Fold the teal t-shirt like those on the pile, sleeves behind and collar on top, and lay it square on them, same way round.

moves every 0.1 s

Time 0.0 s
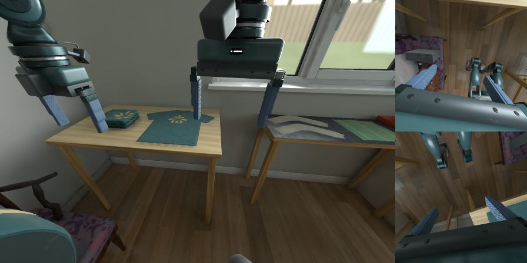C533 R518532306500600500403500525110e582489267 L436542315499600500597501474110e387503262 E515533

hold
E510509
E531528
E553548
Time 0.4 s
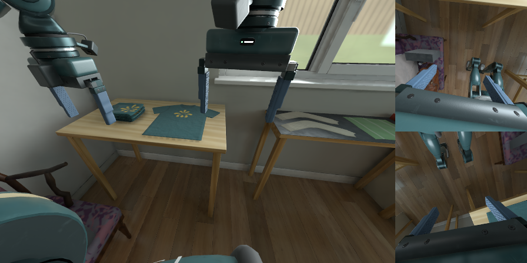C536 R524531305500600500405500531110e585487263 L443540320499600500595501468110e389502270 E519536

E560554
E545541
hold
hold
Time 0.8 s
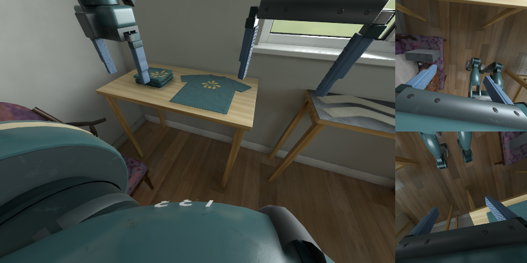C546 R538527302500600500412500548110e590483249 L461537332499600500587501451110e399498292 E530546

hold
hold
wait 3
B503502500
B508506500
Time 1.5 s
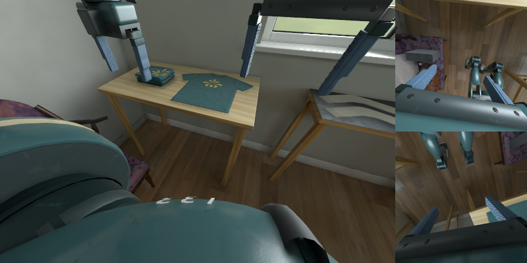C546 R538527302500600500413500549110e590483248 L461536332499600500587501451110e400498293 E530546

B515512500
B521517500
B527522500
B533525500
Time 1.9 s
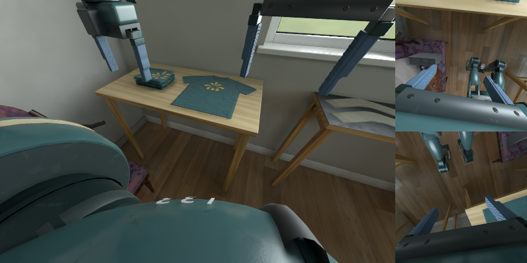C546 R538527302500600500413500549110e591483246 L461536332499600500587501451110e400498291 E530546

B537529500
B541532500
B543534500
B545536500
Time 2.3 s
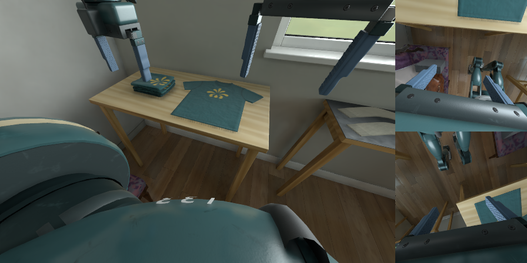C546 R538527302500600500413500549110e591483245 L461536332499600500587501451110e400498290 E530546

B547537500
B548537500
B547536501
B545535501
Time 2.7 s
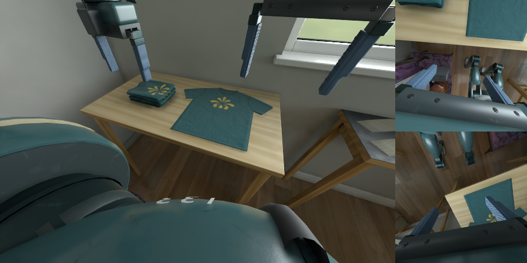C546 R538527302500600500413500549110e591483245 L461536332499600500587501451110e400498290 E530546

B542534500
B539531500
B536528500
B531524500
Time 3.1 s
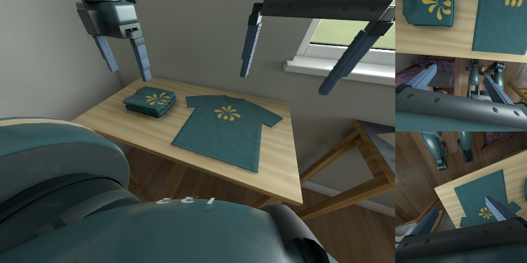C546 R538527302500600500413500549110e591483246 L461536332499600500587501451110e400498291 E530546

B526520500
B520516500
B513511500
B507506500
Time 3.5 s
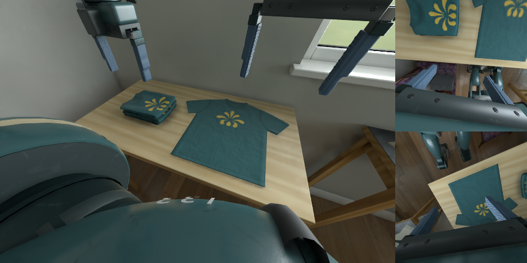C546 R538527302500600499413500549110e590483248 L461537332499600500587500451110e400498292 E530546

hold
hold
hold
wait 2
B500500499
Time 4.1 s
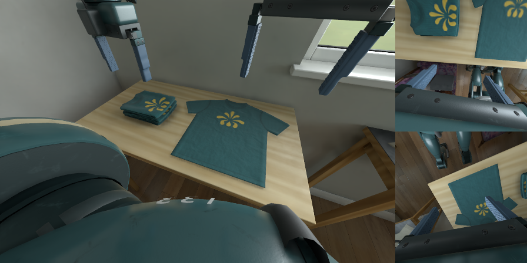C546 R538527302500600500413500549110e590483248 L461536332499600500587501451110e400498293 E530546

B500500491
B500500477
B500500461
B500500447
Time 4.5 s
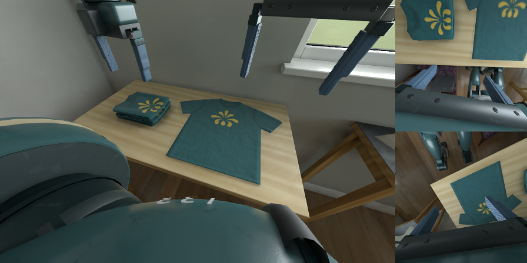C546 R538527302500600500413500549110e590483248 L461536332499600500587501451110e400498293 E530546

B500500437
B500500431
B500500430
B500500434
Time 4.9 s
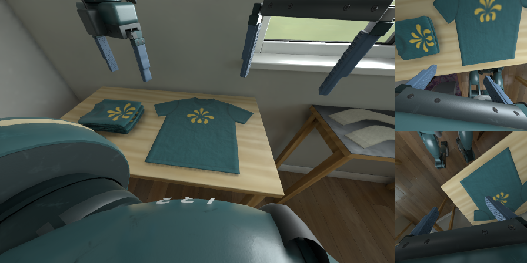C546 R538527302500600500413500549110e590483248 L461536332499600500587501451110e400498293 E530546

B500500442
B500500454
B500500468
B500500484
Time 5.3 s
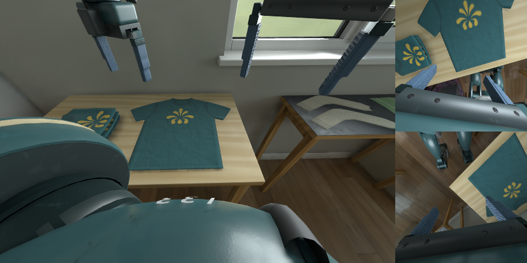C546 R538527302500600500413500549110e590483248 L461536332499600500587501451110e400498293 E530546

hold
hold
hold
hold
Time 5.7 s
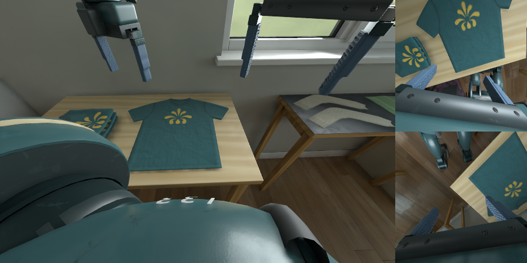C546 R538527302500600500413500549110e590483248 L461536332499600500587501451110e400498293 E530546

hold
hold
L498500502500499499500
L496501504500497498500
L493502506499495496500e494508498
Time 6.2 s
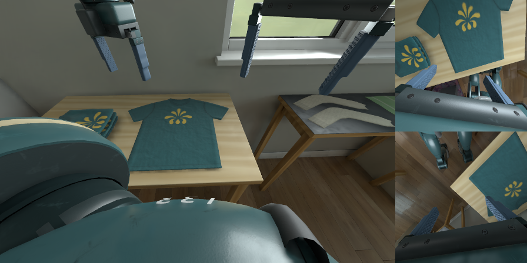C546 R538527302500600500413500549110e590483248 L460537333501600500588499453110e399499293 E530546

L491503509499494495500e492510497
L489504511499492494500e490514498
L487506513498491493500e489518499
L486508514497490491500e488522499
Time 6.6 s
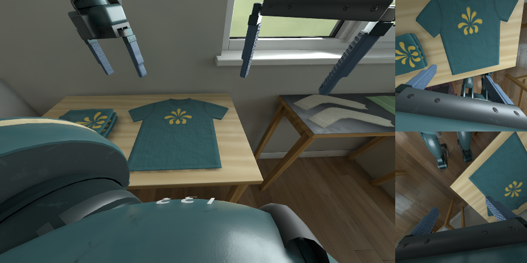C546 R538527302500600500413500549110e590483248 L455539338512599498593488464110e395505292 E530546

L486511516497489491500e488525500
L487515518496489490500e490526502
L488519518495489490500e492529505
L491522519495489490500e494531507
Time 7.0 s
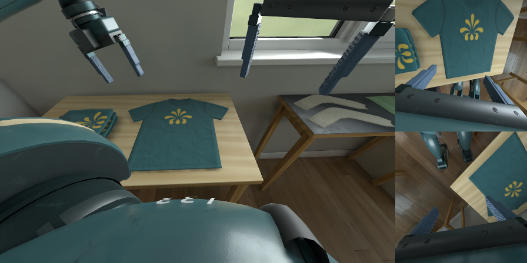C546 R538527302500600500413500549110e590483248 L450546346528596495594472481110e390517293 E530546

L495524520494490491500e496533509
L500527520493491491500e501533515
L505530520492493492500e504533518
L512531521492494493500e509530521
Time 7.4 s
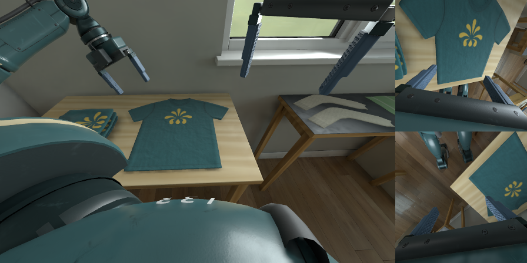C546 R538527302500600500413500549110e590483248 L451558354541590489591458497110e390531299 E530546

L518531520492495495500e513528523
Re499499500 L523530519492497497500e517524525
L528528519493498499500e521519528
L534525519495499501500e525513530
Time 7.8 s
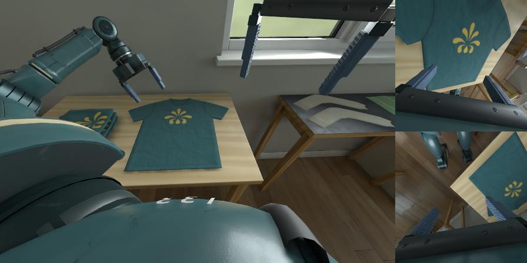C546 R538527302500600500413500549110e590483248 L461570363545587481589455506110e397542310 E530546

L535523517496501503500e527508529
L534518516497501505500e528501527
L533513515499501507500e530498526
L532509515501501509500e531491525
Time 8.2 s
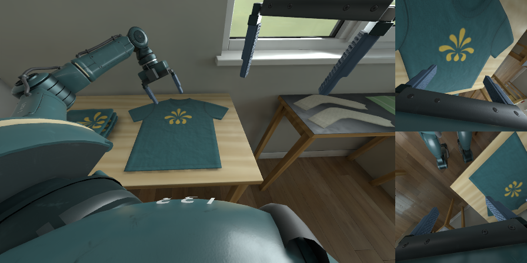C546 R538527302500600500413500549110e590483248 L476577370538590477593463505110e410544322 E530546

L529506515502501510500e530488521
L525502515504501510500e528485519
Re500500499 L520499515505500511500e527481515
L516495515506500511500e524479511
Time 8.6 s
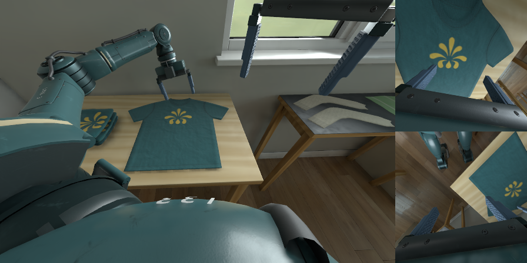C546 R538527302500600500413500549110e590483248 L486578377522596482597478503110e423537330 E530546

Re501501501 L513491515507499510500e523479509
L510490515507499510500e522480507
L507489514507499509500e519482505
L504488512507499508500e515482503
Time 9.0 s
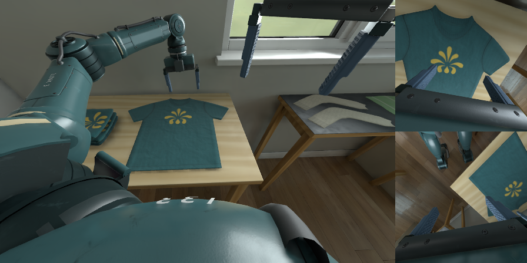C546 R538527302500600500413500549110e590483249 L489573383508599492600492503110e432528334 E530546

L502489511506498507500e513482501
L502490509505498506500
L501492507504499504500
L500495504503500503500
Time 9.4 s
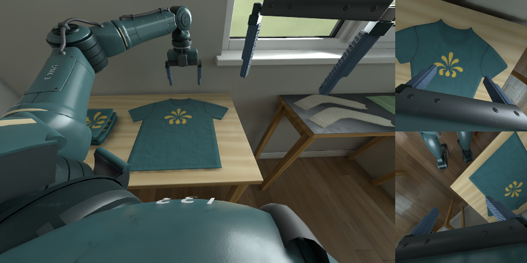C546 R538527302500600500413500549110e590483249 L490569387501600499600499504110e437523334 E530546

L500497502
hold
L500500500
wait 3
R498501500500501501500
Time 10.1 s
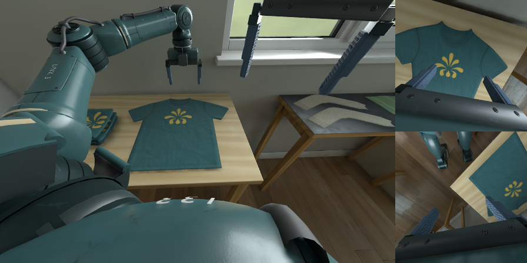C546 R538527302500600500413500549110e590483249 L490569387500600500600500504110e437522334 E530546

R494502499499502503500
R489503497498503506500
R484504496497505509500e502502501
R479504495496507512500e502502501
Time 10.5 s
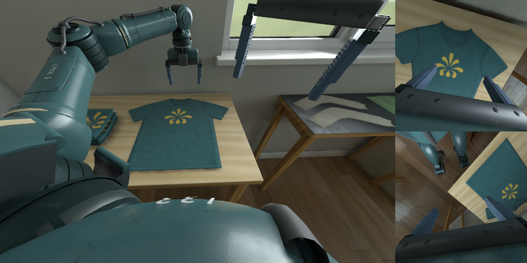C546 R534528301492600497415495553110e591484249 L490569387500600500600500504110e437522334 E530546

R474503494495509514500e503504502
R470502493493510516500e504505504
R467500491491513518500e504506504
R463497490488515520500e505507504
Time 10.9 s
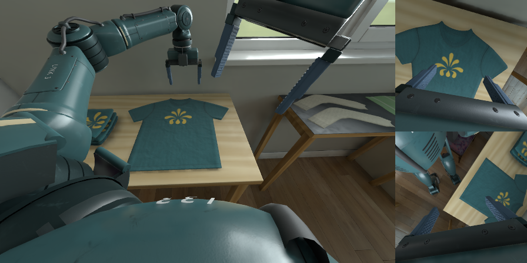C546 R521529297468594490428483567110e592486250 L490569387500600500600500504110e437522334 E530546

R461492490485517522500e506508505
R460487490481520523500e506509505
R460482491477522524500e507510505
R461476494473523524500e507511506
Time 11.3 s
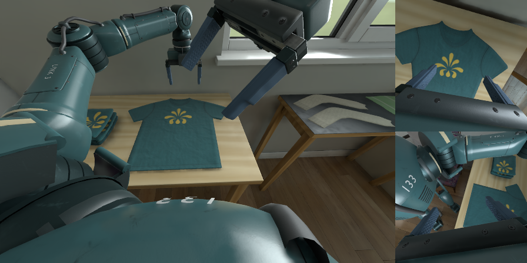C546 R504523293436574481457486589110e595490252 L490569387500600500600500504110e437522334 E530546

R463471497469524524500e507512506
R467468502464525524500e507513506
R473465509459526524500e508513506
R479464516454526523500e508514506
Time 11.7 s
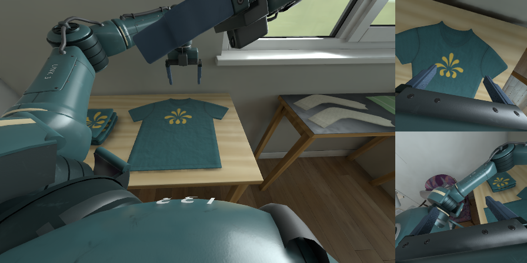C546 R489510294408536482492528596110e597495255 L490569387500600500600500504110e437522334 E530546

R486467523449525522500e508515505
R493472530445524522500e508515505
R500478535446524522500e510517505
R506483532464523519500e514519502
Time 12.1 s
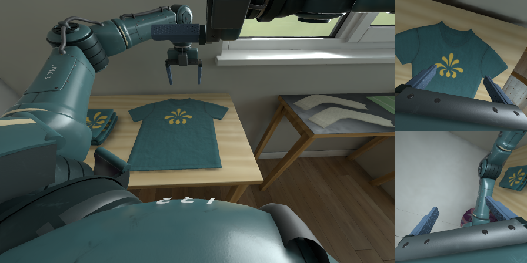C546 R486498306400498506501588547110e601501257 L490569387500600500600500504110e437522334 E530546

R510486524487522512500e514518500
R508494520488521506500
R501508520470518506500
R496520520457515509500
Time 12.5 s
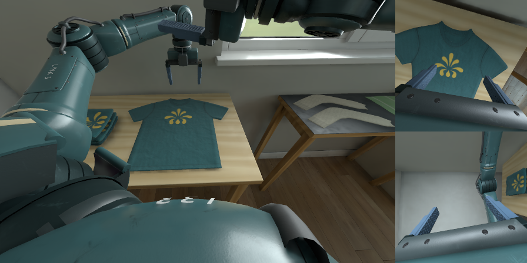C546 R488496316408493538499599516110e604505257 L490569387500600500600500504110e437522334 E530546

R496526518454514512500e493500506
R498529515454514513500e493499505
R501530512455516513500e493497504
R502533508457517512500e492496504
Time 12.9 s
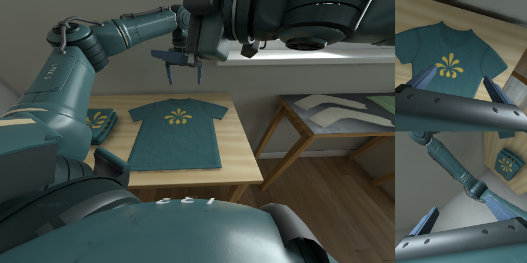C546 R487508322418511556479585452110e601505260 L490569387500600500600500504110e437522334 E530546

R504534506459519512500e492496504
R509537507460522513500e492498505
R516542509460527512500e492500506
R524545513461530508500e492503508
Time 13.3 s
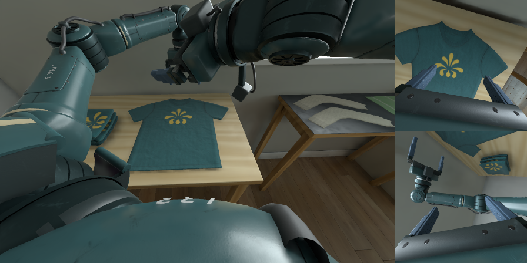C546 R491525325436536567445539426110e598505262 L490569387500600500600500504110e437522334 E530546

R529546512463529504500e492508510
R530546506466527501500e493510510
R529544498468526499500e492509509
R526540491470523497500e493508508
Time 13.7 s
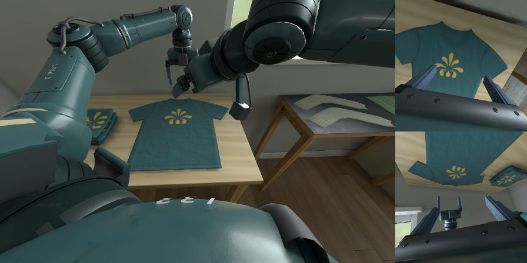C546 R504544327462569562416503445110e595508266 L490569387500600500600500504110e437522334 E530546

R523535484472521496500e493508508
R521530480473518495500e493508508
R519525478475516495500e493507507
R516520477478514495500e495507506
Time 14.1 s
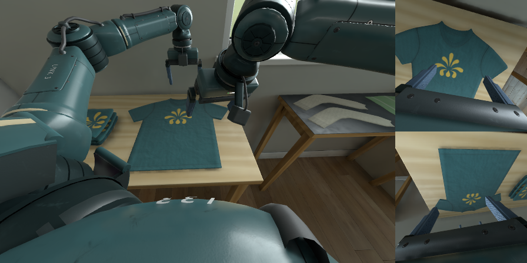C546 R513557319482591537404493472110e592512269 L490569387500600500600500504110e437522334 E530546

R514516477480512494500e495506505
R512512478482509495500e495506505
R510509480485508495500e496506504
R508505482488506495500e496503503
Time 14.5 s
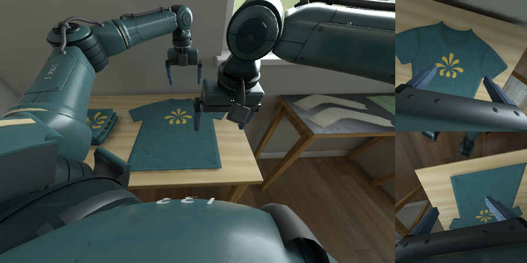C546 R519563310494599513401496489110e590515271 L490569387500600500600500504110e437522334 E530546

R506503485490505496500e496503503
R505502489492504497500
R504502493494502498500
R502502496497501499500
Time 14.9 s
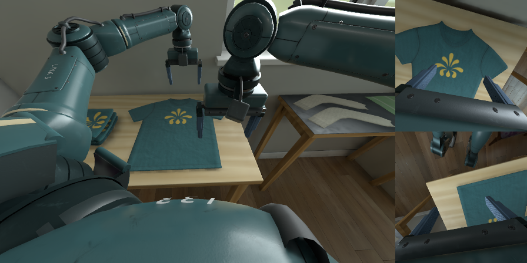C546 R521564305500600501400500495110e589516272 L490569387500600500600500504110e437522334 E530546

hold
R500500500
hold
hold
R497506500500500500491 L502505503500499500491
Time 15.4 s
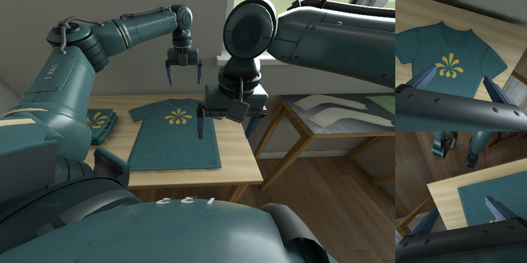C546 R521564305500600501400500496110e589516272 L490569387500600500600500504110e437522334 E530546

R494512501499500500483 L504510506500499500483
R492517501 L506515508
R491519501500500500487 L507517509500500500486e511503503
R490522501 L508519510
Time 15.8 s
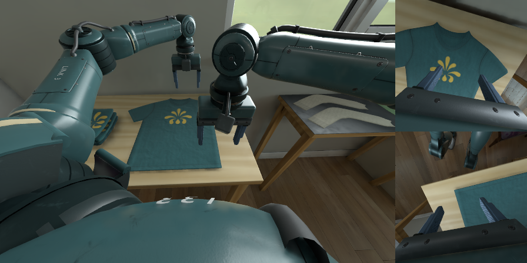C546 R518572305500600500400500495084e587519274 L493576390500600500600500505084e441524336 E530546

R488524501500500500491 L509519511501500500491
R488525502 L509521512
R487526502500500500491 L510522512500500499491
R488526502 L510522511
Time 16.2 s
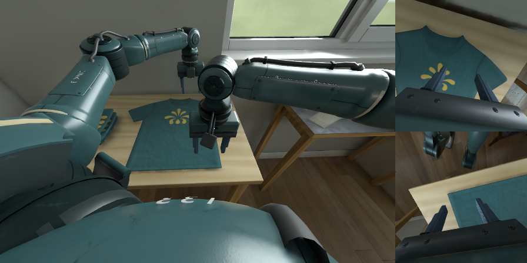C546 R512583305500600500400500495067e583524277 L497585395500600500600500505067e448528337 E530546

R488525501500500500491 L509521511500500500492
R489522501 L508519510
R491520501500500500492 L508517510501500500491
R492518501 L506515508
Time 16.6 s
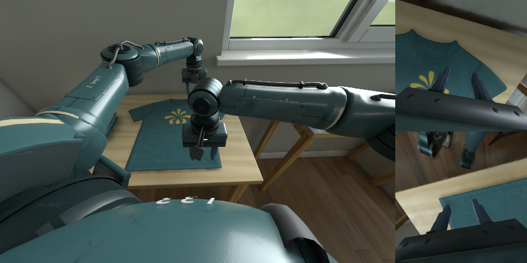C546 R508592306500600499400500495050e578530279 L500593400500600500600500505050e456533339 E530546

R493514501 L505512506
R496508500 L503507504
hold
hold
hold
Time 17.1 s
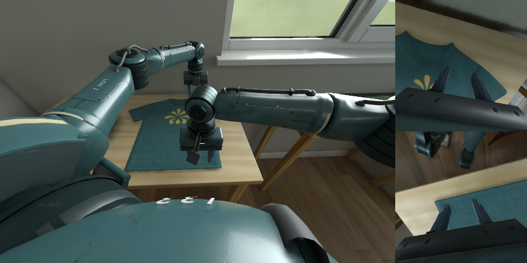C546 R506595306500600499400500495050e577532280 L501595401500600501600500505050e460535339 E530546

hold
hold
R500507501 L500506502
R501515501e501505500 L500513503499500500500
R501519502e501507500 L501517504
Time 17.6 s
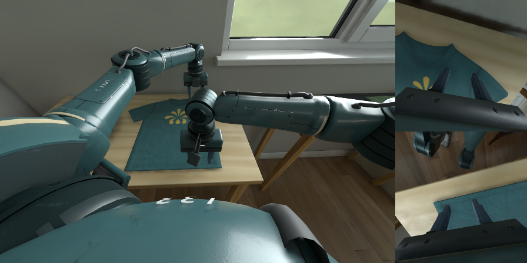C546 R507598306500600499400500495050e577533280 L501598402500600500600500505050e461537339 E530546

R501517501501499500500e501506500 L501515503
R500512500 L500510502
R500506500 L500505501
R500503501 L500504500
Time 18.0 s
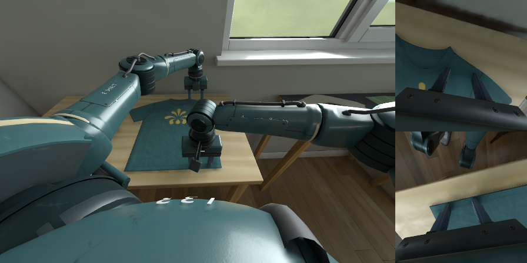C546 R507604306500600500400500495050e576536280 L501602403500600500600500505050e464539339 E530546

R500503500 L500503500
R500503500 L500502500
hold
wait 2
L500501501
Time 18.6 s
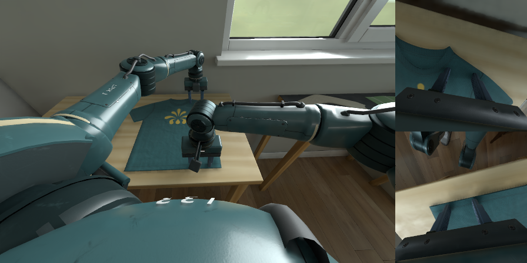C546 R507604306500600500400500495050e576536280 L501603403500600500600500505050e464540339 E530546

L500502501
L500503500
hold
L500502500
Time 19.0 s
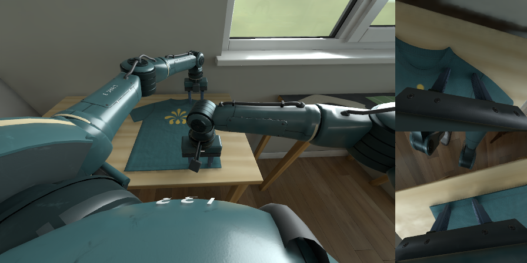C546 R507604306500600500400500495050e576536280 L501604403500600500600500505050e464540339 E530546

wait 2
R500503500500500501493 L500502500500500500494
R500503500500500501490 L500502500500500500490
hold
R500503500500500500497
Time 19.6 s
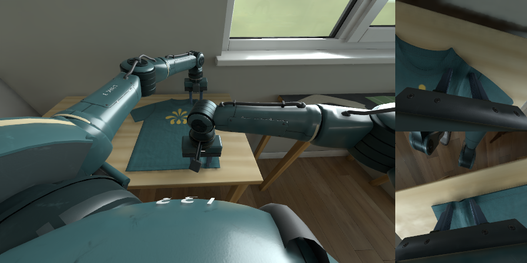C546 R507604307500600501400500495041e577536280 L501604403500600500600500505040e464540339 E530546

hold
hold
R500503500499500500497 L500502500500500500494
R500503500499500500497
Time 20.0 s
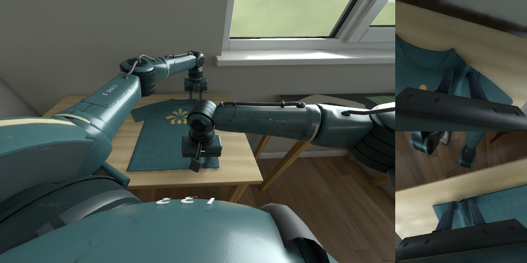C546 R507604307500600500400500495035e576536280 L501604403500600500600500505034e464540339 E530546

hold
hold
R499502500500500501494 L500502501499500499495
hold
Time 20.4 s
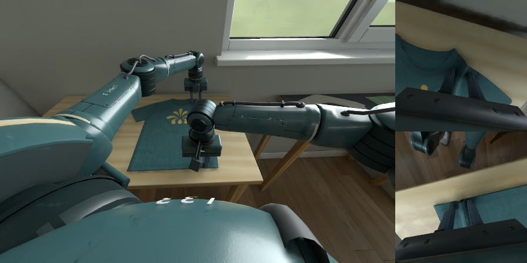C546 R507604307500600500400500495029e576536280 L501604403501600499600500505029e464540339 E530546

R500503500 L500502500500500500500
hold
hold
hold
R500503500500501500495 L500502500500500500495
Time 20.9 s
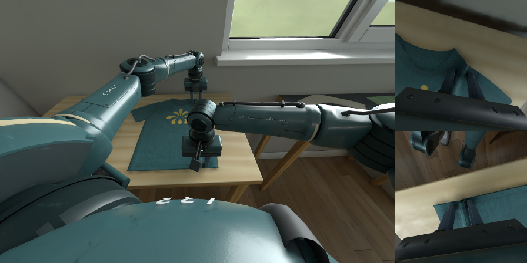C546 R507604307500600500400500495029e576536280 L501604403500600500600500505029e464540339 E530546

hold
R500503500500500500500
hold
R500502499500500500494 L500502500500500500494
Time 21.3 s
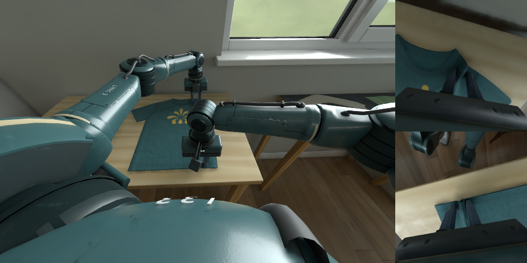C546 R507604307500600500400500495024e576536280 L501604403500600500600500505025e464540339 E530546

hold
R500503500
hold
R500502500500500500494 L500502501500500500494
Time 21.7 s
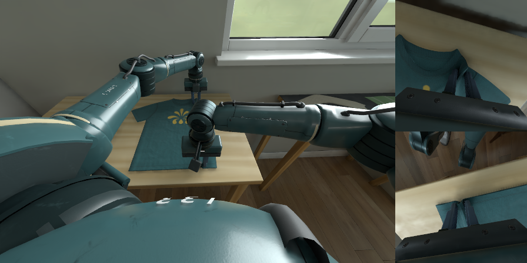C546 R507604307500600500400500495019e576536280 L501604403500600500600500505019e463540339 E530546

hold
hold
hold
R500503500500500500493 L500502500499500500494
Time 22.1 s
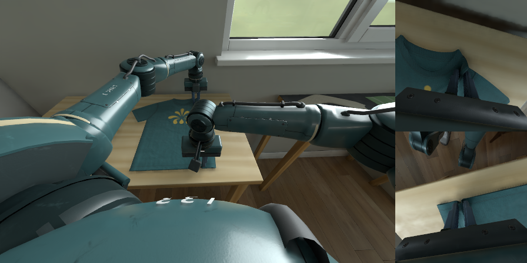C546 R507604307500600501400500495009e576536280 L501604403500600500600500505009e464540339 E530546

R500503500500500500493 L500502500499500500494
L501503500500500500500
hold
L500502500
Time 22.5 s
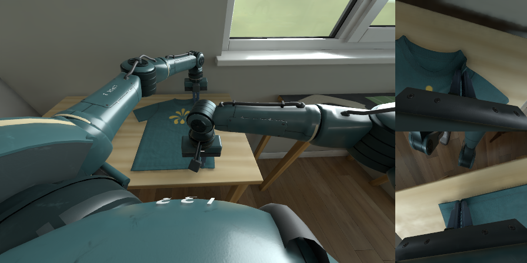C546 R507604307500600501400500495004e576536280 L501604403500600500600500505005e464540339 E530546

hold
hold
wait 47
R498495499499500500500 L500495500
R496487498498500500500 L499487499
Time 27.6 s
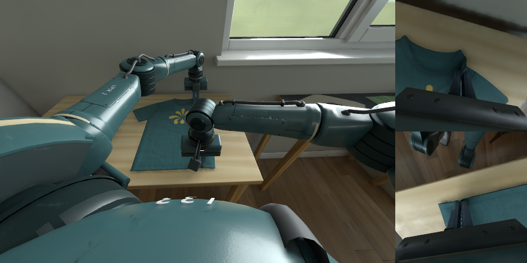C546 R506602306500600500400500495004e576535280 L501603403500600500600500505005e464540338 E530546

R495482498 L497481499
R496481498 L497480499
R496481499 L497481499
R497481499 L497482499e495487499
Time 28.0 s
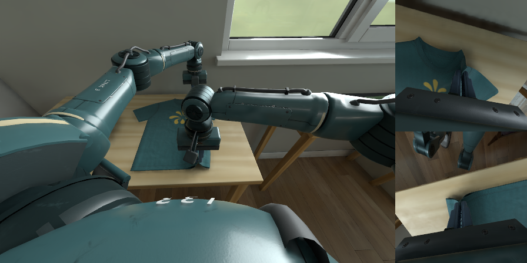C546 R504594306500600499400500495004e575532280 L500594402500600500600500505005e461536339 E530546

R496482499 L496482499
R497482499 L496481499
R496481499 L496482499
R497482499e497488499 L496482499
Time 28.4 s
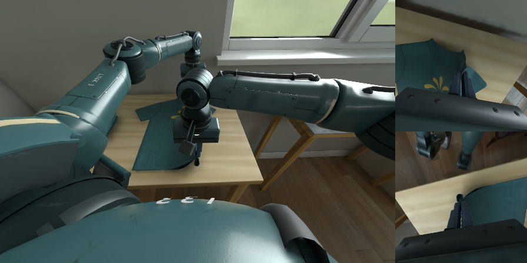C546 R503586305500600499400500495004e574528280 L498586402500600500600500505005e459531338 E530546

R496481498500499500500 L494481498
R496481498500498500500 L492480497500499500500
R496481498500498500500 L490480497500498500500
R495480497 L489481497500498500500
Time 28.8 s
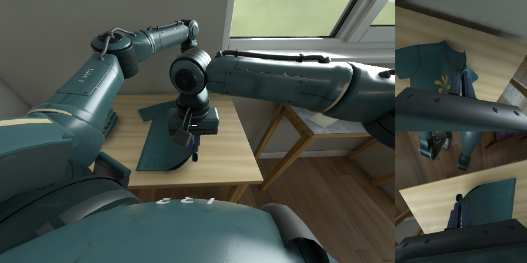C546 R501577304500600499400500493004e573524279 L495578401500600500600500507005e455527338 E530546

R495480497500498500500 L490481497500498500500
R495480497 L490481497
R495481497500498500500 L490480497500499500500
R496481498 L490480497500498500500
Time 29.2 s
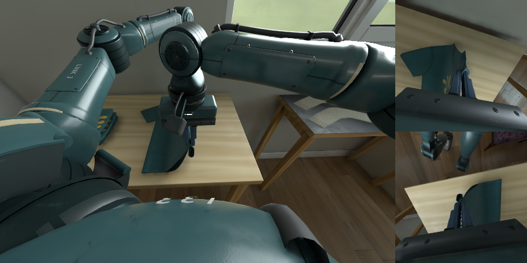C546 R499569303500600499400500490004e570520279 L490569399500600500600500509005e450523337 E530546

R496480498500499500500 L490480497
R496480497500498500500 L490481497500498500500
R495481498 L489481497e493489497
R495481498500498500500 L490481497500499500500
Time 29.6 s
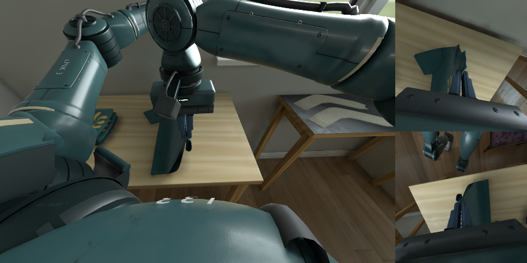C546 R497560302500600500401500488004e568516278 L486561398500600500599500512005e447519336 E530546

R495480497e495487496 L490480497499498500500
R496482497500498500500e496483494 L491482497
R498489499e497488496 L494489498500499500500
R499496500
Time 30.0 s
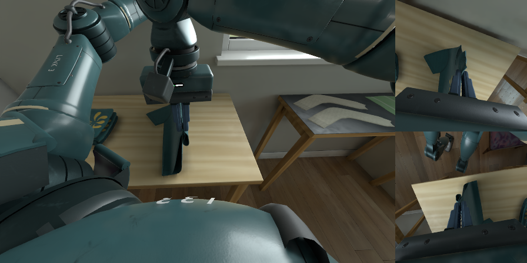C546 R496554302500600500401500486004e566510277 L483555397500600500599500514005e445516335 E530546

L500500500
hold
hold
hold
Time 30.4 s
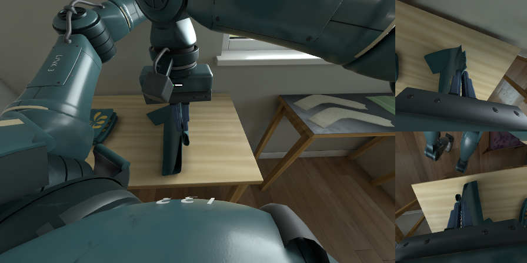C546 R496554301500600499401500486004e566510277 L483555397500600500599500514005e445516334 E530546

hold
hold
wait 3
R501499500 L500499500
R500494500e501495500 L500495500e500494500
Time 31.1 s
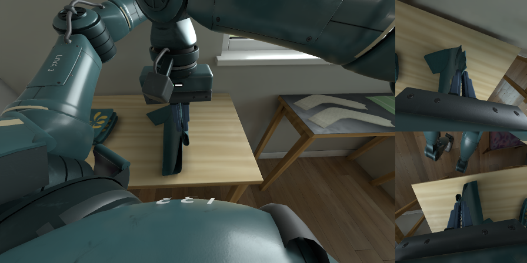C546 R496554302500600499401500486004e566510276 L483555397500600500599500514005e445516334 E530546

R500487500e501487500 L500487500e500486500
R500480500e500480500 L500479500e500480500
R500475500e500476499 L500474500e502477500
R500473500e500476499 L500474500e502476500
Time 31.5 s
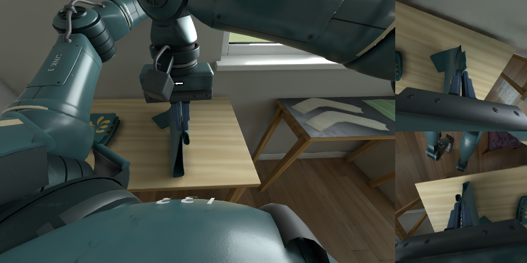C546 R496553302500600499401500486004e566510276 L483554397500600500599500514005e445516334 E530546

R500476500e500477500 L500476500e501477500
R500479500e501478500 L499478500e500478500
R500479500e500479500 L499478500e500478500
R500479500e500479500 L500479500e500479500
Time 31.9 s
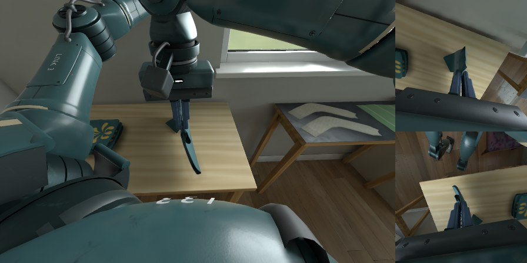C546 R496553302500600499401500486004e566509276 L483553397500600500599500514005e446515334 E530546

R500480500e501479500 L500480500e500479500
R500485500e501481501 L500485500e498481500
R500492500e501489501 L500492500e497488500
Re500497501
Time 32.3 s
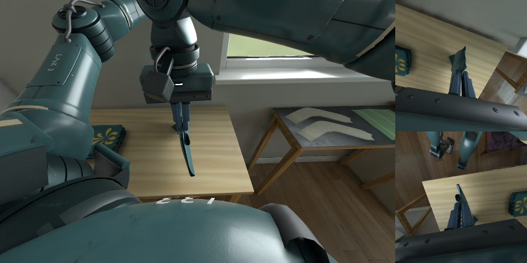C546 R496554302500600500401500486004e566510277 L483555397500600500599500514005e445516334 E530546

hold
hold
hold
hold
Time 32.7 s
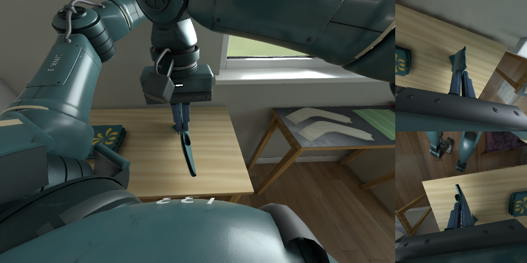C546 R496554302500600499401500486004e566510277 L483555397500600500599500514005e445516334 E530546

hold
hold
hold
hold
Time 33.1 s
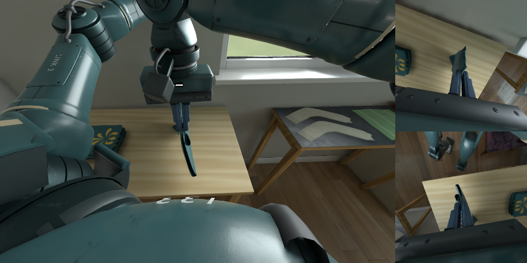C546 R496554302500600499401500486004e566510277 L483555397500600500599500514005e445516334 E530546

hold
hold
R504496499500497501500 L494495498500497500500
R509492498500494501500 L489492496500494500500
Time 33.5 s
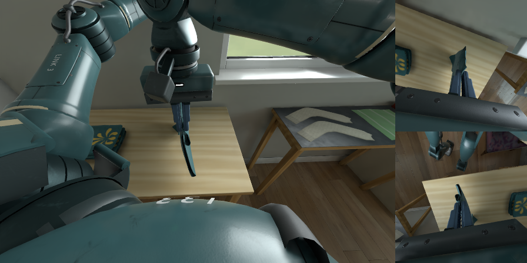C546 R496554301500600499401500484004e567510276 L482554397500600500599500515005e444516334 E530546

R512491498500493500500 L487491495501492500500
R511492499500493500500 L486492494500492500500
R511492500500492500500e510493495 L486492494500493500500
R512493500500492500500e510491494 L487492494500493500500
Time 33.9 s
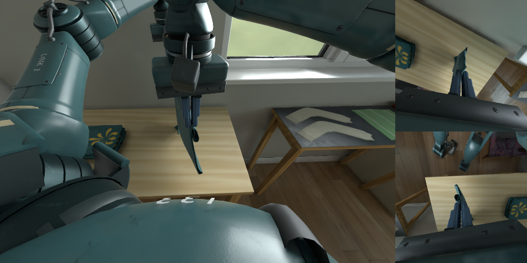C546 R501550301499600499404499474004e571509275 L476551394500600500596500526005e438515332 E530546

R512493500501492500500e509492495 L487493493500492500500
R511493501501492500500e508493495 L487493493499492500500
R511493502500492500500 L486493493499492500500
R511493502500493499500 L487493492500492501500
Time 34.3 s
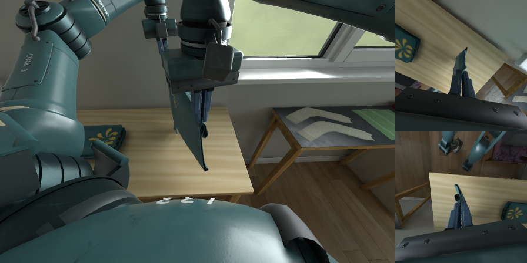C546 R506547302499600500407499462004e575506273 L470548391500600500593500538005e432514330 E530546

R512492502500493499500 L487492492500492501500
R511493502500492500500 L487493491500493500500
R512496504500491500500 L487496491500492500500
R513499506500491500500 L486498491500491500500
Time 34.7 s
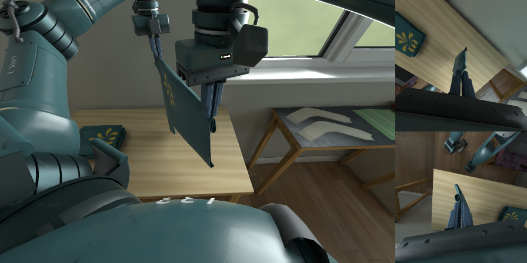C546 R511545303500600500413500452004e578506272 L465545387500600500588500548005e426514328 E530546

R513500507500491500500 L486499491500490500500
R513500507500491500500 L485500491500490500500
R513500508500490499500e507497496 L486500490500491500500
R513500509500490499500e505491494 L487500489499491500500
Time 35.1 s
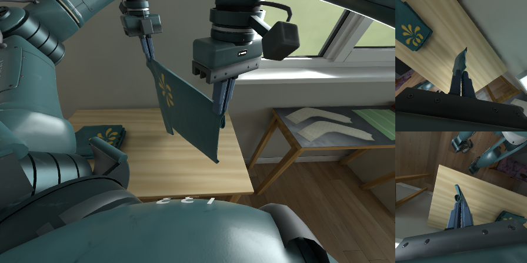C546 R517545306500600499420499440004e582507272 L459545383500600501580500560005e419516325 E530546

R512499509501491500500e506495495 L487500488499490500500
R511500509501491500500e506501498 L487500488500490500500
R511500509500490500500 L487500488500491500500
R511500510500490500500 L488500488500491500500
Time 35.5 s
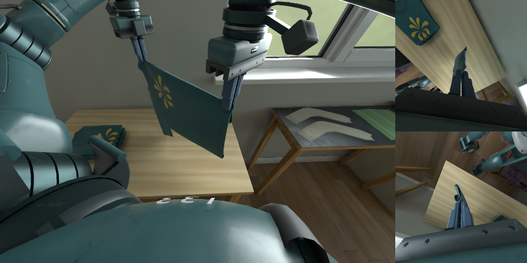C546 R522545310500600500430500429004e584507271 L453545378500600500570500571005e413518321 E530546

R511500511500491500500 L489500488500490500500
R510500510500491500500 L489499487500490500500
R509500510500491500500 L489500486499491500500
R509500511501490499500 L490500486499491500500
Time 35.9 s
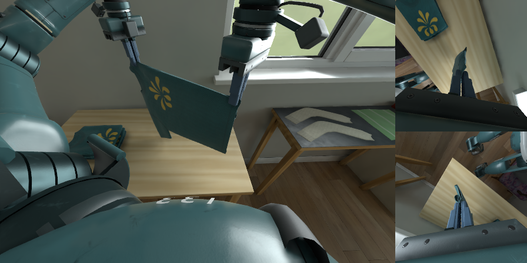C546 R526545315499600499440499420004e585509271 L449545372500600500559500581005e407521318 E530546

R509500512501490499500 L490500486500491500500
R508500512500491500500 L491500485500490500500
R508500513500491500500 L491500485500490500500
R507500512500491500500 L492499486500491500500
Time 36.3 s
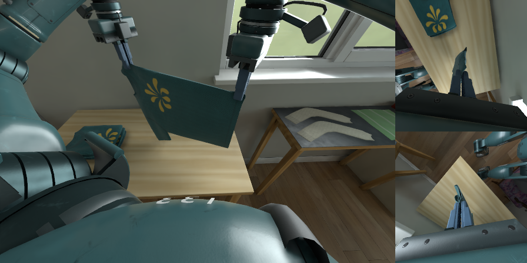C546 R530545320500600500453499412004e584510272 L445545366500600501547499588005e402523313 E530546

R504500507 L495499491
R501500502501498500500
L500500500499500501500
L500500500
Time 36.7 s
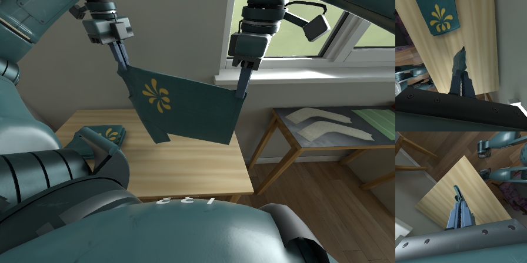C546 R531545322499600500457500410004e584511272 L443545364500600500543500590005e401523312 E530546

hold
R500500500
hold
hold
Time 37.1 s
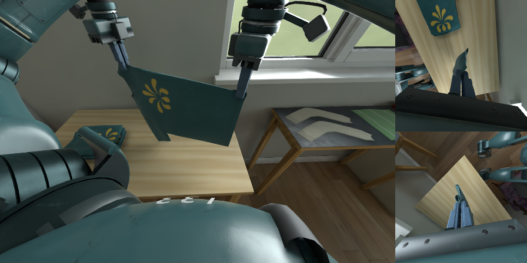C546 R531545322499600500457500410004e584511272 L443545364500600500543500590005e401523312 E530546

hold
hold
hold
hold
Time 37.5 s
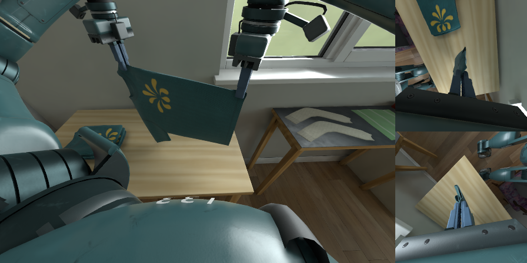C546 R531545322499600500457500410004e584511272 L443545364500600500543500590005e401523312 E530546

hold
hold
hold
hold
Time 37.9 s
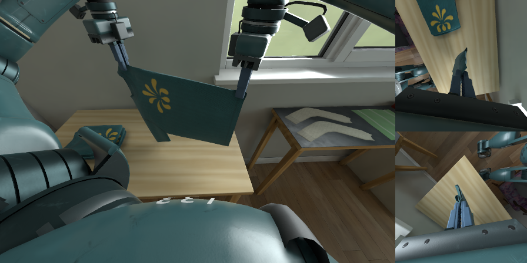C546 R531545322499600500457500410004e584511272 L443545364500600500543500590005e401523312 E530546

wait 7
R501500500 L502500501 B500500502
R503500499500501500500 L504500502 B500500504
R504500499 L505500502500501500500 B500500505
R505500498499501500500 L506500502 B500500506
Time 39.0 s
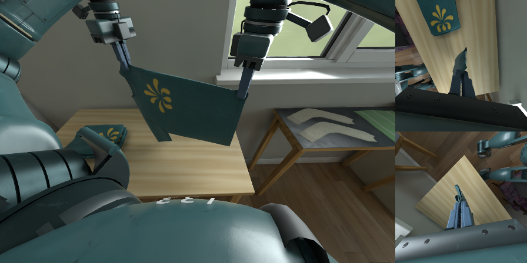C546 R532545322499600500456500410004e585511272 L445545364500600500544500590005e402522313 E530546

R506500498499502500500 L508500503501502500500 B500500508
R507500498500502500500 L510499504501502500500 B500500510
R508500497500502500500 L511499504500502500500 B500500511
R508500497500502500500 L513500505500502500500 B500500512
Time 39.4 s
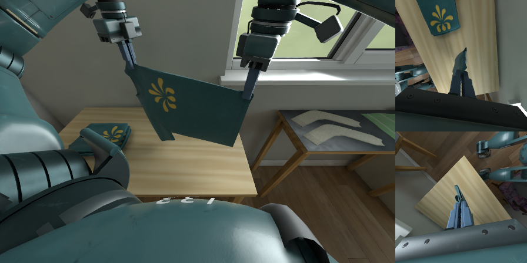C546 R535545321499600500453499412004e588511271 L449545366500600500546500589005e404520315 E530546

R509500497500503500500 L515500505500503500500e508490504 B500500514
R511500496500503499500e509497494 L516500505500503499500 B500500516
R512500495500503499500e510497493 L516499505500503499500 B500500517
R512499495500504500500e511499493 L518500506500504500500 B500500517
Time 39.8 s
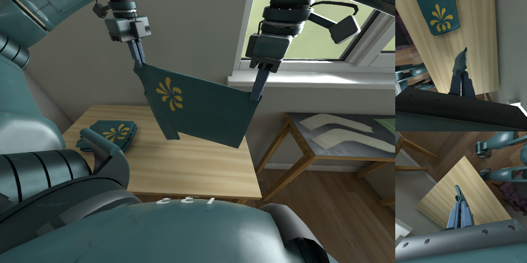C546 R540545319500600500449500414004e592510268 L456545368500600500551500586005e409516317 E530546

R512500495500504500500 L519500506500504500500 B500500518
R513500495500504500500 L521500506500504500500 B500500520
R513500493500504500500 L521500505500504500500 B500500521
R514500493500504500500 L522500505501504500500 B500500522
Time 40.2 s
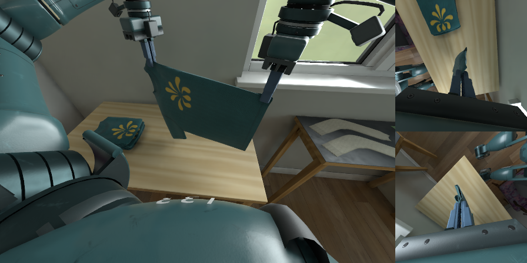C546 R545545316500600500444500417004e597511265 L465545371500600500556500583005e415513321 E530546

R515500493499504500500 L523500505501505500500 B500500522
R515500492499505500500 L524499505500505500500 B500500523
R515500492500505500500 L525499505500504500500 B500500524
R515500492500504500500 L526500504500504500500 B500500524
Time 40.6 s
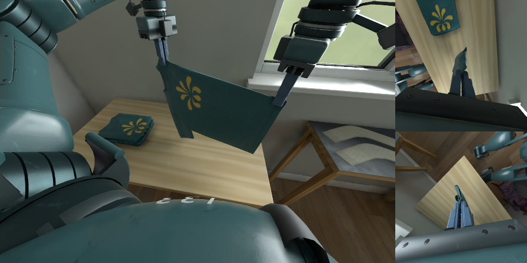C546 R552545313500600500438500421004e602512261 L476545373500600500561500579005e423510324 E530546

R515499491500504500500 L525500503500505500500 B500500524
R515499490500505500500 L526500503500505500500e520492506 B500500524
R516500490500505500500 L526500503500505499500e519492505 B500500525
R515500490500505500500 L526500502500505499500 B500500525
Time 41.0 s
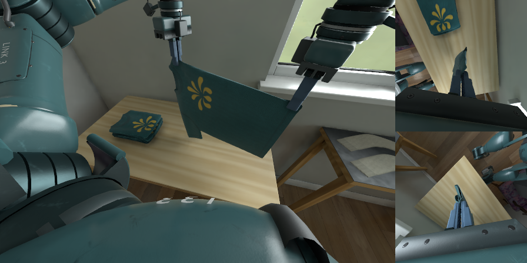C546 R558545309500600500433500426004e608513257 L487545374500600500567500574005e431507327 E530546

R514500490500505500500 L526500502500505500500 B500500525
R514500490499505500500e511498487 L526500502500505500500 B500500524
R515500490499505500500 L526500501500505500500 B500500524
R514499490500504500500 L525500500500505500500 B500500524
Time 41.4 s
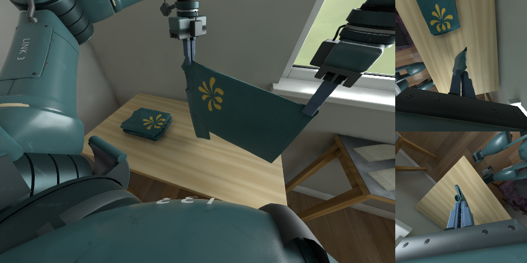C546 R565545305500600500427499431004e613512251 L498545375500600500573500569005e441506330 E530546

R513500490500504500500 L524500500500504500500 B500500523
R512500490500505500500 L523500500501504500500 B500500522
R512500489500504500500 L523500499501504500500 B500500522
R511500489500504500500 L522500498500504500500 B500500521
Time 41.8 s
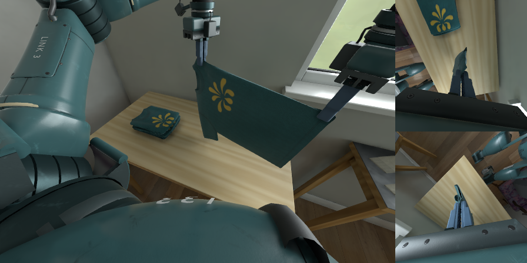C546 R570545300500600500423500436004e617513246 L508545375500600500577500564005e449505331 E530546

R510500490500504500500 L521499499500504500500 B500500520
R510500491500504500500 L520500499500504500500 B500500519
R510500492500503500500 L519500498500504500500e517497499 B500500518
R508500492499503500500 L517500498500503499500e515497499 B500500517
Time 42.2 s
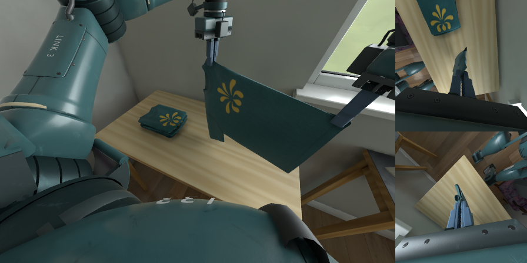C546 R574545297500600500420500440004e621514242 L517545374500600500580500559005e457505331 E530546

R507500492499503500500 L516500498500503499500e514498499 B500500515
R507500492500503500500 L515500498500503500500 B500500514
R507500493500503500500 L514500498500503500500 B500500513
R506500494500502500500 L512500498500502500500 B500500512
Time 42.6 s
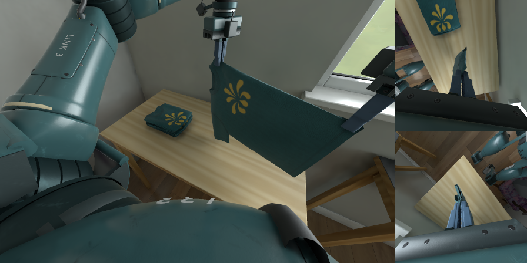C546 R577545294499600500417499444004e623515239 L523545373500600500583500556005e463504331 E530546

R505500495500502500500 L509500498500502500500 B500500510
R504500496 L508500498 B500500508
R503500496500501500500 L507500499500501500500 B500500507
R502500497 L505500500 B500500505
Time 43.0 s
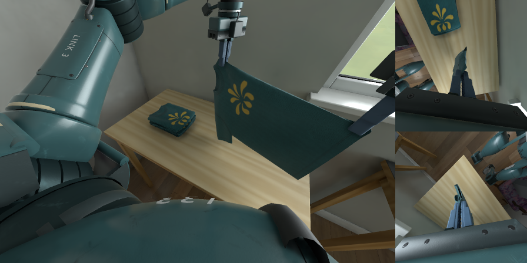C546 R579545292499600500416500446004e624515237 L526545373500600500584500554005e466505331 E530546

R502500498 L503500500 B500500503
R501500499500501500500 L502500499 B500500502
hold
L500500500500501500500
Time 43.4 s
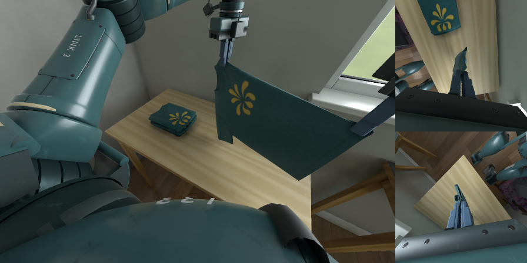C546 R579545291499600500415500447004e624515236 L527545373500600500584500554005e467505331 E530546

hold
hold
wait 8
E493500
E471500
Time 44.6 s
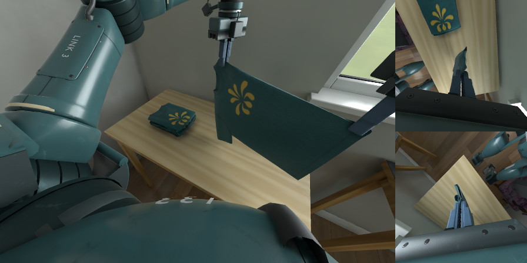C546 R578545292499600500416500445004e624515238 L525545373500600500584500555005e465505330 E529546

E442500
E419500
E415500
E435500
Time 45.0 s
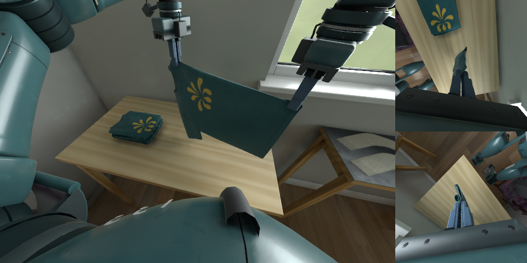C546 R554545312499600500438500422004e615515275 L479545372500600500562500578005e436505313 E511546

hold
hold
hold
hold
hold
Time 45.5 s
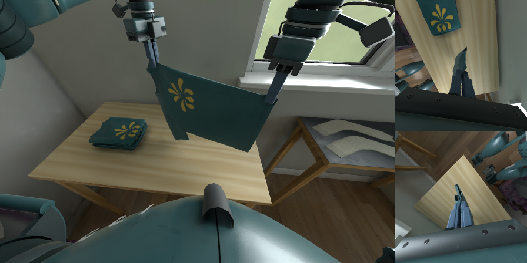C546 R547545316499600500445500417004e611515284 L467545369500600500555500583005e429505306 E506546

hold
hold
R502500504500498500500 L498500499500498500500
R504500509500496499500e499495499 L497501498500496500500
R505500512500495499500e499491497 L496501498500495500500
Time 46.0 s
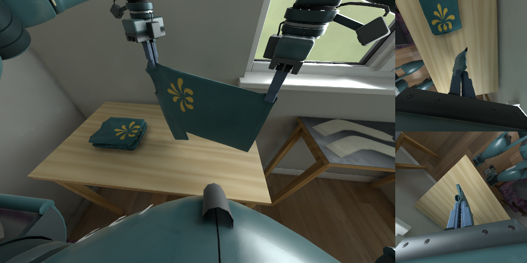C546 R548545319500600500448500415004e611515284 L466545369500600500552500585005e428505306 E506546

R505499514501494500500e499490496 L495500497500494500500
R506500517501493500500e498492498 L494499496500493500500
R507500519500492500500e496495501 L494500495500492500500
R507500520500491500500e496499503 L494500495500491500500
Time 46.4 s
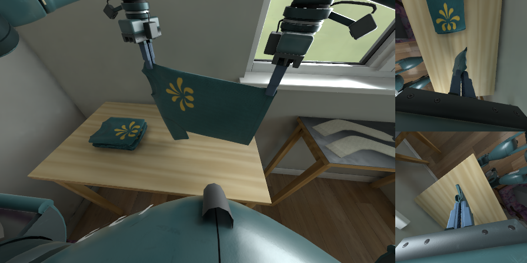C546 R551545326500600499457499410004e610511284 L463545367500600500542500591005e425504305 E506546

R507500521501491500500e495497503 L494500495499491500500
R506500521501491500500e493494503 L495499494500491500500
R506500522500491499500e491496505 L496500493500491500500
R506499522500491499500e490499507 L496500494500491500500
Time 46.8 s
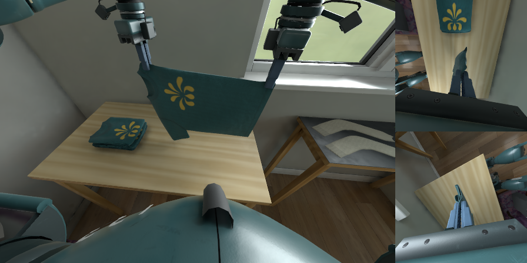C546 R553545335500600499470500405004e607510285 L461545364500600500530500595005e421504303 E506546

R505500523501491500500 L496500494500491500500
R505500522501492500500 L497500494500492500500
R504500520500492500500 L497499494500492500500
R503500518500493500500 L498500495500493501500
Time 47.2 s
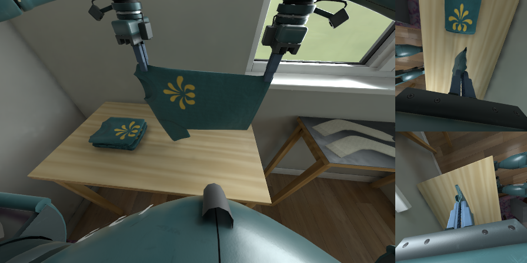C546 R555545345500600499482499402004e602511289 L460545362500600500518500598005e418503301 E506546

R503501516501494500500 L498500496499493500500
R502500514501494499500 L499500496499494500500
R501500512500495499500 L499500496500495500500
R500500507
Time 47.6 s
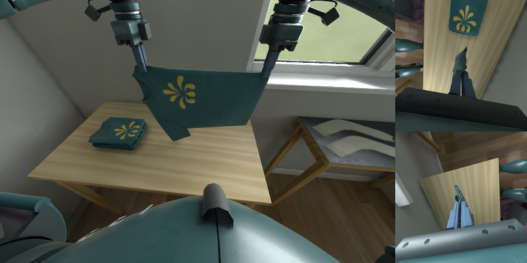C546 R555545350500600500490500401004e598511292 L460545360500600500510500600005e417503300 E506546

R501500502
R501500500501500500500 L500499500
hold
hold
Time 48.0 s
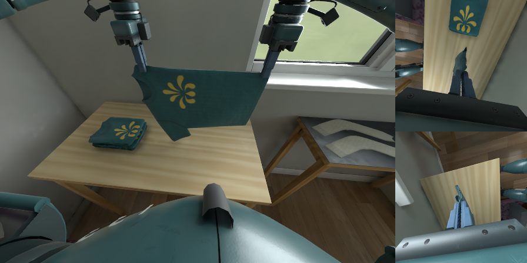C546 R556545351500600500490500400004e598511292 L459545360500600500510500600005e416503300 E506546

hold
hold
hold
hold
hold
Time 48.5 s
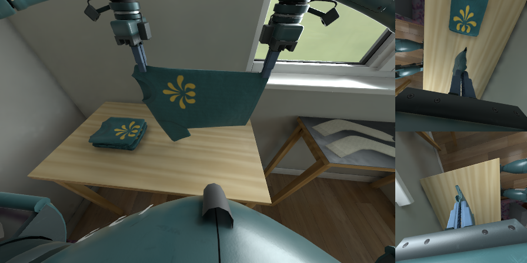C546 R556545351500600500490500401004e598511292 L460545360500600500510500600005e416503300 E506546

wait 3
L500501500
R499504498 L500504498
R499507497499500501500 L499508497
R499509496 L499509496
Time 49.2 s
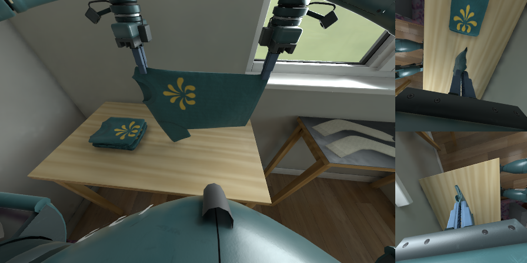C546 R555546350500600500490500401004e599512292 L460547359500600500510500600005e415503300 E506546

R500509496 L499510496
R500509496 L499510497
R499509496 L500509496
R499509493e507500496 L499508492
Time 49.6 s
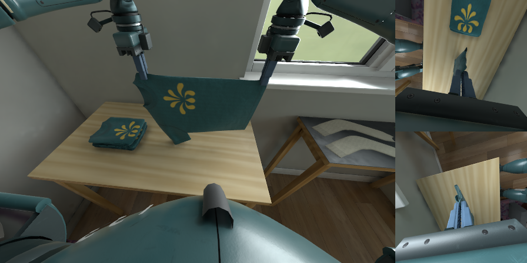C546 R555550348499600500490500401004e601514291 L459551358500600500510500600005e413505299 E506546

R499508489 L498507489
R498506486 L498506487
R498506486 L499506487
R498506487 L499506487e491498492
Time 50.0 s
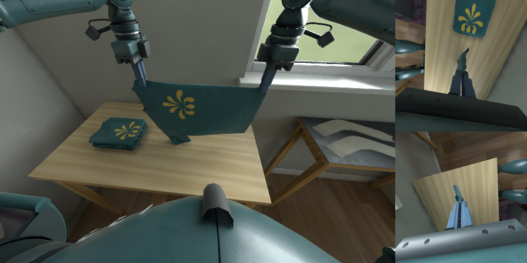C546 R555554343500600500490500401004e605515289 L459554352500600500510500600005e409506297 E506546

R499507487 L498506487
R499507486 L498506486
R499506486 L498507486
R498506487 L499507487
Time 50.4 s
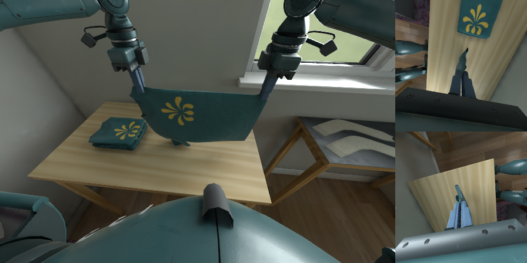C546 R554556337499600500490500401004e609516287 L458557346500600500510500600005e404506294 E506546

R498506487 L499506487
R499507486 L498506487
R499507486 L498507487
R498508487 L498508487500500501500
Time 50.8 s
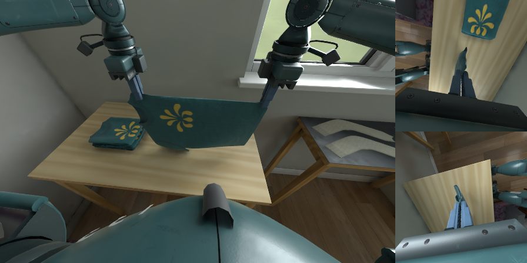C546 R554559331499600500490500401004e612518284 L458560341500600500510500600005e401507292 E506546

R498510488 L499510488
R499511488 L499511488
R499511488e506502495 L498511488
R498511488e505500495 L498511488
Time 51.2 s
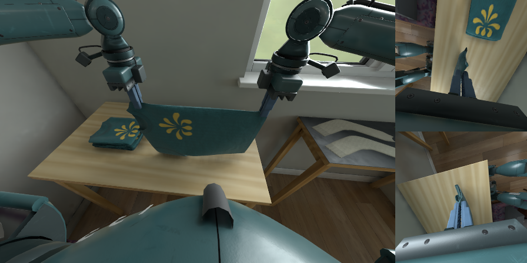C546 R553564326499600500490500401004e614519283 L457564335500600500510500600005e398509290 E506546

R499510487 L498511488
R499510487 L499511488
R499511488 L499511488
R498511488 L498511488
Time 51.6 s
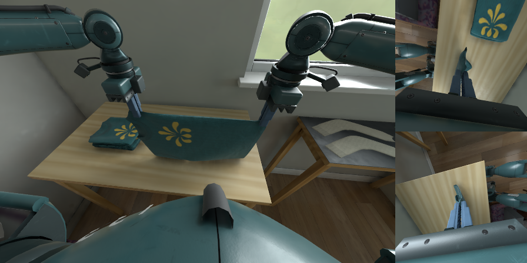C546 R552568320500600500490500401004e617521281 L457569330500600500510500599005e395511288 E506546

R498511488 L498511488
R499511488 L499511488e494500494
R499510488 L499510489e495501495
R499506492 L499506493
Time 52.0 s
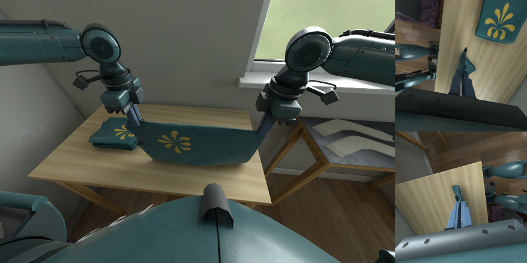C546 R552573315500600500490500401004e619523279 L456574325500600500510500600005e392512286 E506546

hold
hold
hold
hold
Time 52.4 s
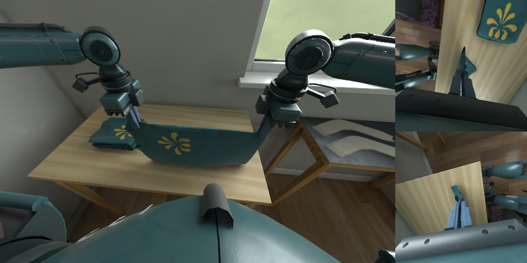C546 R552574314499600500490500401004e619523279 L456574324500600500510500600005e392512286 E506546

hold
L500500500501500500500
hold
hold
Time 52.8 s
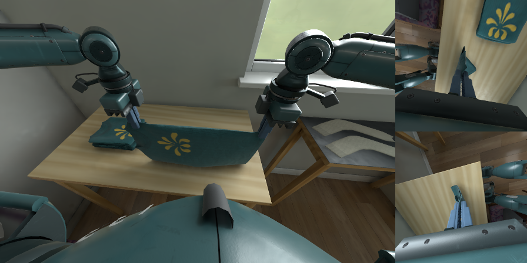C546 R552574314499600500490499401004e619523279 L456574324500600500510500599005e392512286 E506546

hold
hold
hold
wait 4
R501503497 L500502496
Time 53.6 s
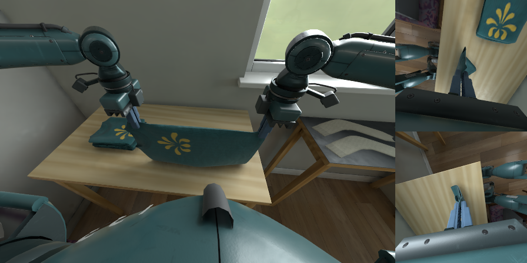C546 R552574314499600500490500401004e619523279 L456574324500600500510500599005e392512285 E506546

R501506494500499499500 L499505493
R500508491 L499508490
R499509489 L498509489
R499510486 L498510487
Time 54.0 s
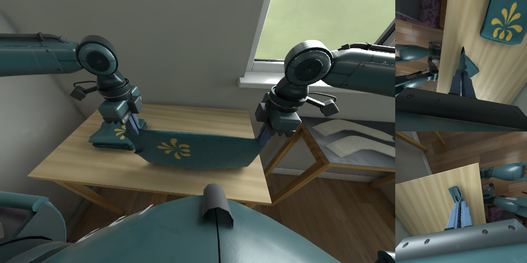C546 R552577310500600500491500400004e620524278 L455578319500600501510499599005e390514284 E506546

R498511485 L499511486
R498512485 L499512485
R498512485 L498512485
R499511485 L498511485
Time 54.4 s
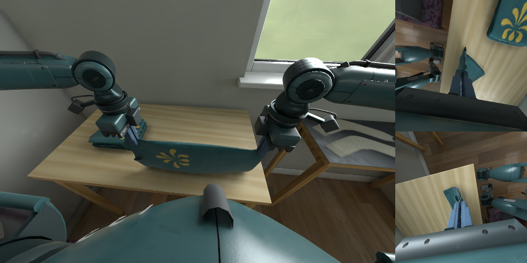C546 R551582303500600500491500400004e621526277 L455583313500600500510500599005e388517282 E506546

R499511485 L498511485
R499510486 L498510486
R498509487 L498510488
R499508490e502499498 L499508490
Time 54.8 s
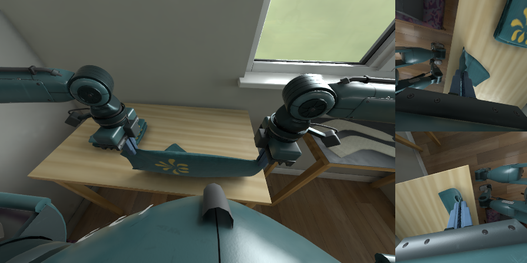C546 R550587298500600500491500400004e623528276 L454587307500600500510500599005e386519280 E506546

R499506492 L499506492
R499503495 L499503495
hold
L500500500
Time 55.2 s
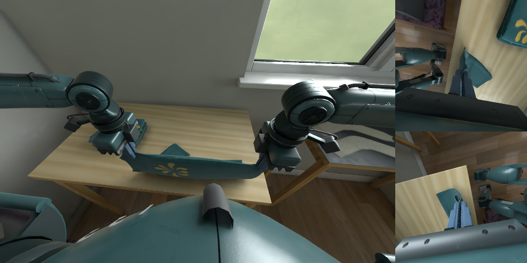C546 R550588296500600500491500400004e623528276 L454588305500600500510500599005e385520279 E506546

hold
hold
hold
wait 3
R500500497499500500500 L500500498499499501500
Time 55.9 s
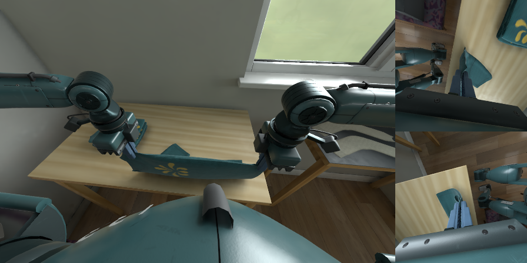C546 R550588296500600500491500400004e623528276 L454588305500600500510500600005e385520280 E506546

R500500494497501501500 L500500495497499501500
R499500492495501501500 L499500492495500501500
R499500491494500501500 L499499491494500501500e502496501
R499499490494500501500 L499499490493500501500
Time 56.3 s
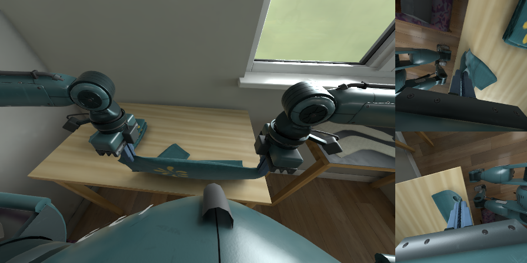C546 R550588292499600492490492401004e623528276 L454588302499600493509507599005e386519280 E506546

R499499489493500501500 L499499489493500500500
R498499488493500501500 L499500488493500500500
R498499489493500501500 L499500488493500501500
R499500489493500500500 L499499489493500501500
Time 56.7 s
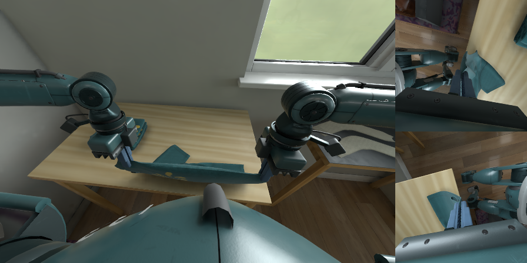C546 R549587287498598482490482402004e623529276 L454588297498598482509518598005e386519281 E506546

R499500490493500500500 L499499491493500501500
R499500492494500501500 L499500492494500501500
R500500494496499501500 L499500493496500500500
R500500496 L500500496498500500500
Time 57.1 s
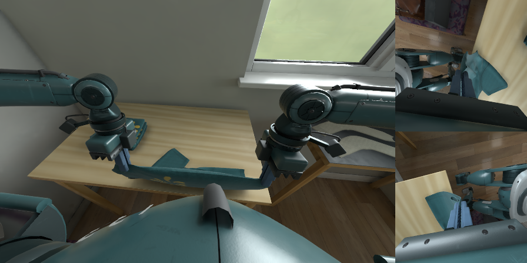C546 R549587284497597475491475404004e623530276 L453588294497597475509525596005e386519281 E506546

R500499498499500500500
L500500500
R500500500
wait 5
R500500501
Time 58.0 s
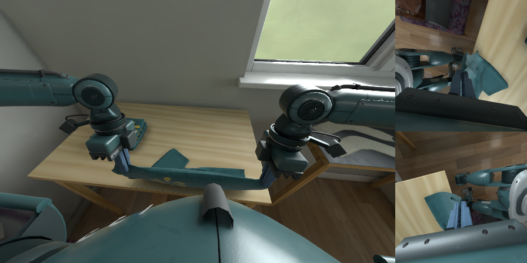C546 R549587284497597474491474404004e623530276 L453588293497597475509525596005e386519281 E506546

R500502506 L499501504
R501503511500499499500 L499502508499499500500
R501504513 L500503509
R501504513500499500500 L501504509500499500500
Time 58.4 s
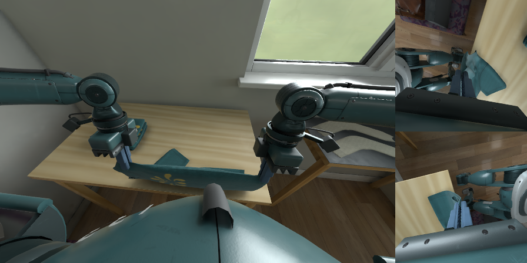C546 R549588288498597474491474404004e622531278 L453588296497596474508526596005e387520282 E506546

R501503513500499500500 L501504510
R501503514 L501503510500498499500
R501503514501498500500 L500503510
R502504513 L500504509500499500500
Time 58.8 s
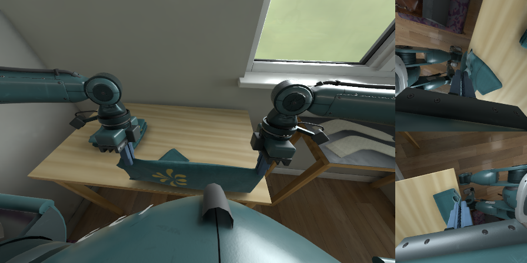C546 R550590294498597474493474404004e620532279 L453590300499597474507526596005e388520284 E506546

R502505512499499500500e496499504 L501505509499499501500
R501507512497500500500 L501507509498499501500e507498508
R501508512497500500500 L501508509497499500500e507497508
R501508511497499500500 L501507509e506499507
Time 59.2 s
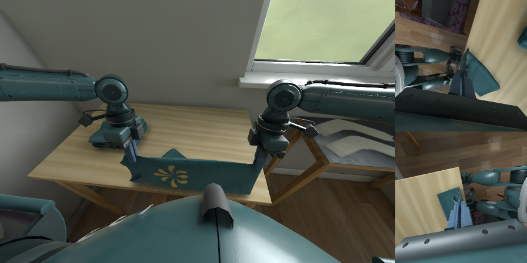C546 R550593299499596471494471404004e618532282 L454593304498596471505529596005e390520287 E506546

R501508511498499500500 L501507509497500500500e506503508
R501507511498499500500 L500508509497500500500
R501508511497499500500 L501508509497499500500
R501508510497500500500 L501508509497499500500
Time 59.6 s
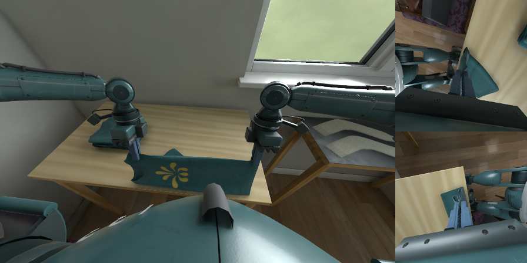C546 R550596304499595467495467406004e616534284 L454596308499594467504533594005e393521290 E506546

R501509510497500500500 L501509510497500500495
R501510511497500501500 L501510510497500500500
R501511511496500501500 L501511510496500500500
R501511511496500500500 L500511511496500500500
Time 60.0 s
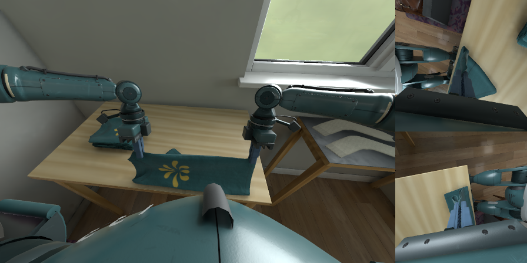C546 R551600308498593462496462407004e613537287 L454600312499593462504538592004e396523295 E506546

R501511511496500500500 L500511511496500501500
R501511510497500500500 L501511510496500501500
R501512510497500500500 L501511510496500500500
R501512510496500500500 L501511510497500500500
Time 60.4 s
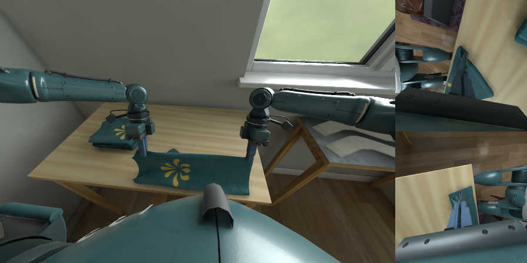C546 R551605313498590457496457410004e610540290 L454605317498590457504543590004e401526299 E506546

R501511511496500500500 L501511510497500500500
R501511511497500500500 L501511510496500500500
R501511510497500500500 L501511511496500500500
R501510509497500500500 L500510510496500500500
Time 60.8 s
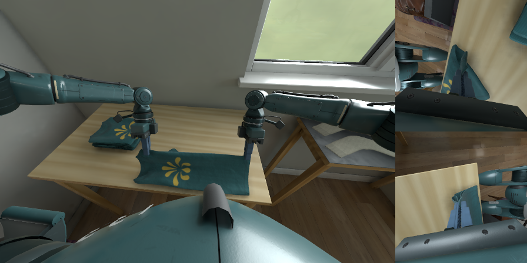C546 R551610317498588452496452412004e605544293 L455610322498588452504548588004e405530303 E506546

R501507506498500500500 L500506506
hold
hold
R500499500500500500500
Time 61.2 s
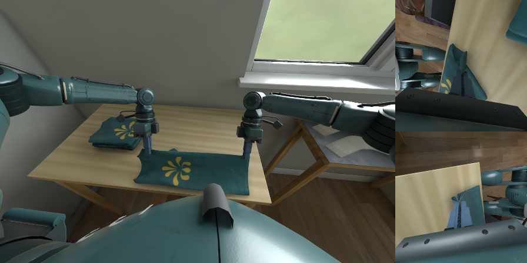C546 R551611319498587451496450413004e604545294 L455612323498587450504550587004e407531304 E506546

L500500500
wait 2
R501503504498500500500 L501504504498500501500
R501507508497500501500 L501508509497500501500
R501509510496500501500 L501509511496500500500
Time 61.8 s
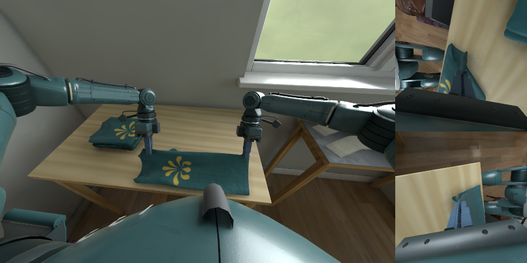C546 R551613321497586448496448414004e602546295 L455613325497586448504552586004e409533306 E506546

R501509510497500500500 L501508511497500500500
R501509510497500500500 L501508510497500500500
R500509509497500500500 L501509510497501500500e513506506
R500509509497500500500 L501509511497501500500e515506507
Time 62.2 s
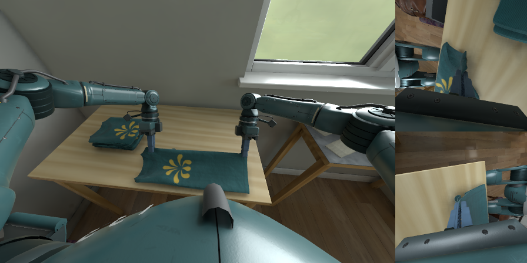C546 R552616325497583444496444417004e596550297 L455617330497583444504556583004e415536309 E506546

R501508510498500500500 L500509510
R501508509 L500508509499500500500
R501506508 L501506509
R501505508 L501505509
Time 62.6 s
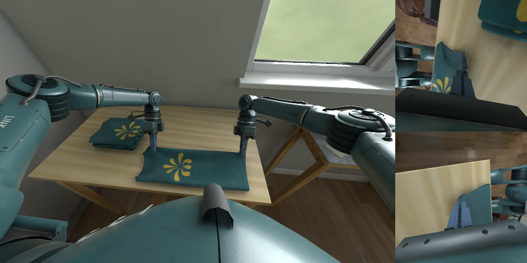C546 R552620329497582443496442418004e591552299 L455621334497582443504557582004e420540311 E506546

R501505508 L501505508
R501506508 L500506508
R501506508 L500505509
R500506508 L501505509
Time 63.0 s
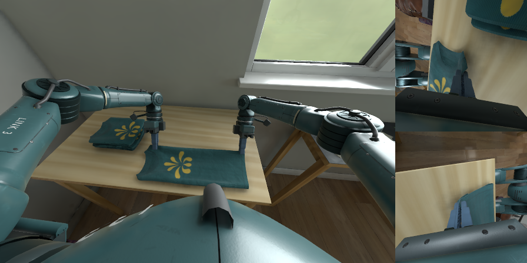C546 R552623332497582443496443418004e587554300 L456623338497582443504557582004e423543312 E506546

R501505508 L501505508
R500503505
R500501502 L500501501
hold
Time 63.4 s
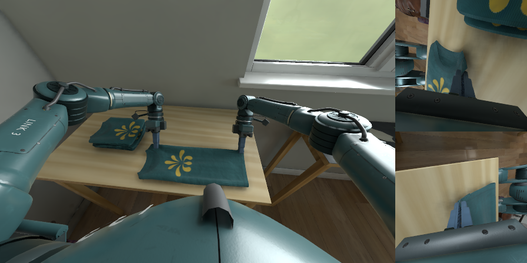C546 R552624335497582443496443418004e584555301 L456624340497582443504557582004e426544313 E506546

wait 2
L499500500
R501500501 L499500501499500500500
R501501503500500499500 L499501502
R500502504 L500502502
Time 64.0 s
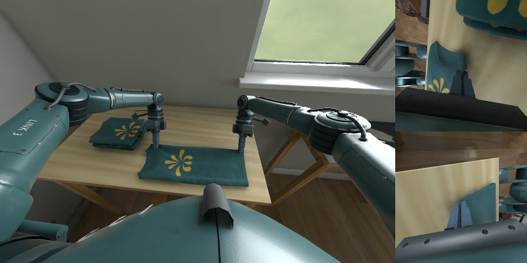C546 R552624335497582443496443418004e583555301 L456625340497582442504558582004e426545313 E506546

R500502503 L500502502
R501502503 L501502502500499501500
R501502503 L501502502
hold
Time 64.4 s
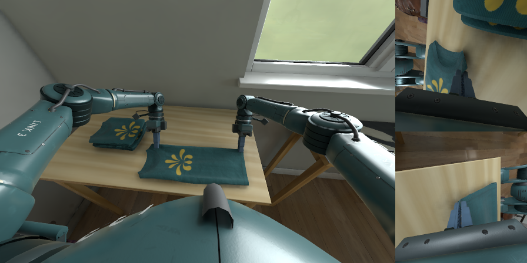C546 R552625337497582443496443418004e580556302 L456626341497582442503558582004e428546313 E506546

R500501501
hold
hold
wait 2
R500499500499499500516 L500500500500500499516
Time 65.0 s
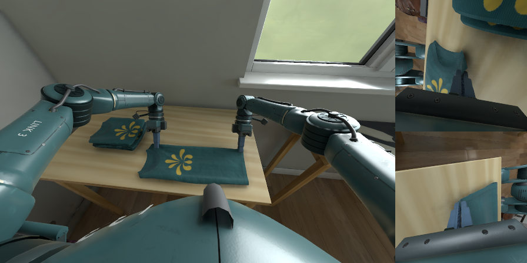C546 R552625337497582443496443418004e580556302 L456626341497582442503558582004e428546314 E506546

L500499500
hold
hold
R500499500
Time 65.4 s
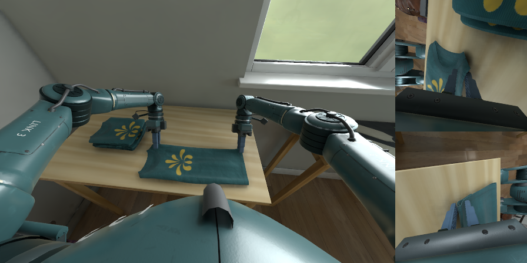C546 R552625337498581442496442419020e579556302 L456625341498582442504558582020e427546313 E506546

L500499501
R500498503 L500498503
R501497506 L501497505
R500496507 L501497506
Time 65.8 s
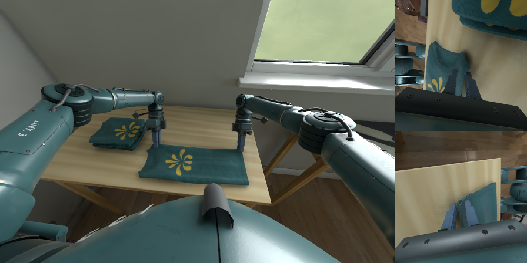C546 R552624338498581442496442419020e577556302 L456625342498582443504558582020e428546314 E506546

R500496506 L500496507
R500497506 L501496507
R501497507 L501497506
R501497507 L500497506
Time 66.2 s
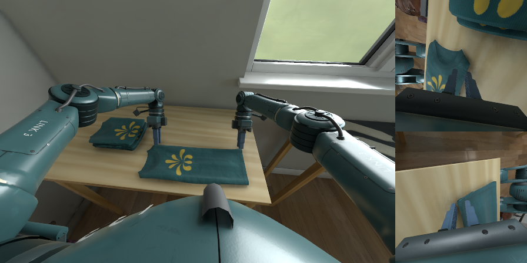C546 R553623341498581442496442419020e572556303 L456623345497582442504558582020e431547314 E506546

R501496506501500500500 L500496506
R500493505504500500500 L501492505503500499500
R500488504506500500500 L500488504506500499500
R500485503507500500500 L499486503508500500500
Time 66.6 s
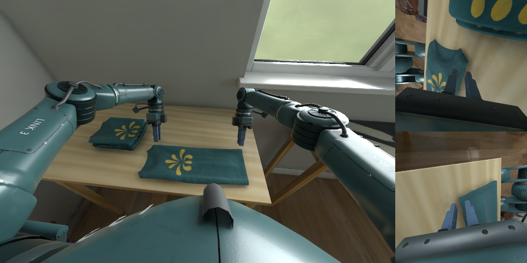C546 R553619343498584446496446416020e575553303 L456620348498584446504554584020e429544314 E506546

R500486503508500500500e526482498 L500487503508500500500
R500486503508500499500 L500486503508500500500
R500486503507500499500 L500486503507500500500e488481495
R500486504507500500500 L500486503507500499500e489480495
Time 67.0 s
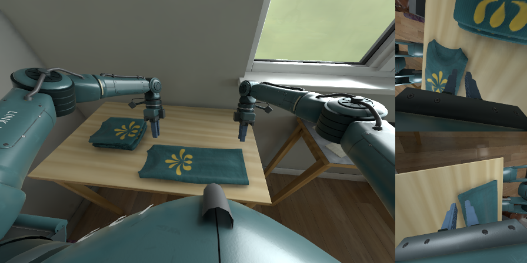C546 R553613344499590456496456410020e585546302 L456614349498590456504544590020e423536312 E506546

R500488503507500500500 L500488503507500499500e489485495
R500492502 L499492502
hold
L500500500500499500500
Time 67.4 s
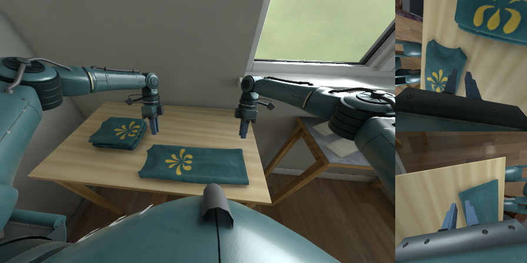C546 R553609345499592462496462408020e588543301 L456610350499593462505538592020e420532311 E506546

hold
hold
R500500498501498500503 L503500497502504500503
R500500497502495501505 L506500493503508500505
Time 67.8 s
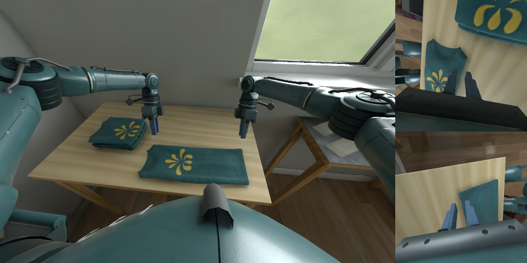C546 R553609345499593462497462408020e589543301 L457610349498593463506537593022e419531311 E506546

R500499497503493501500 L508499491504510501500
R500498497503493501500 L509499490504510501500
R500498497503492501500 L509499489505511500500
R500499496503491501505 L510499488505512500505
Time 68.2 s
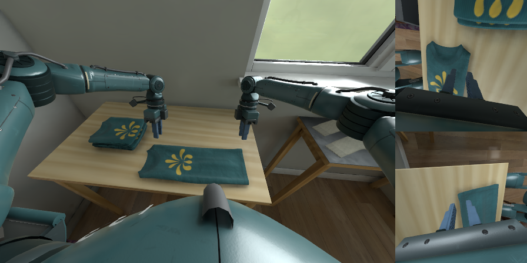C546 R553609344501594466508466406025e592542300 L460610345492595470520531593025e418529310 E506546

R500499495504490500500 L511499488505513500500
R501499495504490500500 L513499486506514500500
R500499495504490501500 L513499485507515500500
R500498495504489501505 L514498485507516501505e503488499
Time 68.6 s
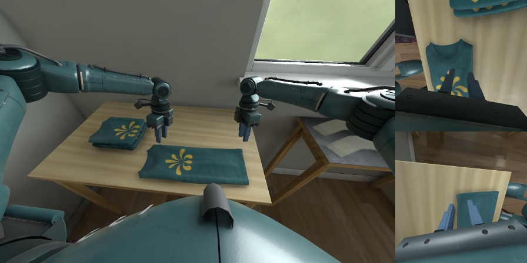C546 R553609341505596472522472407030e595540298 L466609339487597481540523589030e417525309 E506546

R500498495504488501500 L515499485506517501500e505489500
R500498494504488501500 L516498484506517500500e505490500
R500499494504488501500 L515499483507517500500
R499498494505487501504e509494495 L516498483508518501504
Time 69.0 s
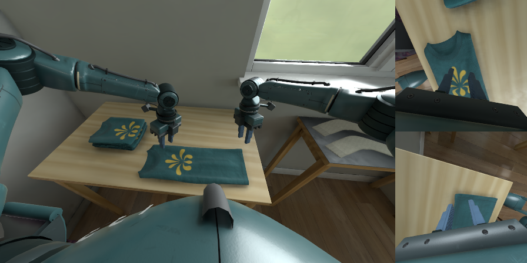C546 R553608339508598479539478411035e599539297 L472609332483598495561514578035e419521309 E506546

R500498494505487501500e509494495 L517499483508518501500
R500498494505487502503e509495495 L517498483507518500503
R500499494504488501500 L517498483507518500500
R499498494504488501500 L518498483507518500500
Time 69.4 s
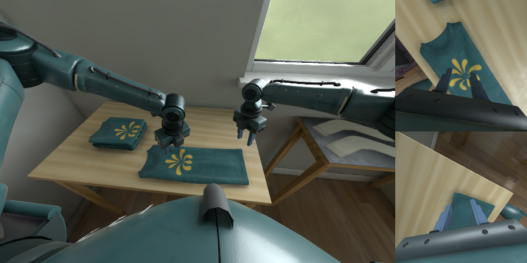C546 R553607336509599488556485419042e603537294 L479608324483598511580507560042e424518310 E506546

R499498495505488501500 L518498483507518500500
R499498495505488501505 L517498484507517501505
R499498495504488501500 L516498484507516501500
R499498495504488501500 L516498484507516500500
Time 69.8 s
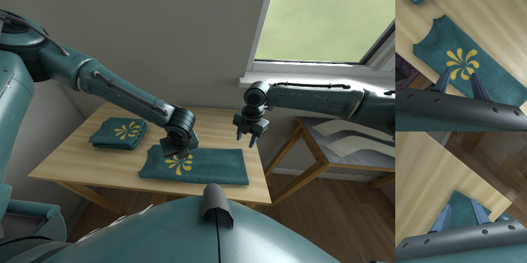C546 R552607334509600497570491430047e607536292 L487607317487596525593503537047e430515311 E506546

R499498495504489501500 L516498485506516500500
R500498495504490501504 L515498486506515500505
R499499496503491501500 L514498486506514500500e519495501
R499499496503491501500 L513498487505513500500
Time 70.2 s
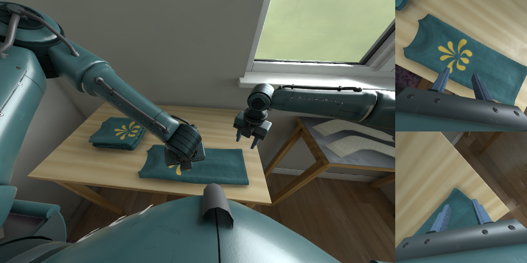C546 R552606332507600504581496441051e610536289 L493606311494593536599500515052e437514312 E506546

R499499495503491501500 L512499489505511500500
R499499496503492501505 L512499490504510500505
R500499497503494500500 L510499490504510501500
R500499497502495500500 L508499491503508500500
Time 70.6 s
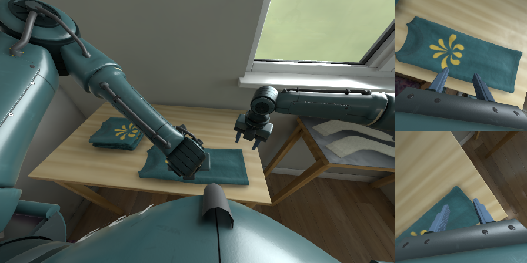C546 R552605330505599509587500451056e612535287 L498606306500591542600500499057e444513312 E506546

L505499495502505500500
R499500500500499500500
hold
R500500500 L500500500
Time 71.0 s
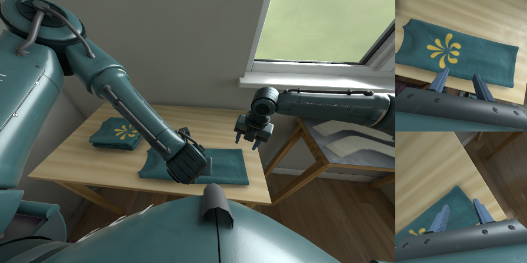C546 R552605330505599510588500453056e613535287 L500605305502590544600500495057e446513312 E506546

hold
L501500500 B500500501
L502500500 B500500503
L503500500500501500500 B500500505
L504500500 B500500507
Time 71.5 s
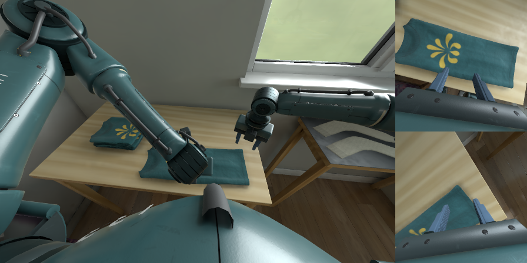C546 R552605330505599510588500453056e613535287 L500605305502590544600500494057e446513313 E506546

L505500500500502500500 B500500508
L506500500500503500500 B500500510
L507500500500503500500 B500500512
L508500500500503500500 B500500515
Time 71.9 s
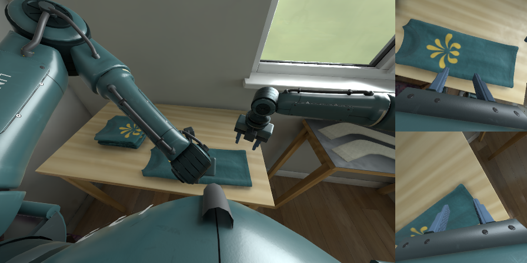C546 R552605330505599510588500453056e613535287 L503605305504590544600500491057e448513313 E506546

L509500500500503500500 B500500516
L510500500500503500500e508498499 B500500517
L511500500500503500500e509498499 B500500518
L512500499500504500500e509498499 B500500520
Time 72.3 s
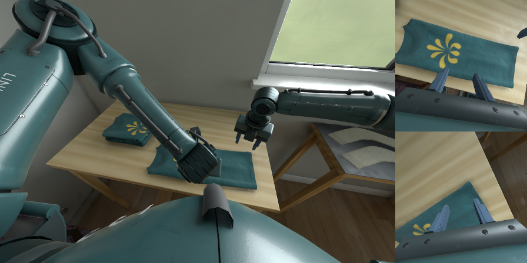C546 R552605330505599510588500453056e613535287 L507605305506590544599500486057e451513312 E506546

L512500499500504500500e508501500 B500500521
L513500499500505500500e507501500 B500500522
Re500498500 L513500499500505500500 B500500522
L514500499500504500500 B500500523
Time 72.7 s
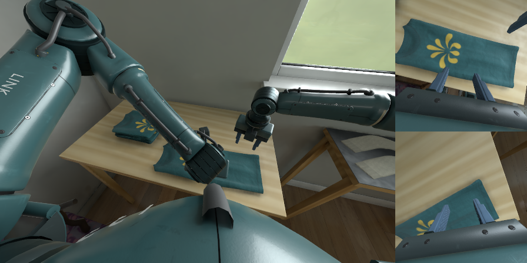C546 R552605330505599509588500453056e613535287 L513605305509590543598501479057e455513312 E506546

L514500498500504500500 B500500524
L514500497500505500500 B500500524
L513500497500505500500 B500500524
L514500497500505500500 B500500524
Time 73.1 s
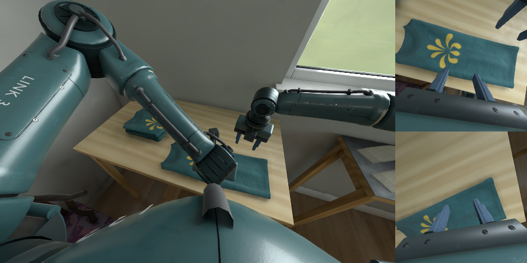C546 R552605330505599510588500453056e613535287 L519605304511590543596501473057e459514312 E506546

L514500497499505499500 B500500524
L513500497499505500500 B500500524
L513500497500504500500 B500500524
L513500497500504500500 B500500523
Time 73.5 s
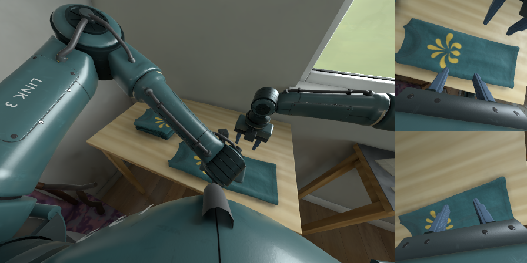C546 R552605330505599510588500453056e613535287 L525606303515590541594500466057e462515312 E506546

L512500496500505500500 B500500521
L511500497500504500500e509499497 B500500520
L511500497500504500500e508498497 B500500519
L510500497500504500500 B500500519
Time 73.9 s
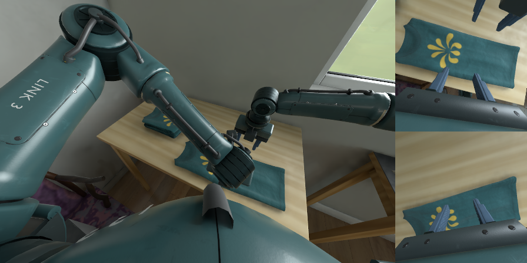C546 R552605330505599509588500453056e613535287 L530605301517590540592500460057e466515311 E506546

L509499497500503500500 B500500517
L508500497500503500500 B500500515
L507500497500503500500 B500500514
L507500497500502500500 B500500512
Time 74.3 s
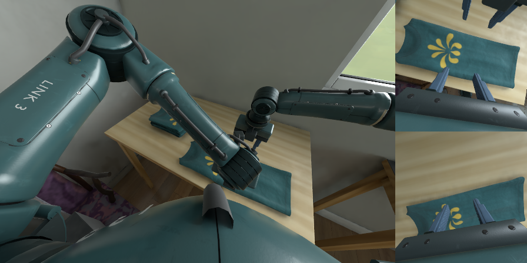C546 R552605330505599510588500453056e613535287 L533605300519590539590501456057e468515311 E506546

L506500498500502500500 B500500510
L504500498 B500500508
L503500498500501499500 B500500507
L502500499500501499500 B500500505
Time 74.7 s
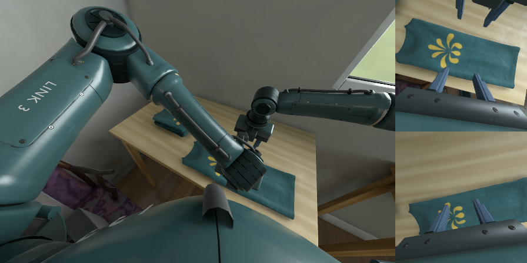C546 R552605330505599510588500453056e613535287 L535605299520590539589500454057e470516310 E506546

L501500500500501500500
L501500500
hold
hold
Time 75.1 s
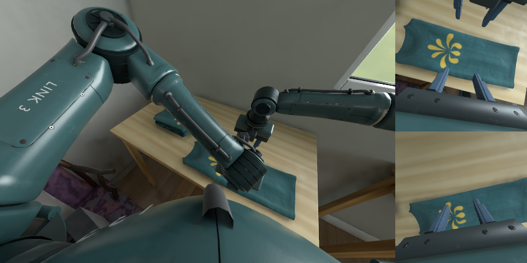C546 R552605330505599510588500453056e613535287 L536605299520590539588500453057e470516310 E506546

hold
R500505499 L501505500
R501510498 L501510500
R501515497 L502513500
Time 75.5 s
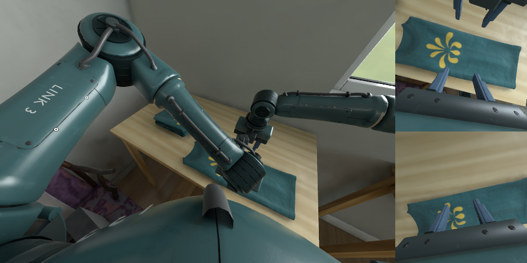C546 R552608329505599510588500453056e613536287 L536608299520590539588500453057e471517310 E506546

R502517497 L502515500
R502519497 L503517499
R502520497 L503519499
R502519497 L503518500
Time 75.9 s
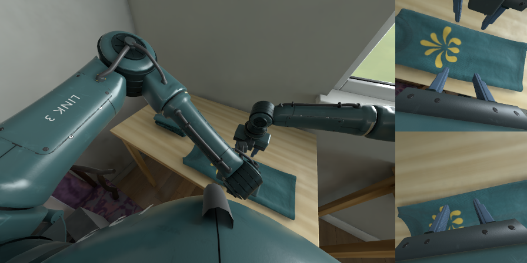C546 R553616328505599509588500453056e613540287 L537615299520590539588500453057e474523311 E506546

R501518497 L502516500e503516502
R501515498 L502514499e499519504
R501512498 L501511500e497517504
R500507499 L501506500
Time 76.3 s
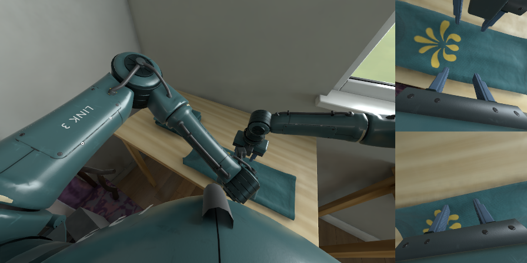C546 R553622327505599509588500453056e613543287 L538621299521590539588500453057e474530312 E506546

L500502500
hold
hold
R500502500 L500502500
R501504500500501500500 L500505500
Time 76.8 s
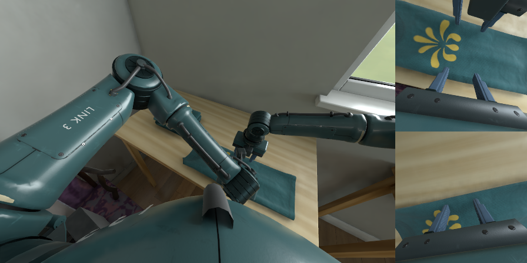C546 R553623327505599510588500453056e613544287 L538622299521590539588500453057e474531312 E506546

R501507500 L500507500e499510501
R500508500 L500508500e497513502
R500508500 L500508500e497513502
R500507500 L500508500e498513501
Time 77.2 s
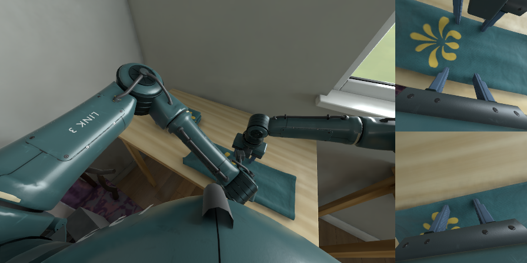C546 R553626327505599509588500452056e612545287 L538625299521590539588500453057e474536313 E506546

R500507500 L500508500e499511501
R500506499499500500500 L500506500
R500503500
L500501500
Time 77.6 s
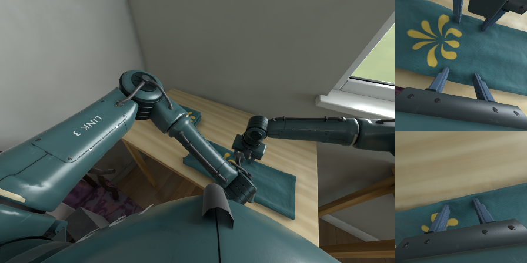C546 R553628327505599509588500452056e612546288 L538627299521590539588500453057e473539313 E506546

hold
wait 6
L500501500
L500502500
L500503500
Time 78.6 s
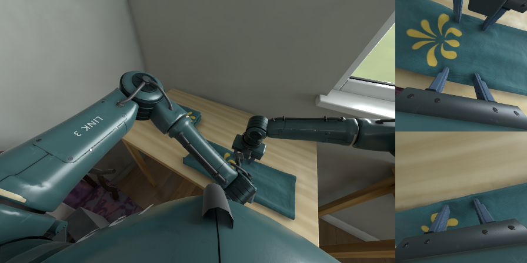C546 R553628327505599509588500452056e612546288 L538627299521590539588500453057e473539313 E506546

R500503500
L500502500
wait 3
R501503500500500500493 L500502500500501500492
R501503500500500500490 L500503500499501500490
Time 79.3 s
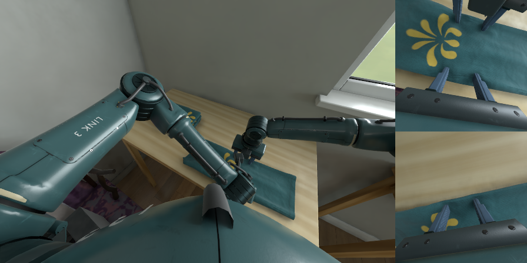C546 R553628327505599509588500453054e612546288 L538628299521590539588500453056e473539313 E506546

R500502500500500500490 L500503500499500500490
L500503501500499501496
L500503500500500501500
hold
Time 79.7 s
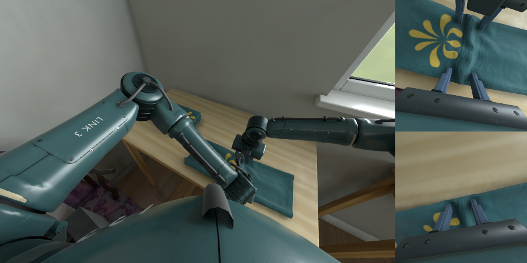C546 R553628327505599509588500453044e612546288 L538628299521590539588500453043e473540313 E506546

R500503500500500500493 L499503501499500500494
hold
hold
hold
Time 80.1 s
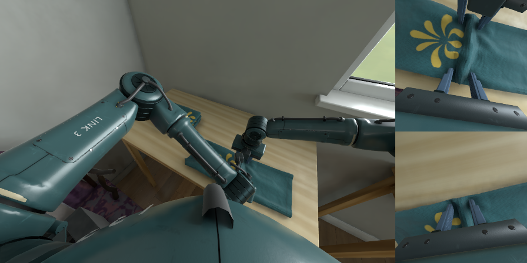C546 R553628327505599509588500453037e612546288 L538628299521590538588499452037e473540313 E506546

R501502499500500500494 L499503500500500501493
hold
hold
hold
R500503500500500500493 L500503500500500500494
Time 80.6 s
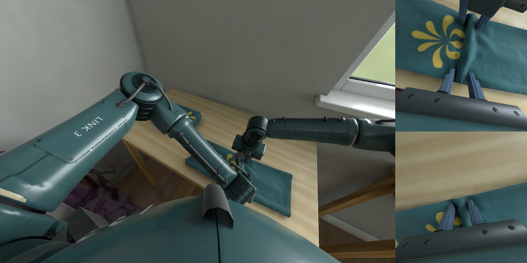C546 R553628327505599509588500453031e612546288 L538628299521590539588500452031e473540313 E506546

hold
hold
hold
R501503500499500500494 L499503500499500501494
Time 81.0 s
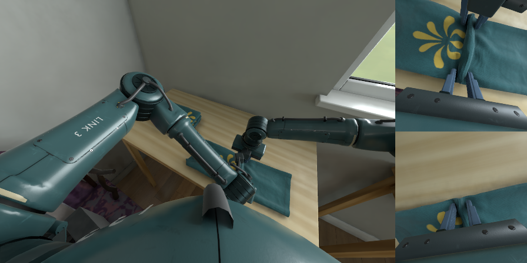C546 R553628327505599509588500453020e612546288 L538628299522590539588500452021e473540313 E506546

hold
R500503500
hold
R500503500500500500493 L499503501500500500493
hold
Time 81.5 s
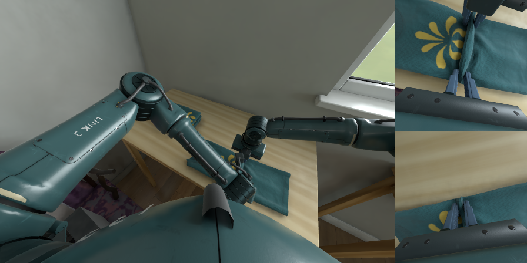C546 R553628327505599509588500453013e612546288 L538628299522590539588499452013e473540313 E506546

hold
hold
R501503499500500500494 L499503501500499501493
R501503499500500500494 L499503501500499501493
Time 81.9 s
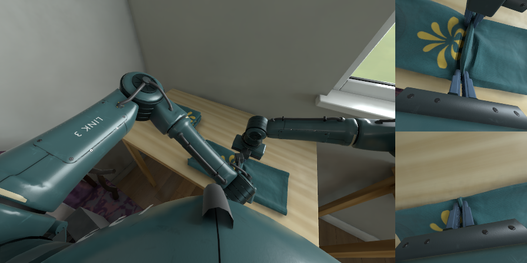C546 R553628327505599509588500453007e612546288 L538628299521590539588500453006e473540313 E506546

hold
hold
hold
L500503500499500500490
hold
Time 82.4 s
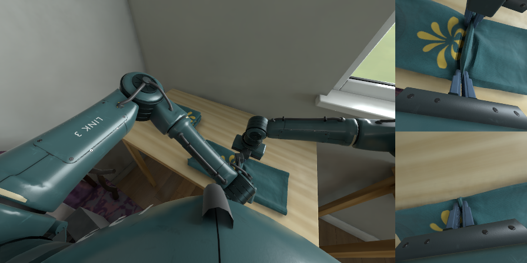C546 R553628327505599509588500453007e612546288 L538628299521590539588499453005e473540313 E506546

L499502501
L499502501500500501500
hold
hold
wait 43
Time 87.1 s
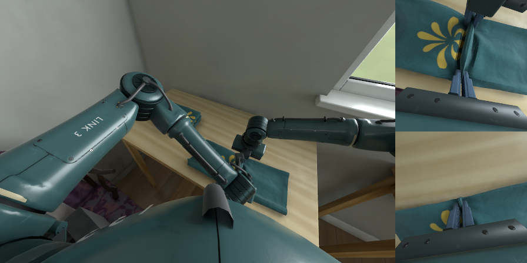C546 R553628327505599509588500453007e612546288 L538628299521590539588500452005e473540313 E506546

R500499500499501500500 L499498501
R500494501 L498493502
R499489502 L497488503
R498486502 L497485502
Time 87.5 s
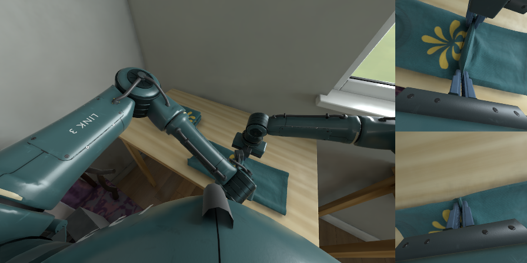C546 R553624328505600508588499452007e612545288 L537624299521590539588500453005e472538313 E506546

R497484502 L497484502
R497482503e500488501 L497483503e494484501
R497481503 L497482502
R497481502 L498481502
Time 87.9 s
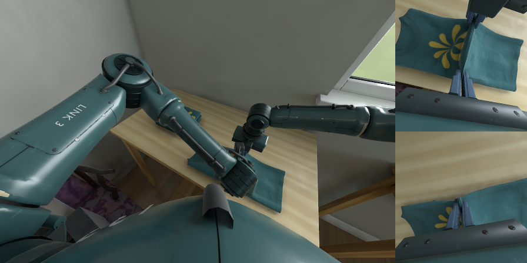C546 R552616329505599509588499452007e612541288 L536616300521590539588500453005e469531314 E506546

R497481502 L497481503
R497482503500501501500 L497482503
R497483503 L497483502500501500500
R498485502 L497485502
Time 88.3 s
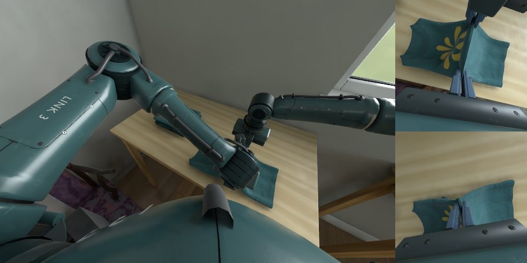C546 R550609330505600509587500451007e612537288 L535608301521590538588500452005e465526314 E506546

R498488502 L498488502
R499490502 L498490501e497491499
R499494501 L499494501
R500498500
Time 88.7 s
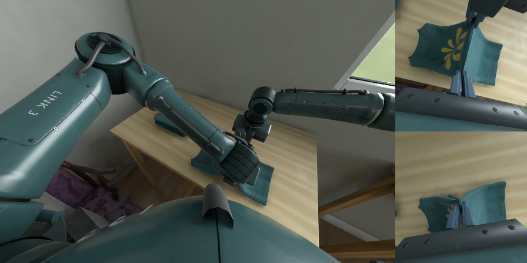C546 R550605330505600509587500451007e612536288 L534605302521590539588500452005e464523314 E506546

hold
hold
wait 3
R498493503 L498493502
R496485505501500499500 L496485504
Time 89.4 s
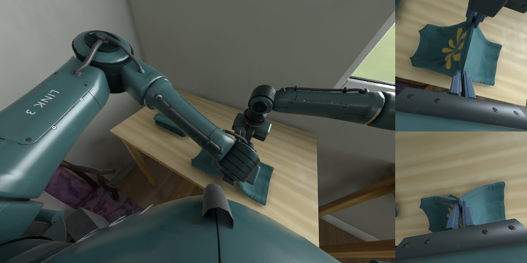C546 R549603331505599509587500451007e611535288 L533603303521590538588500452005e463523314 E506546

R495482506 L495482506500501500500
R495483506500501500500 L495483506
R495484506 L495484506
R495484505 L494484506
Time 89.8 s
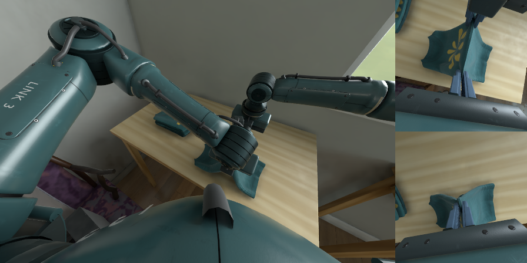C546 R547596333505599509587500451007e609532290 L531596305521590538587500451005e458518314 E506546

R495484505 L495484506500501500500e488488498
R495484506500501500500 L495484506e489488497
R495485506e494489503 L495484506e487489498
R496484506 L494484506e488491498
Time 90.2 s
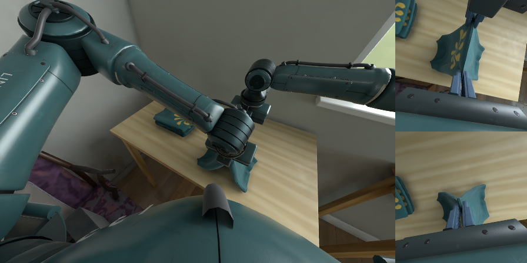C546 R545589336505599509587500450007e607529291 L529589308522590538587500450005e452514312 E506546

R495484505 L495484506500501500500e488492498
R495484506500501500500 L495485506e488492497
R495484506 L495485506
R496484506 L494484506
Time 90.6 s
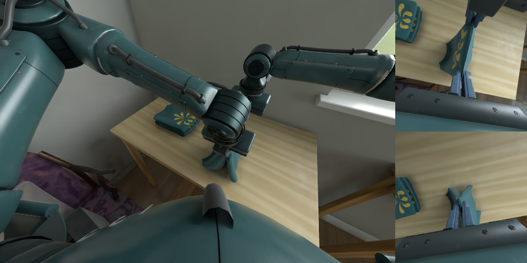C546 R543582338506599509586500449007e604525292 L527582310522590538586500450005e447510311 E506546

R495484505 L495484506500501500500
R496485506500501500500 L495484506
R499486506501503501500 L496485507500502501500
R501487506502504502500 L498487508501503503500
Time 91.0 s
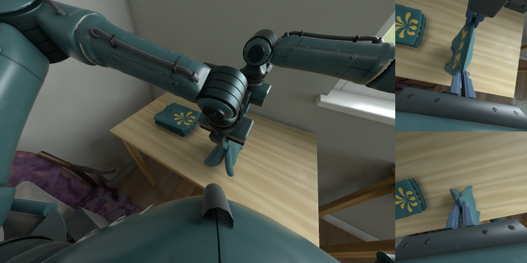C546 R542576341505599510585501447007e602523293 L525575313522590537585501448005e443507310 E506546

R503487506502504503500 L499487508502504503500
R503487506502504503500 L499487508502504503500
R503487506502504503500 L499487509502504503500
R503487506502504503500 L499488509502504503500
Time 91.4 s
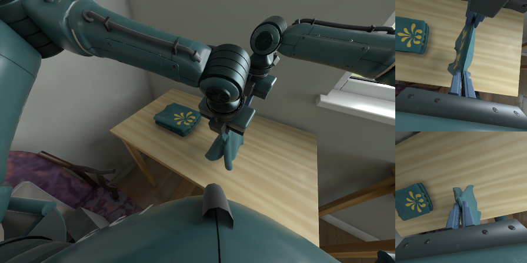C546 R543570343501599512581506442007e603521292 L525570317520590539582506443005e442505309 E506546

R503488506502504503500 L499488509502504502500
R502488506502504502500 L498487509502504502500
R502487506502504502500 L498487508502504503500e498492496
R502487506502504503500 L499487508502504503500
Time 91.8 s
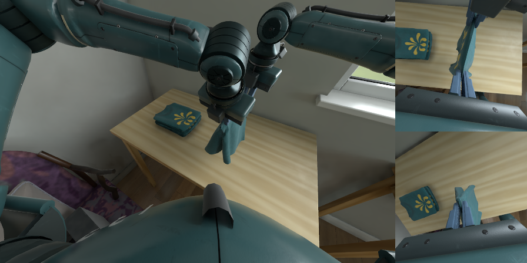C546 R544565346498599515578511438007e604520291 L524565321519589540578511438005e440503308 E506546

R503487506502504503500 L500487508502504503500
R502487506502504503500 L499487508503504503500
R502487506502504502500e501493497 L498488509503504502500
R502488505502504502500 L499488508502504502500
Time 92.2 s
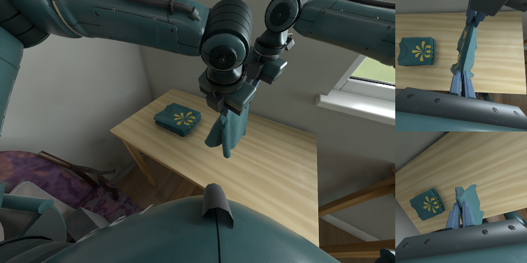C546 R545560349496598518573516434007e604518290 L523559325518589542574516434005e439501307 E506546

R501493503 L499492505
hold
R500500501501500500500
R500500500
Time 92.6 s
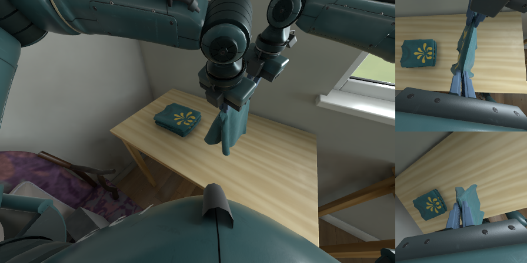C546 R545558349495598520572517433007e604517290 L523558325518589543573517433005e439501306 E506546

hold
hold
hold
hold
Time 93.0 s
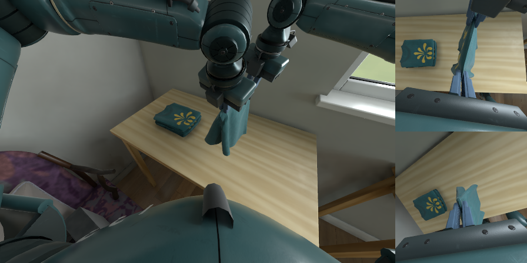C546 R545558349495598520572517433007e605517290 L523558325518589543573517433005e439501306 E506546

hold
hold
hold
hold
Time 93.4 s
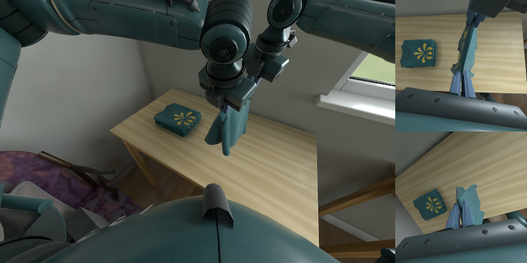C546 R545558349495598520572517433007e605517290 L523558325518589543573517433005e439501306 E506546

hold
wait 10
B500500504
B500500515
B500500530
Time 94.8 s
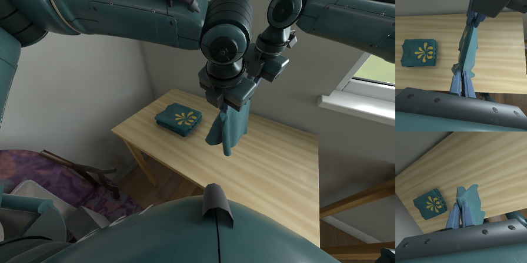C546 R545558349495598520572517433007e604517290 L523558325518589543573517433005e439501306 E506546

L500500500500501500500 B500500544
B500500556
B500500565
B500500570
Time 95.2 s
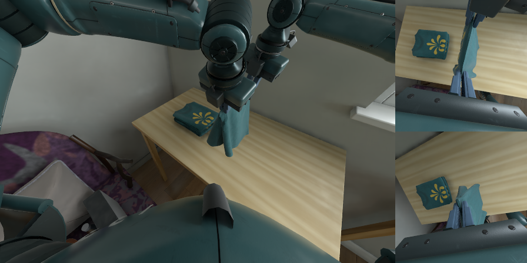C546 R545559349495598520572517433007e604517290 L524558325519589542572517433005e439501306 E506546

B500500572
B500500571
B500500566
B500500558
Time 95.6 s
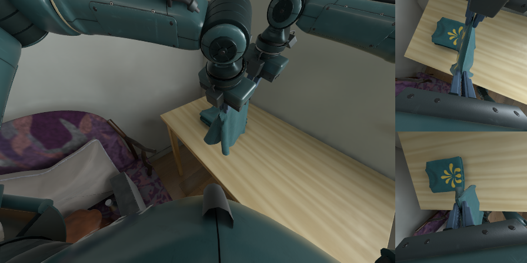C546 R545559349495598520572517433007e605517290 L524558325519589542572517433005e439501306 E506546

B500500547
L500500500 B500500534
B500500519
hold
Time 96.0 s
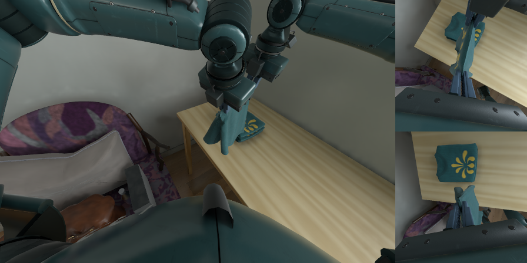C546 R545558349495598520572517433007e605517290 L524558325519589542572517433005e439501306 E506546

hold
hold
L500499500500499500500
hold
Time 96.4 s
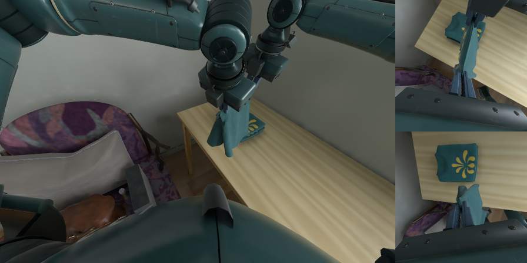C546 R545558349495598520572517433007e605517290 L523558325518589542572517433005e439501306 E506546

L500500500
hold
hold
hold
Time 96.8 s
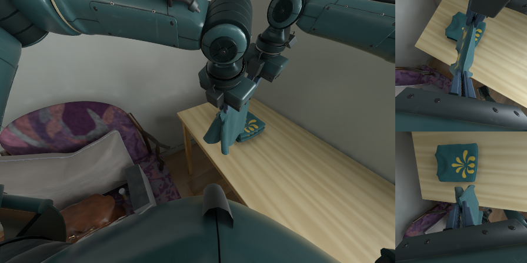C546 R545558349495598520572517433007e605517290 L523558325518589542572517433005e439501306 E506546

hold
hold
hold
hold
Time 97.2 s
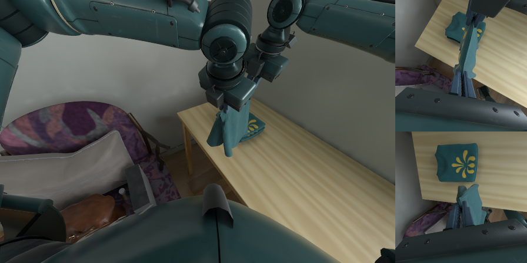C546 R545558349495598520572517433007e605517290 L523558325518589542572517433005e439501306 E506546

hold
hold
hold
R502499509502501502500 L501499510502501502500
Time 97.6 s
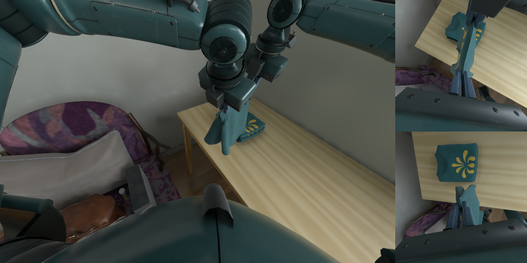C546 R545558349495598520572517433007e605517290 L523558325518589542572517433005e439501306 E506546

R504498518504501504500 L502498520504502504500
R506499523504502505500 L502499524505502505500
R505499522504502505500 L502499523505502505500
R504498522505502505500 L502499523505502505500
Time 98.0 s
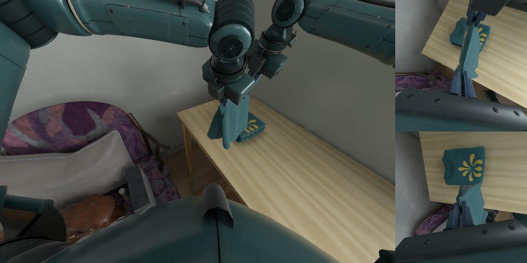C546 R547558358489596525569525432007e605519290 L524558335514587547569526432005e442501307 E506546

R505498522505502504500 L502499524505502504500
R505499522505503504500 L503499524505502504500
R504499522506503505500 L502498524505502505500e509499500
R505499522506502505500 L502498524506502505500e510498499
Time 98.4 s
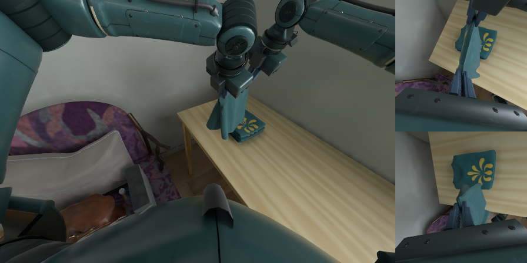C546 R549557367483593533564535432007e604522291 L525557345510584553564535432005e446502308 E506546

R505498521505502504500 L503498523506502504500e509500500
R504498521505503504500 L503499523505502504500e508502501
R504499522505503504500 L502499524505503504500e509502501
R505499522505503504500 L502498524505503504500
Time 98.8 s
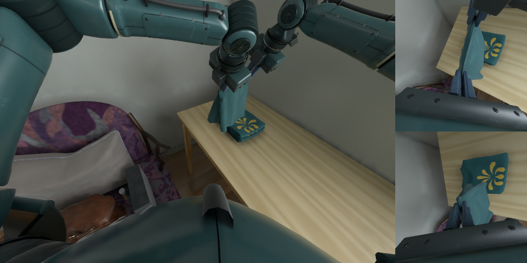C546 R550557377479589540559544432007e603523293 L526557355507581559559544432005e450503308 E506546

R505499522506503504500 L502498523505502504500
R505498522506502504500e496502503 L502499523506502505500
R505499521505502504500 L502499524506503505500
R505499521505503504500 L503498524505503504500
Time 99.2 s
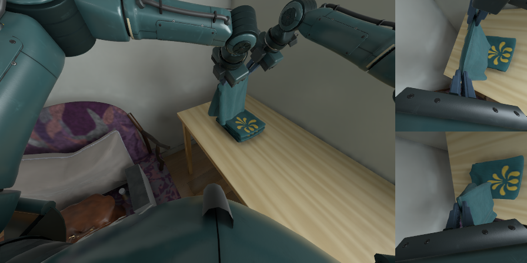C546 R552556386475585547554553434007e600525295 L527556366504576564553553434005e454505309 E506546

R505499522506503504500 L502498524505502504500
R505498522506502504500 L503499523506502504500
R505499521506502504500 L502499522506502504500
R503501518505503503500 L501500520505502503500
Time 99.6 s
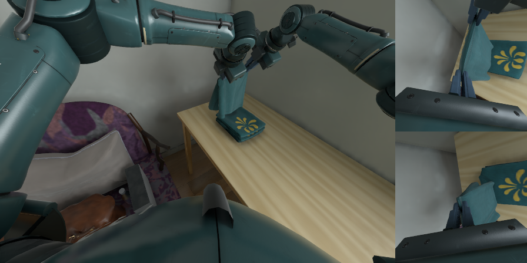C546 R554556395472579554548561437007e597528297 L528556376502572570548561437004e458507310 E506546

R501502515505503503500 L500502517505502503500
R501503513505502503500 L499503515505502503500
R501503513504502503500 L500503514505502503500
R501503514504502503500 L500503515504502503500e506503500
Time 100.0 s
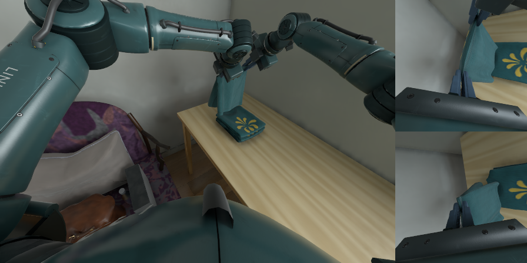C546 R555557402470574560543567439007e595530298 L528557383501567575543567440004e461510310 E506546

R501503514505502503500 L499503515504502503500e506503500
R501503513505502503500 L499502515505501503500e505504500
R501502513505502503500 L499503514505501503500e506505501
R501503514505502503500 L500503514505502503500
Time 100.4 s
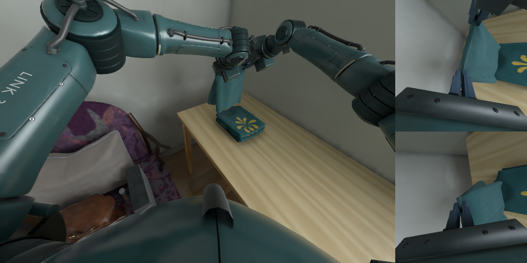C546 R555558407469568566538573443007e592533300 L528558390500562579539572443004e463512311 E506546

R501504514504502503500 L499503515505502503500
R501503513504502503500 L499503515505502503500
R501502513505502502500 L499503515504502503500
R502503513505502502500 L500503515504501503500
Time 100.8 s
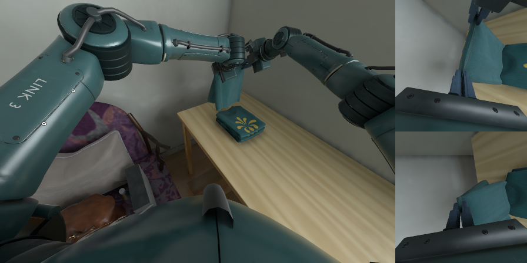C546 R555560413468563571533578447007e588535301 L528560396500557582534578447004e466515311 E506546

R501504514505502503500 L499503515505501503500
R501503514505502503500 L499503514505502503500
R501503512504501502500 L499502513505502503500
R501502507503501501500 L500501508
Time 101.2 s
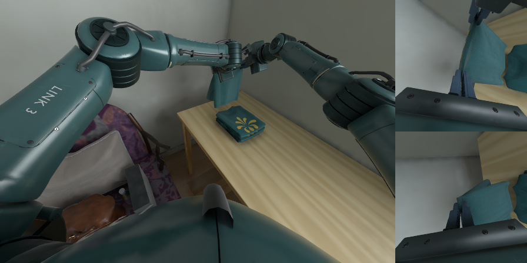C546 R555561419467556576529582451007e583538303 L528561402500551586529582451004e468519312 E506546

R501501503 L500501503
hold
hold
hold
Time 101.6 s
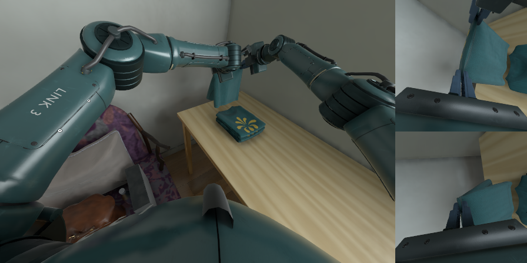C546 R555562420467555576529583452007e582538303 L528561403500550586529583452004e469520312 E506546

hold
hold
hold
hold
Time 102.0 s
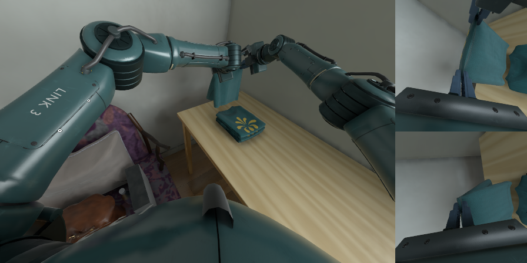C546 R555561420467555576529583452007e582538303 L528561403500550586529583452004e469520312 E506546

hold
hold
hold
hold
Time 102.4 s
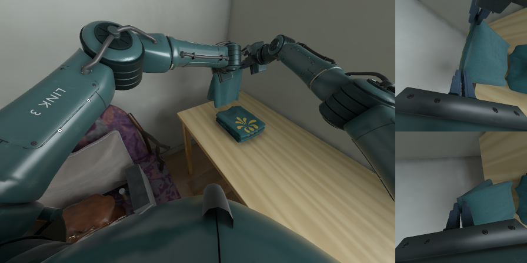C546 R555561420467555576529583452007e582538303 L528561403500550586529583452004e469520312 E506546

hold
hold
hold
hold
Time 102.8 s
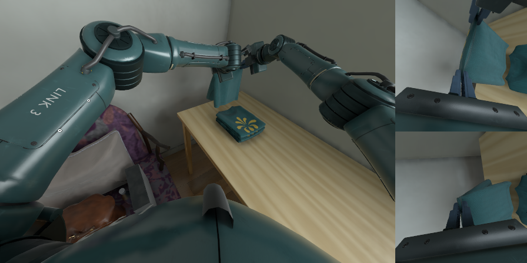C546 R555561420467555576529583452007e582538303 L528561403500550586529583452004e469520312 E506546

hold
hold
hold
hold
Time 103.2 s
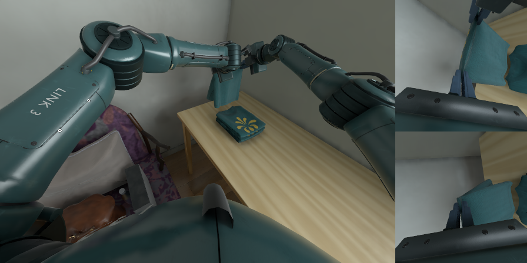C546 R555561420467555576529583452007e582538303 L528561403500550586529583452004e469520312 E506546

hold
hold
hold
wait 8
R500500500
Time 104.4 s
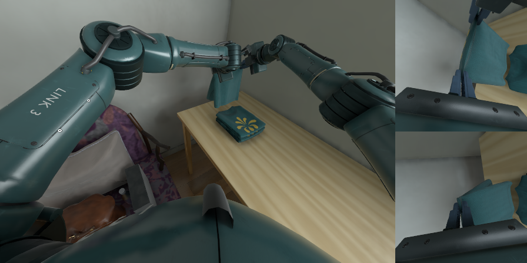C546 R555561420467555576529583452007e582538303 L528561403500550586529583452004e469520312 E506546

R500504500 L499504501501500500500
R499508501500500501500 L498508501
R499511501501500501500 L498511501501500501500
R499511501 L499510501502500501500
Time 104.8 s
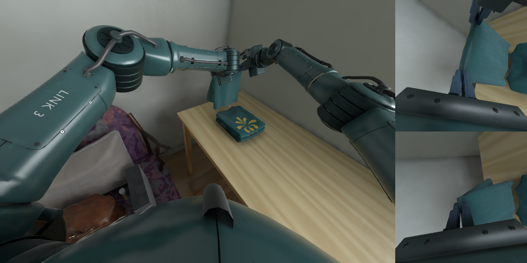C546 R555565420467555577528584453007e582540303 L527565404499549587528584453004e469521312 E506546

R500511501501500501500 L500511501
R499510501501500501500 L499511501501500501500
R499511501 L499511501501500501500
R500510500501500500500 L500510499e502503500
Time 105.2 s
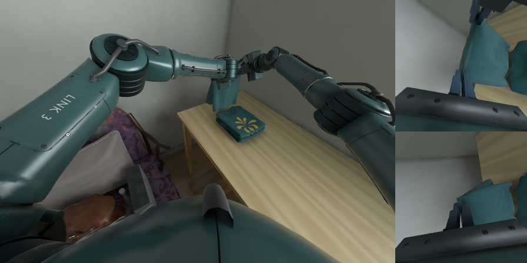C546 R554570420466554577527584454007e582543303 L527570404499548588527584454004e469524313 E506546

R502507497 L502507495e502499499
R506504492e520500494 L505504491e502496498
R507502489 L506502489
R507502489499500500500 L506502489500500500500
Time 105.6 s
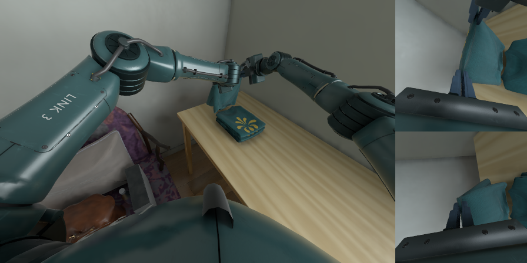C546 R556571417466553577527584454007e589543301 L529571400499548588527584454004e470523312 E506546

R506503489 L506502490499500500500
R506503489 L506503489499500500500
R507503489499500499500 L506502489
R507502489 L507502489499500499500
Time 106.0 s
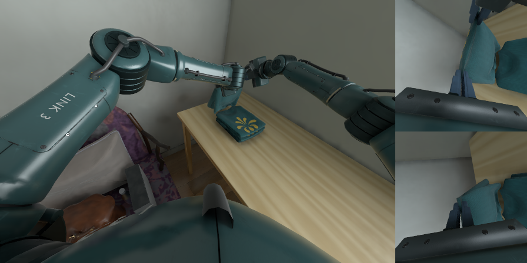C546 R559573412467555576528583452007e597544298 L532573396499549587528584453004e470522312 E506546

R506502490 L506503489
R506503490499500500500 L506503489
R506504490 L506504490499500500500
R506505489499500500500 L506505490
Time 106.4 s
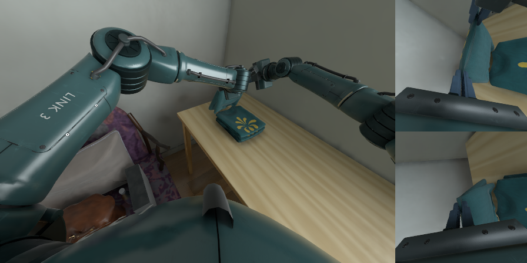C546 R562574408467556576528583451007e602544294 L534574391500551586529583452004e471522311 E506546

R505507490499500499500 L506507490499500500500
R506507490499500499500 L506507490
R505506490 L506507490499500499500
R506506490499500500500 L506506490
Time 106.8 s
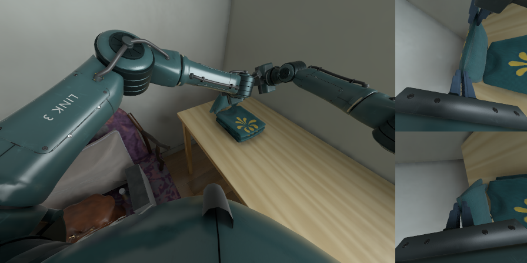C546 R564577403467557575529582450007e607544291 L537577387500552585530582450004e472522311 E506546

R506506490 L506506490
R505506491499500499500 L505506491499500500500
R503504495 L503504494
R501501498
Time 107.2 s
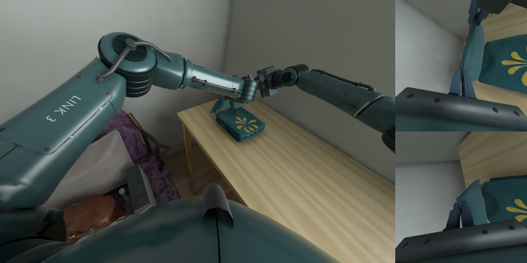C546 R566579400468558575530581449007e611545289 L539579384500553585530581449004e473523311 E506546

hold
hold
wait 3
R503503497499500500500 L503503496500500499500
R505508493 L505508492
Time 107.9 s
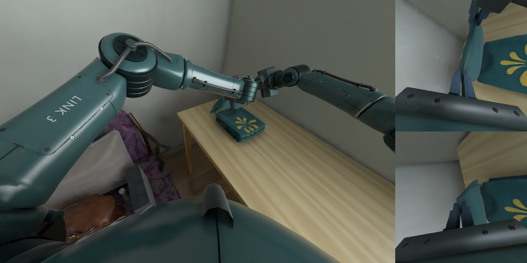C546 R567580399468559574530580449007e611545288 L540580383501553585531581449004e474523311 E506546

R507510490 L506510490499500500500
R506510490499500499500 L506510490499500500500e501509501
R506510490 L506510490499500499500e500509501
R505510490499500499500 L505510490e502507500
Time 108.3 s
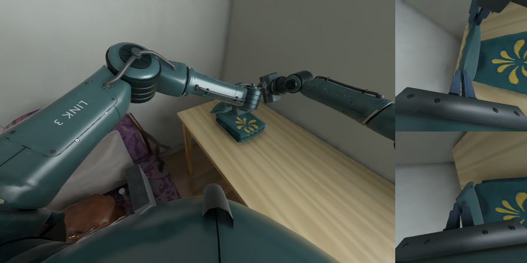C546 R570585395469560573531580448007e615546285 L542584378501554584531580448004e475526311 E506546

R506509490 L506509489499500500500
R506509490499500500500 L506509490
R506510490e507500493 L506510490499500500500
R506511490499500499500e507499493 L506511490499500499500
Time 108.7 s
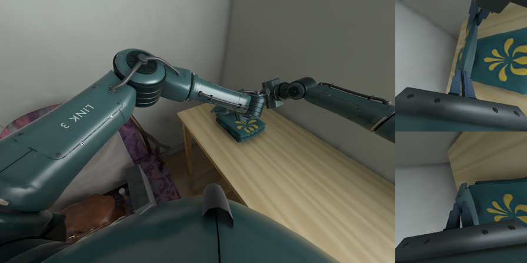C546 R572589391469561573531579447007e618547282 L545589374502555583532579447004e477529311 E506546

R506511490499500499500 L506511490
R506511490 L506511490499500500500
R506511490499500500500 L506511490499500500500e503508499
R506511490 L505511490e500515501
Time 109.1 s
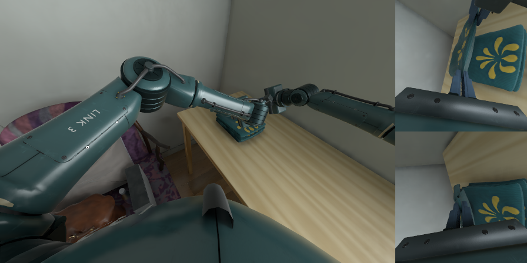C546 R575593386470563572532578446007e621548278 L547593370502557582532578446004e479532310 E506546

R505511491499500500500 L505511490499500499500
R506511490499500499500 L505511491
R506511490 L506511490
R506510491499500500500 L506511490
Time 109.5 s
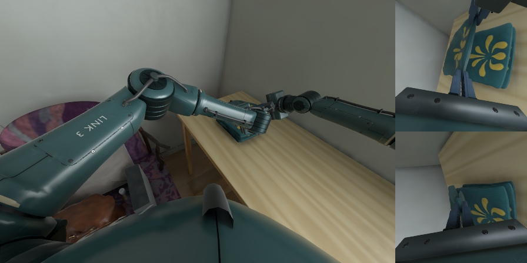C546 R577598382470564571532577445007e623549275 L550598365503557582533577445004e480537310 E506546

R504506494 L503506494
R501502498 L501502498499500500500
L500500500
hold
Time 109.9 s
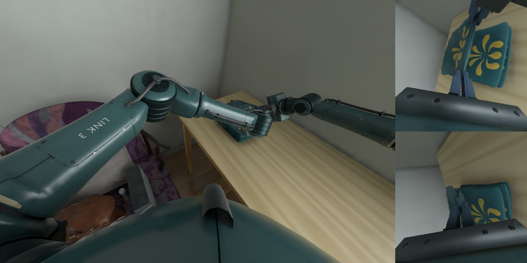C546 R578599381470564571532577444007e624550274 L550599364503558581533576445004e481538310 E506546

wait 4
R502504496500500499500 L502504496
R505509492e503501497 L504508492e502509499
R506511491e505502492 L505510490e503513499
R506509491 L505510491e502512498
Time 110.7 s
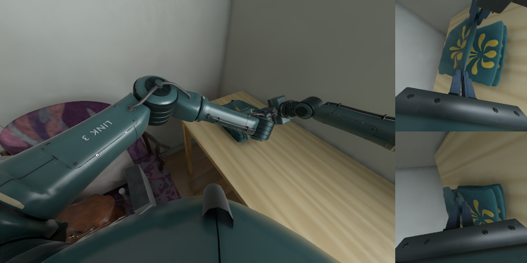C546 R579602378470564571533576444007e625550272 L552602362503558582533576445004e482541309 E506546

R505509491 L505509491e502513498
R506509491 L505509491e504512497
R505508492 L504509492e504510497
R504507493 L503507493e502510498
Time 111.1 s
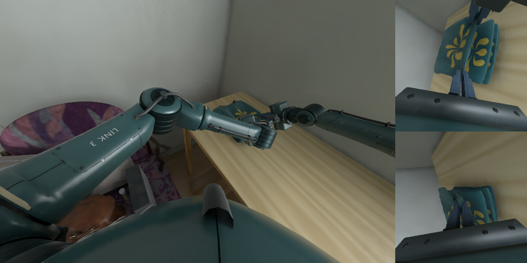C546 R582606375470564571533576445007e627551269 L554606358503558582533576445004e483546308 E506546

R504508493 L503507493
R505506494 L504506493
R504506493 L504506493
R504506494 L503506494
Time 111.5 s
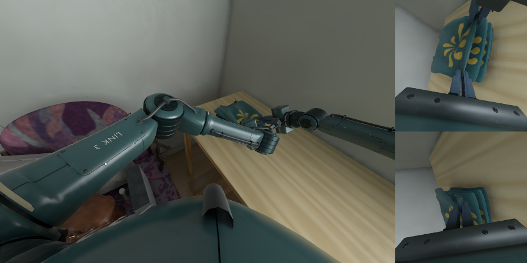C546 R583609372470564571533576444007e629552267 L556609355503558582533576445004e484549307 E506546

R503504496 L502504496
hold
hold
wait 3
R500500500500499499500 L500500499500499501500
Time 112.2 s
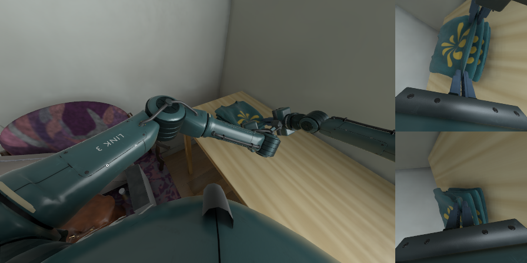C546 R584610371470564571533576444007e629552266 L556610354503558582533576445004e485550307 E506546

R500501500501498499500 L501501497500498501500e503506497
R500501499501497500500 L502501496500498500500e503509497
R500501499500497500500 L502501496500498500500e502509497
R500500499500498500500 L501500496500498500500
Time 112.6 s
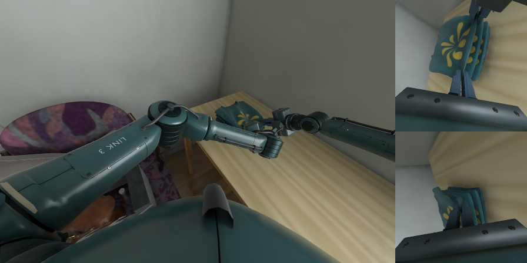C546 R584610371468564570535577446007e629552266 L557610353500558582534577446004e486553305 E506546

R500500499500498500500 L501500496500498500500
hold
L500501499
hold
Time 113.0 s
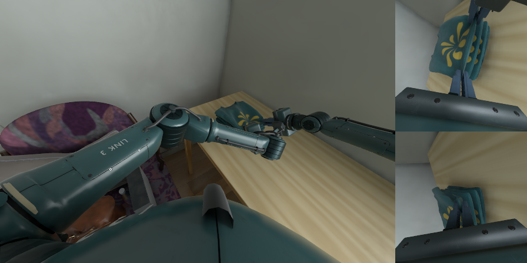C546 R584610370467564569536577447007e629552265 L557610352499558582535577446004e487553305 E506546

hold
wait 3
R500500500500500500516 L500500500500499500518
hold
R500499500499500501500 L500499499
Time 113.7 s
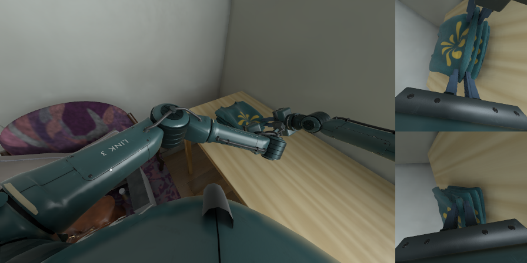C546 R584610370467564569536577447019e629552265 L557610352498558582536577447019e488553305 E506546

R500498500 L500498500
R500498500
R500499500 L500499500
R500499500
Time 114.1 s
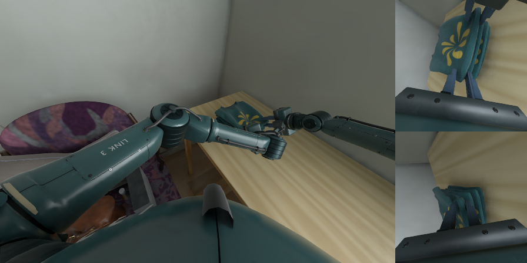C546 R584609370466564569536576446023e629551265 L557609352498558582536577447022e487553305 E506546

R502499497 L502498498
R503498494 L504498495
R504498493 L505498493
R504499494 L504499493
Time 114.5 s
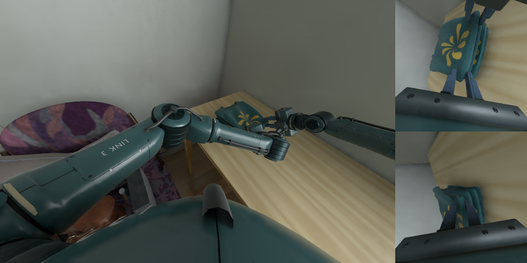C546 R585609368466564569536576446023e631551263 L559609350498558582536577447022e488553304 E506546

R504499494 L503499494
R504499494 L504498494
R504498494 L504498493
R504498494 L504498493
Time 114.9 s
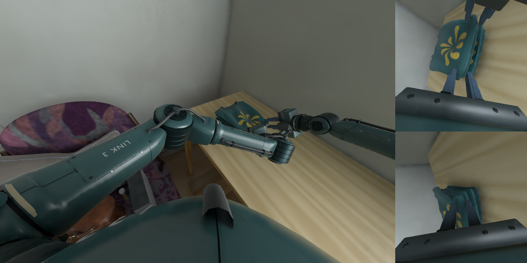C546 R587608366466564569536576446023e632550261 L560608348498558582536577447022e490553303 E506546

R504498494 L504499494e502508497
R504498494 L504498494499499500500e501513496
R503496495499500499500 L502495495498499499500
R502492495497500498500 L502491496497500498500
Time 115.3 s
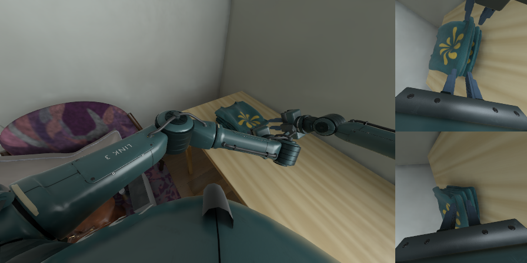C546 R589607363466565568536576446023e633549258 L562607345498559581537576446022e490556302 E506546

R502489496496500497500 L502490497496500498500
R502489496496500497500 L502490497496500498500
R502490497496500498500 L502490497497500497500
R502490497496500498500 L502490496496500497500
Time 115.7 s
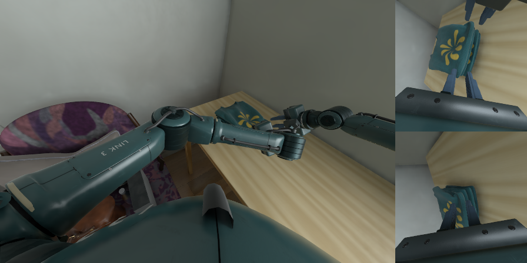C546 R590602362469570564539571442023e634547258 L563602343500563578539571442022e489554304 E506546

R502490497496500498500 L502490497496500497500
R502491496496500498500 L502491497497500498500
R501494498498500498500 L502494498498500499500
hold
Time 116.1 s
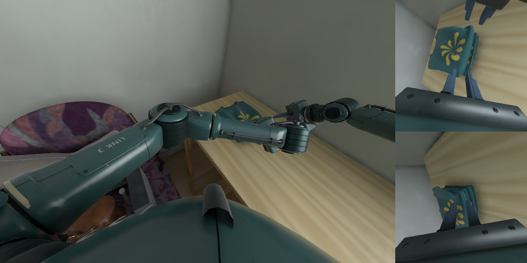C546 R590599360471574561541567438023e634545258 L563599342502567574541567438022e488552305 E506546

hold
hold
R501492499496503500509 L496493500496500499509
R502484498492506499519 L492485500492500498519
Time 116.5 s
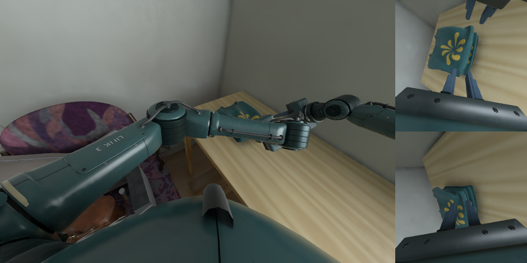C546 R591596360474576559540564434027e634544258 L562596342503570572542564436022e487552305 E506546

R501480499490507498500 L490481500490499498500
R501482498490507499519 L491482500490499499528
R502482498491507499500 L492482501490499499500
R502482498491507499511 L492481500490499498538
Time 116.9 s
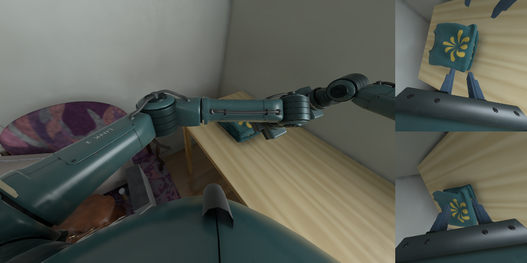C546 R591588359481585550534553422055e632540262 L559588342504579561545553428033e482548308 E506546

R502481498490507499500 L491481500490499498500e490488506
R502481498490507498510 L491481500490499498532
R502481498490507498500e492484513 L491481500490499499500
R501482498491507499507e492486513 L491482501490499499521
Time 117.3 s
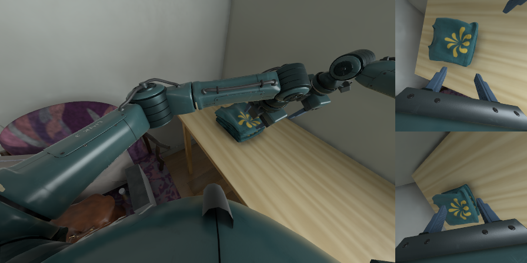C546 R593580358489592538526540412074e629535267 L555580342505588548547540421069e479544311 E506546

R501483498491508499500e492490512 L488483505490499499500
R500485498491509500507e491491513 L485483510490499499510
R499486499491509500500e490489513 L484484512490499500500
R499486499491509500507 L483484512490499500507
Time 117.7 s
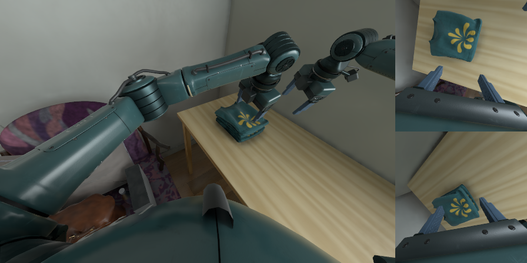C546 R593573357494596527514528405088e626531273 L548573346505594535548528417088e475540312 E506546

R500485499491509499500 L484484512490499500500
R499485498492509499506 L484484512490499500506
R499485498492509500500 L483484512490499500500
R499486498491510500507 L483483512490500500507
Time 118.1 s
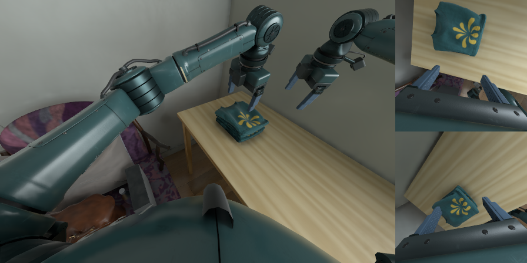C546 R592567357497599515501515401101e621526278 L541565352505598520550515414101e473536313 E506546

R499485498491510500500 L484484513490499500500
R499486498492509500506 L484484512491499500506
R499485499492509500500 L484483512491499500500
R499486499492509499500 L485484511491499500500
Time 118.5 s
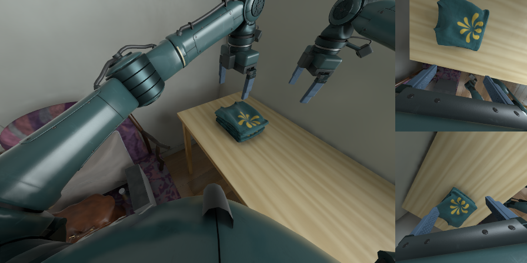C546 R592560356499600503487503401109e615523283 L534558357505600506551502414110e474530312 E506546

R499491499495506499500 L491491506494500500500
R500497499498502500500 L497497502
hold
hold
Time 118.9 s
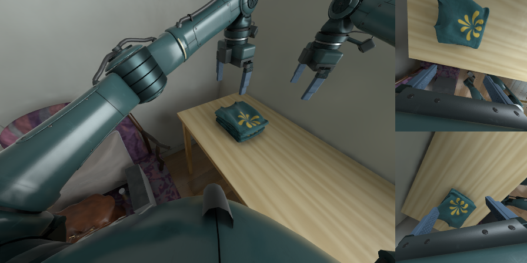C546 R592559356500600500483499401109e612521285 L532556358505600502551500414110e476527311 E506546

hold
hold
hold
hold
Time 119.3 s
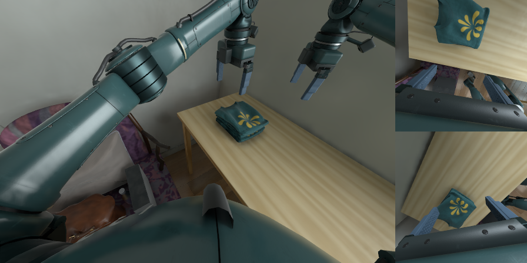C546 R592559356500600500483500401109e612521285 L532556358505600503551500414110e476527311 E506546

hold
hold
hold
hold
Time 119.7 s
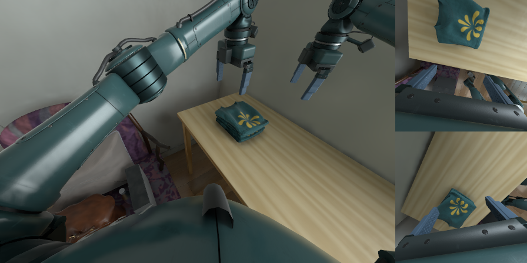C546 R592559356500600500483500401109e612521285 L532556358505600503551500414110e476527311 E506546

done
